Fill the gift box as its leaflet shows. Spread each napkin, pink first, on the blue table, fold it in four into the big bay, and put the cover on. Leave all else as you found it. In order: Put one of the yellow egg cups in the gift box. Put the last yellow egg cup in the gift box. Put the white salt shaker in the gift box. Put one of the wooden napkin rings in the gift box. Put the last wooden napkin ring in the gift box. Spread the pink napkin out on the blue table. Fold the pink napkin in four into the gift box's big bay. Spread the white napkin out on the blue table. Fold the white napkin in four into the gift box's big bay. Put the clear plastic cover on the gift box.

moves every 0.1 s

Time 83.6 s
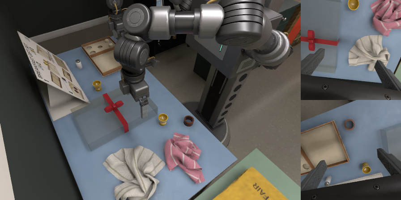C549 R468635463500600500548500412110e480556522 L494627354500600500548500412110e558551356

hold
B501500505
B502500517
B504500534
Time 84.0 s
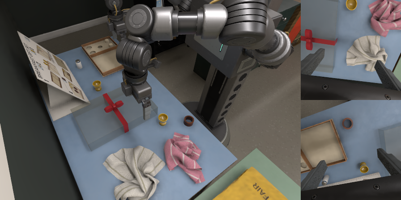C549 R468635458500600500550500414110e479556520 L497627351500600500550500414110e560551355

R501500497 L501501497 B506500549
R501500496 L502501496 B508500560
B508501568
B508501571
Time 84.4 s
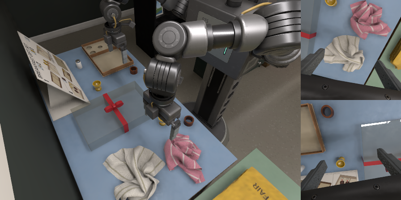C549 R469635430500600500565500424110e469556495 L517628330500600500565500424110e576551346

R501499500 B508501568
B508500560
L500499501 B507500551
R499500502 B505500538
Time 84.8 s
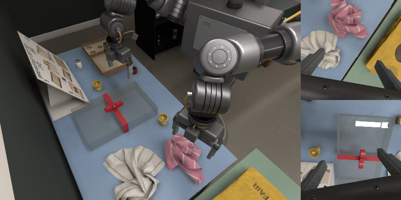C549 R474635405500600500577500437110e463556467 L539628315500600500577500437110e596551341

B503500522
L499499502
R499500503 L498499503
hold
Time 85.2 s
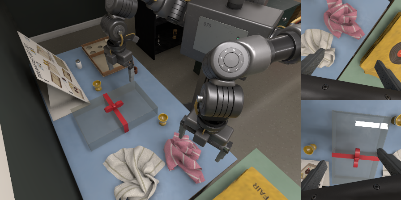C549 R475635402500600500579500439110e462556461 L542627314500600500579500438110e600551340

hold
hold
hold
hold
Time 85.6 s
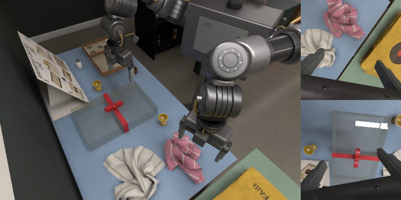C549 R475635402500600500579500438110e462556462 L542628313500600500579500438110e600551340

hold
R510508494500495500500e506495492
R522516488500490500486e509496482
R534524481500485500500e510502471
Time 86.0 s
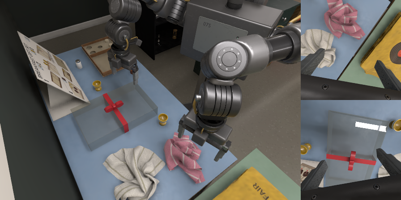C549 R481639399500600500584500446100e464555458 L542627314500600500579500438110e600551340

R541528477500482500475
R543531476500481500500
R543532476500481500486
R544532476499481500500
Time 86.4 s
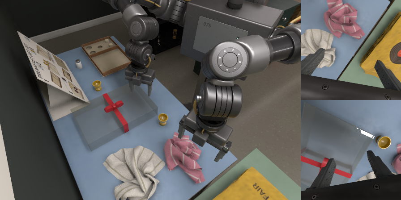C549 R499653389500600501596500471068e469560441 L542627313500600500579500438110e600551340

R544531476499481500500e522515458
R544530476500480499500e526515458
R542530477500481500500e528518459
R536526480499484500500e525517467
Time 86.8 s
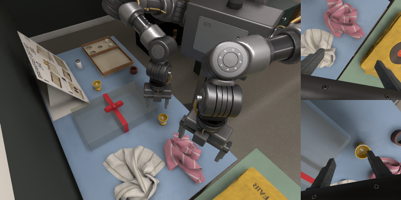C549 R516665379500600500600500498068e480567423 L542627313500600500579500438110e600551340

R529521485499487500500
R515511492500493500500
hold
hold
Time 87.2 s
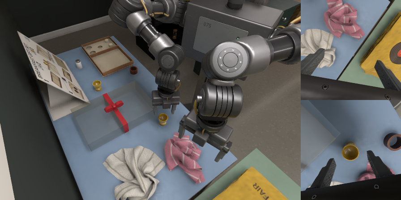C549 R522669376500600500600500507068e486571416 L542627313500600500579500438110e600551340

hold
hold
R500511499499500499493
R500523498499500499492
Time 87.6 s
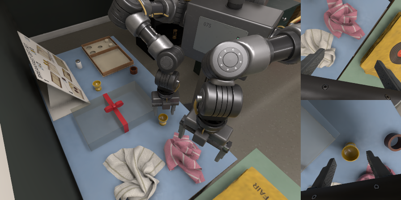C549 R522672376500600500600500507061e485572416 L542627313500600500579500438110e600551340

R499529499
R499526500
R501516500
R501505500
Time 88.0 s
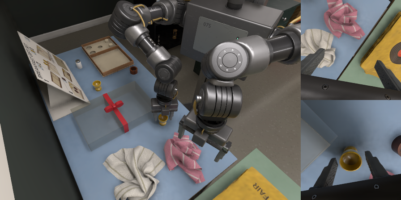C549 R522681375501600500600499507060e484580413 L542628313500600500579500438110e600551340

hold
R500499501500500500476
hold
hold
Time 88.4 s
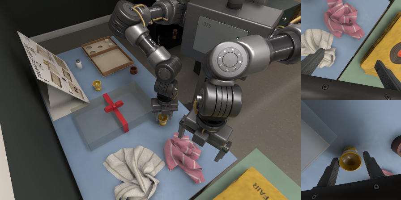C549 R522681375501600500600499507045e484580413 L542627313500600500579500438110e600551340

hold
R500500500
hold
hold
R500500500500500500490
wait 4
R500498500 L500499500
R500495500e502492499 L500495500e500495500
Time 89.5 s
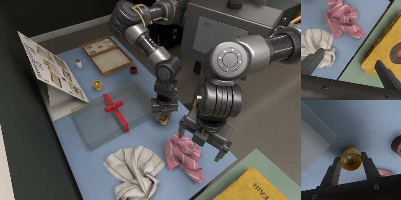C549 R522681375501600500600499507043e484580413 L542627313500600500579500438110e600551340

R500489500e502486499 L500489500e500488500
R500483500e501482499 L500482501e500482499
R501478501e500479500 L501478501e500479500
R500473500e500475501 L500474500e500477502
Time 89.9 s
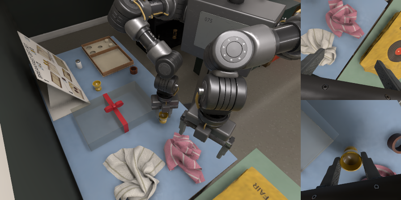C549 R522674375501600500600499507043e485573413 L542621314500600500579500438110e600545340

R500472500e500474501 L500473500e499476503
R500475500e500477500 L500475500e499477501
R500478501e500478499 L500478501e500478500
R500479500e501479499 L500479500e500478500
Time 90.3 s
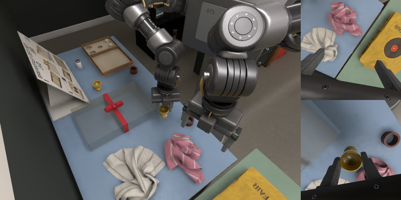C549 R522664375501600500600499507043e484562414 L542610313500600500579500438110e600535341

R500478500e501478500 L500479500e500478500
R500477500e501478500 L500477500e500478500
R500479500e500479499 L500479501e500479499
R500477500e500478500 L500477501e500478500
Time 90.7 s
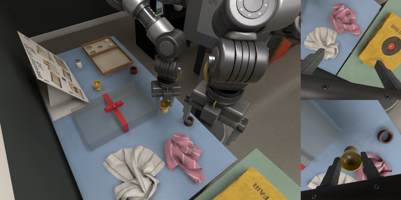C549 R522654375501600500600499507043e485553414 L542601313500600500579500438110e600526341

R500479500e500479499 L500479500e500479500
R500479500e500479500 L500479500e500479500
R500480501e501480499 L500480500e500479500
R501478500e501479500 L500479500e500479500
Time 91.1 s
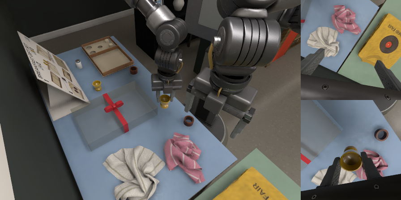C549 R522646375501600500600499507043e485544414 L542592313500600500579500438110e600517341

R501478500e501479500 L500478500e500479500
R500479500e500479500 L500478501e500479500
R500480501e500479500 L500479501e500479499
R500481500e500480499 L500481500e501479498
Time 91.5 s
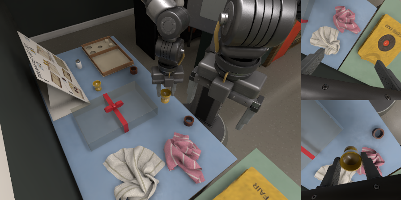C549 R522637375501600500600499507043e485535414 L542583314500600500579500438110e600508341

R500484500e500483498 L501485500e501481497
R500490500e500489499 L501490500e501488498
Le500495499
hold
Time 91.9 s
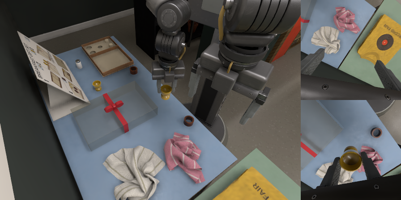C549 R522633375501600500600499507043e485531413 L542579314500600500579500438110e600503340

hold
L500492500500503500500
L500484500500506500500
L500473500500509500500
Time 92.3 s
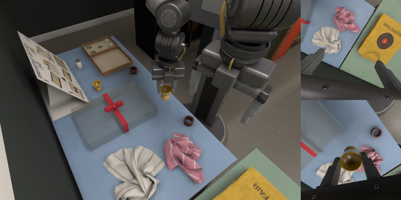C549 R522633375501600500600499507043e485531413 L542576313500600500576500435110e600501342

L500468501500511500500
L500470501500510500500
L500479501500508500500
R500499500 L500489500
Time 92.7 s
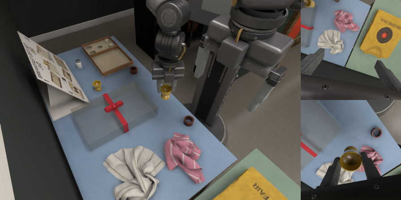C549 R522632376501600500600499507043e485531413 L542565314500600500567500425110e597496348

hold
hold
hold
hold
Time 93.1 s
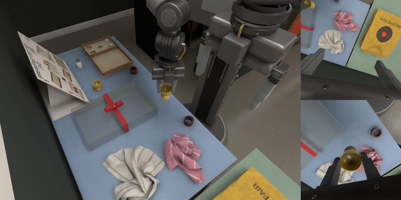C549 R522632375501600500600499507043e485530413 L542564313500600500566500425110e597496349

R492502511500500501500 L500499501
R483505523
R474508534
R468510541
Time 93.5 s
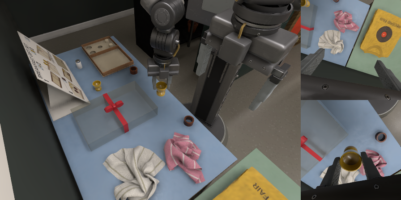C549 R516634383500600499600500507043e478531419 L542564313500600500566500425110e597496349

R464512544e464505535
R463513543e466505537
R463513542
R464513542e465518545
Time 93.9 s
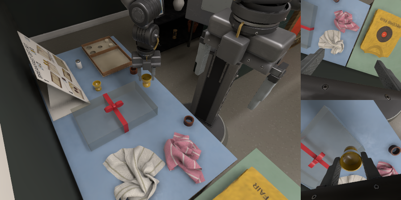C549 R501640401500600499600500507043e463534434 L542564314500600500566500425110e597495349

R465512542e467520549
R464512543e470517553
R464511543e474520556
R464511544
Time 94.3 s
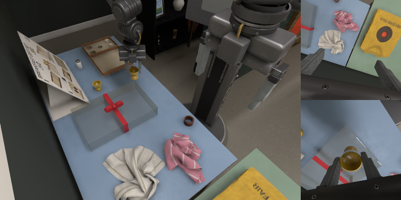C549 R486645419500600500600500507043e451542456 L542564313500600500566500425110e597496349

R465511543e482520562
R466511543e487520564
R465511543
R464511544
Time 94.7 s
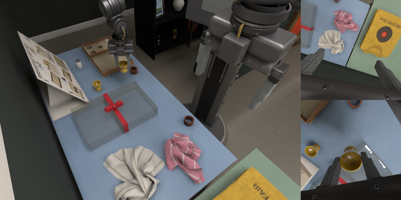C549 R472649437500600500600500507043e445550483 L542564313500600500566500425110e597496349

R464511543
R465511543e505515559
R466511544e509513555
R465511544
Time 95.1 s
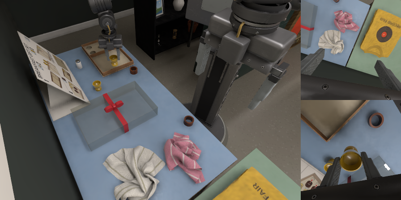C549 R457654455500600500600500507043e447555508 L542564314500600500566500425110e597496349

R465511543
R466511542
R466511543
R466511543
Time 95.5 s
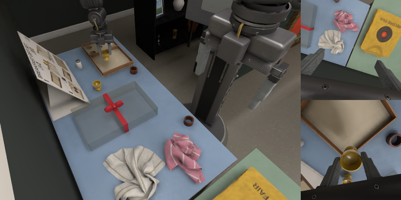C549 R443659473500600499600500507043e453558525 L542564314500600500566500425110e597496349

R465511544
R465511543
R466511543
R465511542
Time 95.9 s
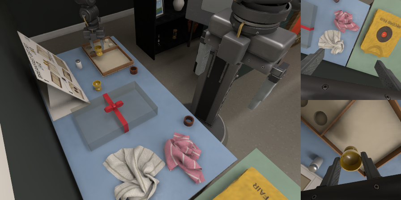C549 R428664492500600499600500507043e457560533 L542564314500600500566500425110e597496349

R466512542
R466512542
R472511535
R479510527501500501500
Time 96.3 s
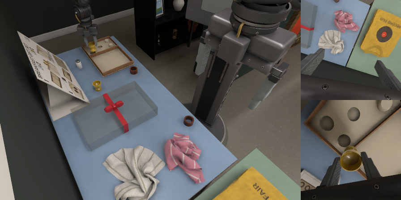C549 R415669509500600499600500507043e457561533 L542564314500600500566500425110e597496349

R488506515
hold
hold
hold
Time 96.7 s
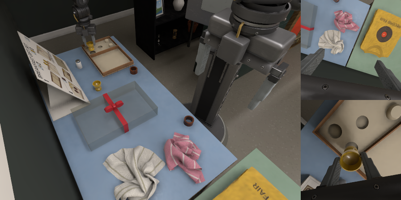C549 R411671512499600500600501507043e457562532 L542564314500600500566500425110e597496349

hold
R501509501
R502518501
R501519500
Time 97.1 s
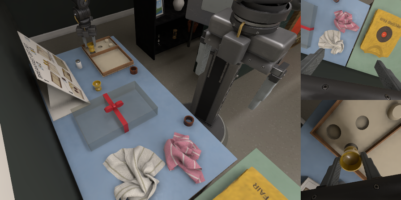C549 R412674513500600500600500507043e456563530 L542564314500600500566500425110e597496349

R501514500
R500510500
R501509500
hold
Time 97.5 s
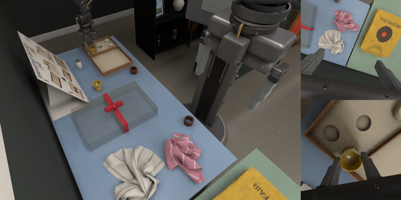C549 R412680513500600500600500507043e455566527 L542564314500600500566500425110e597496349

R500502500
hold
hold
R500500500500500500510
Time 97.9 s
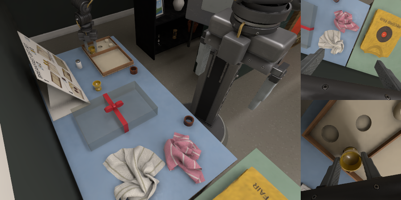C549 R412680513500600500600500507043e455566527 L542564314500600500566500425110e597496349

hold
hold
hold
R500493500
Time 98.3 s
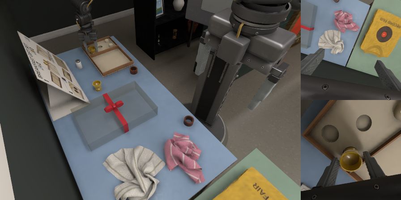C549 R412680513500600500600500507053e454566527 L542564314500600500566500425110e597496349

R501481500
R503474489
R508476471
R510482455500500499504
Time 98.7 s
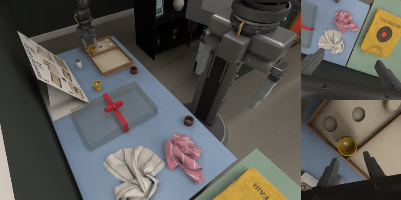C549 R414671505499600500600501507053e456563530 L542563314500600500566500425110e597496349

R512488448
R514493447500500499507
R515496448
R515497449500500500503
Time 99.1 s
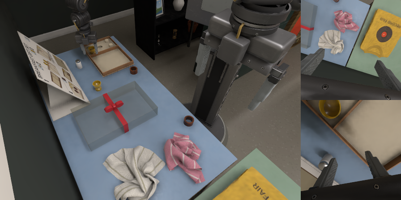C549 R419668483500600500600500507064e452562523 L542564313500600500566500425110e597496349

R515499449
R516500447500500500503
R516501448
R516501448
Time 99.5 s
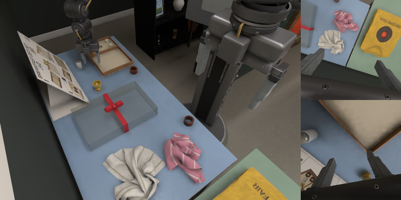C549 R425668462500600500600500506067e448564509 L542564314500600500566500425110e597496349

R516502448
R517502449e495503459
R517502449e496504456
R515502453e499503461
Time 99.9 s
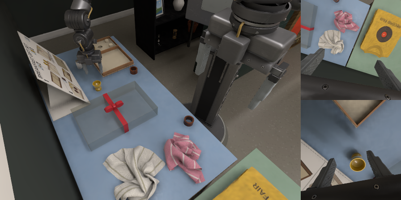C549 R432669440500600500600500507067e445566492 L542564314500600500566500425110e597496349

R512502463e500503467
R508501475
R504501489
R501500498499500500500
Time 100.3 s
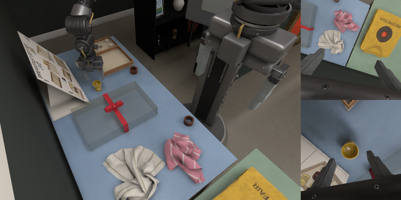C549 R435669431500600500600500507067e446567481 L542564313500600500566500425110e597496349

hold
hold
R499511501500500500494
R499523501500500500493
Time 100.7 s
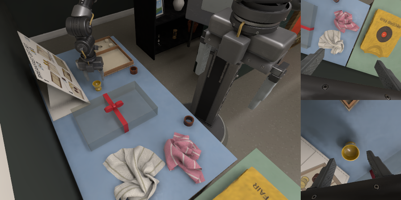C549 R435672432500600500600500506067e446568482 L542564314500600500566500425110e597496349

R500529501
R500526500
R500516500
hold
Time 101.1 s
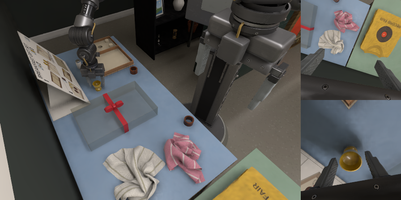C549 R434681432500600500600500506060e447574479 L542564314500600500566500425110e597496349

hold
R500499500500500500476
hold
hold
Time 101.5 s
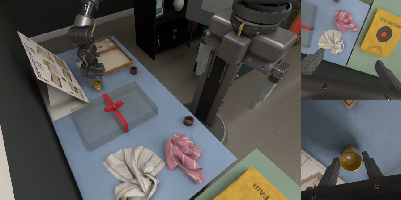C549 R434681432500600500600500506044e447574479 L542564313500600500566500425110e597496349

hold
hold
hold
hold
R501500500500500500490
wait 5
R500486501
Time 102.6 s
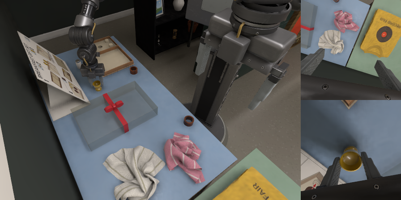C549 R435681432500600500600500507044e447574479 L542564313500600500566500425110e597496349

R499472505
R493466521
R487469538
R483473548500500500500
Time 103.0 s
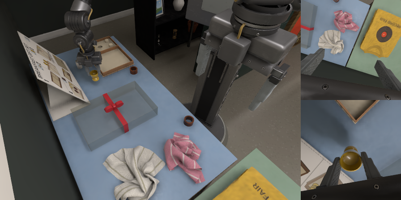C549 R431668443500600500600500507044e445567490 L542564313500600500566500425110e597496349

R482477551e502482544
R482482552
R481485552
R481489553
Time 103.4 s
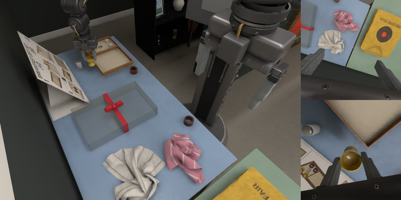C549 R423660464500600499600500507044e448561509 L542564313500600500566500425110e597495349

R481491554
R481495555
R480498556
R481502555
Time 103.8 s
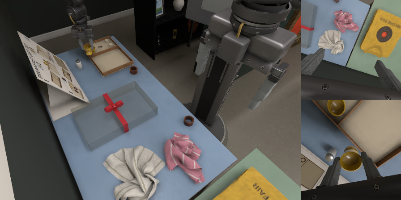C549 R415659487500600499600500507044e453560524 L542564314500600500566500425110e597495349

R482504554
R482507553
R482511554
R482515554
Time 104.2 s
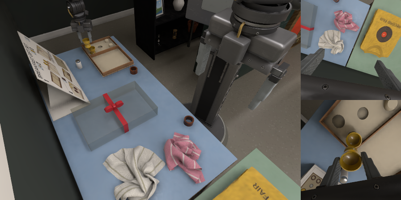C549 R408663510500600499600500507044e456561531 L542564314500600500566500425110e597495349

R484518551
R487519541
R491518529
R495511515
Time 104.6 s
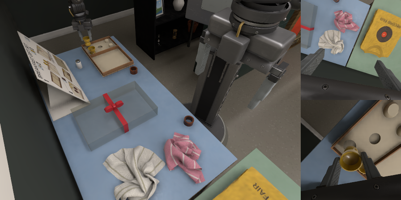C549 R403670526500600500600500507044e455565529 L542564314500600500566500425110e597495349

R499504505
hold
hold
hold
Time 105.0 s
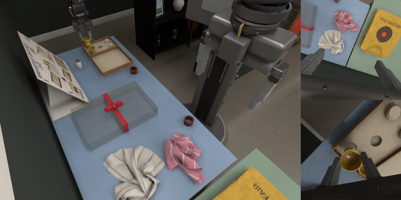C549 R403671526500600500600500507044e455565528 L542564314500600500566500425110e597495349

hold
R499507500
R499513500
R499515500
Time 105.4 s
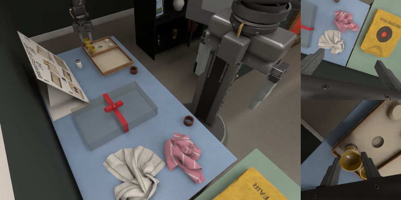C549 R403674526500600500600500507044e455567527 L542564314500600500566500425110e597495349

R500513500
R500511500
R500509500
R500507500
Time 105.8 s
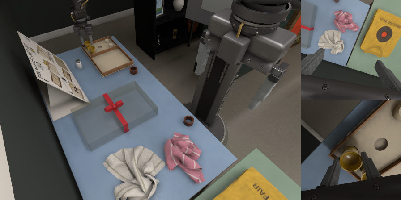C549 R403679526500600500600500507044e454570524 L542564314500600500566500425110e597495349

R501506500
R501504500
hold
hold
R500501500500500500510
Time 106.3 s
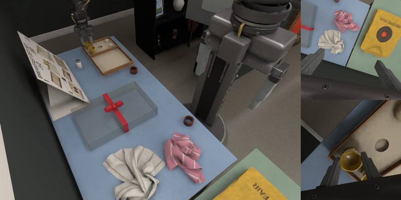C549 R403680526500600500600500507044e454571524 L542564314500600500566500425110e597495349

hold
hold
hold
R500493500
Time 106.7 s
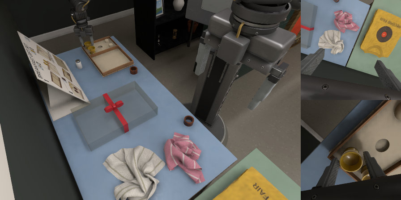C549 R403680526500600500600500507054e454572523 L542564314500600500566500425110e597495349

R500481500
R498474490
R496474473
R494480458
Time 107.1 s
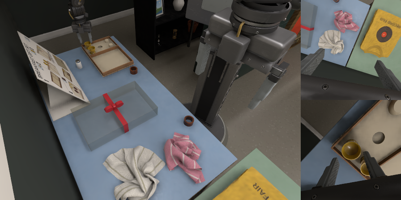C549 R402672522500600500600500507054e454566526 L542564314500600500566500425110e597495349

R494487449
R495494447
R496496446
R496497448e488499467
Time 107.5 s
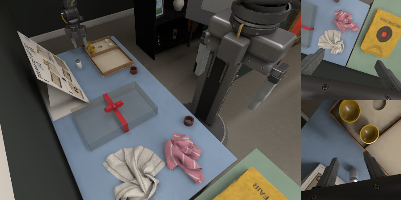C549 R399668500500600500600500507054e450566516 L542564313500600500566500425110e597495349

R496497447e490499465
R497497452
R498498461
R499499475
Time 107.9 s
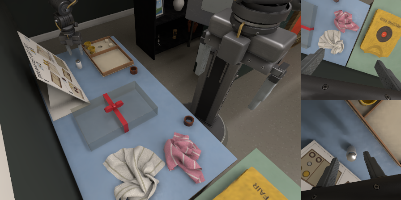C549 R398667481500600500600500507054e447566503 L542564313500600500566500425110e597496349

R500500488
hold
hold
hold
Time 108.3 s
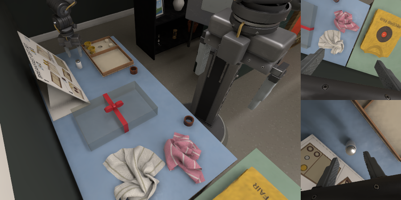C549 R398667478500600500600500506054e447567501 L542564314500600500566500425110e597496349

R501509501501500500494
R501518502501500500492
R501525501
R500527501
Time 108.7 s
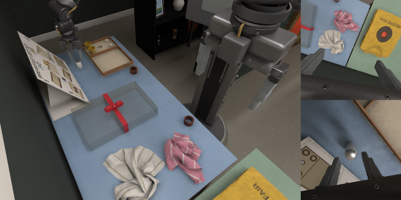C549 R398673478500600501600500506046e447571498 L542564313500600500566500425110e597496349

R500525501
R500520501
R501511500
hold
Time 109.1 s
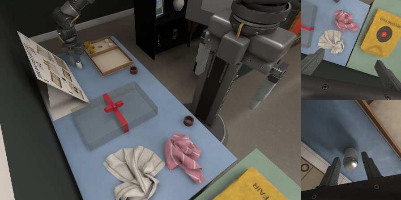C549 R398682479500600501600500507046e447577494 L542564314500600500566500425110e597496349

hold
R500499500500500500476
hold
hold
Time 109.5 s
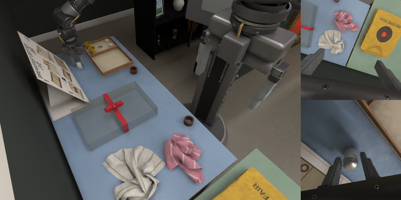C549 R398682479500600501600500507033e447577495 L542564314500600500566500425110e597496349

hold
hold
hold
hold
R500500500500500500490
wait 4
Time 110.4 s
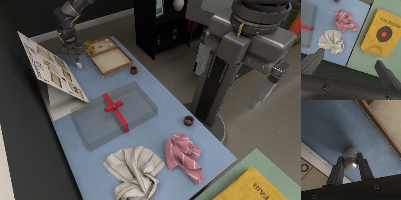C549 R398682479500600501600500507028e447577494 L542564314500600500566500425110e597496349

R500488500
R501475502500500501500
R506467515
R512466529
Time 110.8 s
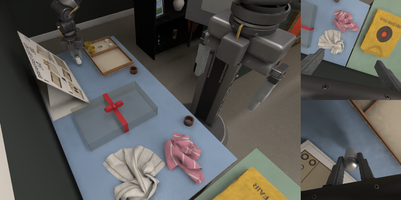C549 R399672482499600501600501507028e447570502 L542564313500600500566500425110e597496349

R518470540
R521476544
R522484546
R523491547499500499500
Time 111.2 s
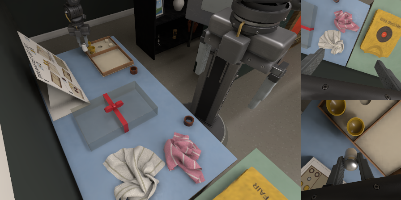C549 R408663501499600501600501507028e453563524 L542564314500600500566500425110e597496349

R523498547
R522503547
R522510548
R520515545
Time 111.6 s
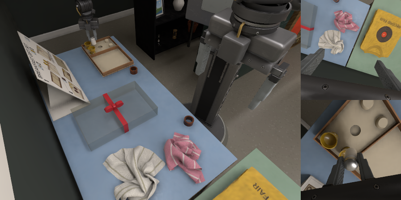C549 R417665520500600500600500507028e462560540 L542564314500600500566500425110e597496349

R516518536
R511517525
R506511512
R502504504
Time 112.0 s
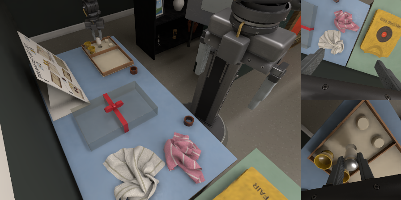C549 R421671529500600500600500507028e465560545 L542564314500600500566500425110e597496349

hold
hold
hold
R500509500
R500518500
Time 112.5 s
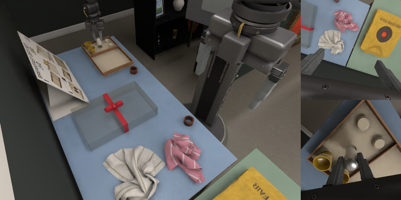C549 R421674529500600500600500507028e465560544 L542564314500600500566500425110e597496349

R500519499
R500514500
R501511500
R501509500
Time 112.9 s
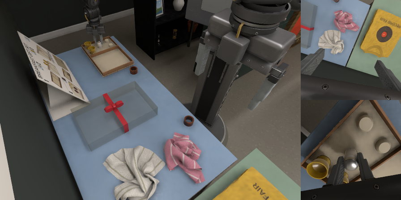C549 R421680529500600500600500507028e462563540 L542564314500600500566500425110e597496349

hold
hold
R500500500
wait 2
R500500500500500500510
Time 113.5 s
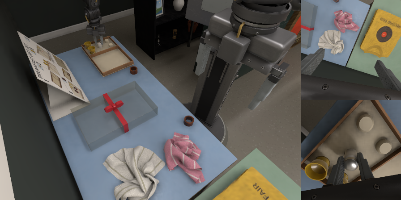C549 R421681529500600500600500507028e461563539 L542564314500600500566500425110e597496349

hold
hold
hold
R501493500500499500500
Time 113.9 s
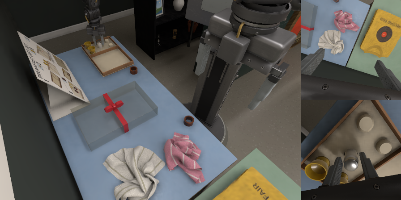C549 R421681529500600500600500507038e461563539 L542564314500600500566500425110e597496349

R502479499500498500500
R510471491500494500500
R525472477500487500500
R536480466500483500503
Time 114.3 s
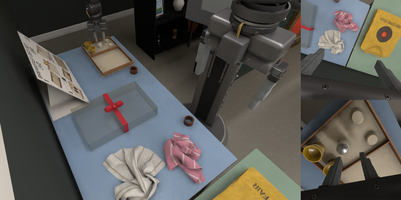C549 R428670523499600500598501519038e466559546 L542564314500600500566500425110e597496349

R540487460500481500500
R541493457500481499505
R540497457500481499500
R540500456500481500503
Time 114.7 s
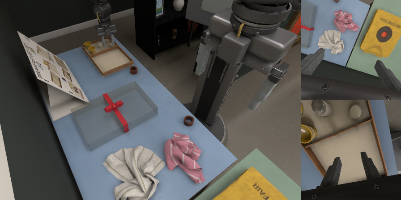C549 R444667505499600500589500545046e467558547 L542564313500600500566500425110e597496349

R540501457500481500500
R540501456500480499503
R539501456500481499500
R539502455500481500503e477512464
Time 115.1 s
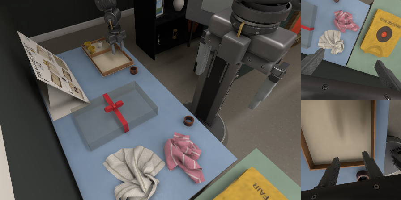C549 R461668487500600500573500568052e461562538 L542564314500600500566500425110e597496349

R539503456500481500500e476512456
R538503455500480500503e475513450
R539503456500480499500e478515441
R540503456500481499504
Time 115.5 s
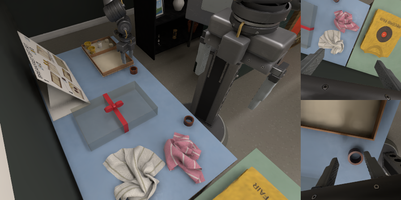C549 R476669468500600500551500586059e451567517 L542564314500600500566500425110e597496349

R538503456500481500500
R538504456500481500503
R539504455500481499500
R538503455500482499503
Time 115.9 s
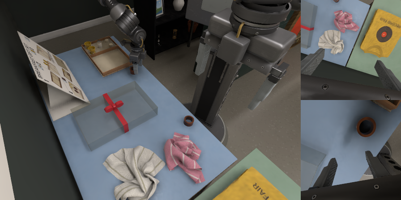C549 R492671450500600500526500597065e447575486 L542564313500600500566500425110e597496349

R538503455500481500500e512512419
R538503455500481500503e518510422
R538503455500481500500e524509428
R539503455500481500500e528502429
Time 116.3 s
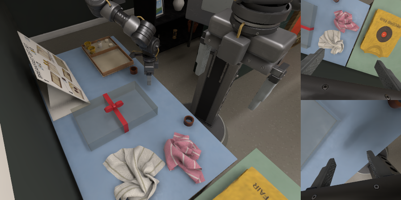C549 R508672431500600500499500600068e453580454 L542564313500600500566500425110e597496349

R538503455500481500500e533495431
R538502455499482500500e536496439
R538501455499482500500e537500449
R538502456500482500500e538502455
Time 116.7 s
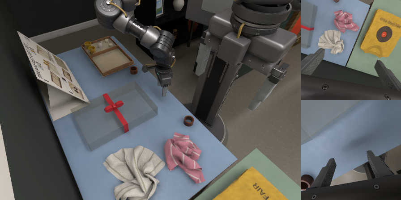C549 R523673412500600500472500596068e468579428 L542564313500600500566500425110e597496349

R537502456500482500500e540501459
R538502455500482500500e539500463
R537501455499482500500e540499467
R537501455499483500500e543498469
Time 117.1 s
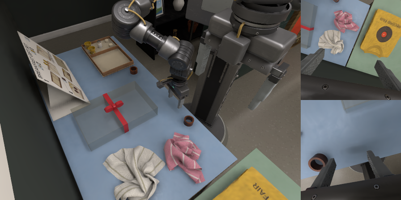C549 R539674393500600500449500586068e485579412 L542564313500600500566500425110e597496349

R537501454500483500500
R534501459500484500500
R528501466499487500500
R519500478499491500500
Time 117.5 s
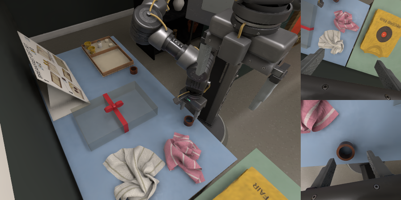C549 R552675377500600500432500573068e502578402 L542564313500600500566500425110e597496349

R508500490
hold
hold
hold
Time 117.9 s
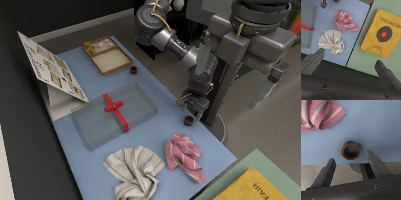C549 R553675376500600500430500572068e505578401 L542564314500600500566500425110e597496349

R499510500500500499495
R499519500500500499494
R499524501
R499521500
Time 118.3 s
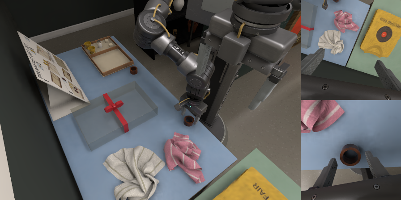C549 R553682376501600500430501572062e505583402 L542564313500600500566500425110e597496349

R499514500
R500505500
hold
R501499500500500500476
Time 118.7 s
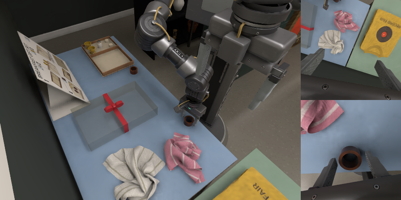C549 R552685376501600500430501572062e506585402 L542564313500600500566500425110e597496349

hold
hold
hold
hold
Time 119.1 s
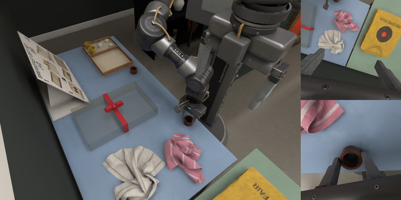C549 R553684376501600500430501572046e506585402 L542564313500600500566500425110e597496349

hold
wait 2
R499487501500500501490
R497475505
R486470517
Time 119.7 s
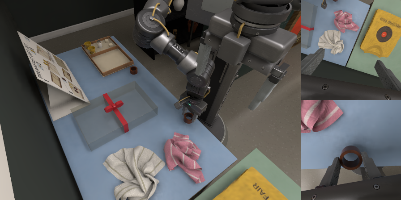C549 R552678377500600500430500572045e505582402 L542564313500600500566500425110e597496349

R475475530501501500500e464480511
R467482539501503500500
R464490543501503500500
R463495544500504500500
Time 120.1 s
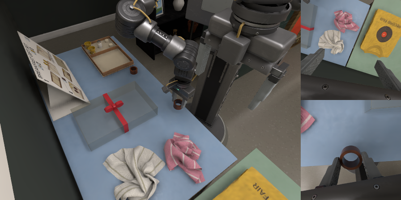C549 R538671393500600500433500574045e489576408 L542564314500600500566500425110e597496349

R463498544500505500500
R464499543501505500500
R465500543501506500500e462498535
R465500544500507500500e464497538
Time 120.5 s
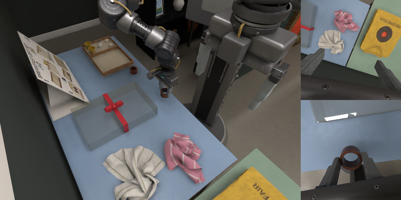C549 R524671411500600500439500579045e472576422 L542564313500600500566500425110e597496349

R465500545500507500500
R465501545500508500500
R466501545501509500500
R466501545501509500500
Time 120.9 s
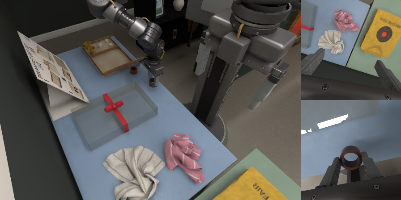C549 R509671430500600500449500586045e458576442 L542564313500600500566500425110e597496349

R467500545500509500500
R467500545500510501500e476495565
R467500545500510501500e480491569
R467500545500510500500
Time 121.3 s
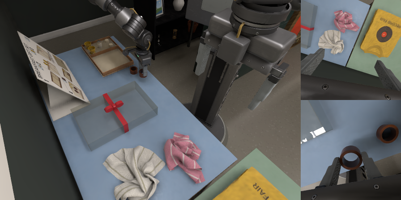C549 R496671449500600500462500592045e448574470 L542564313500600500566500425110e597496349

R467500545500510500500
R467500546500511500500
R467499546500511500500
R468499546500511500500
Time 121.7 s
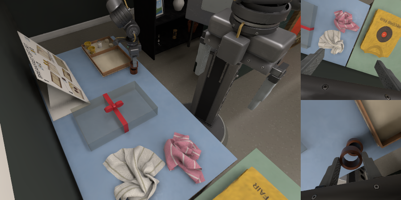C549 R482671468500600500476500597045e447569504 L542564314500600500566500425110e597496349

R468499546500511501500
R468499546500510501500
R468499546500510500500
R469499546500510500500
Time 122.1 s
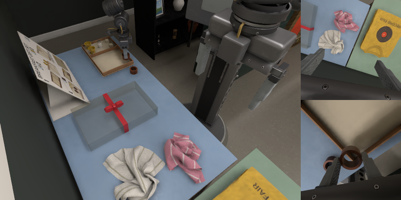C549 R469671487500600500491500600045e457563532 L542564314500600500566500425110e597496349

R469498546501510500500
R469498546501510501500
R469498546500510501500
R469499547500509500500
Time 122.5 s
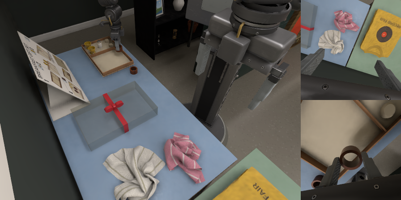C549 R456670507500600500506500600045e468559548 L542564314500600500566500425110e597496349

R469499546500508500500
R469499547500508500500e515495517
R471499545500508501500e512497513
R475500538500506501500e508500508
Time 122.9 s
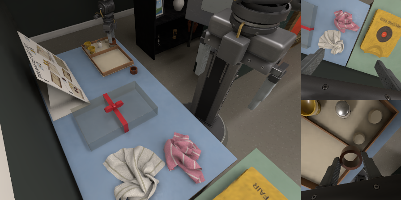C549 R444670526500600500517500599045e475556555 L542564314500600500566500425110e597496349

R481501529501504501500
R490502517501503500500
hold
R500500500500500500500
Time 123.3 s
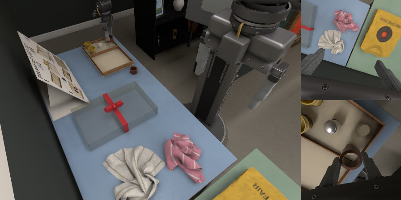C549 R440670532500600500520500598045e476556556 L542564314500600500566500425110e597496349

hold
hold
R500508499
R500516498
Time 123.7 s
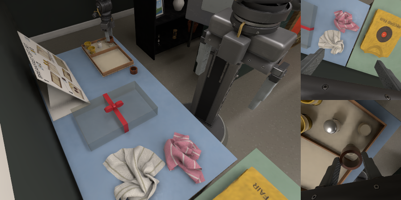C549 R440673532500600500519500598045e475557555 L542564314500600500566500425110e597496349

R500517498
R500513499
R500510500
R501509500
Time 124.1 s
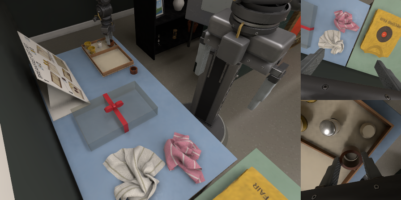C549 R440678531500600500519500598045e471558552 L542564313500600500566500425110e597496349

R501509500
R500508500
R500505500
hold
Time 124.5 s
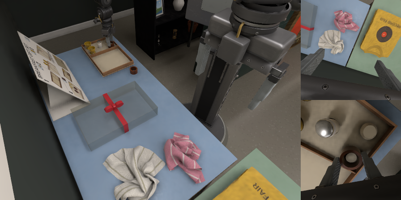C549 R440681531500600500519500598045e469559550 L542564314500600500566500425110e597496349

hold
hold
R500500500500500500510
R500500500500500500509
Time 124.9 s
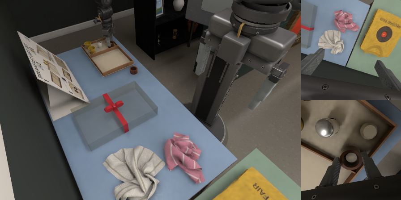C549 R440681531500600500519500598045e469559550 L542564314500600500566500425110e597496349

hold
hold
R501493499
R501480498
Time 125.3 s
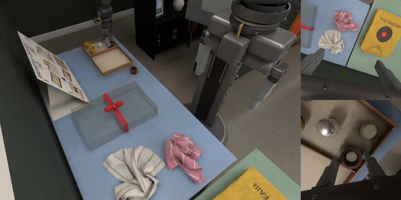C549 R440679531500600500519500598054e470559550 L542564314500600500566500425110e597496349

R506472489500501500500
R516473473500502500500
R525482460500503500506
R529492454500503500500
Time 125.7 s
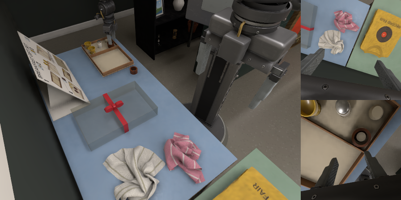C549 R447670519499600500523500597060e474556554 L542564314500600500566500425110e597496349

R532500452500502499507
R532503452500502499500
R533505454500502499503
R533505454
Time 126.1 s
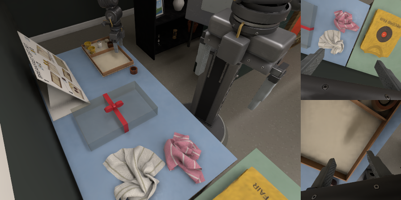C549 R460671499500600500525500597067e466559546 L542564314500600500566500425110e597496349

R534505453500501500503
R533504454500502500500
R532505454e474516451
R532505454e475517444
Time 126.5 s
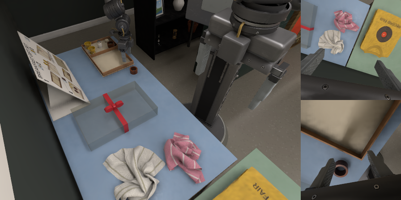C549 R474673480500600500527500596070e456566529 L542564314500600500566500425110e597496349

R530504458e479516443
R525503465500501499500
R517502476
hold
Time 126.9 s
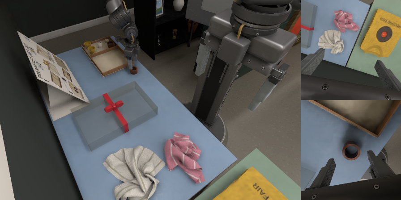C549 R482674467500600500528499596070e449572509 L542564313500600500566500425110e597496349

R502500498
R500500501
hold
R500501500500500500493
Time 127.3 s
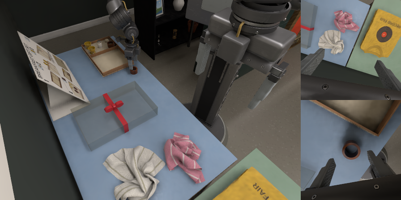C549 R482675467500600500528500596070e449572508 L542564314500600500566500425110e597496349

R499509501500500501500
R499519503499500501492
R500524504
R499522503
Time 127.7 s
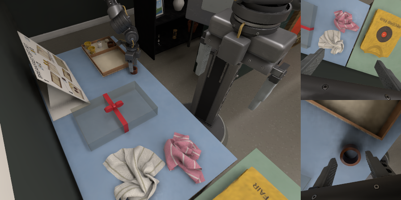C549 R482682468500600500528500596062e450576508 L542564314500600500566500425110e597496349

R500514501
hold
hold
R500499499500500500476
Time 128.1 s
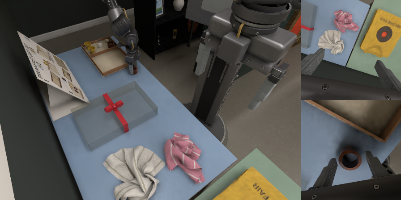C549 R482685468500600499528501596062e450578508 L542564313500600500566500425110e597496349

hold
R500500500
hold
hold
hold
hold
R500500500500500500490
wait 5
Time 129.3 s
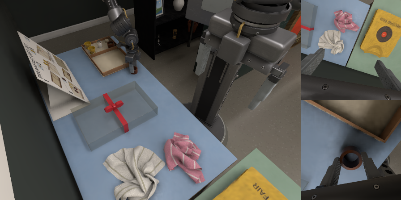C549 R482685468500600500528501596044e450578508 L542564314500600500566500425110e597496349

R500488500
R499476503
R491469514501499500500
R483470527
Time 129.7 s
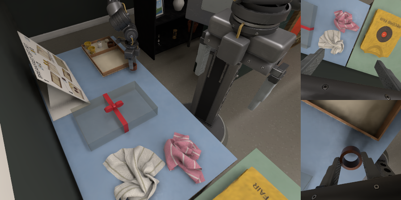C549 R481677470500600500527500596044e450573513 L542564313500600500566500425110e597496349

R476479537500499500500
R473488543500499500500
R471494545500499500500
R470496545500499500500
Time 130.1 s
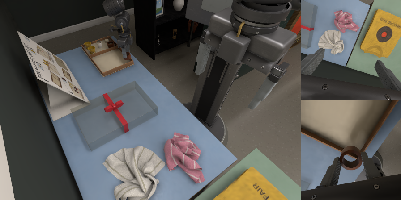C549 R470670487500600500526500597044e459563535 L542564314500600500566500425110e597496349

R470497543
R470497543e526488534
R470498544500499501500e525491529
R470499544e521493523
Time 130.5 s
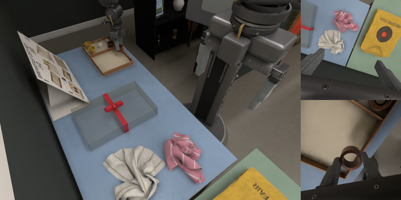C549 R458669505500600500525500597044e469558550 L542564313500600500566500425110e597496349

R470499544501499500500e517493518
R469499544501498500500e513495513
R470499543e509496509
R470499544500499500500e506496506
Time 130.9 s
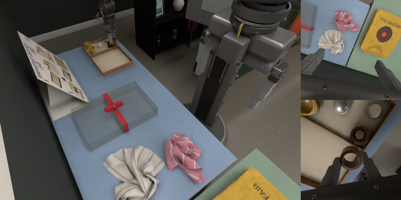C549 R445669524500600500523500597044e475556556 L542564314500600500566500425110e597496349

R470500543500498500500e502499502
R471502542e498502499
R475503536501498501500
R481504527
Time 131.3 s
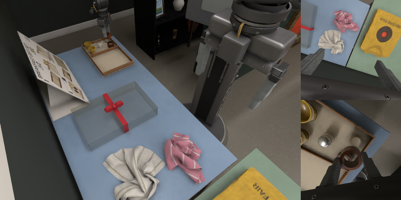C549 R433669541500600500521500598044e475556555 L542564314500600500566500425110e597496349

R490503514
R497501505500499500500
R500499500
hold
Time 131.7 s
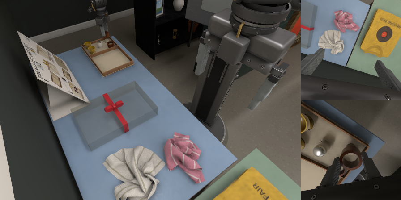C549 R431670545500600500519500598044e474556554 L542564313500600500566500425110e597496349

hold
hold
R500509500
R500516500
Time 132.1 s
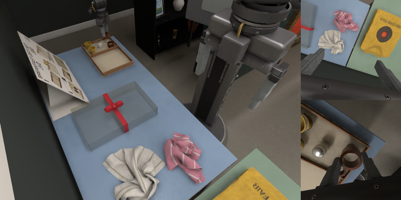C549 R431673545500600500519500598044e473557554 L542564314500600500566500425110e597496349

R500517500
R500514500
R500511500
R500509500
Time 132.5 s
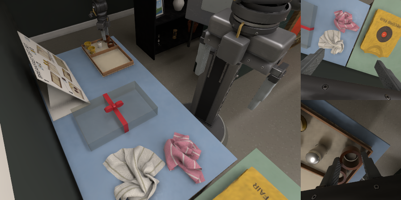C549 R430678545500600500519500598044e470559550 L542564314500600500566500425110e597496349

R501509500
R501509500
R500505500
R500502500
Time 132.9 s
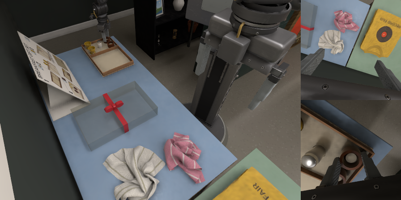C549 R431681545500600500519500598044e468560548 L542564313500600500566500425110e597496349

hold
hold
R500501500500500500510
hold
hold
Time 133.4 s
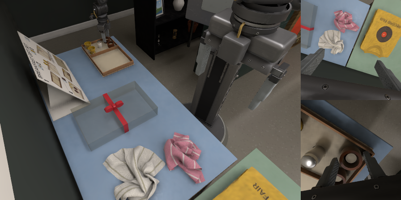C549 R431681545500600500519500598054e468560548 L542564314500600500566500425110e597496349

hold
R501492499
R502479498e509488512
R507472487
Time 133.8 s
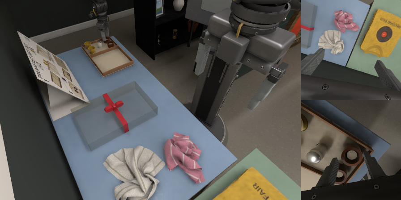C549 R431676544500600500519500598054e469558550 L542564314500600500566500425110e597495349

R515476468500498500500
R520483453500496500500
R521489447500495499500
R520493444500494499504
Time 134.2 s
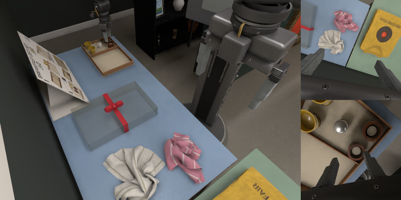C549 R439669525500600500514500599054e472555553 L542564314500600500566500425110e597495348

R520495444500493500500
R520496445500492500506
R521496446500492499500
R521496446500491499500
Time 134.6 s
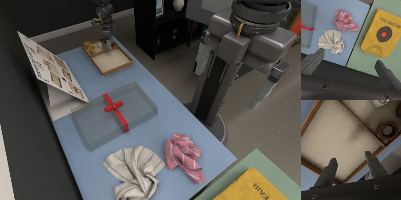C549 R447668502500600500503500600060e466557546 L542564314500600500566500425110e597495348

R521496445500490500500
R521497444500490500504
R522497445500489500500
R522497446499489500500
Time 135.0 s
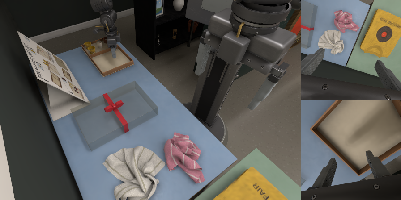C549 R456666479500600500487499599064e457563532 L542564314500600500566500425110e597495348

R522497446500488499500
R521498446500488499504
R522498446500488500500e482509444
R522497445500489500500
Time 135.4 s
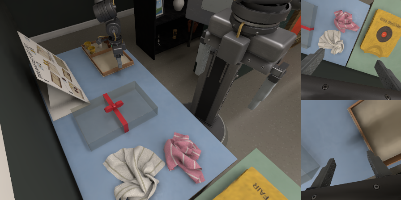C549 R465665457500600500470500596068e449568511 L542564314500600500566500425110e597495348

R522497445500489500500
R522497446500489500505
R522497447500488500500
R522497446500489500500e502500436
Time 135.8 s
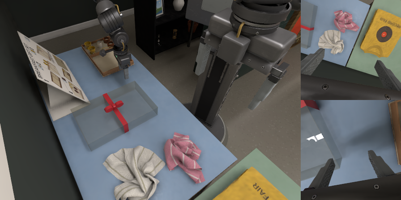C549 R473664434500600500455500589073e446571485 L542564314500600500566500425110e597496349

R522498446500489500500e505493436
R522498446500490500500e510493437
R522497446500491500500
R523497446500492500500e518495442
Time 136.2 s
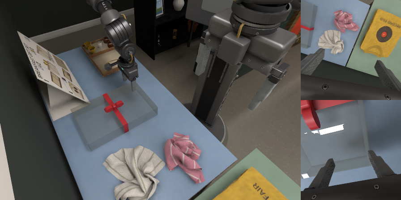C549 R482663411500600501443499582073e450570459 L542564313500600500566500425110e597496349

R523497447499492500500e521490444
R522497447499493500500e524493448
R522497446500494500500e528497450
R522498446500495500500e531499452
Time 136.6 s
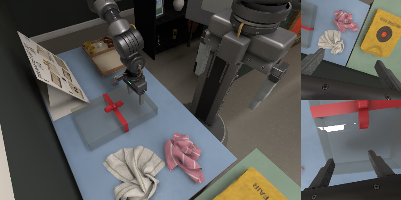C549 R491662389500600501435499576073e460567436 L542564314500600500566500425110e597496349

R522498445499496500500
R521498450499497500500
R517498460
R511498474
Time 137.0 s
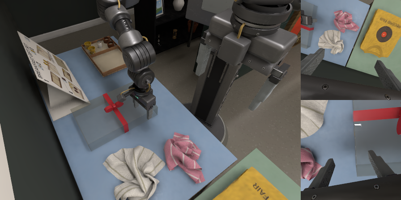C549 R499662370500600500433500574073e473567420 L542564313500600500566500425110e597496349

R505499488
hold
hold
hold
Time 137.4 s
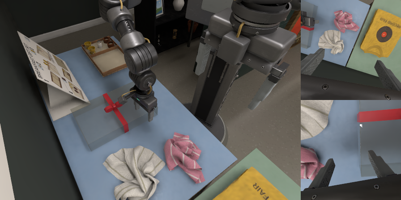C549 R500662368500600500433500574073e475567417 L542564314500600500566500425110e597496349

B501500501
B508500511
B522501528
R500501497 L500501497 B535501546
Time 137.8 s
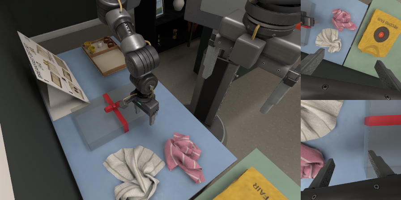C549 R501661360500600499429501570073e474567410 L547562308500600499570500428110e598496345

L500504491 B542502555
B541502554
B534502544
B520501525
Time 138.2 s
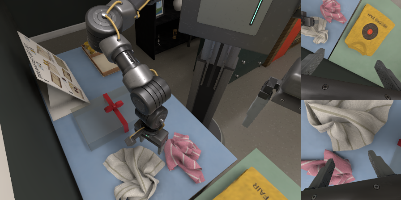C549 R508662329500600501420500560073e474567377 L560565283500600501579501439110e607496332

L501495511
R500496511 L500494515
hold
L503498509499500500500
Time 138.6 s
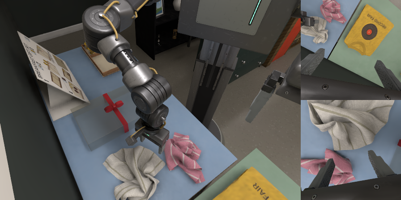C549 R508661333500600499419500559073e473567375 L560562287500600500579500439110e609494331

hold
hold
hold
L498501498
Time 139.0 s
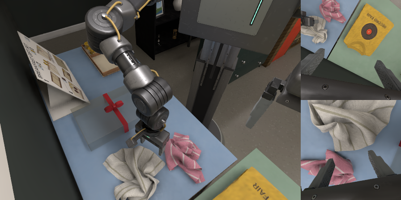C549 R507662330500600501420500559073e474567374 L560565284500600501579500439110e607496331

hold
hold
R502511502 L502499502 B500500500
R500528499
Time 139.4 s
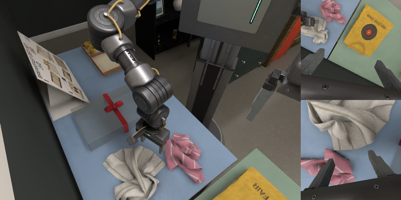C549 R508665332500600500420500559073e474568374 L561563287500600500579500439110e607496331

R499541499500499500500
R500544499
R501541502
R501534502
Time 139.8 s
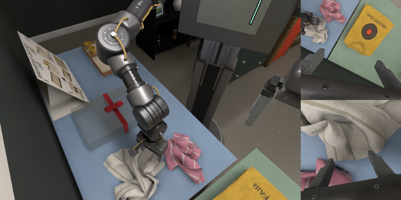C549 R508682331500600500419500559073e478579374 L560564285500600500579500439110e607496331

R500524501
R500515500
R499509499
R500506500
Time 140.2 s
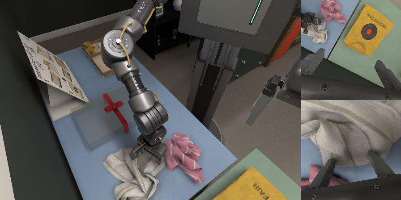C549 R508688331500600500419500559073e481585375 L560564285500600500579500439110e607496331

R500503501
hold
hold
hold
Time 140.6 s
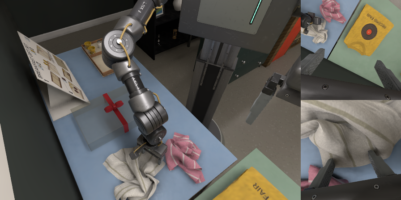C549 R508689332500600499419500559073e481585375 L560564286500600500579500439110e607496331

hold
R500501500
R501502500
hold
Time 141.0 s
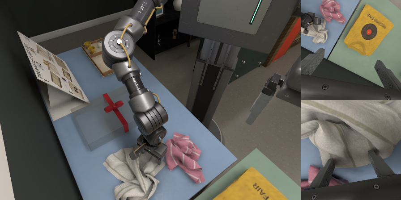C549 R508689332500600499419500559073e481585375 L560564286500600500579500439110e607496331

hold
hold
R493502495
R486501489
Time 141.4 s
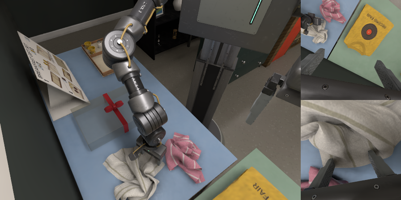C549 R506689330500600500419500559073e481585375 L560564286500600500579500439110e607496331

R480501485
R479501484
R478501483
R479501484
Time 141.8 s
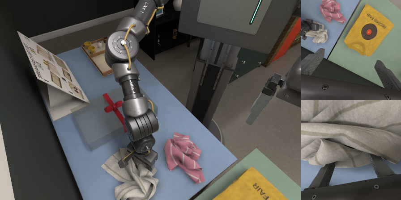C549 R498689324500600500419500559073e484585373 L560564286500600500579500439110e607496331

R481501485
R483501486
R489501491
hold
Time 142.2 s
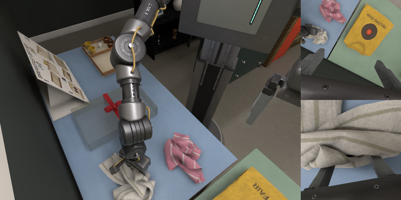C549 R492689320500600500419500559073e488586372 L560564286500600500579500439110e607496331

hold
hold
hold
R500487500 L500509502500505500500
R501472501 L501519504499510501496
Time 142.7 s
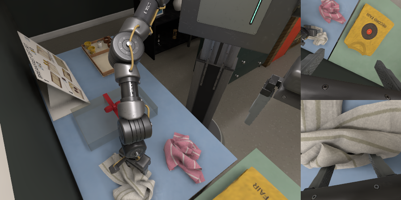C549 R492685320500600499419500559073e487585372 L560566286500600500576500436110e608496330

R504459502500504500500 L502529507499515501500
R511455507501510500487 L502534509498518502485
R522459513502515499500e483474503 L502537510498519502500
R533469519502518499475 L502537509499519502488
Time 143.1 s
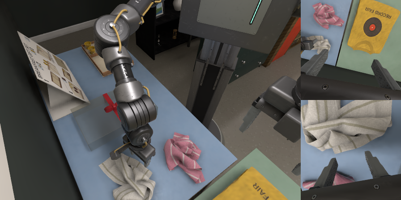C549 R498669323500600500429500570053e478573373 L561581290497600498558500418088e617500324

R540480523502520498500 L502538509499519502500
R544486525501521498483e497498501 L501538509499520503489e513513487
R545490526501520498500e502495498 L501538509499520503500e511516487
R547492526501520498500e507492494 L502538509499519503489e511522484
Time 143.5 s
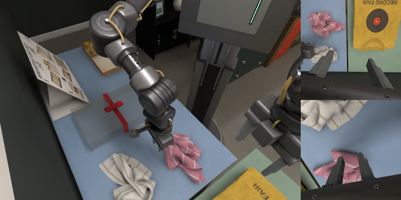C549 R516663333503600501452500588029e476571374 L561597293493600498532500405065e622506318

R547494527502520498500e511491492 L502538510500519503500e509525484
R546495526502520498500e513496492 L502537509500519502489e507522486
R539497523501517498500e512503494 L502537509500519502500e504521488
R530497518501514498500e510501495 L501538510499520503489e505524488
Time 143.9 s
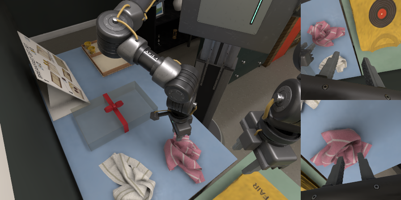C549 R534661343506600501477500597029e481569371 L562612297489599500505500400043e625516312

R516499511501508499500e507499497 L501538510500520503500e504525489
L501537510500519503489e503526489
R501500500 L502538509500519502500e504531488
L501538510500520502500e503533489
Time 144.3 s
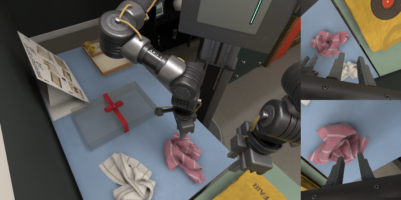C549 R537661345506600502481500598029e483569370 L563628301486599503477500403028e626527307

L502538510501520503500e501529492
L502537510501519503500e499526494
L502537510501519502500e501532493
L502537511501519502500e500534494
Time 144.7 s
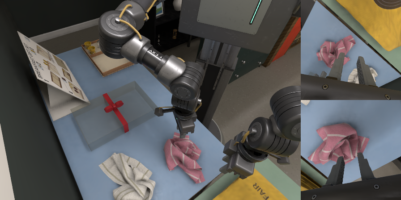C549 R537660345506600502481500598029e483569370 L564644305485598509450500413028e626539304

L502538511501520502500e498531496
L502537510501519502500e495527498
L502532508501516502500e496525499
L502524507501512502500e500522499
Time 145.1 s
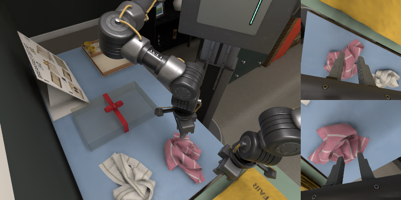C549 R537661345506600502481500598029e483569370 L564659309485598515430500428028e624551303

L501513504501507501500e501514498
Le500505500
hold
hold
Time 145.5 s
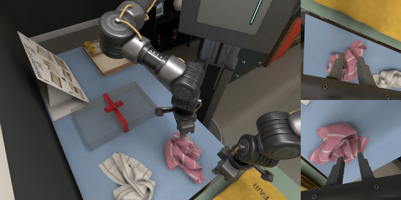C549 R537661345506600502481500598029e483569370 L565661310485598516427500431028e625555303

hold
B500500496
B500500483
L499500500 B500500464
R498500501 L497500501 B500500448
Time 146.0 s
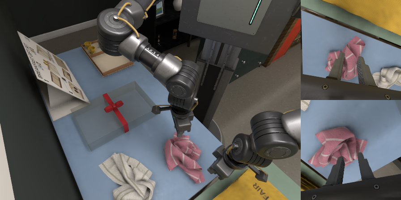C549 R533661347506600501486499599029e480569375 L559661311486598517424500435028e618555301

R496500502 L496500502500501500500 B500500438
B500500437
B500500442
B500500453
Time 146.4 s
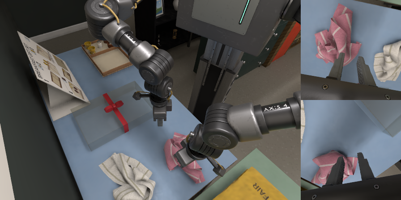C549 R515661360507600500504500600029e469569396 L534661319489598519413500450028e592555298

B500500468
R502500499 B500500486
R502500498 L502500499
hold
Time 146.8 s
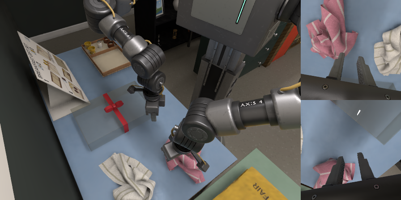C549 R511661364507600500510500599029e467569404 L528661323490598520410500456028e583555299

hold
L500499500
R499500501
hold
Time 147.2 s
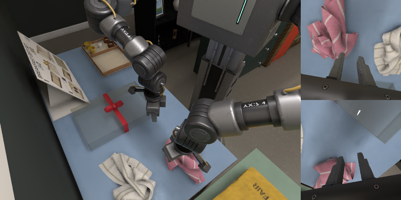C549 R512661364506600500510500600029e467569403 L528660322490598520411500455028e584555298

hold
hold
R509500498500504500500 L497500500
R518500495500508499500 L493500500500501500500
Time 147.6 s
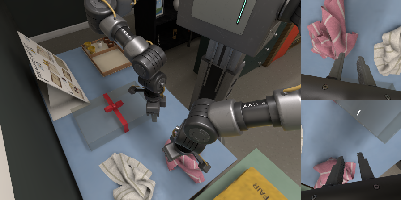C549 R513661364506600500512500599029e468569403 L528661322490598520411500455028e583555299

R529500492499512499500
R536501490499515499500e522502483 L498500500
R540501489499516499500e526496480
R539500489500516499500
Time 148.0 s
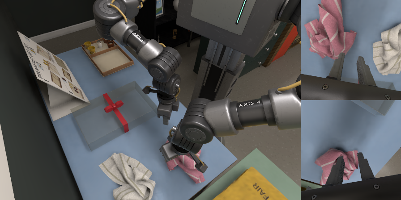C549 R526661360508600497531500595029e476570396 L526661322490598520410500456028e582555299

R533500492500514498500
R524500494500510498500
R512500497499506499500 L499500501
R504500499499502500500
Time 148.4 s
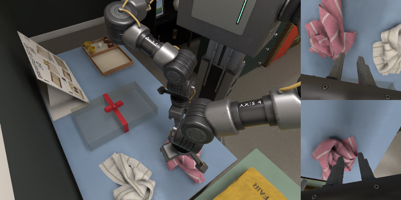C549 R537661357509600496545500589029e483572392 L526661322490598520410500456028e582555299

hold
hold
hold
R501512501500498500500 L500513500
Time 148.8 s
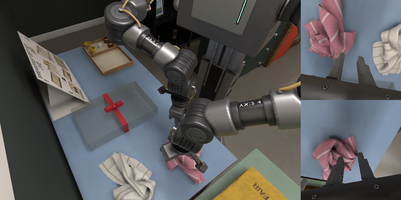C549 R537661357509599495545500589029e483572392 L526661322490598520410500456028e582555299

R501526501500496500500 L500527500
R502539502501496500500 L501539500
R502544501500496500500 L500544500
R502544501500497500500 L501544500e496538507
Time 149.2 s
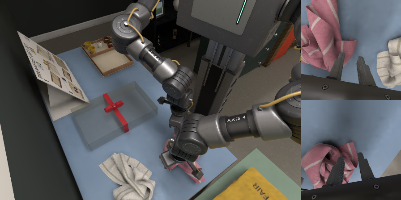C549 R538678357509600497540499592029e487582392 L526677322491598520410500456028e580567301

R501537501 L500538501e496534508
R500526501 L501526501499500500500e498523506
R500515500 L500515500e498512504
R499509500 L500509500
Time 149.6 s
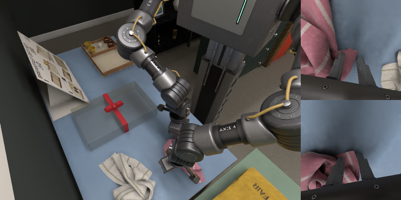C549 R538688357509600497540500592029e490589394 L526687322491598519410500456028e579577304

R500506500 L500507500
hold
hold
R500502500
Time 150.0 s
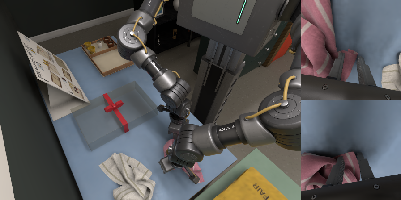C549 R538688357509600496540500592029e490590394 L526688322491598519410500456028e578578304

R500502500500499500471 L500503500500500500472
hold
hold
hold
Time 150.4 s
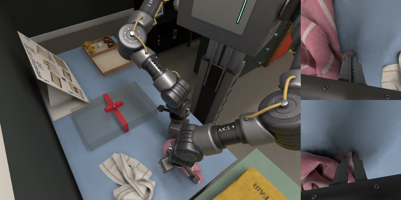C549 R538688357509600496539501592006e490590394 L526688323491598519410500456002e578578304

hold
hold
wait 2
R494490499 L499491496
R487478498e486481500 L499479492
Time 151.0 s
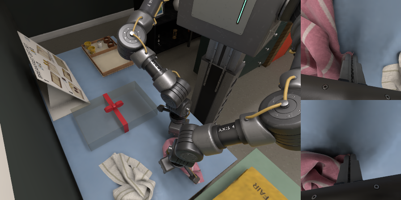C549 R537687357509600496539500592001e489590394 L526687322491598519410500456002e579577304

R479464497e479471501 L497464488
R475456497e476467503 L497456487
R473451497500501500500e475464505 L496451485
R472452497500502500500e476462506 L497453484499500500500
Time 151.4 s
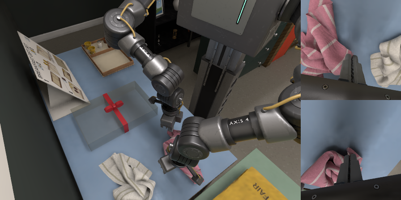C549 R527671356509600496539500592001e480576395 L525671317490598519410500456002e581565300

R470453496500504501500 L497454483498499500500
R470454495500506502500 L496457483498499500500
R469454495499508503500 L495458481497498501500
R468455495499510503500e485459509 L496460480495497501500
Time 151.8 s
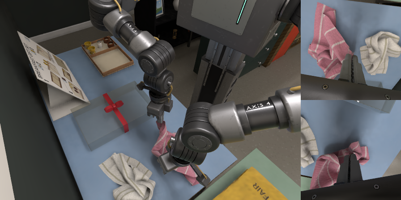C549 R515651354506600494547502588001e471561399 L523652309489598516411498455002e584552298

R466456495499512504500e488453510 L496462481494497501500
R465457495498513505500e493448510 L495463480493497502500
R466457495498513505500e495454511 L496464479493496502500
R466456494498513505500e497456512 L496462479494496501500
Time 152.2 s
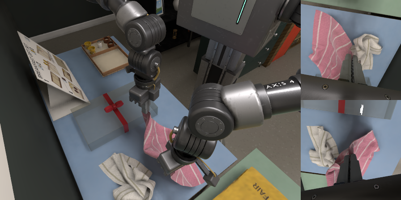C549 R500633352499600491561508579001e467542403 L521636301486599506413491451002e587541298

R465456494498514505500e499458513 L496463479494496501500
R464456495498514505500e500463513 L495463479493496501500
R465456495498514505500e503463513 L495463479493496502500
R467458496498513504500e507463512 L496464480493497502500
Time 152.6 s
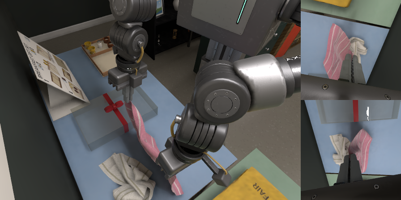C549 R486615350490599489575515565001e467526409 L519621292484599496416485447002e588531300

R471463496498512504500e507470510 L497469483494497501500
R477471497499509503500 L498476486496497501500
R487485498499505502500 L498487492
R495495499 L499496497499500500500
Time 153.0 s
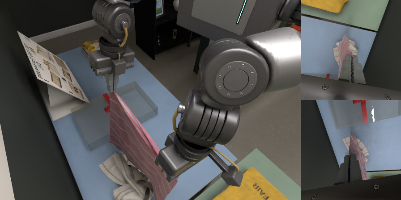C549 R477602349485598489582519554001e469517412 L518611286483598490419480445002e589525302

hold
hold
hold
R500500501
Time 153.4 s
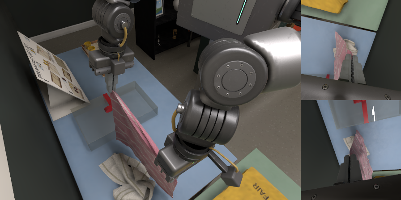C549 R476602349484598488582519554001e469517412 L518611286483598490418480446002e589525302

hold
hold
hold
hold
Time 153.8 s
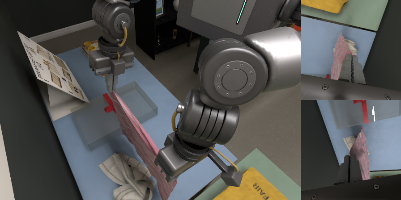C549 R476602349484598489582519554001e469517412 L518611286483598490418480446002e589525302

hold
hold
hold
hold
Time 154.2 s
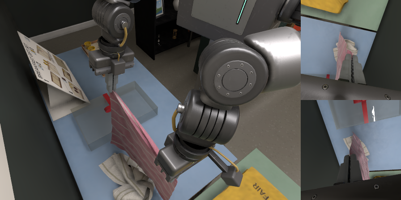C549 R476602349484598488582519554001e469517412 L518611286483598490418480446002e589525302

hold
hold
hold
hold
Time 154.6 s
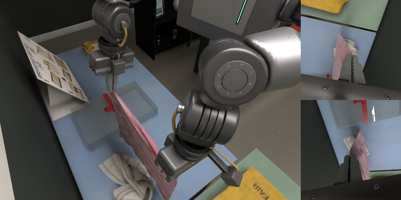C549 R476602349484598489582519554001e469517412 L518611286483598490418480446002e589525302

hold
hold
hold
hold
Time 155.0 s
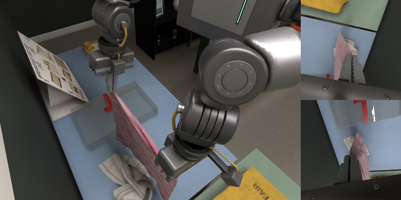C549 R476602349484598489582519554001e469517412 L518611286483598490418480446002e589525302

hold
hold
hold
R504509503501500501500 L503509502
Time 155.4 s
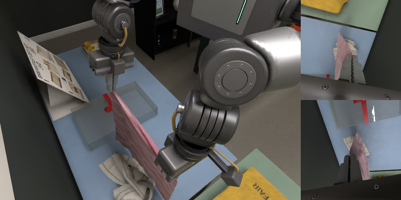C549 R476602349484598488582519554001e469517412 L518611286483598490418480446002e589525302

R510519506 L506519505499499500500e502505497
R516529510 L511528509499499499500e504509495
R520532513501500500500 L515531511
R524534516501500499500 L521533515501500498500
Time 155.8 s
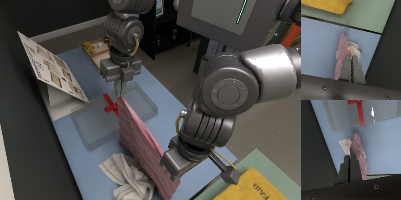C549 R482613352483598490581519555001e468522410 L522621289484598489419481445002e590529300

R527534518502500498500 L524531517502500498500
R529535520502500497500 L527532518502500498500
R530535520502500497500e500521491 L527532518501500498500
R529535520501500497500e502523490 L527532518501500497500
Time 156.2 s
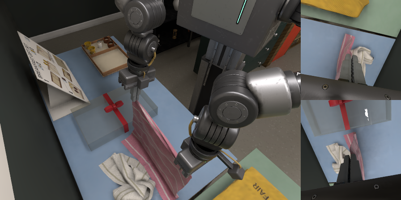C549 R494628360487599492582515555001e467531406 L533634297487599491418484445002e595536296

R529535520502500498500e503524489 L526532518502500497500
R529536521502500497500e506526488 L526532518502500498500
R529536521502500497500 L526533518502500498500e509525494
R529535520 L527533518502500497500e512530493
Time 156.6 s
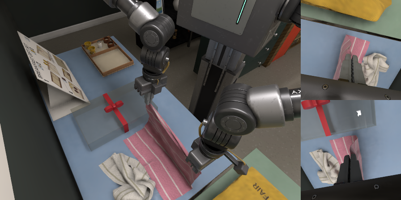C549 R506642368490599494582511556001e470542401 L544648304491599493418488445002e599545293

R529535520502500498500 L527532518
R530535520502500497500 L527532518501500498500
R529535521502500497500 L527532518502500497500
R529535521502500497500 L526532518502500497500
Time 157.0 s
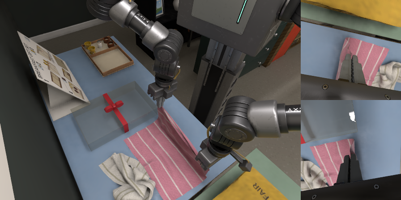C549 R518657376494600497583507556001e474555396 L555661311494600496417493444002e603556291

R529535521 L526533519502500498500
R529535520502500498500 L527533518501500498500e512532500
R529535519502500497500 L527531517501500498500e513532501
R529535520 L527531518502500497500
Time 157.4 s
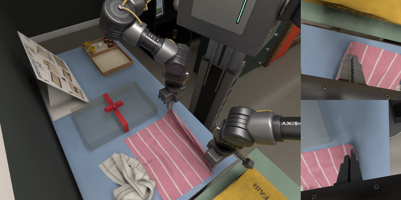C549 R530672384497600499583503556001e481571393 L566675319498600498417497444002e607569291

R528531520501500498500e515543502 L525528518
R526527519e514541504 L524523517
R524523517501501499500e515532503 L522517516500500499500e515520501
R521517514e516521500 L519511513e517519502
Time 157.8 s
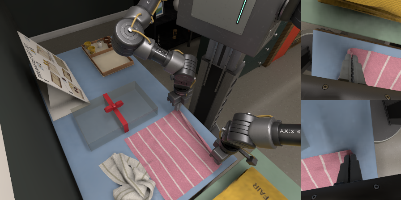C549 R541684392499600500583500556001e488587394 L576685326500600499417499444002e612578292

R517513512500500499524e513514499 L517508511501500499524
R510507507e506508500 L510504506
L504502502500500500500
hold
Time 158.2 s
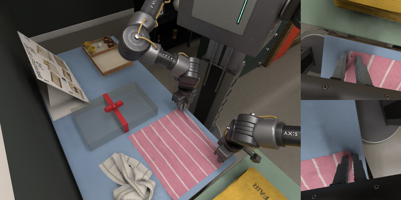C549 R546687395500600500583500556018e491591393 L581687328500600500417500444026e616582293

hold
hold
R500498500 L499497500
R499488499 L498488500
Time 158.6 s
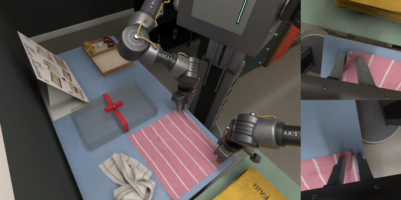C549 R546687395500600500583500556025e491591393 L581687328500600500417500444026e616582293

R496478496500500500495 L495478499500500500494
R488471486 L487471497
R479470476500500500488 L479470496500500500488
R473474468 L471474496
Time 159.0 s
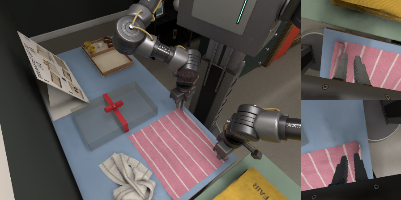C549 R542676390500600500583500556013e487581392 L576676328500600500417499444014e613574291

R471480465500500500496 L469480495500500499496
R475485468e487476502 L472485496
R481489476e492482501 L480489497
R490493487e496492501 L490493499
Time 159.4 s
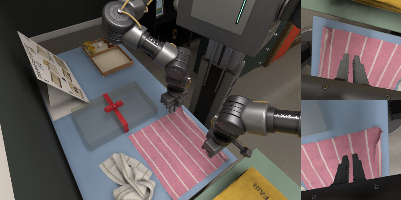C549 R531670377500600500583500556009e481572393 L565670326501600500417500444010e604569292

Re498498501 L497497500
hold
hold
hold
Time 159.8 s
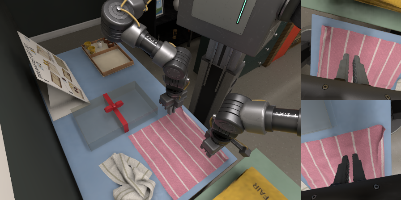C549 R530669376500600500583500556009e480571394 L564669326501600500417500444010e603569292

R490503495500500500507 L500502512
R478506488500500500519 L500505526500500501503
R465509482 L498507540
R459511479500500500520 L496509549e462516515
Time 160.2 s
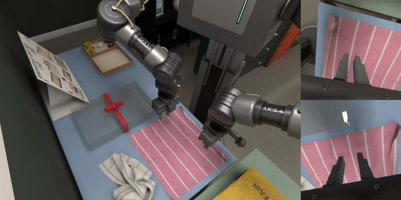C549 R520672370500600501583500556035e476571396 L564671338499600500417499444013e598572294

R458512479 L493510553500499500496
R462511481500500500504 L491510552
R470510484 L486509551501500500500
R477510487e498502502 L480509549
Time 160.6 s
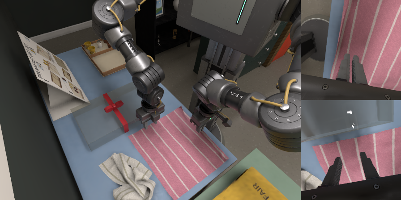C549 R506676363500600501583499556040e472573400 L559675359500600500417500444007e579580304

R484510490e500502501 L475510547
R488509493 L472510545
R491510495 L471511543
R492512495 L472513540e467512540
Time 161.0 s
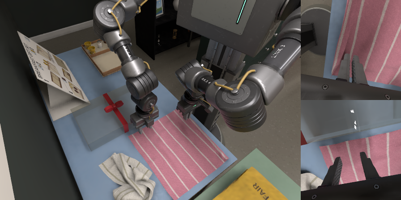C549 R500681360500600501583500556040e472575400 L548680378500600500417500444007e561587321

R494518497 L481520528
R497522498 L490524515
R499519499 L497519505
R500512499 L501509501
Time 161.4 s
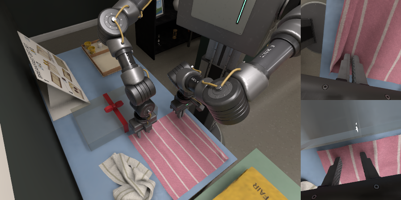C549 R499688359500600501583500556040e474580400 L543688384500600500417500444007e557593330

R501505500 L511501502
L521499505
L528498506
L530498503
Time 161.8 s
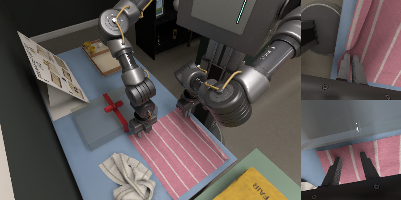C549 R499689359500600500583500556040e475581400 L552687386499600500417500444007e558595329

R500502500 L529498493
L525499483
L521500475
L519500472
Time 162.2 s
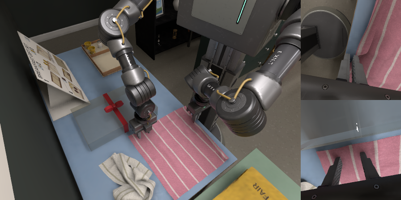C549 R499689359500600501583500556040e475581400 L562687378499600500417500444007e565596322

L518500472e525493474
L517500472
L517500471
L518500471
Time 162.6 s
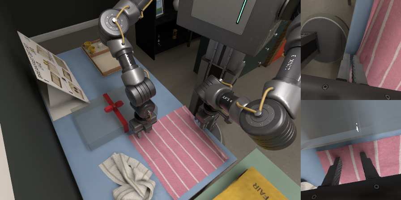C549 R499689359500600501583500556040e475581400 L570687366499600500417500444007e577594311

L518500472
L518500472
L518500472
L518500472e536489482
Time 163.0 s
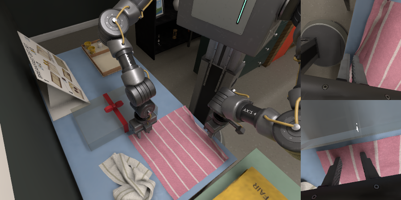C549 R499689359500600501583500556040e475581400 L577687355500600500417500444007e592591302

L518500472
L518500471
L518500472e547497489
L517500472e547498492
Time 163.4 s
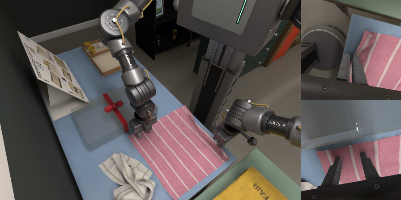C549 R499689359500600501583500556040e475581400 L584687343500600500417500444007e609587296

L518501472
R500500501 L517498472
R500486501 L514484477
R501470501500500500497 L506470481500500500503
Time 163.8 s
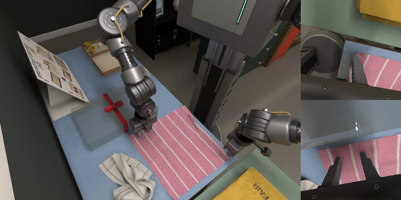C549 R499685359500600501583500556040e474580400 L591683332499600500417500444007e625583293

R502459505e487468502 L491461482
R504459510500500500495e487468503 L475461479499500500506
R505464514e487474506 L463466474
R505471515500500500497e490479505 L458473471500500499505
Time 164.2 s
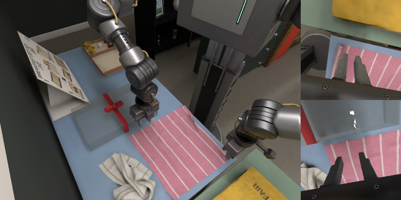C549 R501669364500600500583500556032e468568402 L580668323499600500417499444020e623570290

R506474515 L455476469
R506475515 L456476469500500500505e474477500
R507474515 L456476470
R507475516501500500496 L458477471500500500503
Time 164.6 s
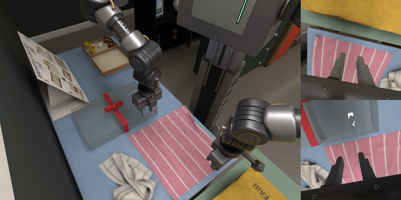C549 R504659370499600500583501556028e465560404 L562658310500600500417500444028e612560290

R505479513 L464480475
R504484510 L471484480
R503491505 L484492489
R502497502500500499500 L494497495
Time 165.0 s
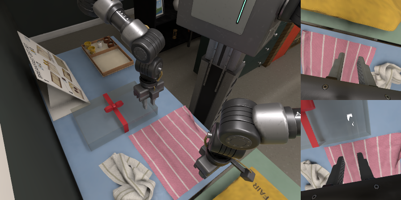C549 R505653373499600500583500556028e463555405 L552653304500600501417500444028e605556291

hold
hold
L501500501
R499503499 L501503507500500500497
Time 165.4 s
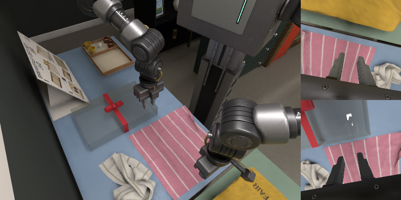C549 R505653373500600500583500556028e463555406 L552653304500600500417500444028e605556291

R499507498 L501507519
R499513496500500500503 L501512533499500500496
R499518494 L501516544e482513505
R498520493500500500505 L501519551500500500497e477515507
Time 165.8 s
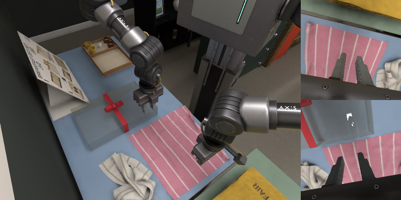C549 R505659371500600501583500556033e464559405 L552658318500600499417499444019e601560292

R498521493 L501520554
R498521492 L501520553500500500497
R498522492 L501520553
R498521492499501501504 L502519553500500500496
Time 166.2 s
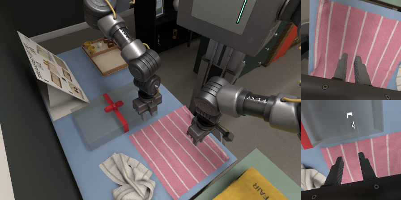C549 R504668368500600501583499556037e466566404 L553667340500600499417499444012e588569297

R498521493 L502520554
R499521493e507512496 L501519553500500500497e462525526
R498521493 L502520553e462525529
R498521493500500500503 L500521551
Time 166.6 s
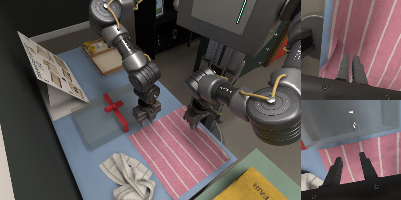C549 R503677365499600500583500555040e469572402 L554675362500600499417499444008e573580308

R499522494 L499523546
R499522496 L496525537
R500522498 L494526527
R500519499 L494522516500500500503
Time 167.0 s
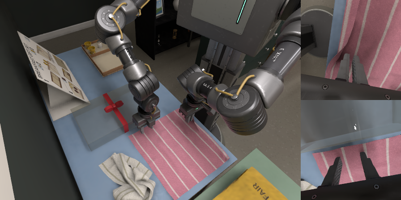C549 R503686363500600501583500555040e472579401 L552686376500600499417499444008e564592321

R501514499 L497513507500500500503
R500508500 L504505500501500500503
L514501497501500500497
L521500493
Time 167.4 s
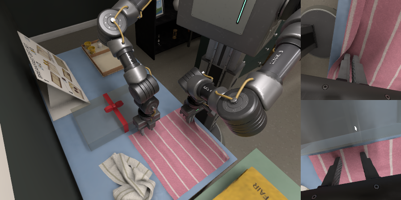C549 R503689363500600500583500555040e473581401 L555688376500600500417500444006e565595322

L523500488
L521500483
L519500479e521495481
L517499477
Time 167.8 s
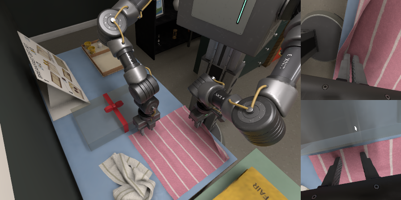C549 R503689363500600500583500555040e473581401 L563688369500600500417500444006e573595315

L517499476
L517500477
L516500477
L516500477
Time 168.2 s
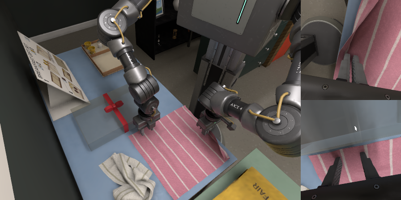C549 R503689363500600500583500555040e473581401 L570688359500600500417500444006e584593306

L516500477
L516500477
L515500476e530491485
L515500475e531490486
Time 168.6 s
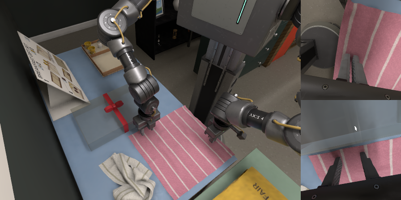C549 R503689363500600500583500555040e473582401 L577688349500600500417500444006e597590300

L515500476e530490488
L516500476
L516500476
L516500477
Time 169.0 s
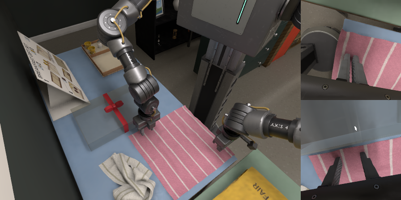C549 R503689363500600500583500555040e473582401 L583688339500600500417500444006e610586295

L517500477
L519499480
R500501500 L522498485e538497498
R500490501 L520487490e534493498
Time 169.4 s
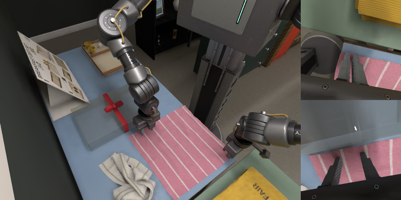C549 R503689363500600500583500555040e473581401 L592687332500600500417500444006e624583293

R500471501 L513469493
R500458502499500500497e487467501 L496459490499500500504
R501459506 L477461484
R501466510500500500496 L463467477500500500509
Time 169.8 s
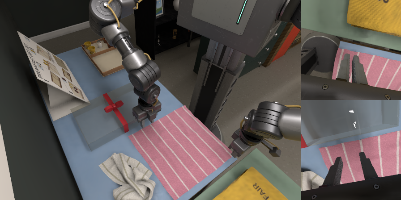C549 R503673365499600499583501555035e469571402 L588672326499600499417499444014e628574290

R502471511 L456473472
R502475510501500500497 L455476471500500500505
R503475510 L455477471e471477499
R503475511501500499497 L455477471500500500505
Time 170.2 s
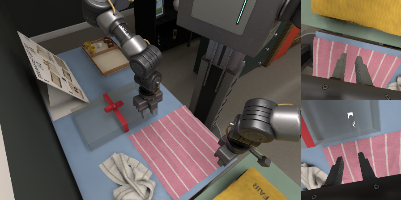C549 R504662369499600500583501555029e466563404 L569662314500600500417499444025e618564289

R502475511 L455477472
R502478510500500500500 L459479474500500500503
R502482508 L466483479
R502488505 L478489486
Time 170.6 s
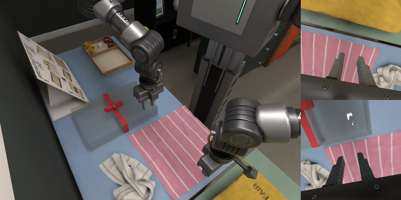C549 R505653373500600500583501555029e463557406 L553654305500600500417500444028e607558291

R501494503 L490494493
hold
hold
hold
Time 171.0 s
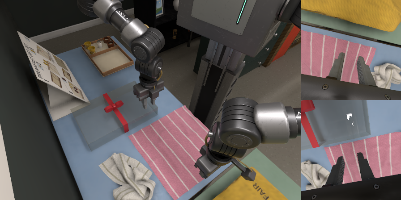C549 R505653373500600500583500555029e463556406 L552653304500600500417500444028e605557291

R494508494 L492508497
R486517487500499500500e501509498 L483517493
R478527479e503514497 L473527489e471516508
R473532474 L467532486e465519511
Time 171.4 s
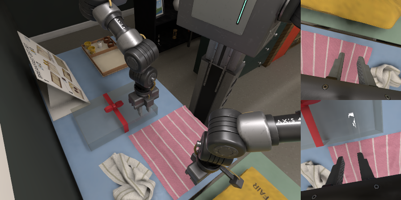C549 R499660367500600500583500556029e463559406 L544661300500600500417500444028e599561293

R471534473500499499500 L464534484e461521515
R472535474 L466535485e462527517
R476536477 L470536487e465528519
R482538482 L477538491499499500500e469529521
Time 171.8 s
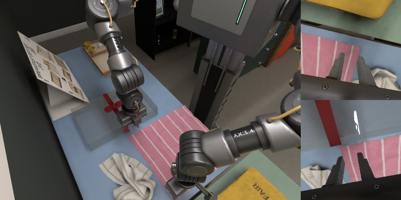C549 R488675357501600501582499557029e467569403 L531676295500600500417500444028e583571300

R489536487 L485535494
R495533494 L493533497
R499524499 L499524499
R500513500 L500514500
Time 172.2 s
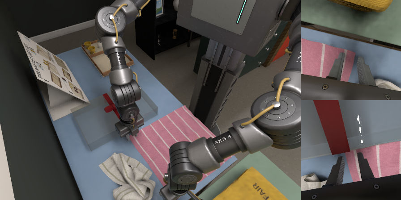C549 R486687355501600501582499557029e473579401 L528687293500600500418500443028e576581307

R500507500 L500508500
R500506500 L500506500
hold
L501503500
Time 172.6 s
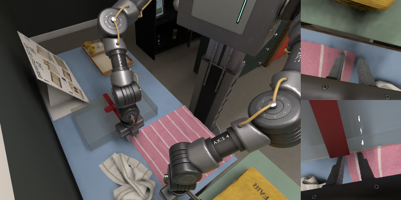C549 R486689355500600500582500557029e473581401 L528689294500600499418500443028e575583308

hold
R500503500500499500471 L500503500500500500472
hold
hold
hold
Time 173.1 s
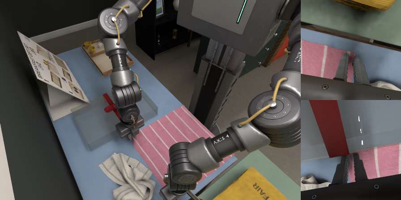C549 R486689355501600500582499557006e474581401 L528689294500600499418500443006e575583308

hold
hold
hold
hold
R505493505500501501500 L506493503
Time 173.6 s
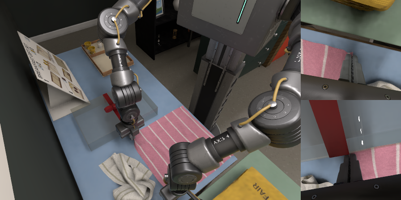C549 R486689355500600500582500557002e474581401 L528689294500600499418500443002e575583308

R512481510 L513482507501501500500
R520467514500502500500 L519468511
R526460518500502500500e485472506 L524460515501502500500
R529458521500502500500e489471503 L528458517
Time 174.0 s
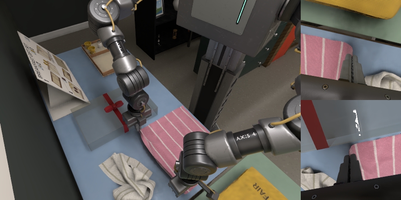C549 R495675361499600499583501555002e468573403 L536675299500600500416500445002e586574299

R531460523e493473501 L530460519
R533464523 L533463521e533473485
R536469524 L536468523e531477488
R539476526 L540475526e533483490
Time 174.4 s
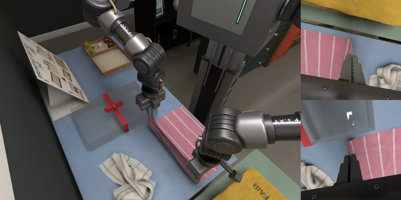C549 R509661370500600499584501554002e466563403 L550661307500600500416500445002e600563293

R542485528 L542485528e532491492
R541499527 L542499527e527501495
R539512526 L540513526e523511497
R535523523 L537523524e520519499
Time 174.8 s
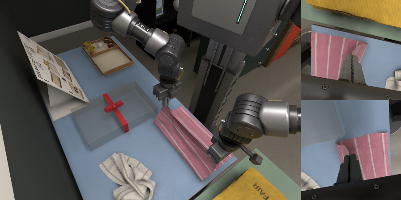C549 R526662382500600500584501554002e473564398 L567662318500600500416500445002e611563290

R532529521 L533529523e519523499
R531531520500499500500 L532531522e517525501
R530530520 L531530521500499500500e517527503
R527529519 L529529519e515525504
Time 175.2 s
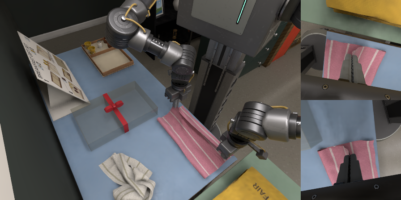C549 R538674390500600500583500555002e483577393 L580674327500600500417500444002e618573291

R525527517 L526527517
R520524513 L521524514
R516521511 L516521511
R513518509 L513518509
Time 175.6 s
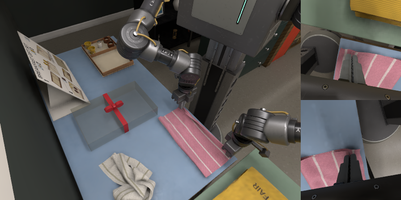C549 R546684395500600500583500555002e491588393 L589684332500600500417500444002e624582292

R511514507 L511514507
R506508504 L506508504
R502503502 L502503502
hold
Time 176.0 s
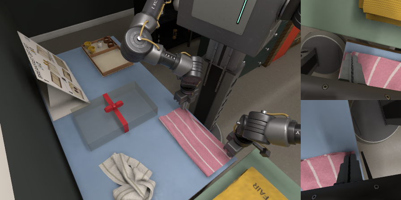C549 R549687396500600500583500555002e494592393 L591687334500600500417500444002e626585293

hold
hold
hold
hold
R500500500500500500520 L500500500500500500520
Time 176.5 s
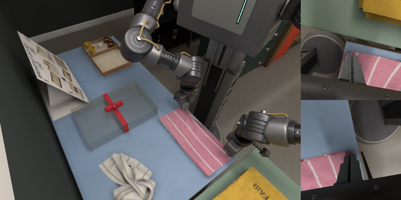C549 R549687396500600500583500555002e494592393 L591687334500600500417500444002e626585293

hold
hold
hold
R500498501 L500498500
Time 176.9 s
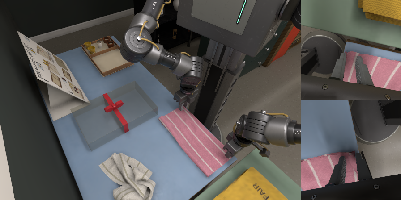C549 R548687396500600500583500555022e494592393 L591687334500600500417500444022e626585293

R500487501 L500490500
R500475500500499500500 L500480500
R500469499500494500500 L500470500500496501500
R499469498500489500503 L500469500500493500500e497477494
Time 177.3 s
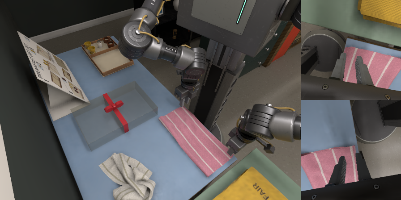C549 R548677396500600500580500560022e493586391 L591678334499600501419500441022e626580292

R498473492500485500500 L500484500500491500500
R495480486501483500510 L500502501500492500500
R492485480501481500500 L501508500500495500500
R490487477500481500508e493478498
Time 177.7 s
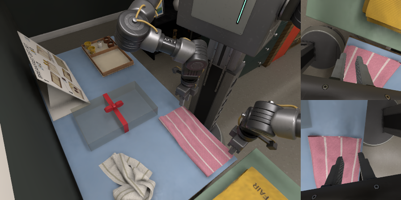C549 R546669390500600500563500578038e491577389 L591677334499600500424500434022e626578291

R489489476500481500500
R487490475500481500508
R486491474500481500500
R485491472499481500509
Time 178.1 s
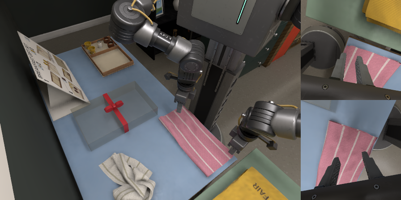C549 R541665379500600500539500592055e488569389 L591677334499600500424500435022e626578291

R484491472500481500500
R484491471500481500509
R484492471500481500500
R484493471500481500504
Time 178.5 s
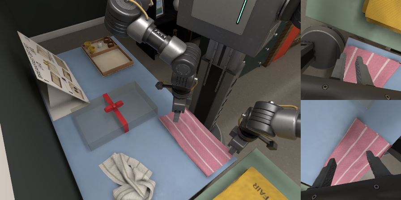C549 R534661367500600501513499599070e486563389 L591677334499600500424500435022e626578291

R484493472499481500500
R484494472499481500500e502484499
R483494472500481500500e504487498
R484494473500481500500e504489496
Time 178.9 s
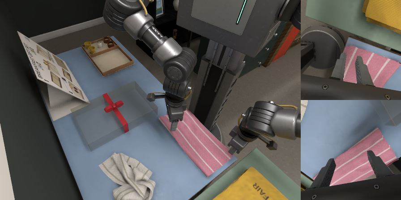C549 R527659355500600500485500599070e487558388 L591677334499600500424500435022e626578291

R485494475500481500500e505491497
R486495477500482500500e506491496
R489495480500484500500
R492497486499488500500
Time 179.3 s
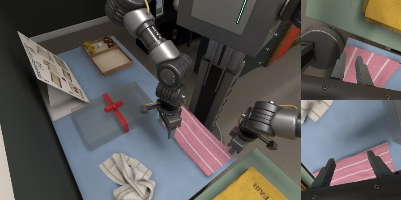C549 R522657346500600501462499592070e489554387 L591677334499600500424500435022e626578291

R496498492499494500500
R498499497500498500500
hold
hold
hold
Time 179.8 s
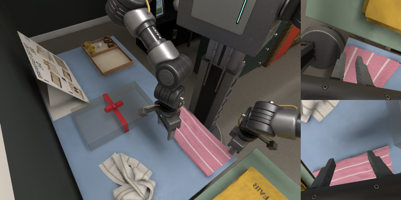C549 R521656345500600500459500591070e490554387 L591677334499600500424500435022e626578291

B496500501
B484500503
B468500506
R503498504 B455500509
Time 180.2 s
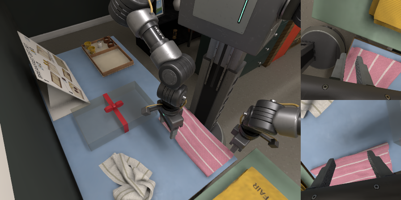C549 R525657348501600501458499591070e495554391 L595678337500600501425500434022e632578297

B450499511
B451499511
B460500507
B475500502
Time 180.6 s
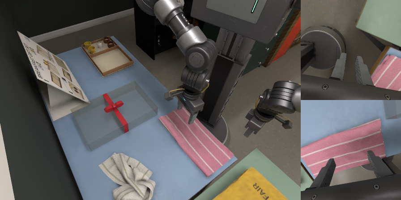C549 R544656364499600500455500589070e510554403 L614677355499600500427499432022e650578313

B492500505
B500500516
L498501498 B502500532
R503499499 L502500500500499500500 B501500543
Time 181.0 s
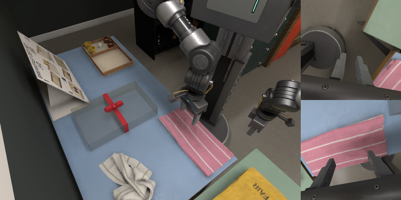C549 R547657361501600500451500587070e514554400 L618677355500600500430500429022e658578316

B500500541
B499500528
R498500501
R495501501
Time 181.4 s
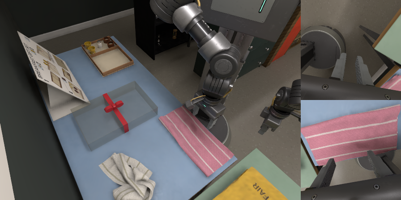C549 R559656356500600500444499583070e520554392 L629677357499600500437499422022e670578321

hold
hold
hold
hold
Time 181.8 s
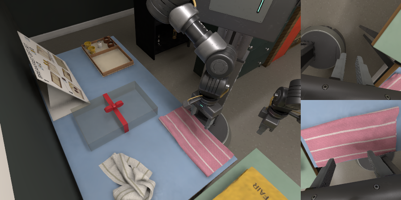C549 R557656357500600500444500583070e520554392 L628677357499600500437500422022e669578321

hold
hold
R498514500
R499529500e501527501
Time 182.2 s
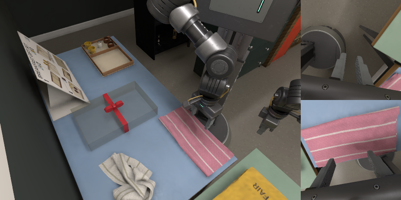C549 R557658356500600500444500583070e520555392 L628677357499600500437500422022e670578321

R500543501e502541502
R500549500e503547505
R499549500e506547506
R499543500e507542507
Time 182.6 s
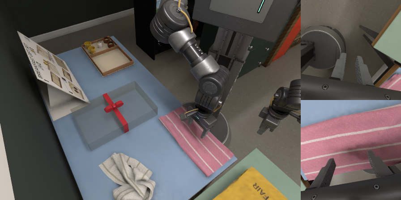C549 R557677357500600501444499583070e522574394 L628677357499600500437500422022e670578321

R500532501499500500500e505533507
R501522501e504526506
R499514500e502517505
R499509500e501511503
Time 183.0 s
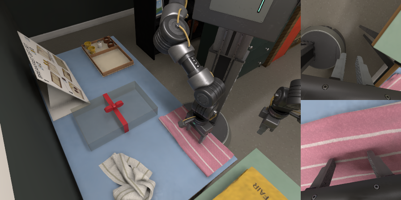C549 R557688357500600500444500583070e524585396 L628677357499600500437500422022e670578321

hold
hold
hold
R500502500500500500495
hold
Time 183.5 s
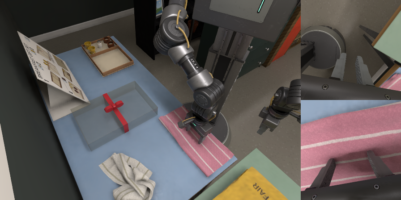C549 R557689357500600500444500583070e524586396 L628677357499600500437500422022e670578321

hold
hold
R500502500500500500495
hold
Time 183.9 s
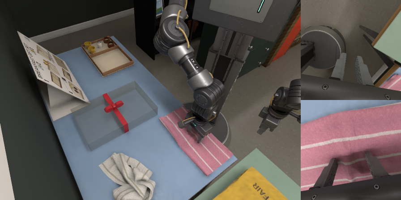C549 R557689357500600500444500583060e524586396 L628677357499600500437500422022e670578321

R500502500500500500495
hold
R499503500500500500495
hold
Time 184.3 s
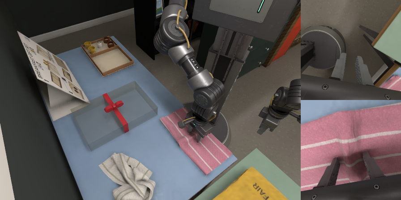C549 R557689357500600500444500583051e524586396 L628677357499600500437500422022e670578321

R499502500500500500495
hold
R499502500500500500495
hold
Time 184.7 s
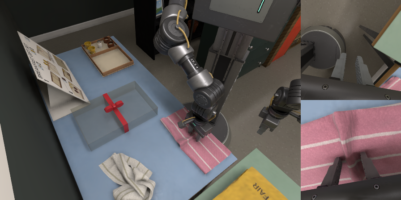C549 R556689357500600500444500583041e524586396 L628677357499600500437500422022e670578321

R500503500500500500495
hold
R500502500500500500495
hold
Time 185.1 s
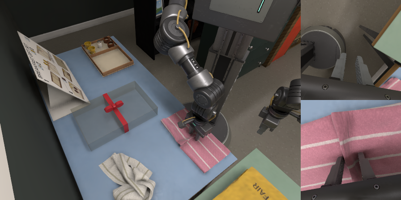C549 R556689357500600500444500583032e524586396 L628677357499600500437500422022e670578321

R499502500500500500495
R499503500
R499503500500500500495
R499502500
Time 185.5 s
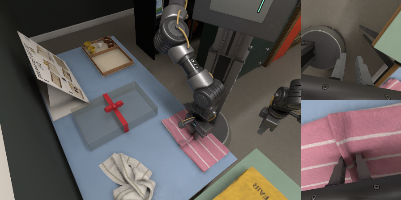C549 R556689357500600500444500583022e524586396 L628677357499600500437499422022e670578321

R500502500500500500495
hold
R500503500500500500495
hold
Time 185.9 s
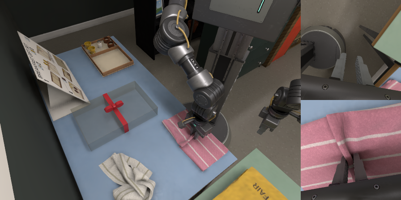C549 R556689357500600500444500583013e524586396 L628677357499600500437500422022e670578321

R499502500500500500496
hold
R499502500500500500497
R499503501
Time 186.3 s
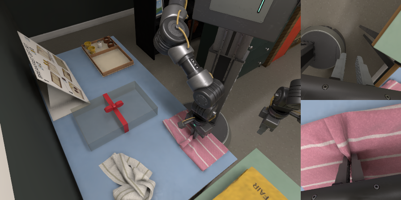C549 R556689356500600500444500583006e524586396 L628677357499600500437500422022e670578321

hold
R499502500
hold
R499503500500500500490
hold
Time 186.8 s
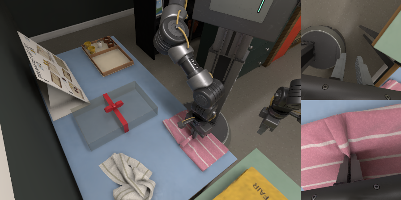C549 R556689357500600500444500583002e524586396 L628677357499600500437500422022e670578321

hold
R500502500
hold
hold
hold
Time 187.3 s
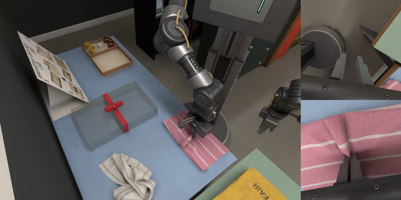C549 R556689357500600500444500583002e524586396 L628677357499600500437500422022e670578321

R500494500
R500487500
R500476499
R500469501
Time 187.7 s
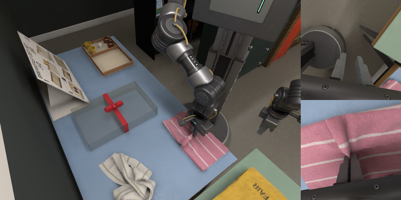C549 R556684356500600500444500583002e522583396 L628677357499600500437500422022e670578321

R500470501
R499479501
R500489500
hold
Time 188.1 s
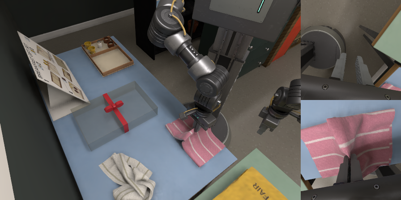C549 R556674357500600500444500583002e518577395 L628677357499600500437500422022e670578321

hold
hold
hold
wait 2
R500486500
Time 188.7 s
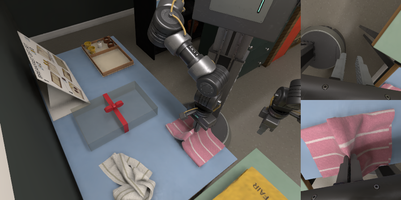C549 R556674357500600500444500583002e519577395 L628677357499600500437500422022e670578321

R500470500
R499454500
R499446501e492457496
R495444505e489447499
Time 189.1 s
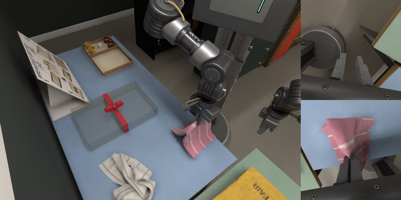C549 R556658356500600499444501583002e515565394 L628677357499600500437500422022e670578321

R488447511501500500500e483445505
R477456521e471455513
R467465530e463460520
R461472536e460463525
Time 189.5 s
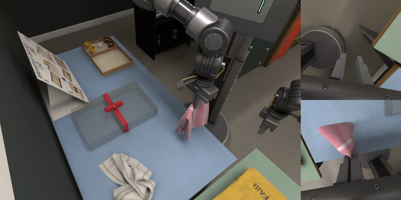C549 R548639364500600499444501583002e504545399 L628677357499600500437500422022e670578321

R459476538
R459480539
R459482539
R459486540
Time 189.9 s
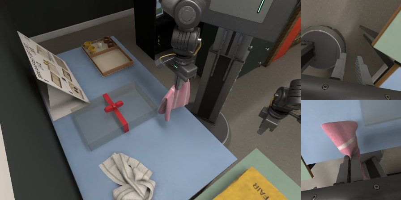C549 R531630380500600499444501583002e486535413 L628677357499600500437500422022e670578321

R458488542
R459491543e464488544
R459492543e466491547
R461495543e468495549
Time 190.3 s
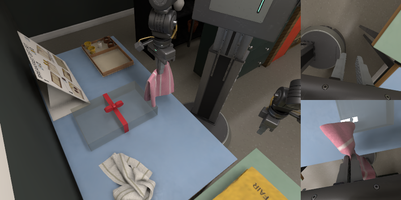C549 R514625397500600499444501583002e470531431 L628677357499600500437500422022e670578321

R461498544
R460500544
R461503544
R462505545
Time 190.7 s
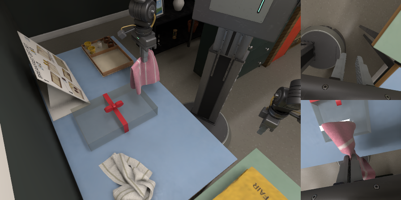C549 R498625416500600500444501583002e458532455 L628677357499600500437500422022e670578321

R463508545
R464511545e486514563
R465514546e491516563
R467516545
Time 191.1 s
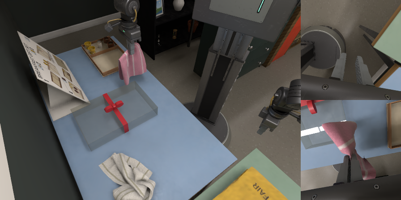C549 R483630435501600500444501583002e452539482 L628677357499600500437500422022e670578321

R468519545
R470522545
R472523543
R476520537
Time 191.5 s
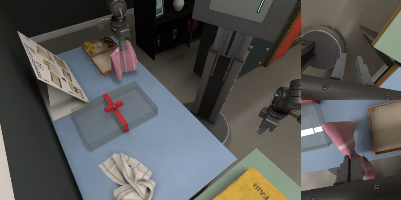C549 R471639453501600500444501583002e454549507 L628677357499600500437500422022e670578321

R481516528
R489509516
hold
hold
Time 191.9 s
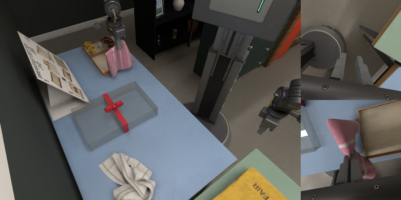C549 R465643461500600500444500583002e456553517 L628677357499600500437500422022e670578321

R501500499
hold
hold
hold
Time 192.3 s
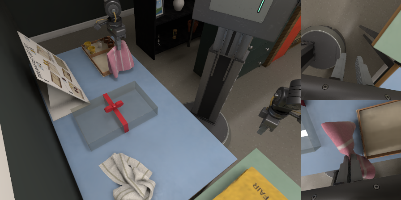C549 R466643461500600500444500583002e456553517 L628677357499600500437500422022e670578321

hold
hold
hold
hold
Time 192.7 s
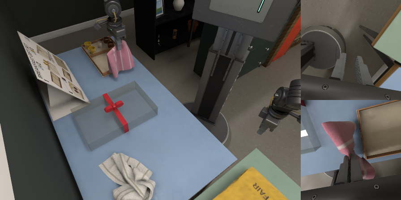C549 R466643461500600500444500583002e456553517 L628677357499600500437500422022e670578321

hold
hold
hold
hold
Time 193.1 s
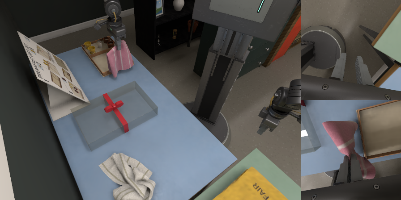C549 R466643461500600500444500583002e456553517 L628677357499600500437500422022e670578321

hold
hold
hold
hold
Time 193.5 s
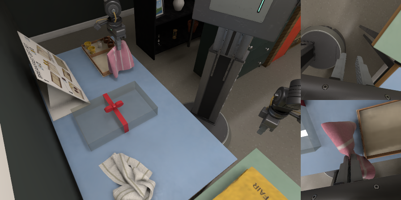C549 R466643461500600500444500583002e456553517 L628677357499600500437500422022e670578321

R498509508
R494519517
R486525529
R479525537
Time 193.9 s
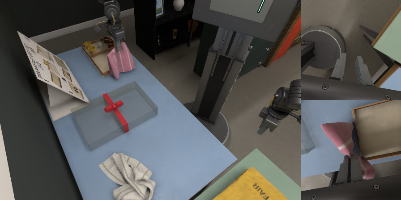C549 R463650467500600500444500583002e459556522 L628677357499600500437500422022e670578321

R475523540
R474523540
R476524536
R478526532
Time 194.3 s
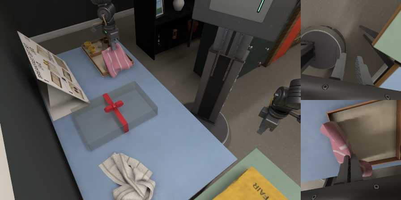C549 R453660484501600500444501583002e465560535 L628677357499600500437500422022e670578321

R479527530
R479528530
R480528529
R481528529
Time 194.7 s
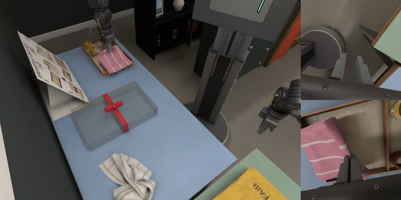C549 R444671496501600500444500583002e466561536 L628677357499600500437500422022e670578321

R482527527
R483526525
R486522520
R490517513500500501513e495505490
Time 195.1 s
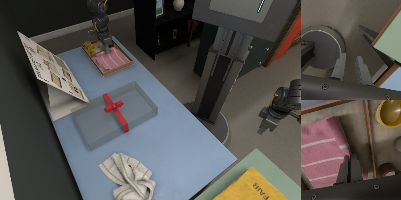C549 R437682507500600500444500583002e464562532 L628677357499600500437500422022e670578321

R496509506e498504494
R500503502e500502498
Re501500500
R500498501
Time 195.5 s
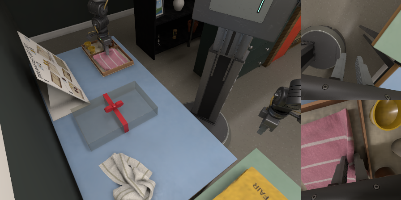C549 R436685508500600500444500583015e463563530 L628677357499600500437500422022e670578321

R497491504
R495482508
R493473512e511490518 Le500501500
R492467513e512488520
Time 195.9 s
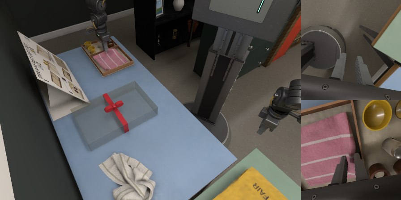C549 R434678511500600500444500583015e466561536 L628677357499600500437500422022e670578321

R494464510
R497466502
R500479500
hold
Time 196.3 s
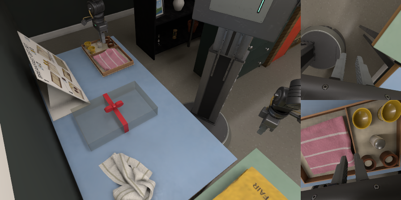C549 R433665514499600500444500583015e471557543 L628677357499600500437500422022e670579321

R500500500
hold
hold
L488498499
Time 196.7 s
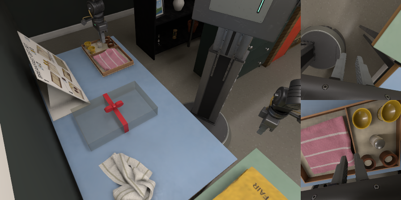C549 R433665514500600500444500583015e471557543 L628677357499600500437500422022e670579321

L474495497
L458492495
L449491494500500499503
L445491495e445490497
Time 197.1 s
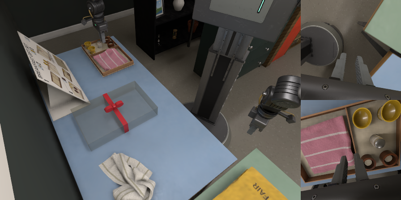C549 R433665513500600500444500583015e471557543 L613675355500600500437500422024e654577319

L444490494500499500500
L446490494
L446490494
L446491494
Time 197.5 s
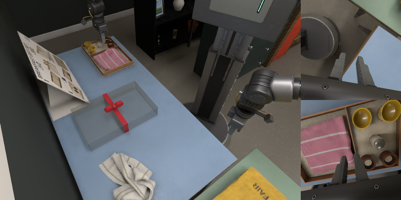C549 R433665514500600500444500583015e471557543 L590671353500600500438500422025e633573321

L446491494500500500503
L446490494
L445490494e457490515
L446490494e458489517
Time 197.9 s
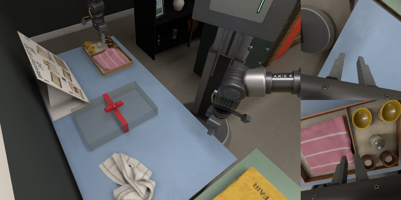C549 R433665513500600500444500583015e471557543 L567667351500600501438501422028e616570326

L446490494
L446491494
L447490494
L455492495
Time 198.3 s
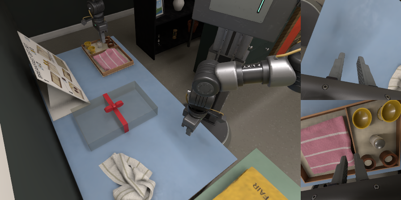C549 R433665514500600500444500583015e471557543 L545663348500600501438501422028e598568336

L466494496499499501500
L482497497
hold
L501500499
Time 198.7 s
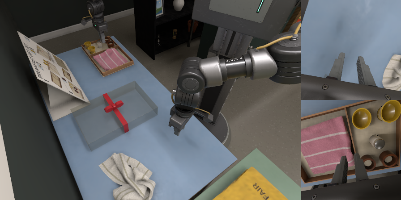C549 R432665514500600500444500583015e471557543 L535661347500600500438500421028e591567341

L501500500500500500500
hold
hold
B504500499
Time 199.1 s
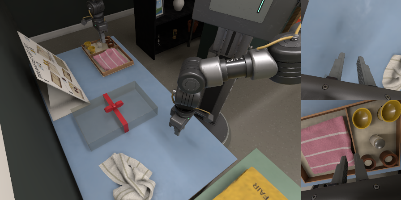C549 R433665514500600500444500583015e471557543 L536661347500600500438500421028e591567342

B514500498
B529500495
B542500493
R497501495501500499500 B552499491
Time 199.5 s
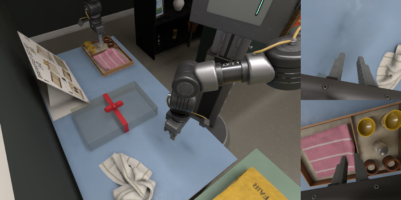C549 R428665507499600499445500584015e466557535 L529660340500600500437499422028e583567333

B558499490
B559499491
B555500493
B546500493
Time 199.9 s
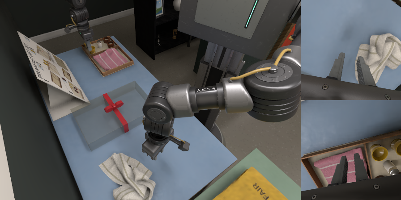C549 R414665490500600500447500585015e453557518 L511661321500600500435500424028e566567313

B534500494
B520500496
hold
hold
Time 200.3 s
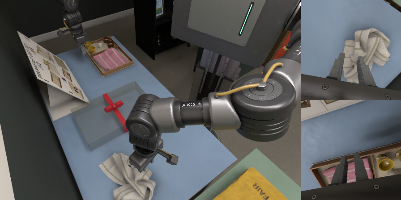C549 R409665484500600501448500586015e448557512 L503662313500600500434500424028e559567305

hold
hold
hold
hold
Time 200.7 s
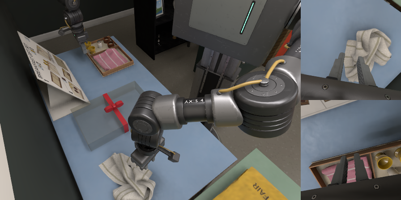C549 R409665485500600500448500586015e449557512 L504661314500600500434500424028e559567306

hold
hold
hold
hold
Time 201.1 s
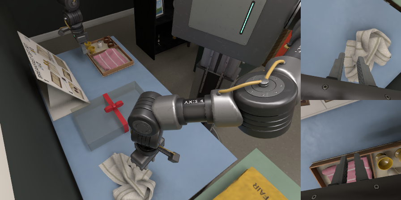C549 R409665485500600500448500586015e449557512 L504661314500600500435500424028e559567306

R504500486 L500501500
R509499472500499500500 L500501501
R513498458
R516498450500499500503
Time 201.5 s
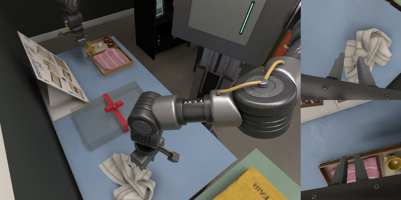C549 R412665475500600500448500585015e446558509 L504661314500600500435500424028e559567306

R517498445500499500500
R517499445500499500500
R517499444500498500500
R518499445
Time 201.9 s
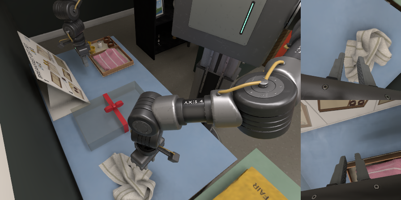C549 R419664452500600500446500584018e439561499 L504661314500600500435500424028e559567306

R518498445500499500500
R518498445500499500503
R517498444499498500500e483507455
R517498446e485505453
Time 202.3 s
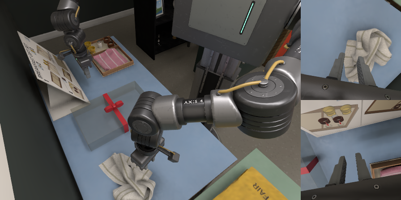C549 R426664429500600500444500583021e431565482 L504661314500600500435500424028e559567306

R517498446500499500500e487506451
R517499446500499500503e489505447
R517499445500498500500e492505446
R517498445
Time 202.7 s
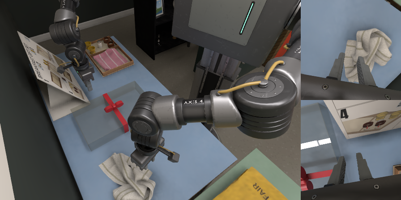C549 R433663407500600500443500582024e427567460 L504661314500600500435500424028e559567306

R518498444
R518498445500499500503
R518498445
R517498446500498501500
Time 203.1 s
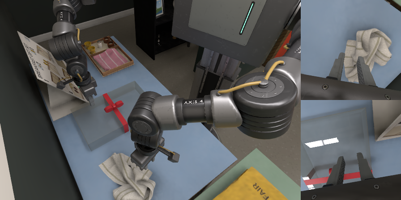C549 R440663384500600500442500581027e427569437 L504661314500600500435500424028e559567306

R517498446
R517498446499499500500
R518499445499499500500
R517499446500498500500e522493447
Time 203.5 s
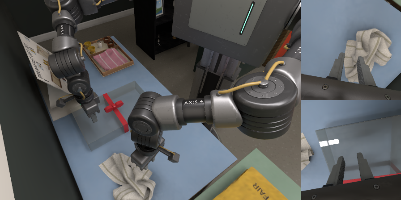C549 R447662361499600500440500580027e433571415 L504661314500600500435500424028e559567306

R517498446e526489446
R517497445499499501500e529492449
R518498446499499501500
R517498447
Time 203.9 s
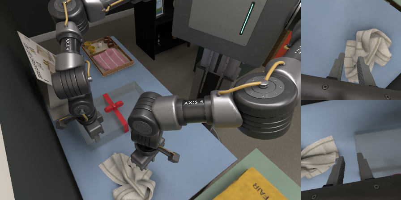C549 R454662338499600500439500579027e445568393 L504661314500600500435500424028e559567305

R514499454500499500500
R511499466
R506499481499499500500
R502499493
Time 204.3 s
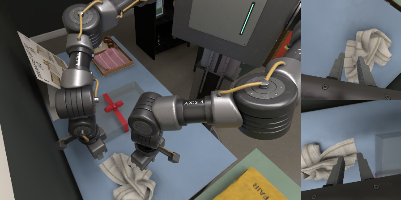C549 R459661323499600500437500578027e458569380 L505661314500600500435500424028e559567305

hold
hold
hold
R498500500499500502500 L501500503500501500500
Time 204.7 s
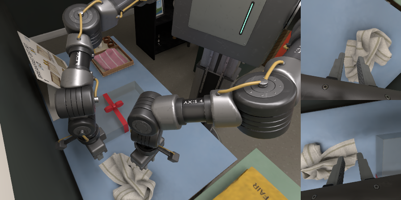C549 R459661323499600499437500578027e458569380 L504661314500600500435500424028e559567305

R496500500498500504500 L502499506
R495499500497500505500
R496499500497500504500
R498500500498500502500
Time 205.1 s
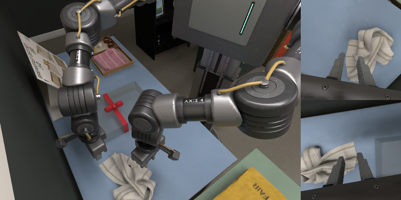C549 R457661323494600495437499578027e456568381 L505661316500600500434500425028e559567305

R499500500499500501500
R500500500
hold
hold
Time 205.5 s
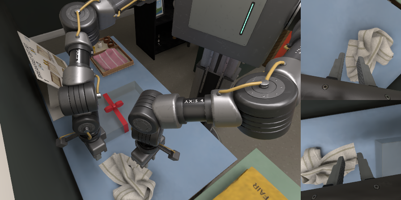C549 R457661323493600495437500578027e455568382 L505661316500600500434500425028e559567305

R500513501 L500513501
R500527501 L500527501
R500540500 L500540501
R500544500 L499544499
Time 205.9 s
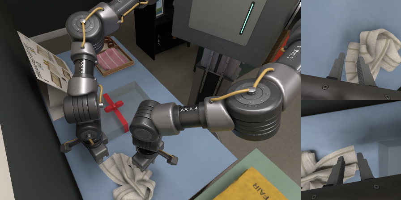C549 R457673323493600495437499578027e458575381 L505673316500600500434500425028e558574308

R501544500 L500544500
R500538500 L500538500
R500526500 L500526501
R501515501 L500515501
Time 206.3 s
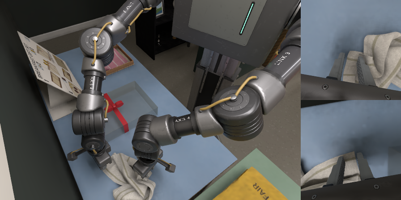C549 R457687323493600495437500578027e464585379 L505687316500600500434500425028e556585314

R500508500 L500508500
R500507500 L500507500
L500504500
hold
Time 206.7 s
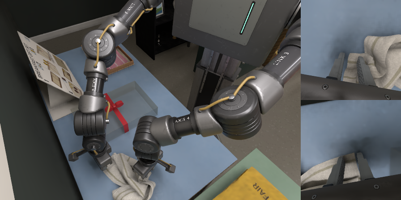C549 R457689323493600494437500578027e466587379 L505688316500600499434499425028e556586315

hold
R500502500500500499472 L500503500501500500472
hold
hold
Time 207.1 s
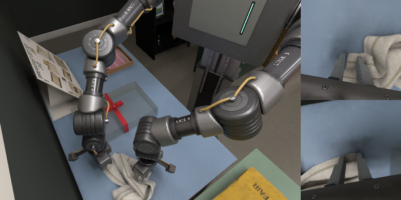C549 R457689323494600494437501578016e465587379 L504688316499600500434499425017e556586315

hold
hold
hold
hold
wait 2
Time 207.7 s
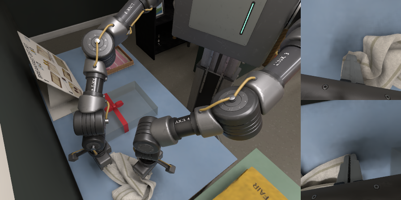C549 R457689323494600494437501578002e465587379 L504688316499600500434499425000e556586315

L502491502500500499510
L504478504500500499528e504481488
L504469505
L506470506
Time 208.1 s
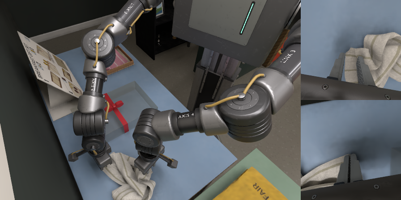C549 R457689323494600494437501578002e465587379 L506679318500600499434499425028e558581311

L504481504
L501492501
hold
hold
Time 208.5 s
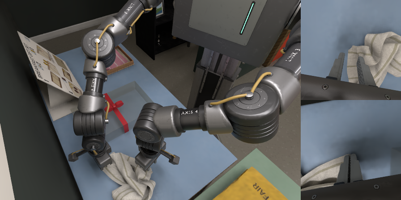C549 R457689323494600494437501578002e465587379 L507676318500600500434500425028e559577308

hold
L499508505
L497516510
L497524512501501500500
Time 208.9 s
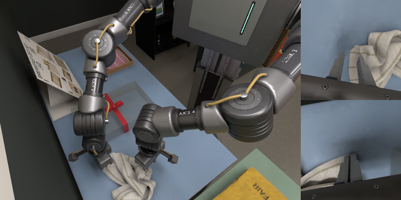C549 R457689323493600494437500578002e465587379 L506680321500600500434500425028e558580310

L497527510
L498522506
L499514502
L500508499
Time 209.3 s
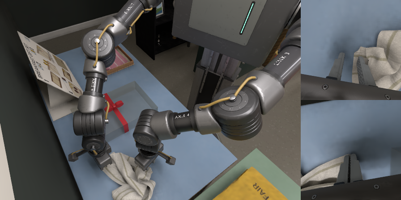C549 R457689323494600494437501578002e465587379 L506688323500600501433501425028e556586315

L500506500
L503503504
L507502508
L511502511
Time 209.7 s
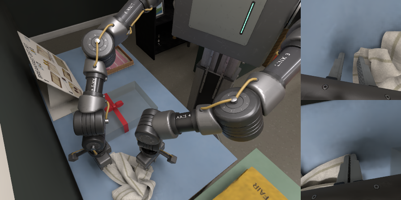C549 R457689323494600494437501578002e465587379 L507689325500600500433500426028e557587314

L512502511
L512502511
L510500510
L506490504
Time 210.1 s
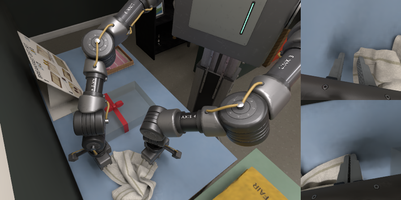C549 R457689323494600494437501578002e465587379 L512688329500600500433500426028e560587311

L501478497e501482491
L499470489
L499471487
L499482491
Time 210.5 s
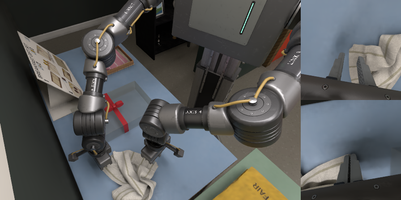C549 R457689323494600494437501578002e466587379 L511677325500600500433500425028e561579307

L499493497
hold
hold
L499504498500495500500
L500509497500491500500
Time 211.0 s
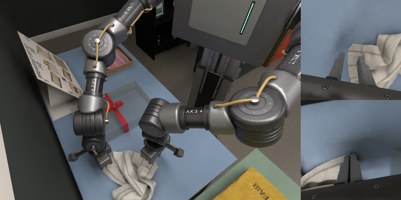C549 R457689323494600494437501578002e466587379 L511677325500600500435500424028e561579306

L500520497499489500500
L500529498499491500500
L500526499500494500500
L500516499
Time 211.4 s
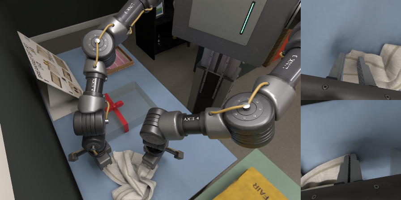C549 R457689323494600494437501578002e466587379 L511686324500600500445500416028e561586309

L500509499
L500507500
hold
L500503500
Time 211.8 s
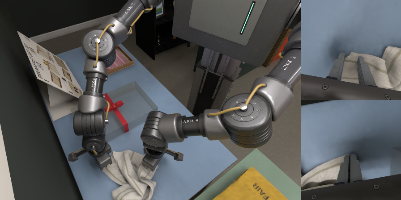C549 R457689323493600494437501578002e466587379 L511689324500600500446500416028e561588310

hold
L500503500500500500472
hold
hold
hold
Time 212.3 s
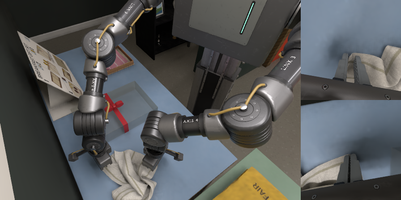C549 R457689323493600494437501578002e466587379 L511689323499600499446499416007e561588310

hold
hold
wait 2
R500490502 L500491496
R500477504 L499478490
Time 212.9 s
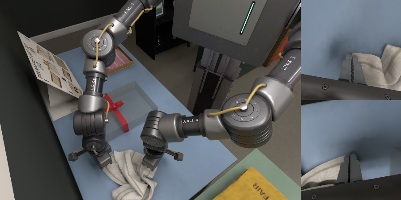C549 R457688323493600494437500578002e464586379 L511688323500600499446499416002e561587309

R501461505 L497462483
R503453508 L497452480e501464485
R503449509500503500500 L497448478500501500500
R503450509500507500500 L497450478500502500500
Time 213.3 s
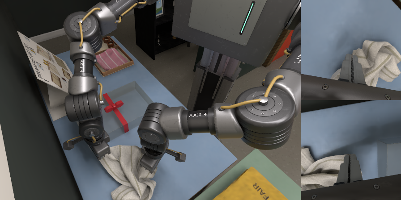C549 R458670326493600494439501579002e454574384 L510670315500600500445499416002e563574303

R502452507499512499500e484469510 L496453477499503501500
R502455507498516499500e487467509 L496456476499504501500e503459491
R502461507498518499500e490469508 L497462479498505501500e503463494
R502468507498519499500e493473507 L498467483498505501500e504471496
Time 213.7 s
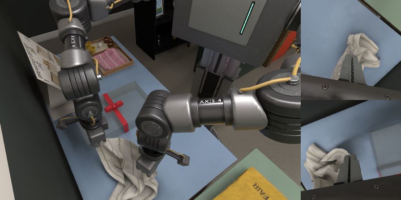C549 R458651329492599493456503590002e448561388 L508651306498600498441497419002e565558300

R501472505498519499500e494475505 L498472485498504501500e505479495
R501475504498519499500e496476505 L497475485499505502500e504481498
R501477504498519499500e496477506 L497478485499505502500
R502479504497519499500e498476505 L498479486498505502500
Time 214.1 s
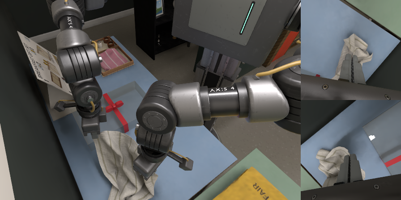C549 R459640331491599491482507598002e446551391 L507641300496600496436494424002e567550298

R502478504497519499500e499477504 L498478487498505501500
R502478505498519499500e500476504 L497477488498505501500
R501478505498519499500e501476504 L497478487498504502500
R501478505498519499500e502476504 L498479486498504502500
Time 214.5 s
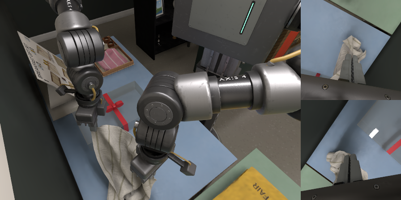C549 R460631333490599490509511599002e446542393 L506632294493600494431491428002e569544298

R501477504497520499500e502478504 L498478486499505502500
R501478504497520499500e501481505 L498478487499505501500
R501478504497519499500e502480505 L498478487498505501500
R501478505498518499500e504479504 L497478487498505502500
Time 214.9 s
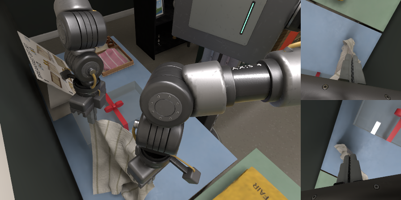C549 R460622334488599489536515592002e447533395 L505622289491599493426488434002e570538298

R501478505498519499500e504479505 L497478486498504502500
R502479504498519499500e504480505 L498478486498504502500
R501478504497519499500e505479505 L498478487498505501500
R501478505497519500500e505481505 L498478487498505501500
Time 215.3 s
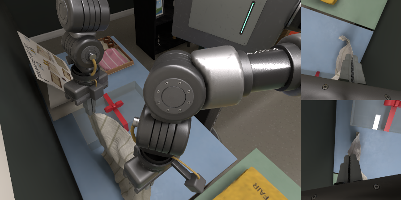C549 R460613336487598489560517578002e448524397 L504613283488599491422484439002e572532298

R501478505498519500500e506480506 L498478488498505502500
R501478505498519499500e507479505 L498478487498505502500
R501481503498516499500e505483505 L498482489499504501500
R501486502498512499500e503489504 L498486492499503501500
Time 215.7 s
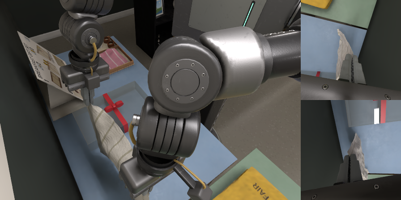C549 R461604338484598489578519560002e451516399 L503605278485598489419482445002e572527299

R500493502499507500500e501496502 L499492496
Re500499501
hold
hold
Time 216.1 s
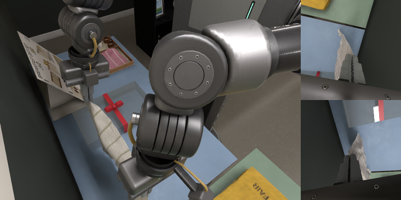C549 R461603339484598489582519554002e451515400 L503603277484598489418481446002e573526300

hold
R501500500 L500500500
hold
hold
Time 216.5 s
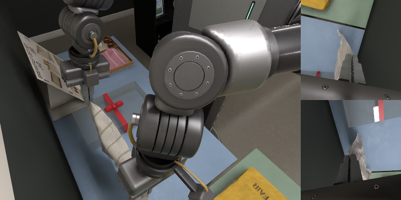C549 R461603339484598489581520555002e451515400 L503603277484598489418481446002e573526300

hold
hold
hold
hold
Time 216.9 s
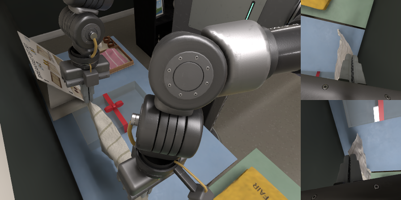C549 R461603339484598489581519555002e451515400 L503603277484598489418481446002e573526300

hold
hold
hold
hold
hold
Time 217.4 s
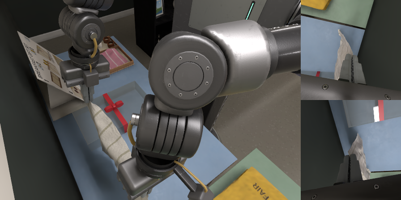C549 R461603339484598489581519555002e451515400 L502603277484598489418481446002e573526300

hold
hold
hold
hold
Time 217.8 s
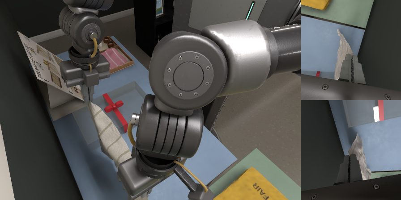C549 R461603339484598489581519555002e451515400 L503603277484598489418481446002e573526300

hold
hold
hold
hold
hold
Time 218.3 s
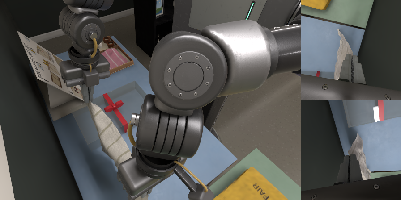C549 R461603339484598489581519555002e451515400 L503603277484598489418481446002e573526300

R505509503 L505510502
R510520507 L510520505
R516529510 L516529509
R520533513500500499500 L520532512501500500500
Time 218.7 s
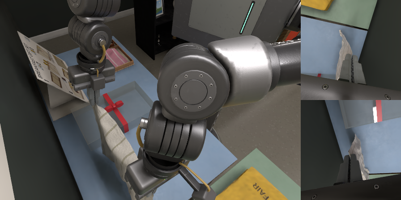C549 R464610341484598489581520555002e450519398 L506610279484598489418481446002e577530296

R526535517501500498500 L526536516502500499500
R529536520502500497500e499519490 L529536519502500498500
R530536520502500497500e502519487 L530536521502500498500
R530536521502500497500 L530536521502500497500
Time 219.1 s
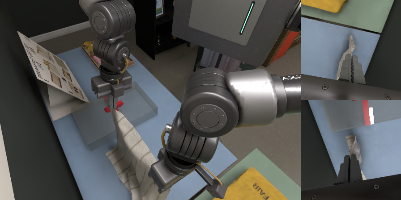C549 R476625348487599491582516555002e449527394 L517625286486599491418484445002e585538289

R530536521 L530536520502500497500
R530536521502500497500 L530536520502500497500
R530536520502500497500 L530536521502500498500
R530536520502500497500 L530536521502500498500e511520494
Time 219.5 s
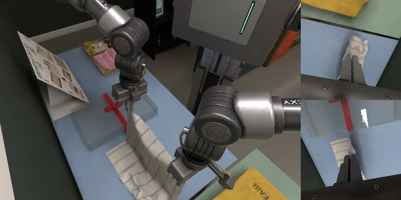C549 R488640357490599494582512555002e451539388 L530640294490599494418488445002e591547285

R530536520501500497500 L530536520502500497500
R530536521501500497500 L530536520502500497500
R530536521502500498500e516533481 L530537521502500497500
R530536520502500498500e518535483 L530536521
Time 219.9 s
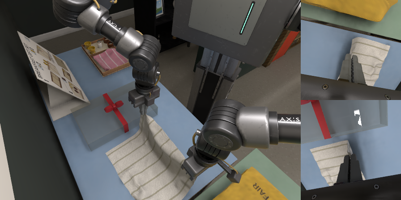C549 R501655365494600496583507556002e456553381 L542655303494600496417493444002e595556283

R530536520502500497500e517537487 L531536520501501498500
R531537521e517540488 L531537521502500497500
R530535520501500497500e518539491 L530535520502500497500
R529535521502500497500 L529535521502500497500
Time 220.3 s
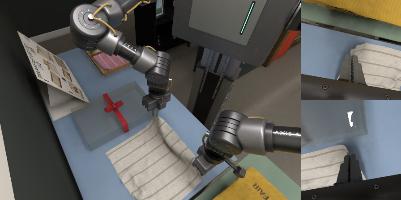C549 R514670373497600498583503556002e463569375 L555670311497600498417497444002e599568282

R529532521 L530533521
R530529520501500498500 L530529520501500498500
R528522519 L528521518501500499500
R526515518 L525515518
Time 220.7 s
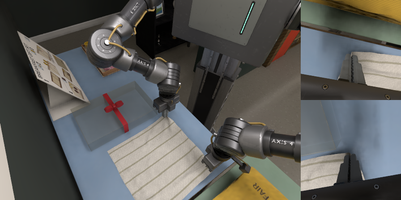C549 R526682382500600500583500556002e472584373 L567682319500600500417500444002e604579283

R523510516 L523511516e510511501
R522508515 L523509516
R520507514e520519498 L520507514
R518506512500500500524e515522503 L518506512500500500524
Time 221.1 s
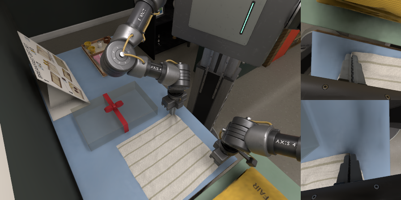C549 R535686388500600500583500556002e481592371 L577686325500600500417500444002e608583283

R511504508 L511503508
R504502503
L500500500
hold
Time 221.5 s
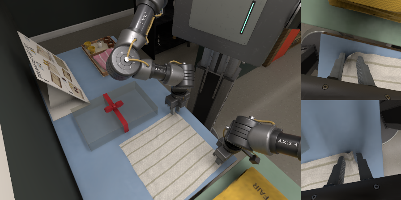C549 R538687390500600500583500556026e484596372 L579687327500600500417500444026e610585284

hold
R500497500 L500498500
R499486500 L498487499
R496473498 L495473497
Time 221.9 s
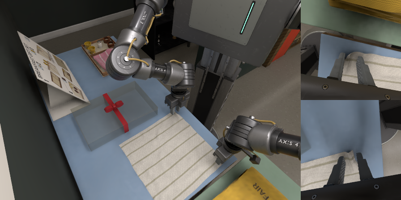C549 R538685390500600500583500556026e484594371 L579685327500600500417500444026e609584283

R486463492 L487462490
R475459486 L479459483
R464464481 L469463475e487460495
R458471478 L463471470
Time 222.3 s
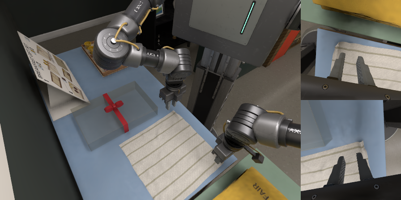C549 R529670385500600499583500556026e474579370 L571670321499600500417499444026e606569281

R455475476 L460475467
R454476475 L460476467
R455476475e459466529 L460476468
R457476476500500500503e468466527 L462476469500500500503
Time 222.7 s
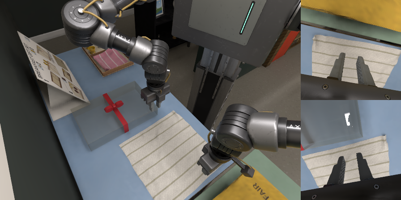C549 R509659375500600500583500556026e455564381 L554660307500600500417500444026e600559281

R463480480 L467479473
R471485484 L475485478
R484492491 L486492488
hold
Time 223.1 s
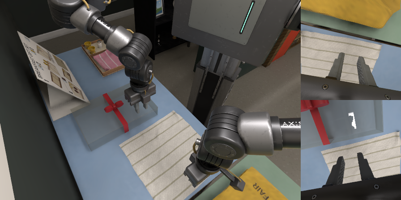C549 R497653368500600500583500556029e447556389 L543653298500600500417500444029e595554283

hold
hold
R500500501
hold
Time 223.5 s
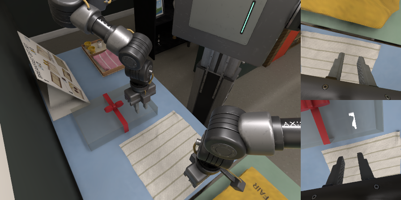C549 R497653368500600500583500556029e448556389 L544653298500600500417500444029e595554283

hold
hold
hold
R494508492 L493508495
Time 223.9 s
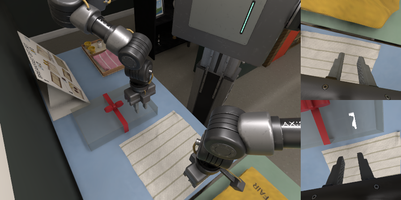C549 R497653368500600500583500556029e447556389 L543653298500600500417500444029e595554283

R486516484 L483516489
R478525475 L473525483
R472530469 L468530479e469519513
R471533467 L466533478
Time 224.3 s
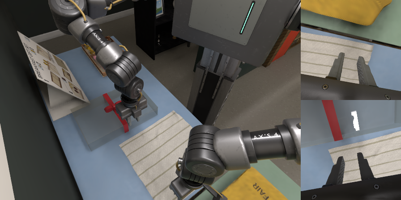C549 R487664357500600500583500556029e447562390 L532664291500600501417500444029e586561286

R472533467500500500500 L466533478
R475534471e510520492 L470534480
R479536475e512521491 L475536483
R487537484e513523491 L484537489
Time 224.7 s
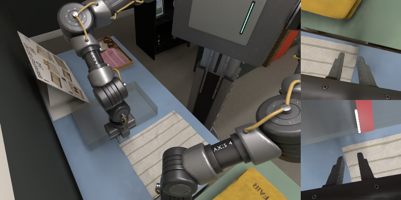C549 R477678346500600501583499556029e451571387 L520678283500600501417500444029e571572296

R494535492e511525495 L491536495
R498525497 L497525498
R500515499 L500515500
R501508500 L501508500
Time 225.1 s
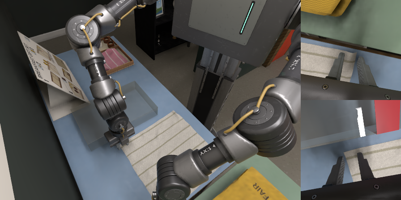C549 R476688344500600500583500556029e454579386 L519688282500600500417500444029e566582303

R501506500 L500507500
R501504500
R500502500 L500502500
R500502500500500500471 L500502500500499500471
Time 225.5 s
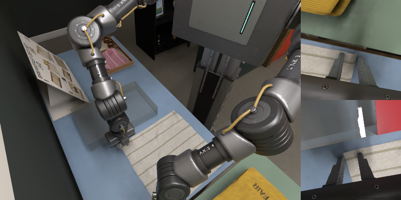C549 R477689344500600500583500556029e455580386 L519689282500600500417500444029e566584304

hold
hold
hold
L500502500500500500500
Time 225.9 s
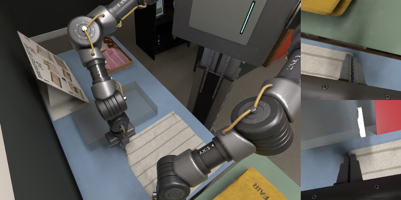C549 R477689345500600500583500556002e455580386 L519689282500600500417500444002e566584304

hold
hold
hold
R505492504 L506493504
R511481509500499500500 L513481509500499500500
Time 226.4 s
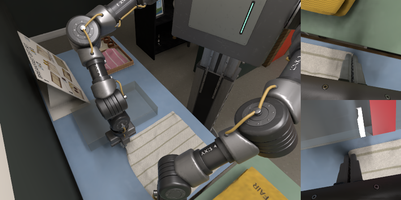C549 R478687346500600500583500556002e454579386 L521687283500600500417500444002e567583303

R517467514500498500500 L521467514
R522459517500498500500e491473502 L527459519501498500500
R526457520500498500500e493470500 L531457522
R528460522 L532459523
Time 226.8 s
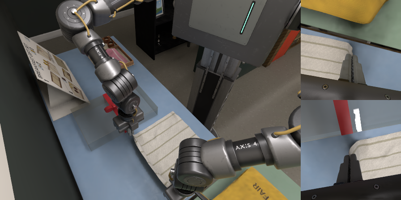C549 R487671353500600499581500559002e450569388 L532671291499600500419499442002e581569290

R530464524501499500500 L534464524500499499500
R534468526 L535468526
R538477529 L539476529
R540486530e516494483 L541485530
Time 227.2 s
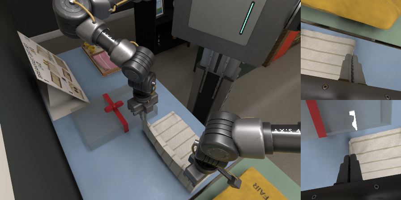C549 R502659364500600500581500559002e451562385 L547659302500600499419499441002e595561283

R540500530 L540500529501501499500
R538512528500501500500 L536513527
R536523527 L533523525
R532528524500501500500 L530528523501501500500
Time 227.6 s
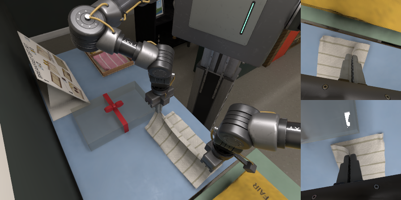C549 R517665375500600500581500558002e461568377 L562665313500600500419500442002e603565281

R531530523 L529531522
R531530523500501500500 L528530521500501500500e510525502
R529529522500501500500 L527529520
R525527519500501500500 L523527518500501500500
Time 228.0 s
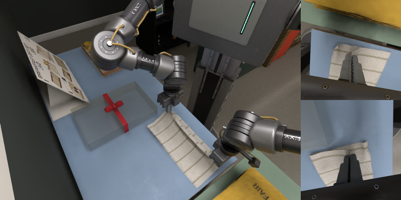C549 R530677384500600500582500557002e473584372 L573677321500600500418500443002e608576281

R520524515 L519524515
R516521513 L516521512
R513518510e514518501 L513518510
R511515508e512514501 L511515508
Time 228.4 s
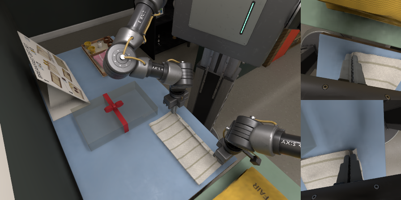C549 R536686389500600500582500557002e481594372 L579686326500600500418500443002e612584283

R506509504e507508500 L506509504
hold
L500500500
hold
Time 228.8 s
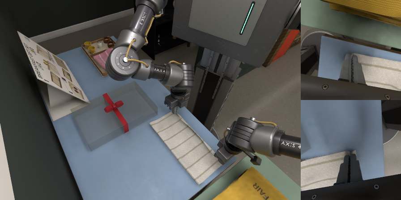C549 R537687390500600500582500557002e483596372 L580687327500600500417500444002e613587284

hold
hold
hold
R500500500500500500520 L499500500500500500520
hold
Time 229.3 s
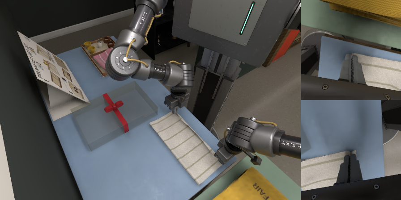C549 R537687390500600500582500557002e483596372 L580687327500600500417500444004e613587284

hold
hold
hold
hold
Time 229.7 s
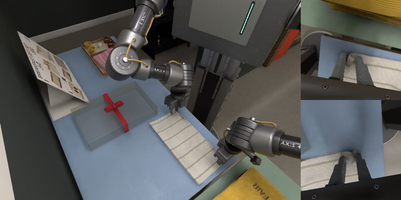C549 R537687390500600500582500557022e483596372 L580687327500600500417500444022e613587284

R500493501 L500493500
R500481501 L500481500
R500472500500497500500 L502469498499497500500
R500471499500492500500e505471486 L505464494499492500500e500470492
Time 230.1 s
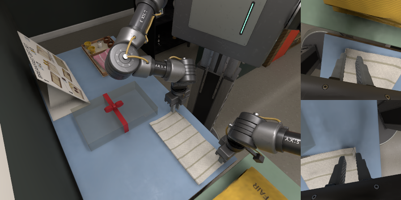C549 R537680390500600500582500558022e484591370 L580680326500600500418500442022e612582282

R501475497500487500503e506471486 L509467487500487500500
R502480493500483500500e505475489 L515476478501484500500
R503484490501482500506e502480493 L517485475501484500500
R503486487500481500500 L514487478500486500500
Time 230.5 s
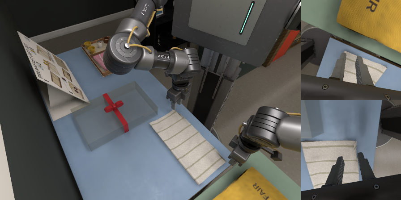C549 R538671387500600500567500574031e486581365 L586669319500600500432500427022e622571279

R503486484500481500508 L509490486500490500500
R503487483500481500500 L503495495
R503487481500481500509
R505489479500481500500 L499500500
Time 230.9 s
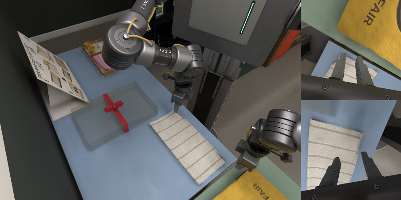C549 R539666380500600500544500590048e486574363 L588667315500600500439500421022e628568279

R506490477500481500509
R506490477500481500500
R506490477500481500509
R506492477500481500500
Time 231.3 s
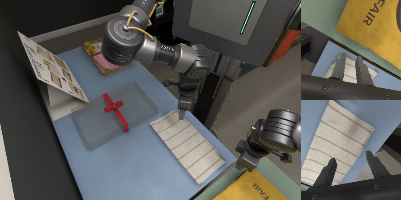C549 R541662370500600500518500598066e487568362 L588667315500600500439500421022e627568279

R506493477500481500504
R506494478500481500500
R505494480499481500500
R504495481499482500500
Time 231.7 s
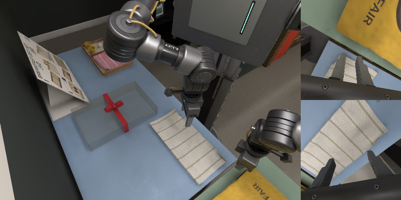C549 R544659361500600500490500600070e489564361 L588667315500600500439500421022e627568279

R505496482500481499500e507490497
R505496483500481499500
R504496484500481500500
R504496485500481500500
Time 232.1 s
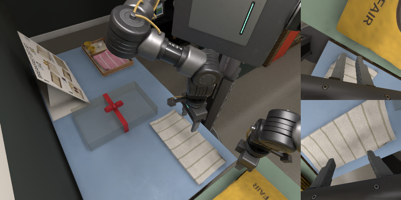C549 R546657354500600500464500593070e492561359 L588667315500600500439500421022e627568279

R503497487500483500500
R502498490500486500500
R501499494499491500500
R501499498499496500500
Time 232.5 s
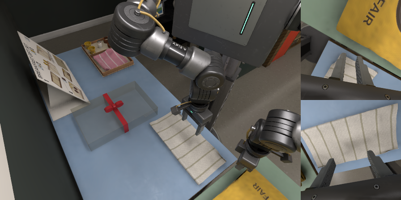C549 R547656350500600500446500584070e494559359 L588667315500600500439500421022e627568279

R500500500500499500500
R500500500
hold
R500502500
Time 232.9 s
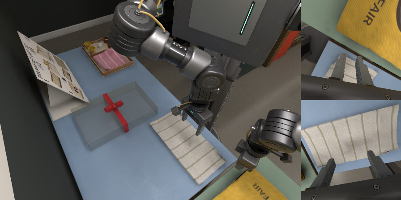C549 R547656349500600500445500583070e494559359 L588667315500600500439500421022e627568279

R500514501
R501528502
R501541503500501500500e501542504
R501549503e501550507
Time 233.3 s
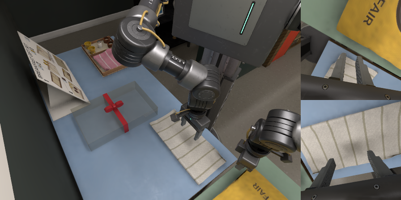C549 R547669350500600501445499584070e495568359 L588667315500600500439500421022e627568279

R500550503499501500500e500553511
R500543502e501544511
R500533501e502531509
R500521500e501521507
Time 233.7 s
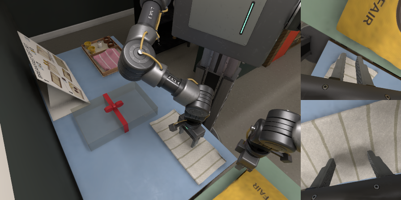C549 R547686351500600500446500584070e496586363 L588667315500600500439500421022e627568279

R500513500e499517507
R500509501e499514506
Re499507503
hold
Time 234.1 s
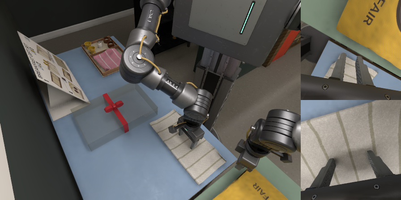C549 R547689351500600500446500584070e495591365 L588667315500600500439500421022e627568279

hold
hold
R500501500500500500495
R500502500
hold
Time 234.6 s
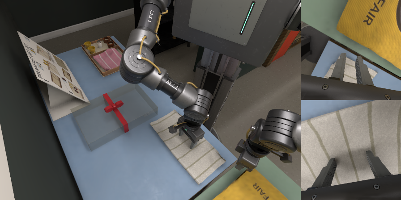C549 R547689351500600500446500584065e495592365 L588667315500600500439500421022e627568279

hold
R500502500500500500495
hold
R500502501500500500495
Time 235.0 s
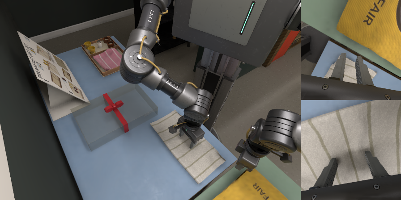C549 R547689351500600500446500584060e495592365 L588667315500600500439500421022e627568279

hold
R499502500500500500495
hold
R499502500500500500495
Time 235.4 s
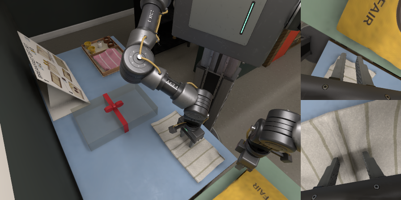C549 R547689351500600500446500584051e495592365 L588667315500600500439500421022e627568279

hold
R500502500500500500495
hold
R499502500500500500495
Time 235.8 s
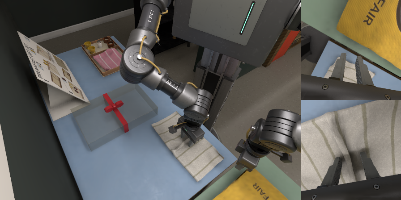C549 R547689351500600500446500584041e495592365 L588667315500600500439500421022e627568279

hold
R499502501500500500495
hold
R500502500500500500495
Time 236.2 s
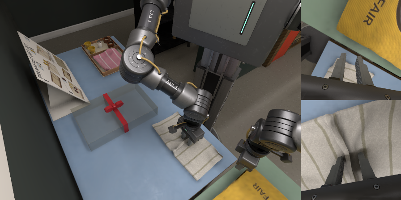C549 R547689351500600500446500584032e495592365 L588667315500600500439500421022e627568279

hold
R500502500500500500495
hold
R499503500500500500495
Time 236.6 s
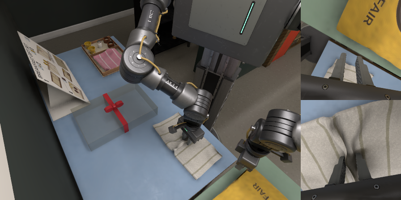C549 R547689351500600500446500584022e495592365 L588667315500600500439500421022e627568279

R499502500
R499502500500500500495
hold
R499502500500500500496
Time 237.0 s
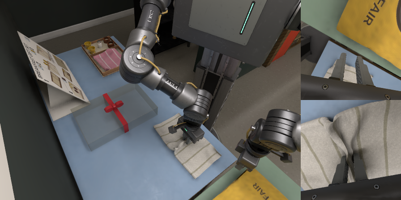C549 R547689351500600500446500584013e495592365 L588667315500600500439500421022e627568279

hold
R499502500500500500497
hold
R499503500500500500495
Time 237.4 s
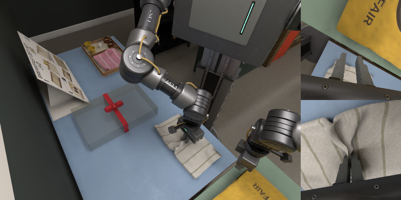C549 R547689351500600500446500584004e495592366 L588667315500600500439500421022e627568279

hold
R499502500
hold
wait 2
R499494500
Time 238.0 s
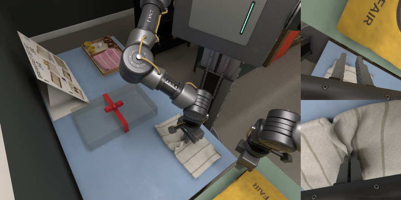C549 R547688351500600500446500584002e495592366 L588667315500600500439500421022e627568279

R499487500
R500476500
R500469500
R500471500
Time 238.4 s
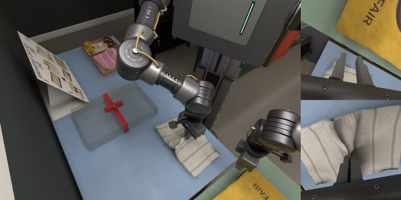C549 R547678350500600500446501584002e493586364 L588667315500600500439500421022e627568279

R500478501
R500489500
hold
R500500500
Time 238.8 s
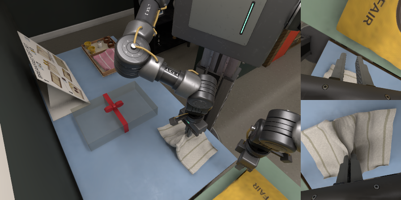C549 R547674350500600500446500584002e492582363 L588667315500600500439500421022e627568279

hold
hold
R500488500e502484495
R500475500e501469492
R500461500e499461492
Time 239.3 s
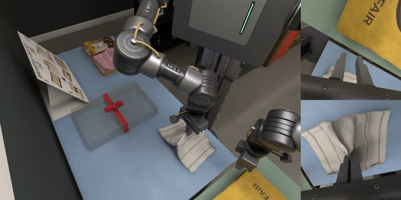C549 R547669350500600500446500584002e493576361 L588667315500600500439500421022e627568279

R500453501e499452493
R498448502e498448495
R495449503e496445499 Le500500500
R482460512501499500500e485453506
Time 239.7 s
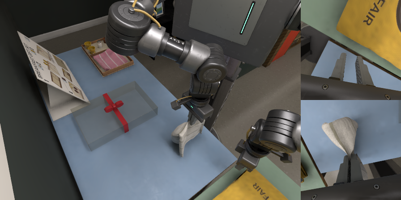C549 R546649351500600499446501584002e491556360 L588667315500600500439500421022e627568279

R470471520e473465512
R467484521500499500500
R472491516500499500500
R484497509 L500500500
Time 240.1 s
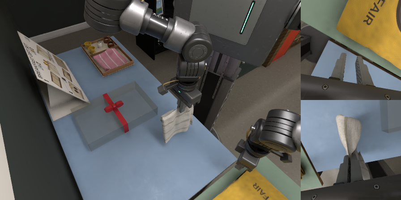C549 R534640359500600499445501583002e480545365 L588667315500600500439500421022e627568279

R495499503
hold
hold
hold
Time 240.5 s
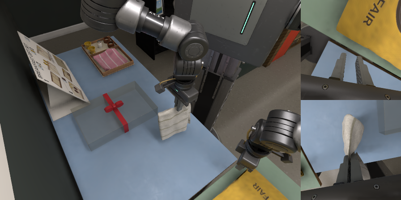C549 R533640359500600500445500583002e479545365 L588667315500600500439500421022e628568279

hold
hold
hold
hold
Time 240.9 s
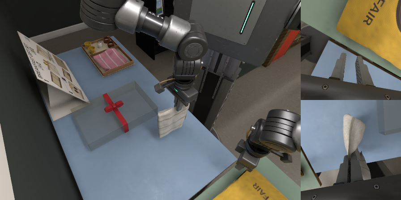C549 R533640359500600500445500583002e479545365 L588667315500600500439500421022e628568279

B493500500
B481500500
B467500501
L503497505499500500500 B455500502
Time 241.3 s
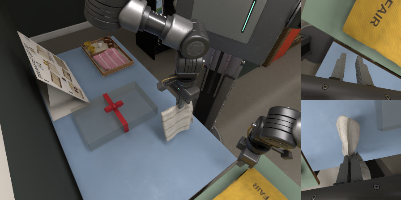C549 R536641364500600501445500583002e483545372 L591667320500600501438501421022e632568284

B446500502
L502499502 B441500502
B439500502
B441500501
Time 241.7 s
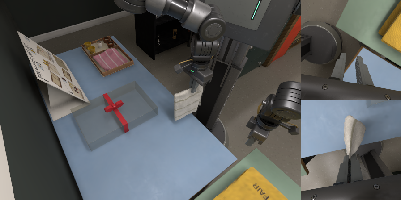C549 R552640385500600500445500583002e498545391 L607667341500600500439500421022e646568304

L499500500 B447500501
B457500501
B468500500
B483500500
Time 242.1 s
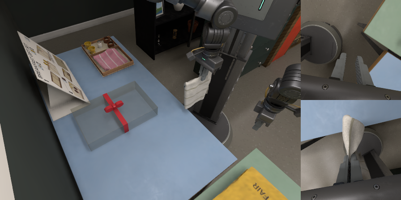C549 R564640401500600499444500583002e509545406 L619666357500600499439499421022e658568320

hold
hold
hold
hold
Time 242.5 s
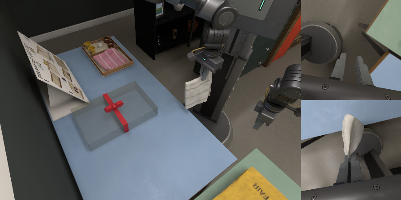C549 R564640401500600500444500583002e510545407 L619667357500600500439500421022e659568321

hold
hold
hold
hold
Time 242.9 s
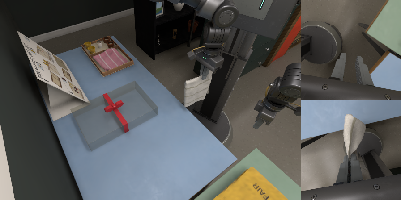C549 R564640402500600500444500583002e510545407 L619667357500600500439500421022e658568321

hold
hold
hold
hold
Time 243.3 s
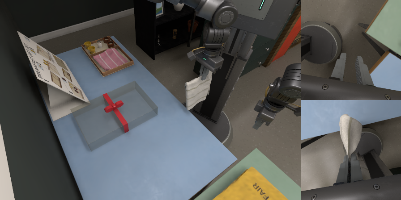C549 R564640402500600500444500583002e510545407 L619667357500600500439500421022e658568321

hold
hold
hold
hold
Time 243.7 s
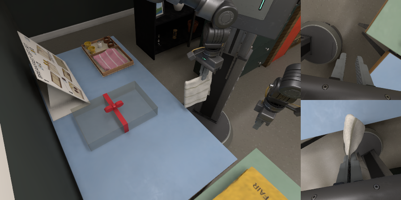C549 R564640401500600500444500583002e510545407 L619667357500600500439500421022e658568321

hold
hold
hold
hold
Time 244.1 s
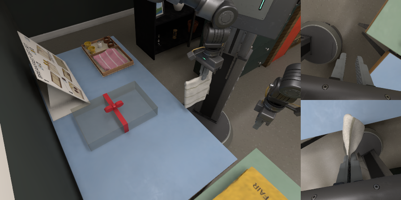C549 R564640401500600500444500583002e510545407 L619667357500600500439500421022e658568321

hold
hold
hold
hold
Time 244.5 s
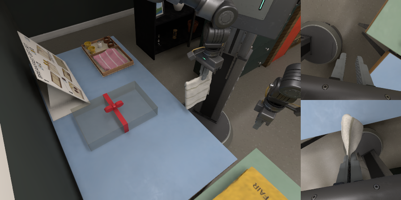C549 R564640401500600500444500583002e510545407 L619667357500600500439500421022e658568321

hold
hold
hold
hold
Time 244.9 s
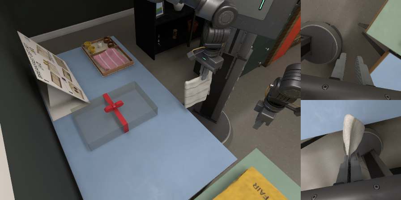C549 R564640401500600500444500583002e510545407 L619667357500600500439500421022e658568321

hold
R488496505
R474493509
R459489514
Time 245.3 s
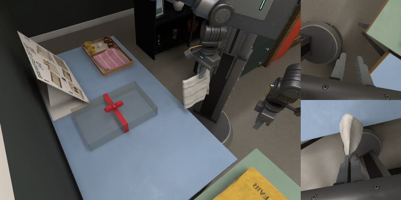C549 R560639403500600500444500583002e505544410 L619667357500600500439500421022e658568321

R450487518
R447485520
R447485520
R449486520e457485547
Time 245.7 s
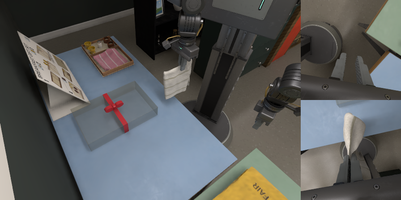C549 R538633411500600499444501583002e485539426 L619667357500600500439500421022e658568321

R449486521e460486551
R449487522e463489555
R449489524e466493558
R450491527e470496560
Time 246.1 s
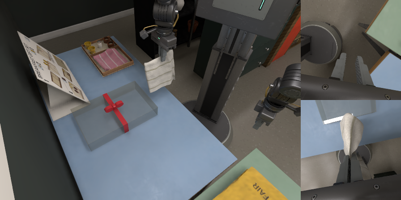C549 R517628420500600500444500583002e470534449 L619667357500600500439500421022e659568321

R451493529e476492561
R453498531e482494559
R454502533e484499562
R456508535
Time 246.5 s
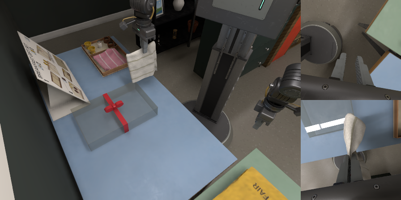C549 R497627433500600500444500583002e461533475 L619667357500600500439500421022e658568321

R458513536
R460517537
R461520537
R463523537
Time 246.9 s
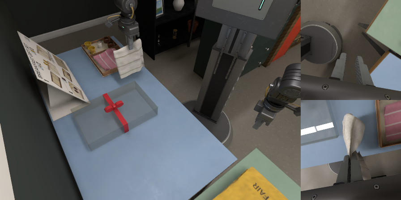C549 R481633448501600500444501583002e458542500 L619667357500600500439500421022e658568321

R465524536
R470521530
R477516523
R487509513
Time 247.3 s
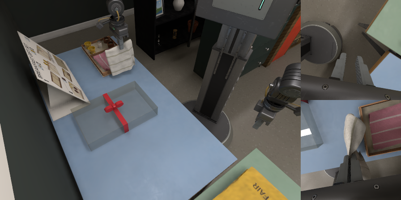C549 R468642461500600500444500583002e460549516 L619667357500600500439500421022e659568321

hold
hold
hold
hold
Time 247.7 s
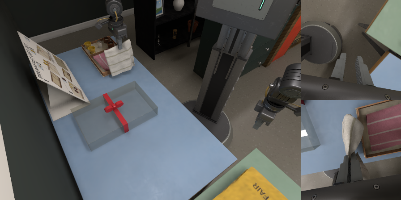C549 R467643462500600500444500583002e460550517 L619667357500600500439500421022e658568321

hold
hold
hold
hold
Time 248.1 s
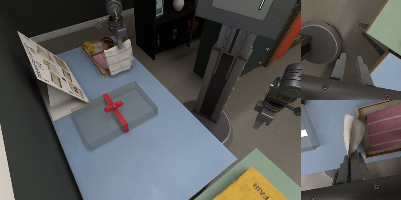C549 R467643462500600500444500583002e460550517 L619667357500600500439500421022e658568321

hold
hold
hold
hold
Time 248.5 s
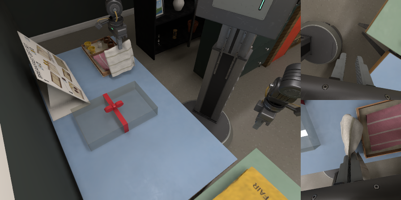C549 R467643462500600500444500583002e460550517 L619667357500600500439500421022e658568321

hold
hold
hold
hold
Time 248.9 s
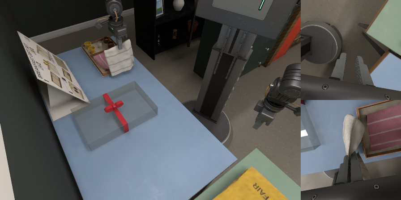C549 R467643462500600500444500583002e460550517 L619667357500600500439500421022e658568321

hold
hold
hold
R495510505
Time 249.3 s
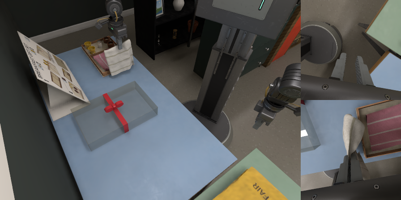C549 R467643462500600500444500583002e460550517 L619667357500600500439500421022e658568321

R488520512
R481525524
R475524533
R473523539
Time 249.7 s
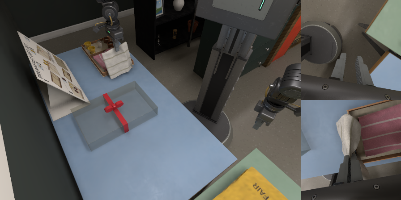C549 R460652471500600500444500583002e462555525 L619667357500600500439500421022e658568321

R474522539
R476523537
R478525534
R479526531
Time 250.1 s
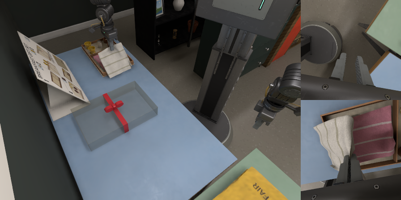C549 R450662486500600500444500583002e467559534 L619667357500600500439500421022e658568321

R479526529
R480526529
R480526528e501508500
R481526527e500509497
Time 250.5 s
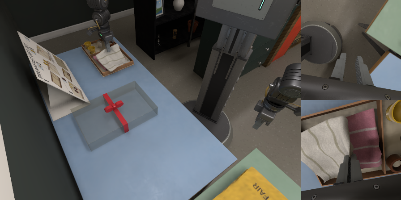C549 R441673499500600500444500583002e467561535 L619667357500600500439500421022e658568321

R483524525e499510496
R487521520e498508494
R491517514500500500513e499508495
R495509506
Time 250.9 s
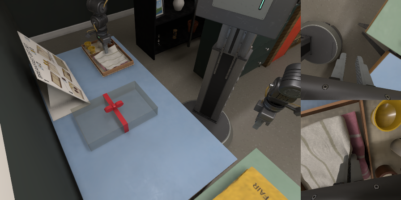C549 R435682507500600500444500583002e466565533 L619667357500600500439500421022e658568321

R499503502
hold
R500498501
R498491504
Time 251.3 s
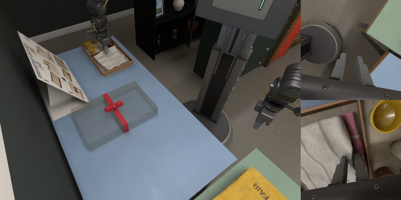C549 R435683508500600500444500583015e466566533 L619667357500600500439500421022e658568321

R496483507
R493475511
R491470514
R493468510
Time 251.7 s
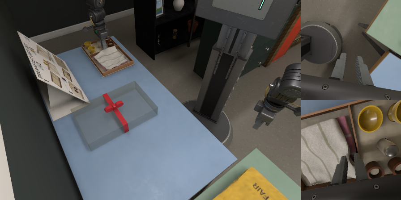C549 R432673512500600500444500583015e469562539 L619667357500600500439500421022e658568321

R498470503
R500481500
hold
hold
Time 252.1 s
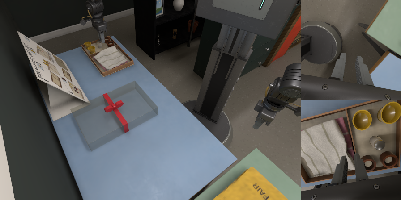C549 R432665513500600500444500583015e472560543 L619667357500600500439500421022e658568321

hold
hold
R504499487
R508497472500500501503
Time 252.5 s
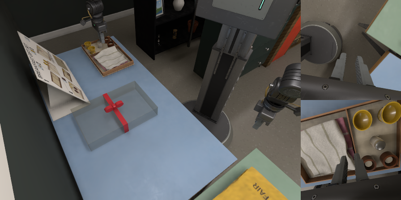C549 R432665512500600500444500583015e471560542 L619667357500600500439500421022e658568321

R511496457
R514496449501500500507
R515496445
R515495445500500500504
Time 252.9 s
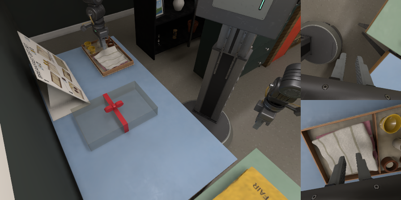C549 R437664492500600501444499583022e466561534 L619667357500600500439500421022e658568321

R515495445e485500465
R515495445500501500505e485499460
R515495445
R515496445500500499504
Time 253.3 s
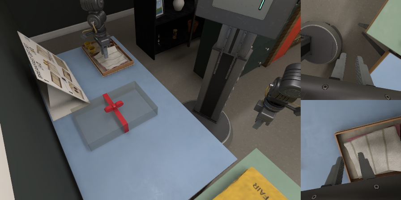C549 R443662469499600501445499584031e460561518 L619667357500600500439500421022e658568321

R515496445
R515496446500500500505
R515495445
R515495445499500500504
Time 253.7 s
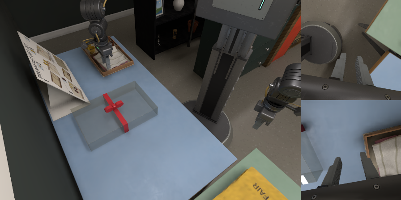C549 R449660446500600501445499584040e457563499 L619667357500600500439500421022e658568321

R515495445e500499450
R515496445500500500500
R515496445
R515496445
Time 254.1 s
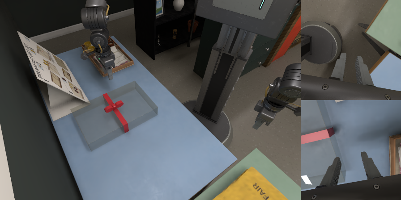C549 R455658423500600500445500583044e458563477 L619667357500600500439500421022e658568321

R515495446
R515495445
R515495445
R515495447
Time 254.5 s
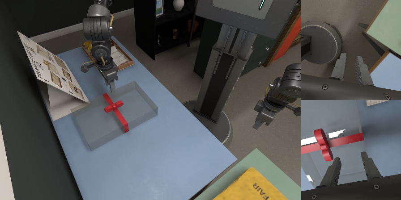C549 R461657400500600500445500584044e464563455 L619667357500600500439500421022e658568321

R512496454
R509497465
R505498481
hold
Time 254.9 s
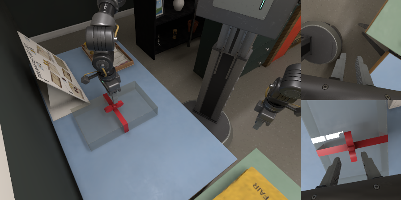C549 R465655385500600501445500583044e472564441 L619667357500600500439500421022e658568321

hold
hold
hold
R499511500
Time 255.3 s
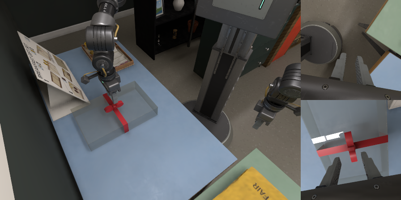C549 R465655385500600500445500583044e472564441 L619667357500600500439500421022e658568321

R498522501500500500497
R497530502
R497531502
R499528501
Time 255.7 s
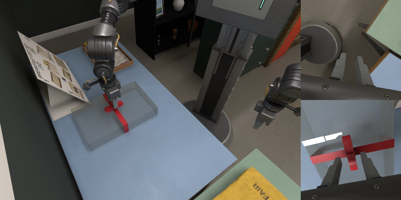C549 R464666386500600501445500583041e474571439 L619667357500600500439500421022e658568321

R500521500
R501512500
hold
hold
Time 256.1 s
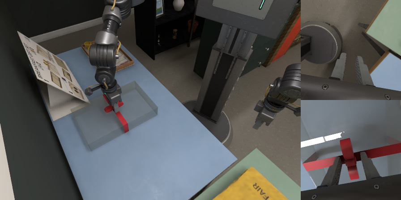C549 R464672385500600500445500583041e476574438 L619667357500600500439500421022e658568321

R499500501499500500474
hold
hold
R501499500
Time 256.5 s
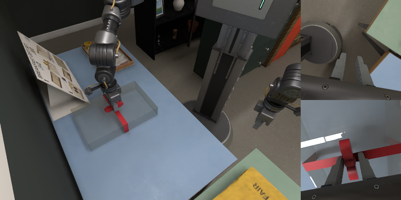C549 R464672386500600499445501583025e475574439 L619667357500600500439500421022e658568321

hold
hold
hold
R500499500500500500492
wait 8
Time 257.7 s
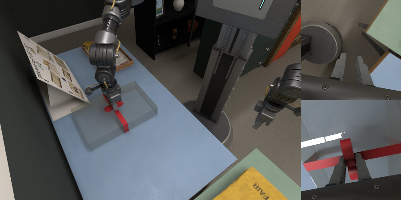C549 R464672386500600499445500583021e475574439 L619667357500600500439500421022e658568321

R502485501501501500500
R505471501501503501500e493479504
R518461502500507501500e489473508
R533460507500510500500e488473512
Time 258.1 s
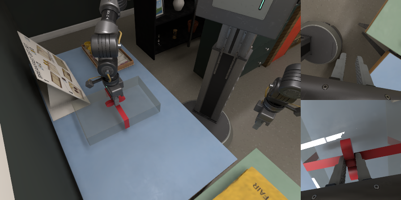C549 R469661386499600500451499587021e472568441 L619667357500600500439500421022e658568321

R541463515500513500500e488471513
R539470526500515499500e487470517
R529479540500516499500e485473526 Le500499500
R516487551500517499500e482482536 Le500499500
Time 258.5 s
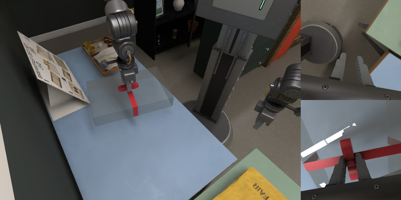C549 R483649398499600500471500596021e467556449 L619667357500600500439500421022e659568321

R503496557501518499500e481494544
R493499558501518499500e481500550
R487501558501519499500e482502555
R483501556500520499500e486500558
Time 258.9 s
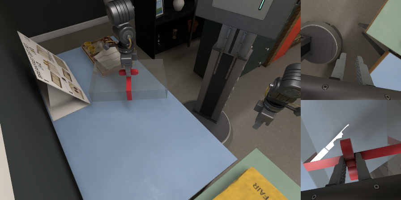C549 R480649422500600500498500600021e459555469 L619667357500600500439500421022e658568321

R481502554500520500500
R479501552500520500500
R478501551501520500500
R477501549501519500500
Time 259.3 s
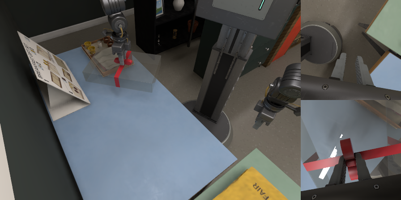C549 R471650443500600500527500596021e457556493 L619667357500600500439500421022e659568321

R476501549500519500500
R475501548500520500500
R474501549500520500500
R474501548500520500500
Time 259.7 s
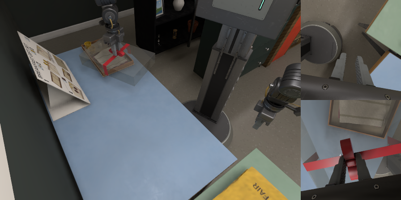C549 R461651464500600500553500585021e460557516 L619667357500600500439500421022e659568321

R473501548500520500500
R472500548500519500500
R471500549501519500500
R472501547501518500500
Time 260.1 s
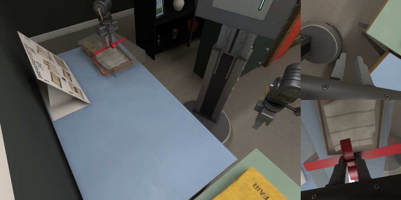C549 R449651484501600500574499567021e467558534 L619667357500600500439500421022e658568321

R475503541500516501500
R480504531500512501500
R489502517
R497500505501502500500
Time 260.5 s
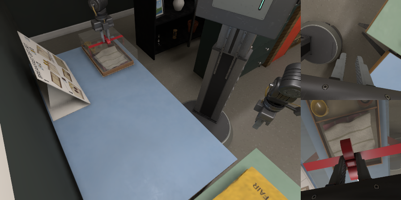C549 R442652495501600500583500556021e471559542 L619667357500600500439500421022e658568321

hold
R501499499
hold
R496500507
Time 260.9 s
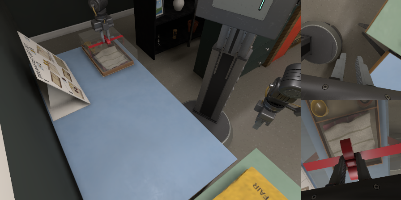C549 R442652495500600501583499556021e471559542 L619667357500600500439500421022e658568321

R489501518
R484505527
R482512531
R485519526
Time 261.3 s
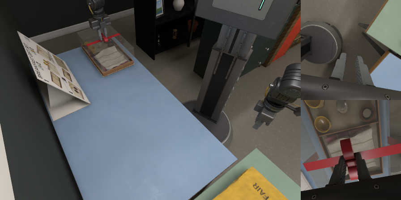C549 R436656506501600500583499555021e473559545 L619667357500600500439500421022e658568321

R492523513
R498519503
R501509499
hold
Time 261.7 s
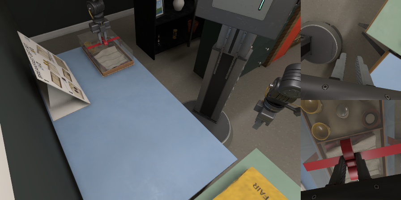C549 R435663508501600501583499556021e471560543 L619667357500600500439500421022e658568321

hold
hold
R500500500
R500502499
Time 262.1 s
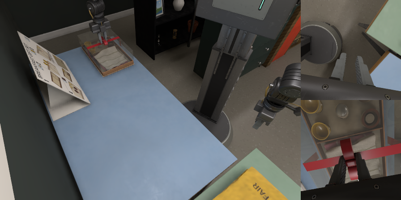C549 R435663508500600501583499555021e471560543 L619667357500600500439500421022e658568321

R501504499
R501504499500499500500
R501504499
R501505499
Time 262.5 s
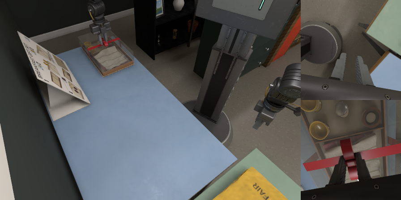C549 R435665507501600500583499556021e471560542 L619667357500600500439500421022e658568321

R501505499
R501505499
R500505500
R500505500
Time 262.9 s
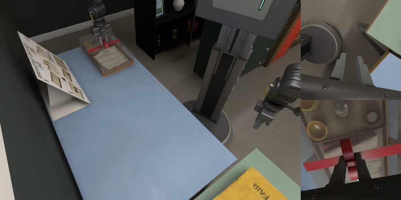C549 R435668507501600501583499556021e470561541 L619667357500600500439500421022e658568321

R500505500
R500505500
R500505500
R501505499
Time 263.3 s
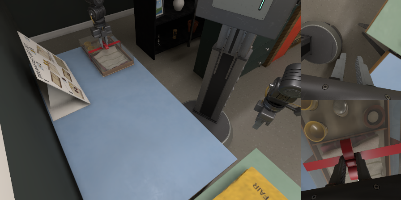C549 R435670507501600501583499556021e470561539 L619667357500600500439500421022e658568321

R501505499
R500505500
hold
R500500500500500500500
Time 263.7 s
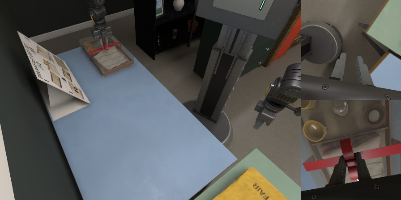C549 R435671507500600500583500556021e469562539 L619667357500600500439500421022e658568321

hold
hold
hold
hold
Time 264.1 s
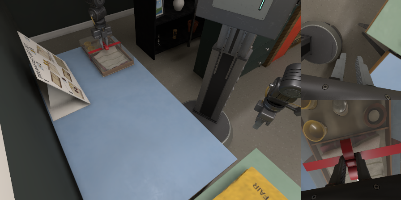C549 R435671507500600500583500556021e469562539 L619667357500600500439500421022e658568321

hold
R500500501500500500521
hold
hold
hold
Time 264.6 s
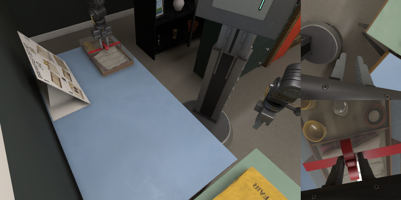C549 R435671507500600500583500556037e469562539 L619667357500600500439500421022e658568321

R500500500
hold
R500498500
R500488500
R502477498500500500512
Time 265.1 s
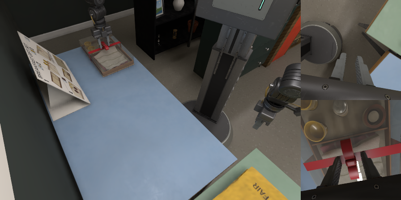C549 R435669507500600500583500556042e470561540 L619667357500600500439500421022e658568321

R512470491
R524467483500500499529
R533470476
R536474473500500500518
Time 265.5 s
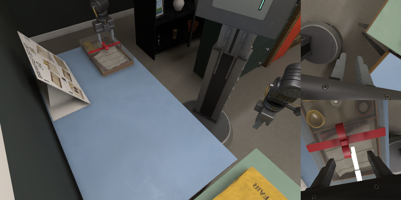C549 R443657501500600500583500556071e473559545 L619667357500600500439500421022e658568321

R538477471
R537479472
R531483477
R524487483
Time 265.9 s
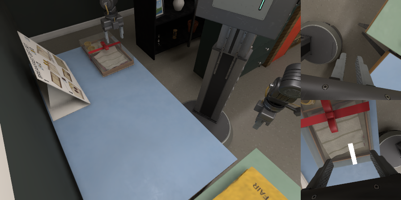C549 R458648490499600500583500556080e472558544 L619667357500600500439500421022e658568321

R514493490
hold
hold
hold
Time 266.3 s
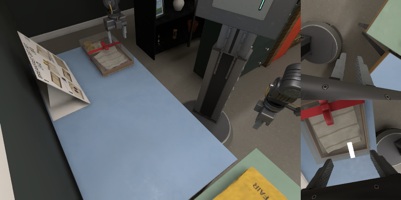C549 R461646488500600500583500556080e472558543 L619667357500600500439500421022e658568321

hold
hold
R500500499
hold
hold
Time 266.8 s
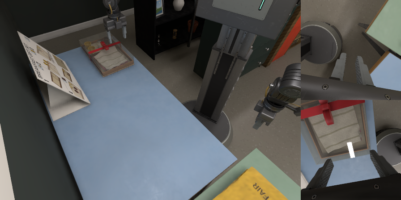C549 R461646488500600500583500556080e472558543 L619667357500600500439500421022e658568321

hold
R501500500
hold
hold
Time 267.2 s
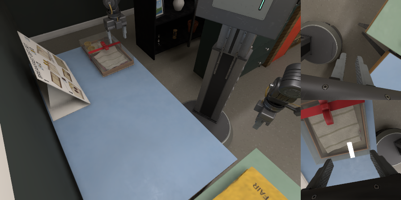C549 R461646487500600500583500556080e472558543 L619667357500600500439500421022e658568321

hold
hold
hold
hold
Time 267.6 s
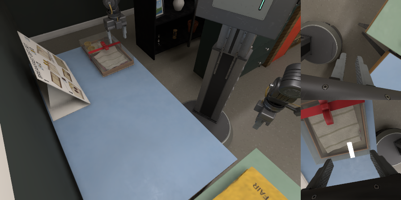C549 R461646487500600500583500556080e472558543 L619667357500600500439500421022e658568321

done
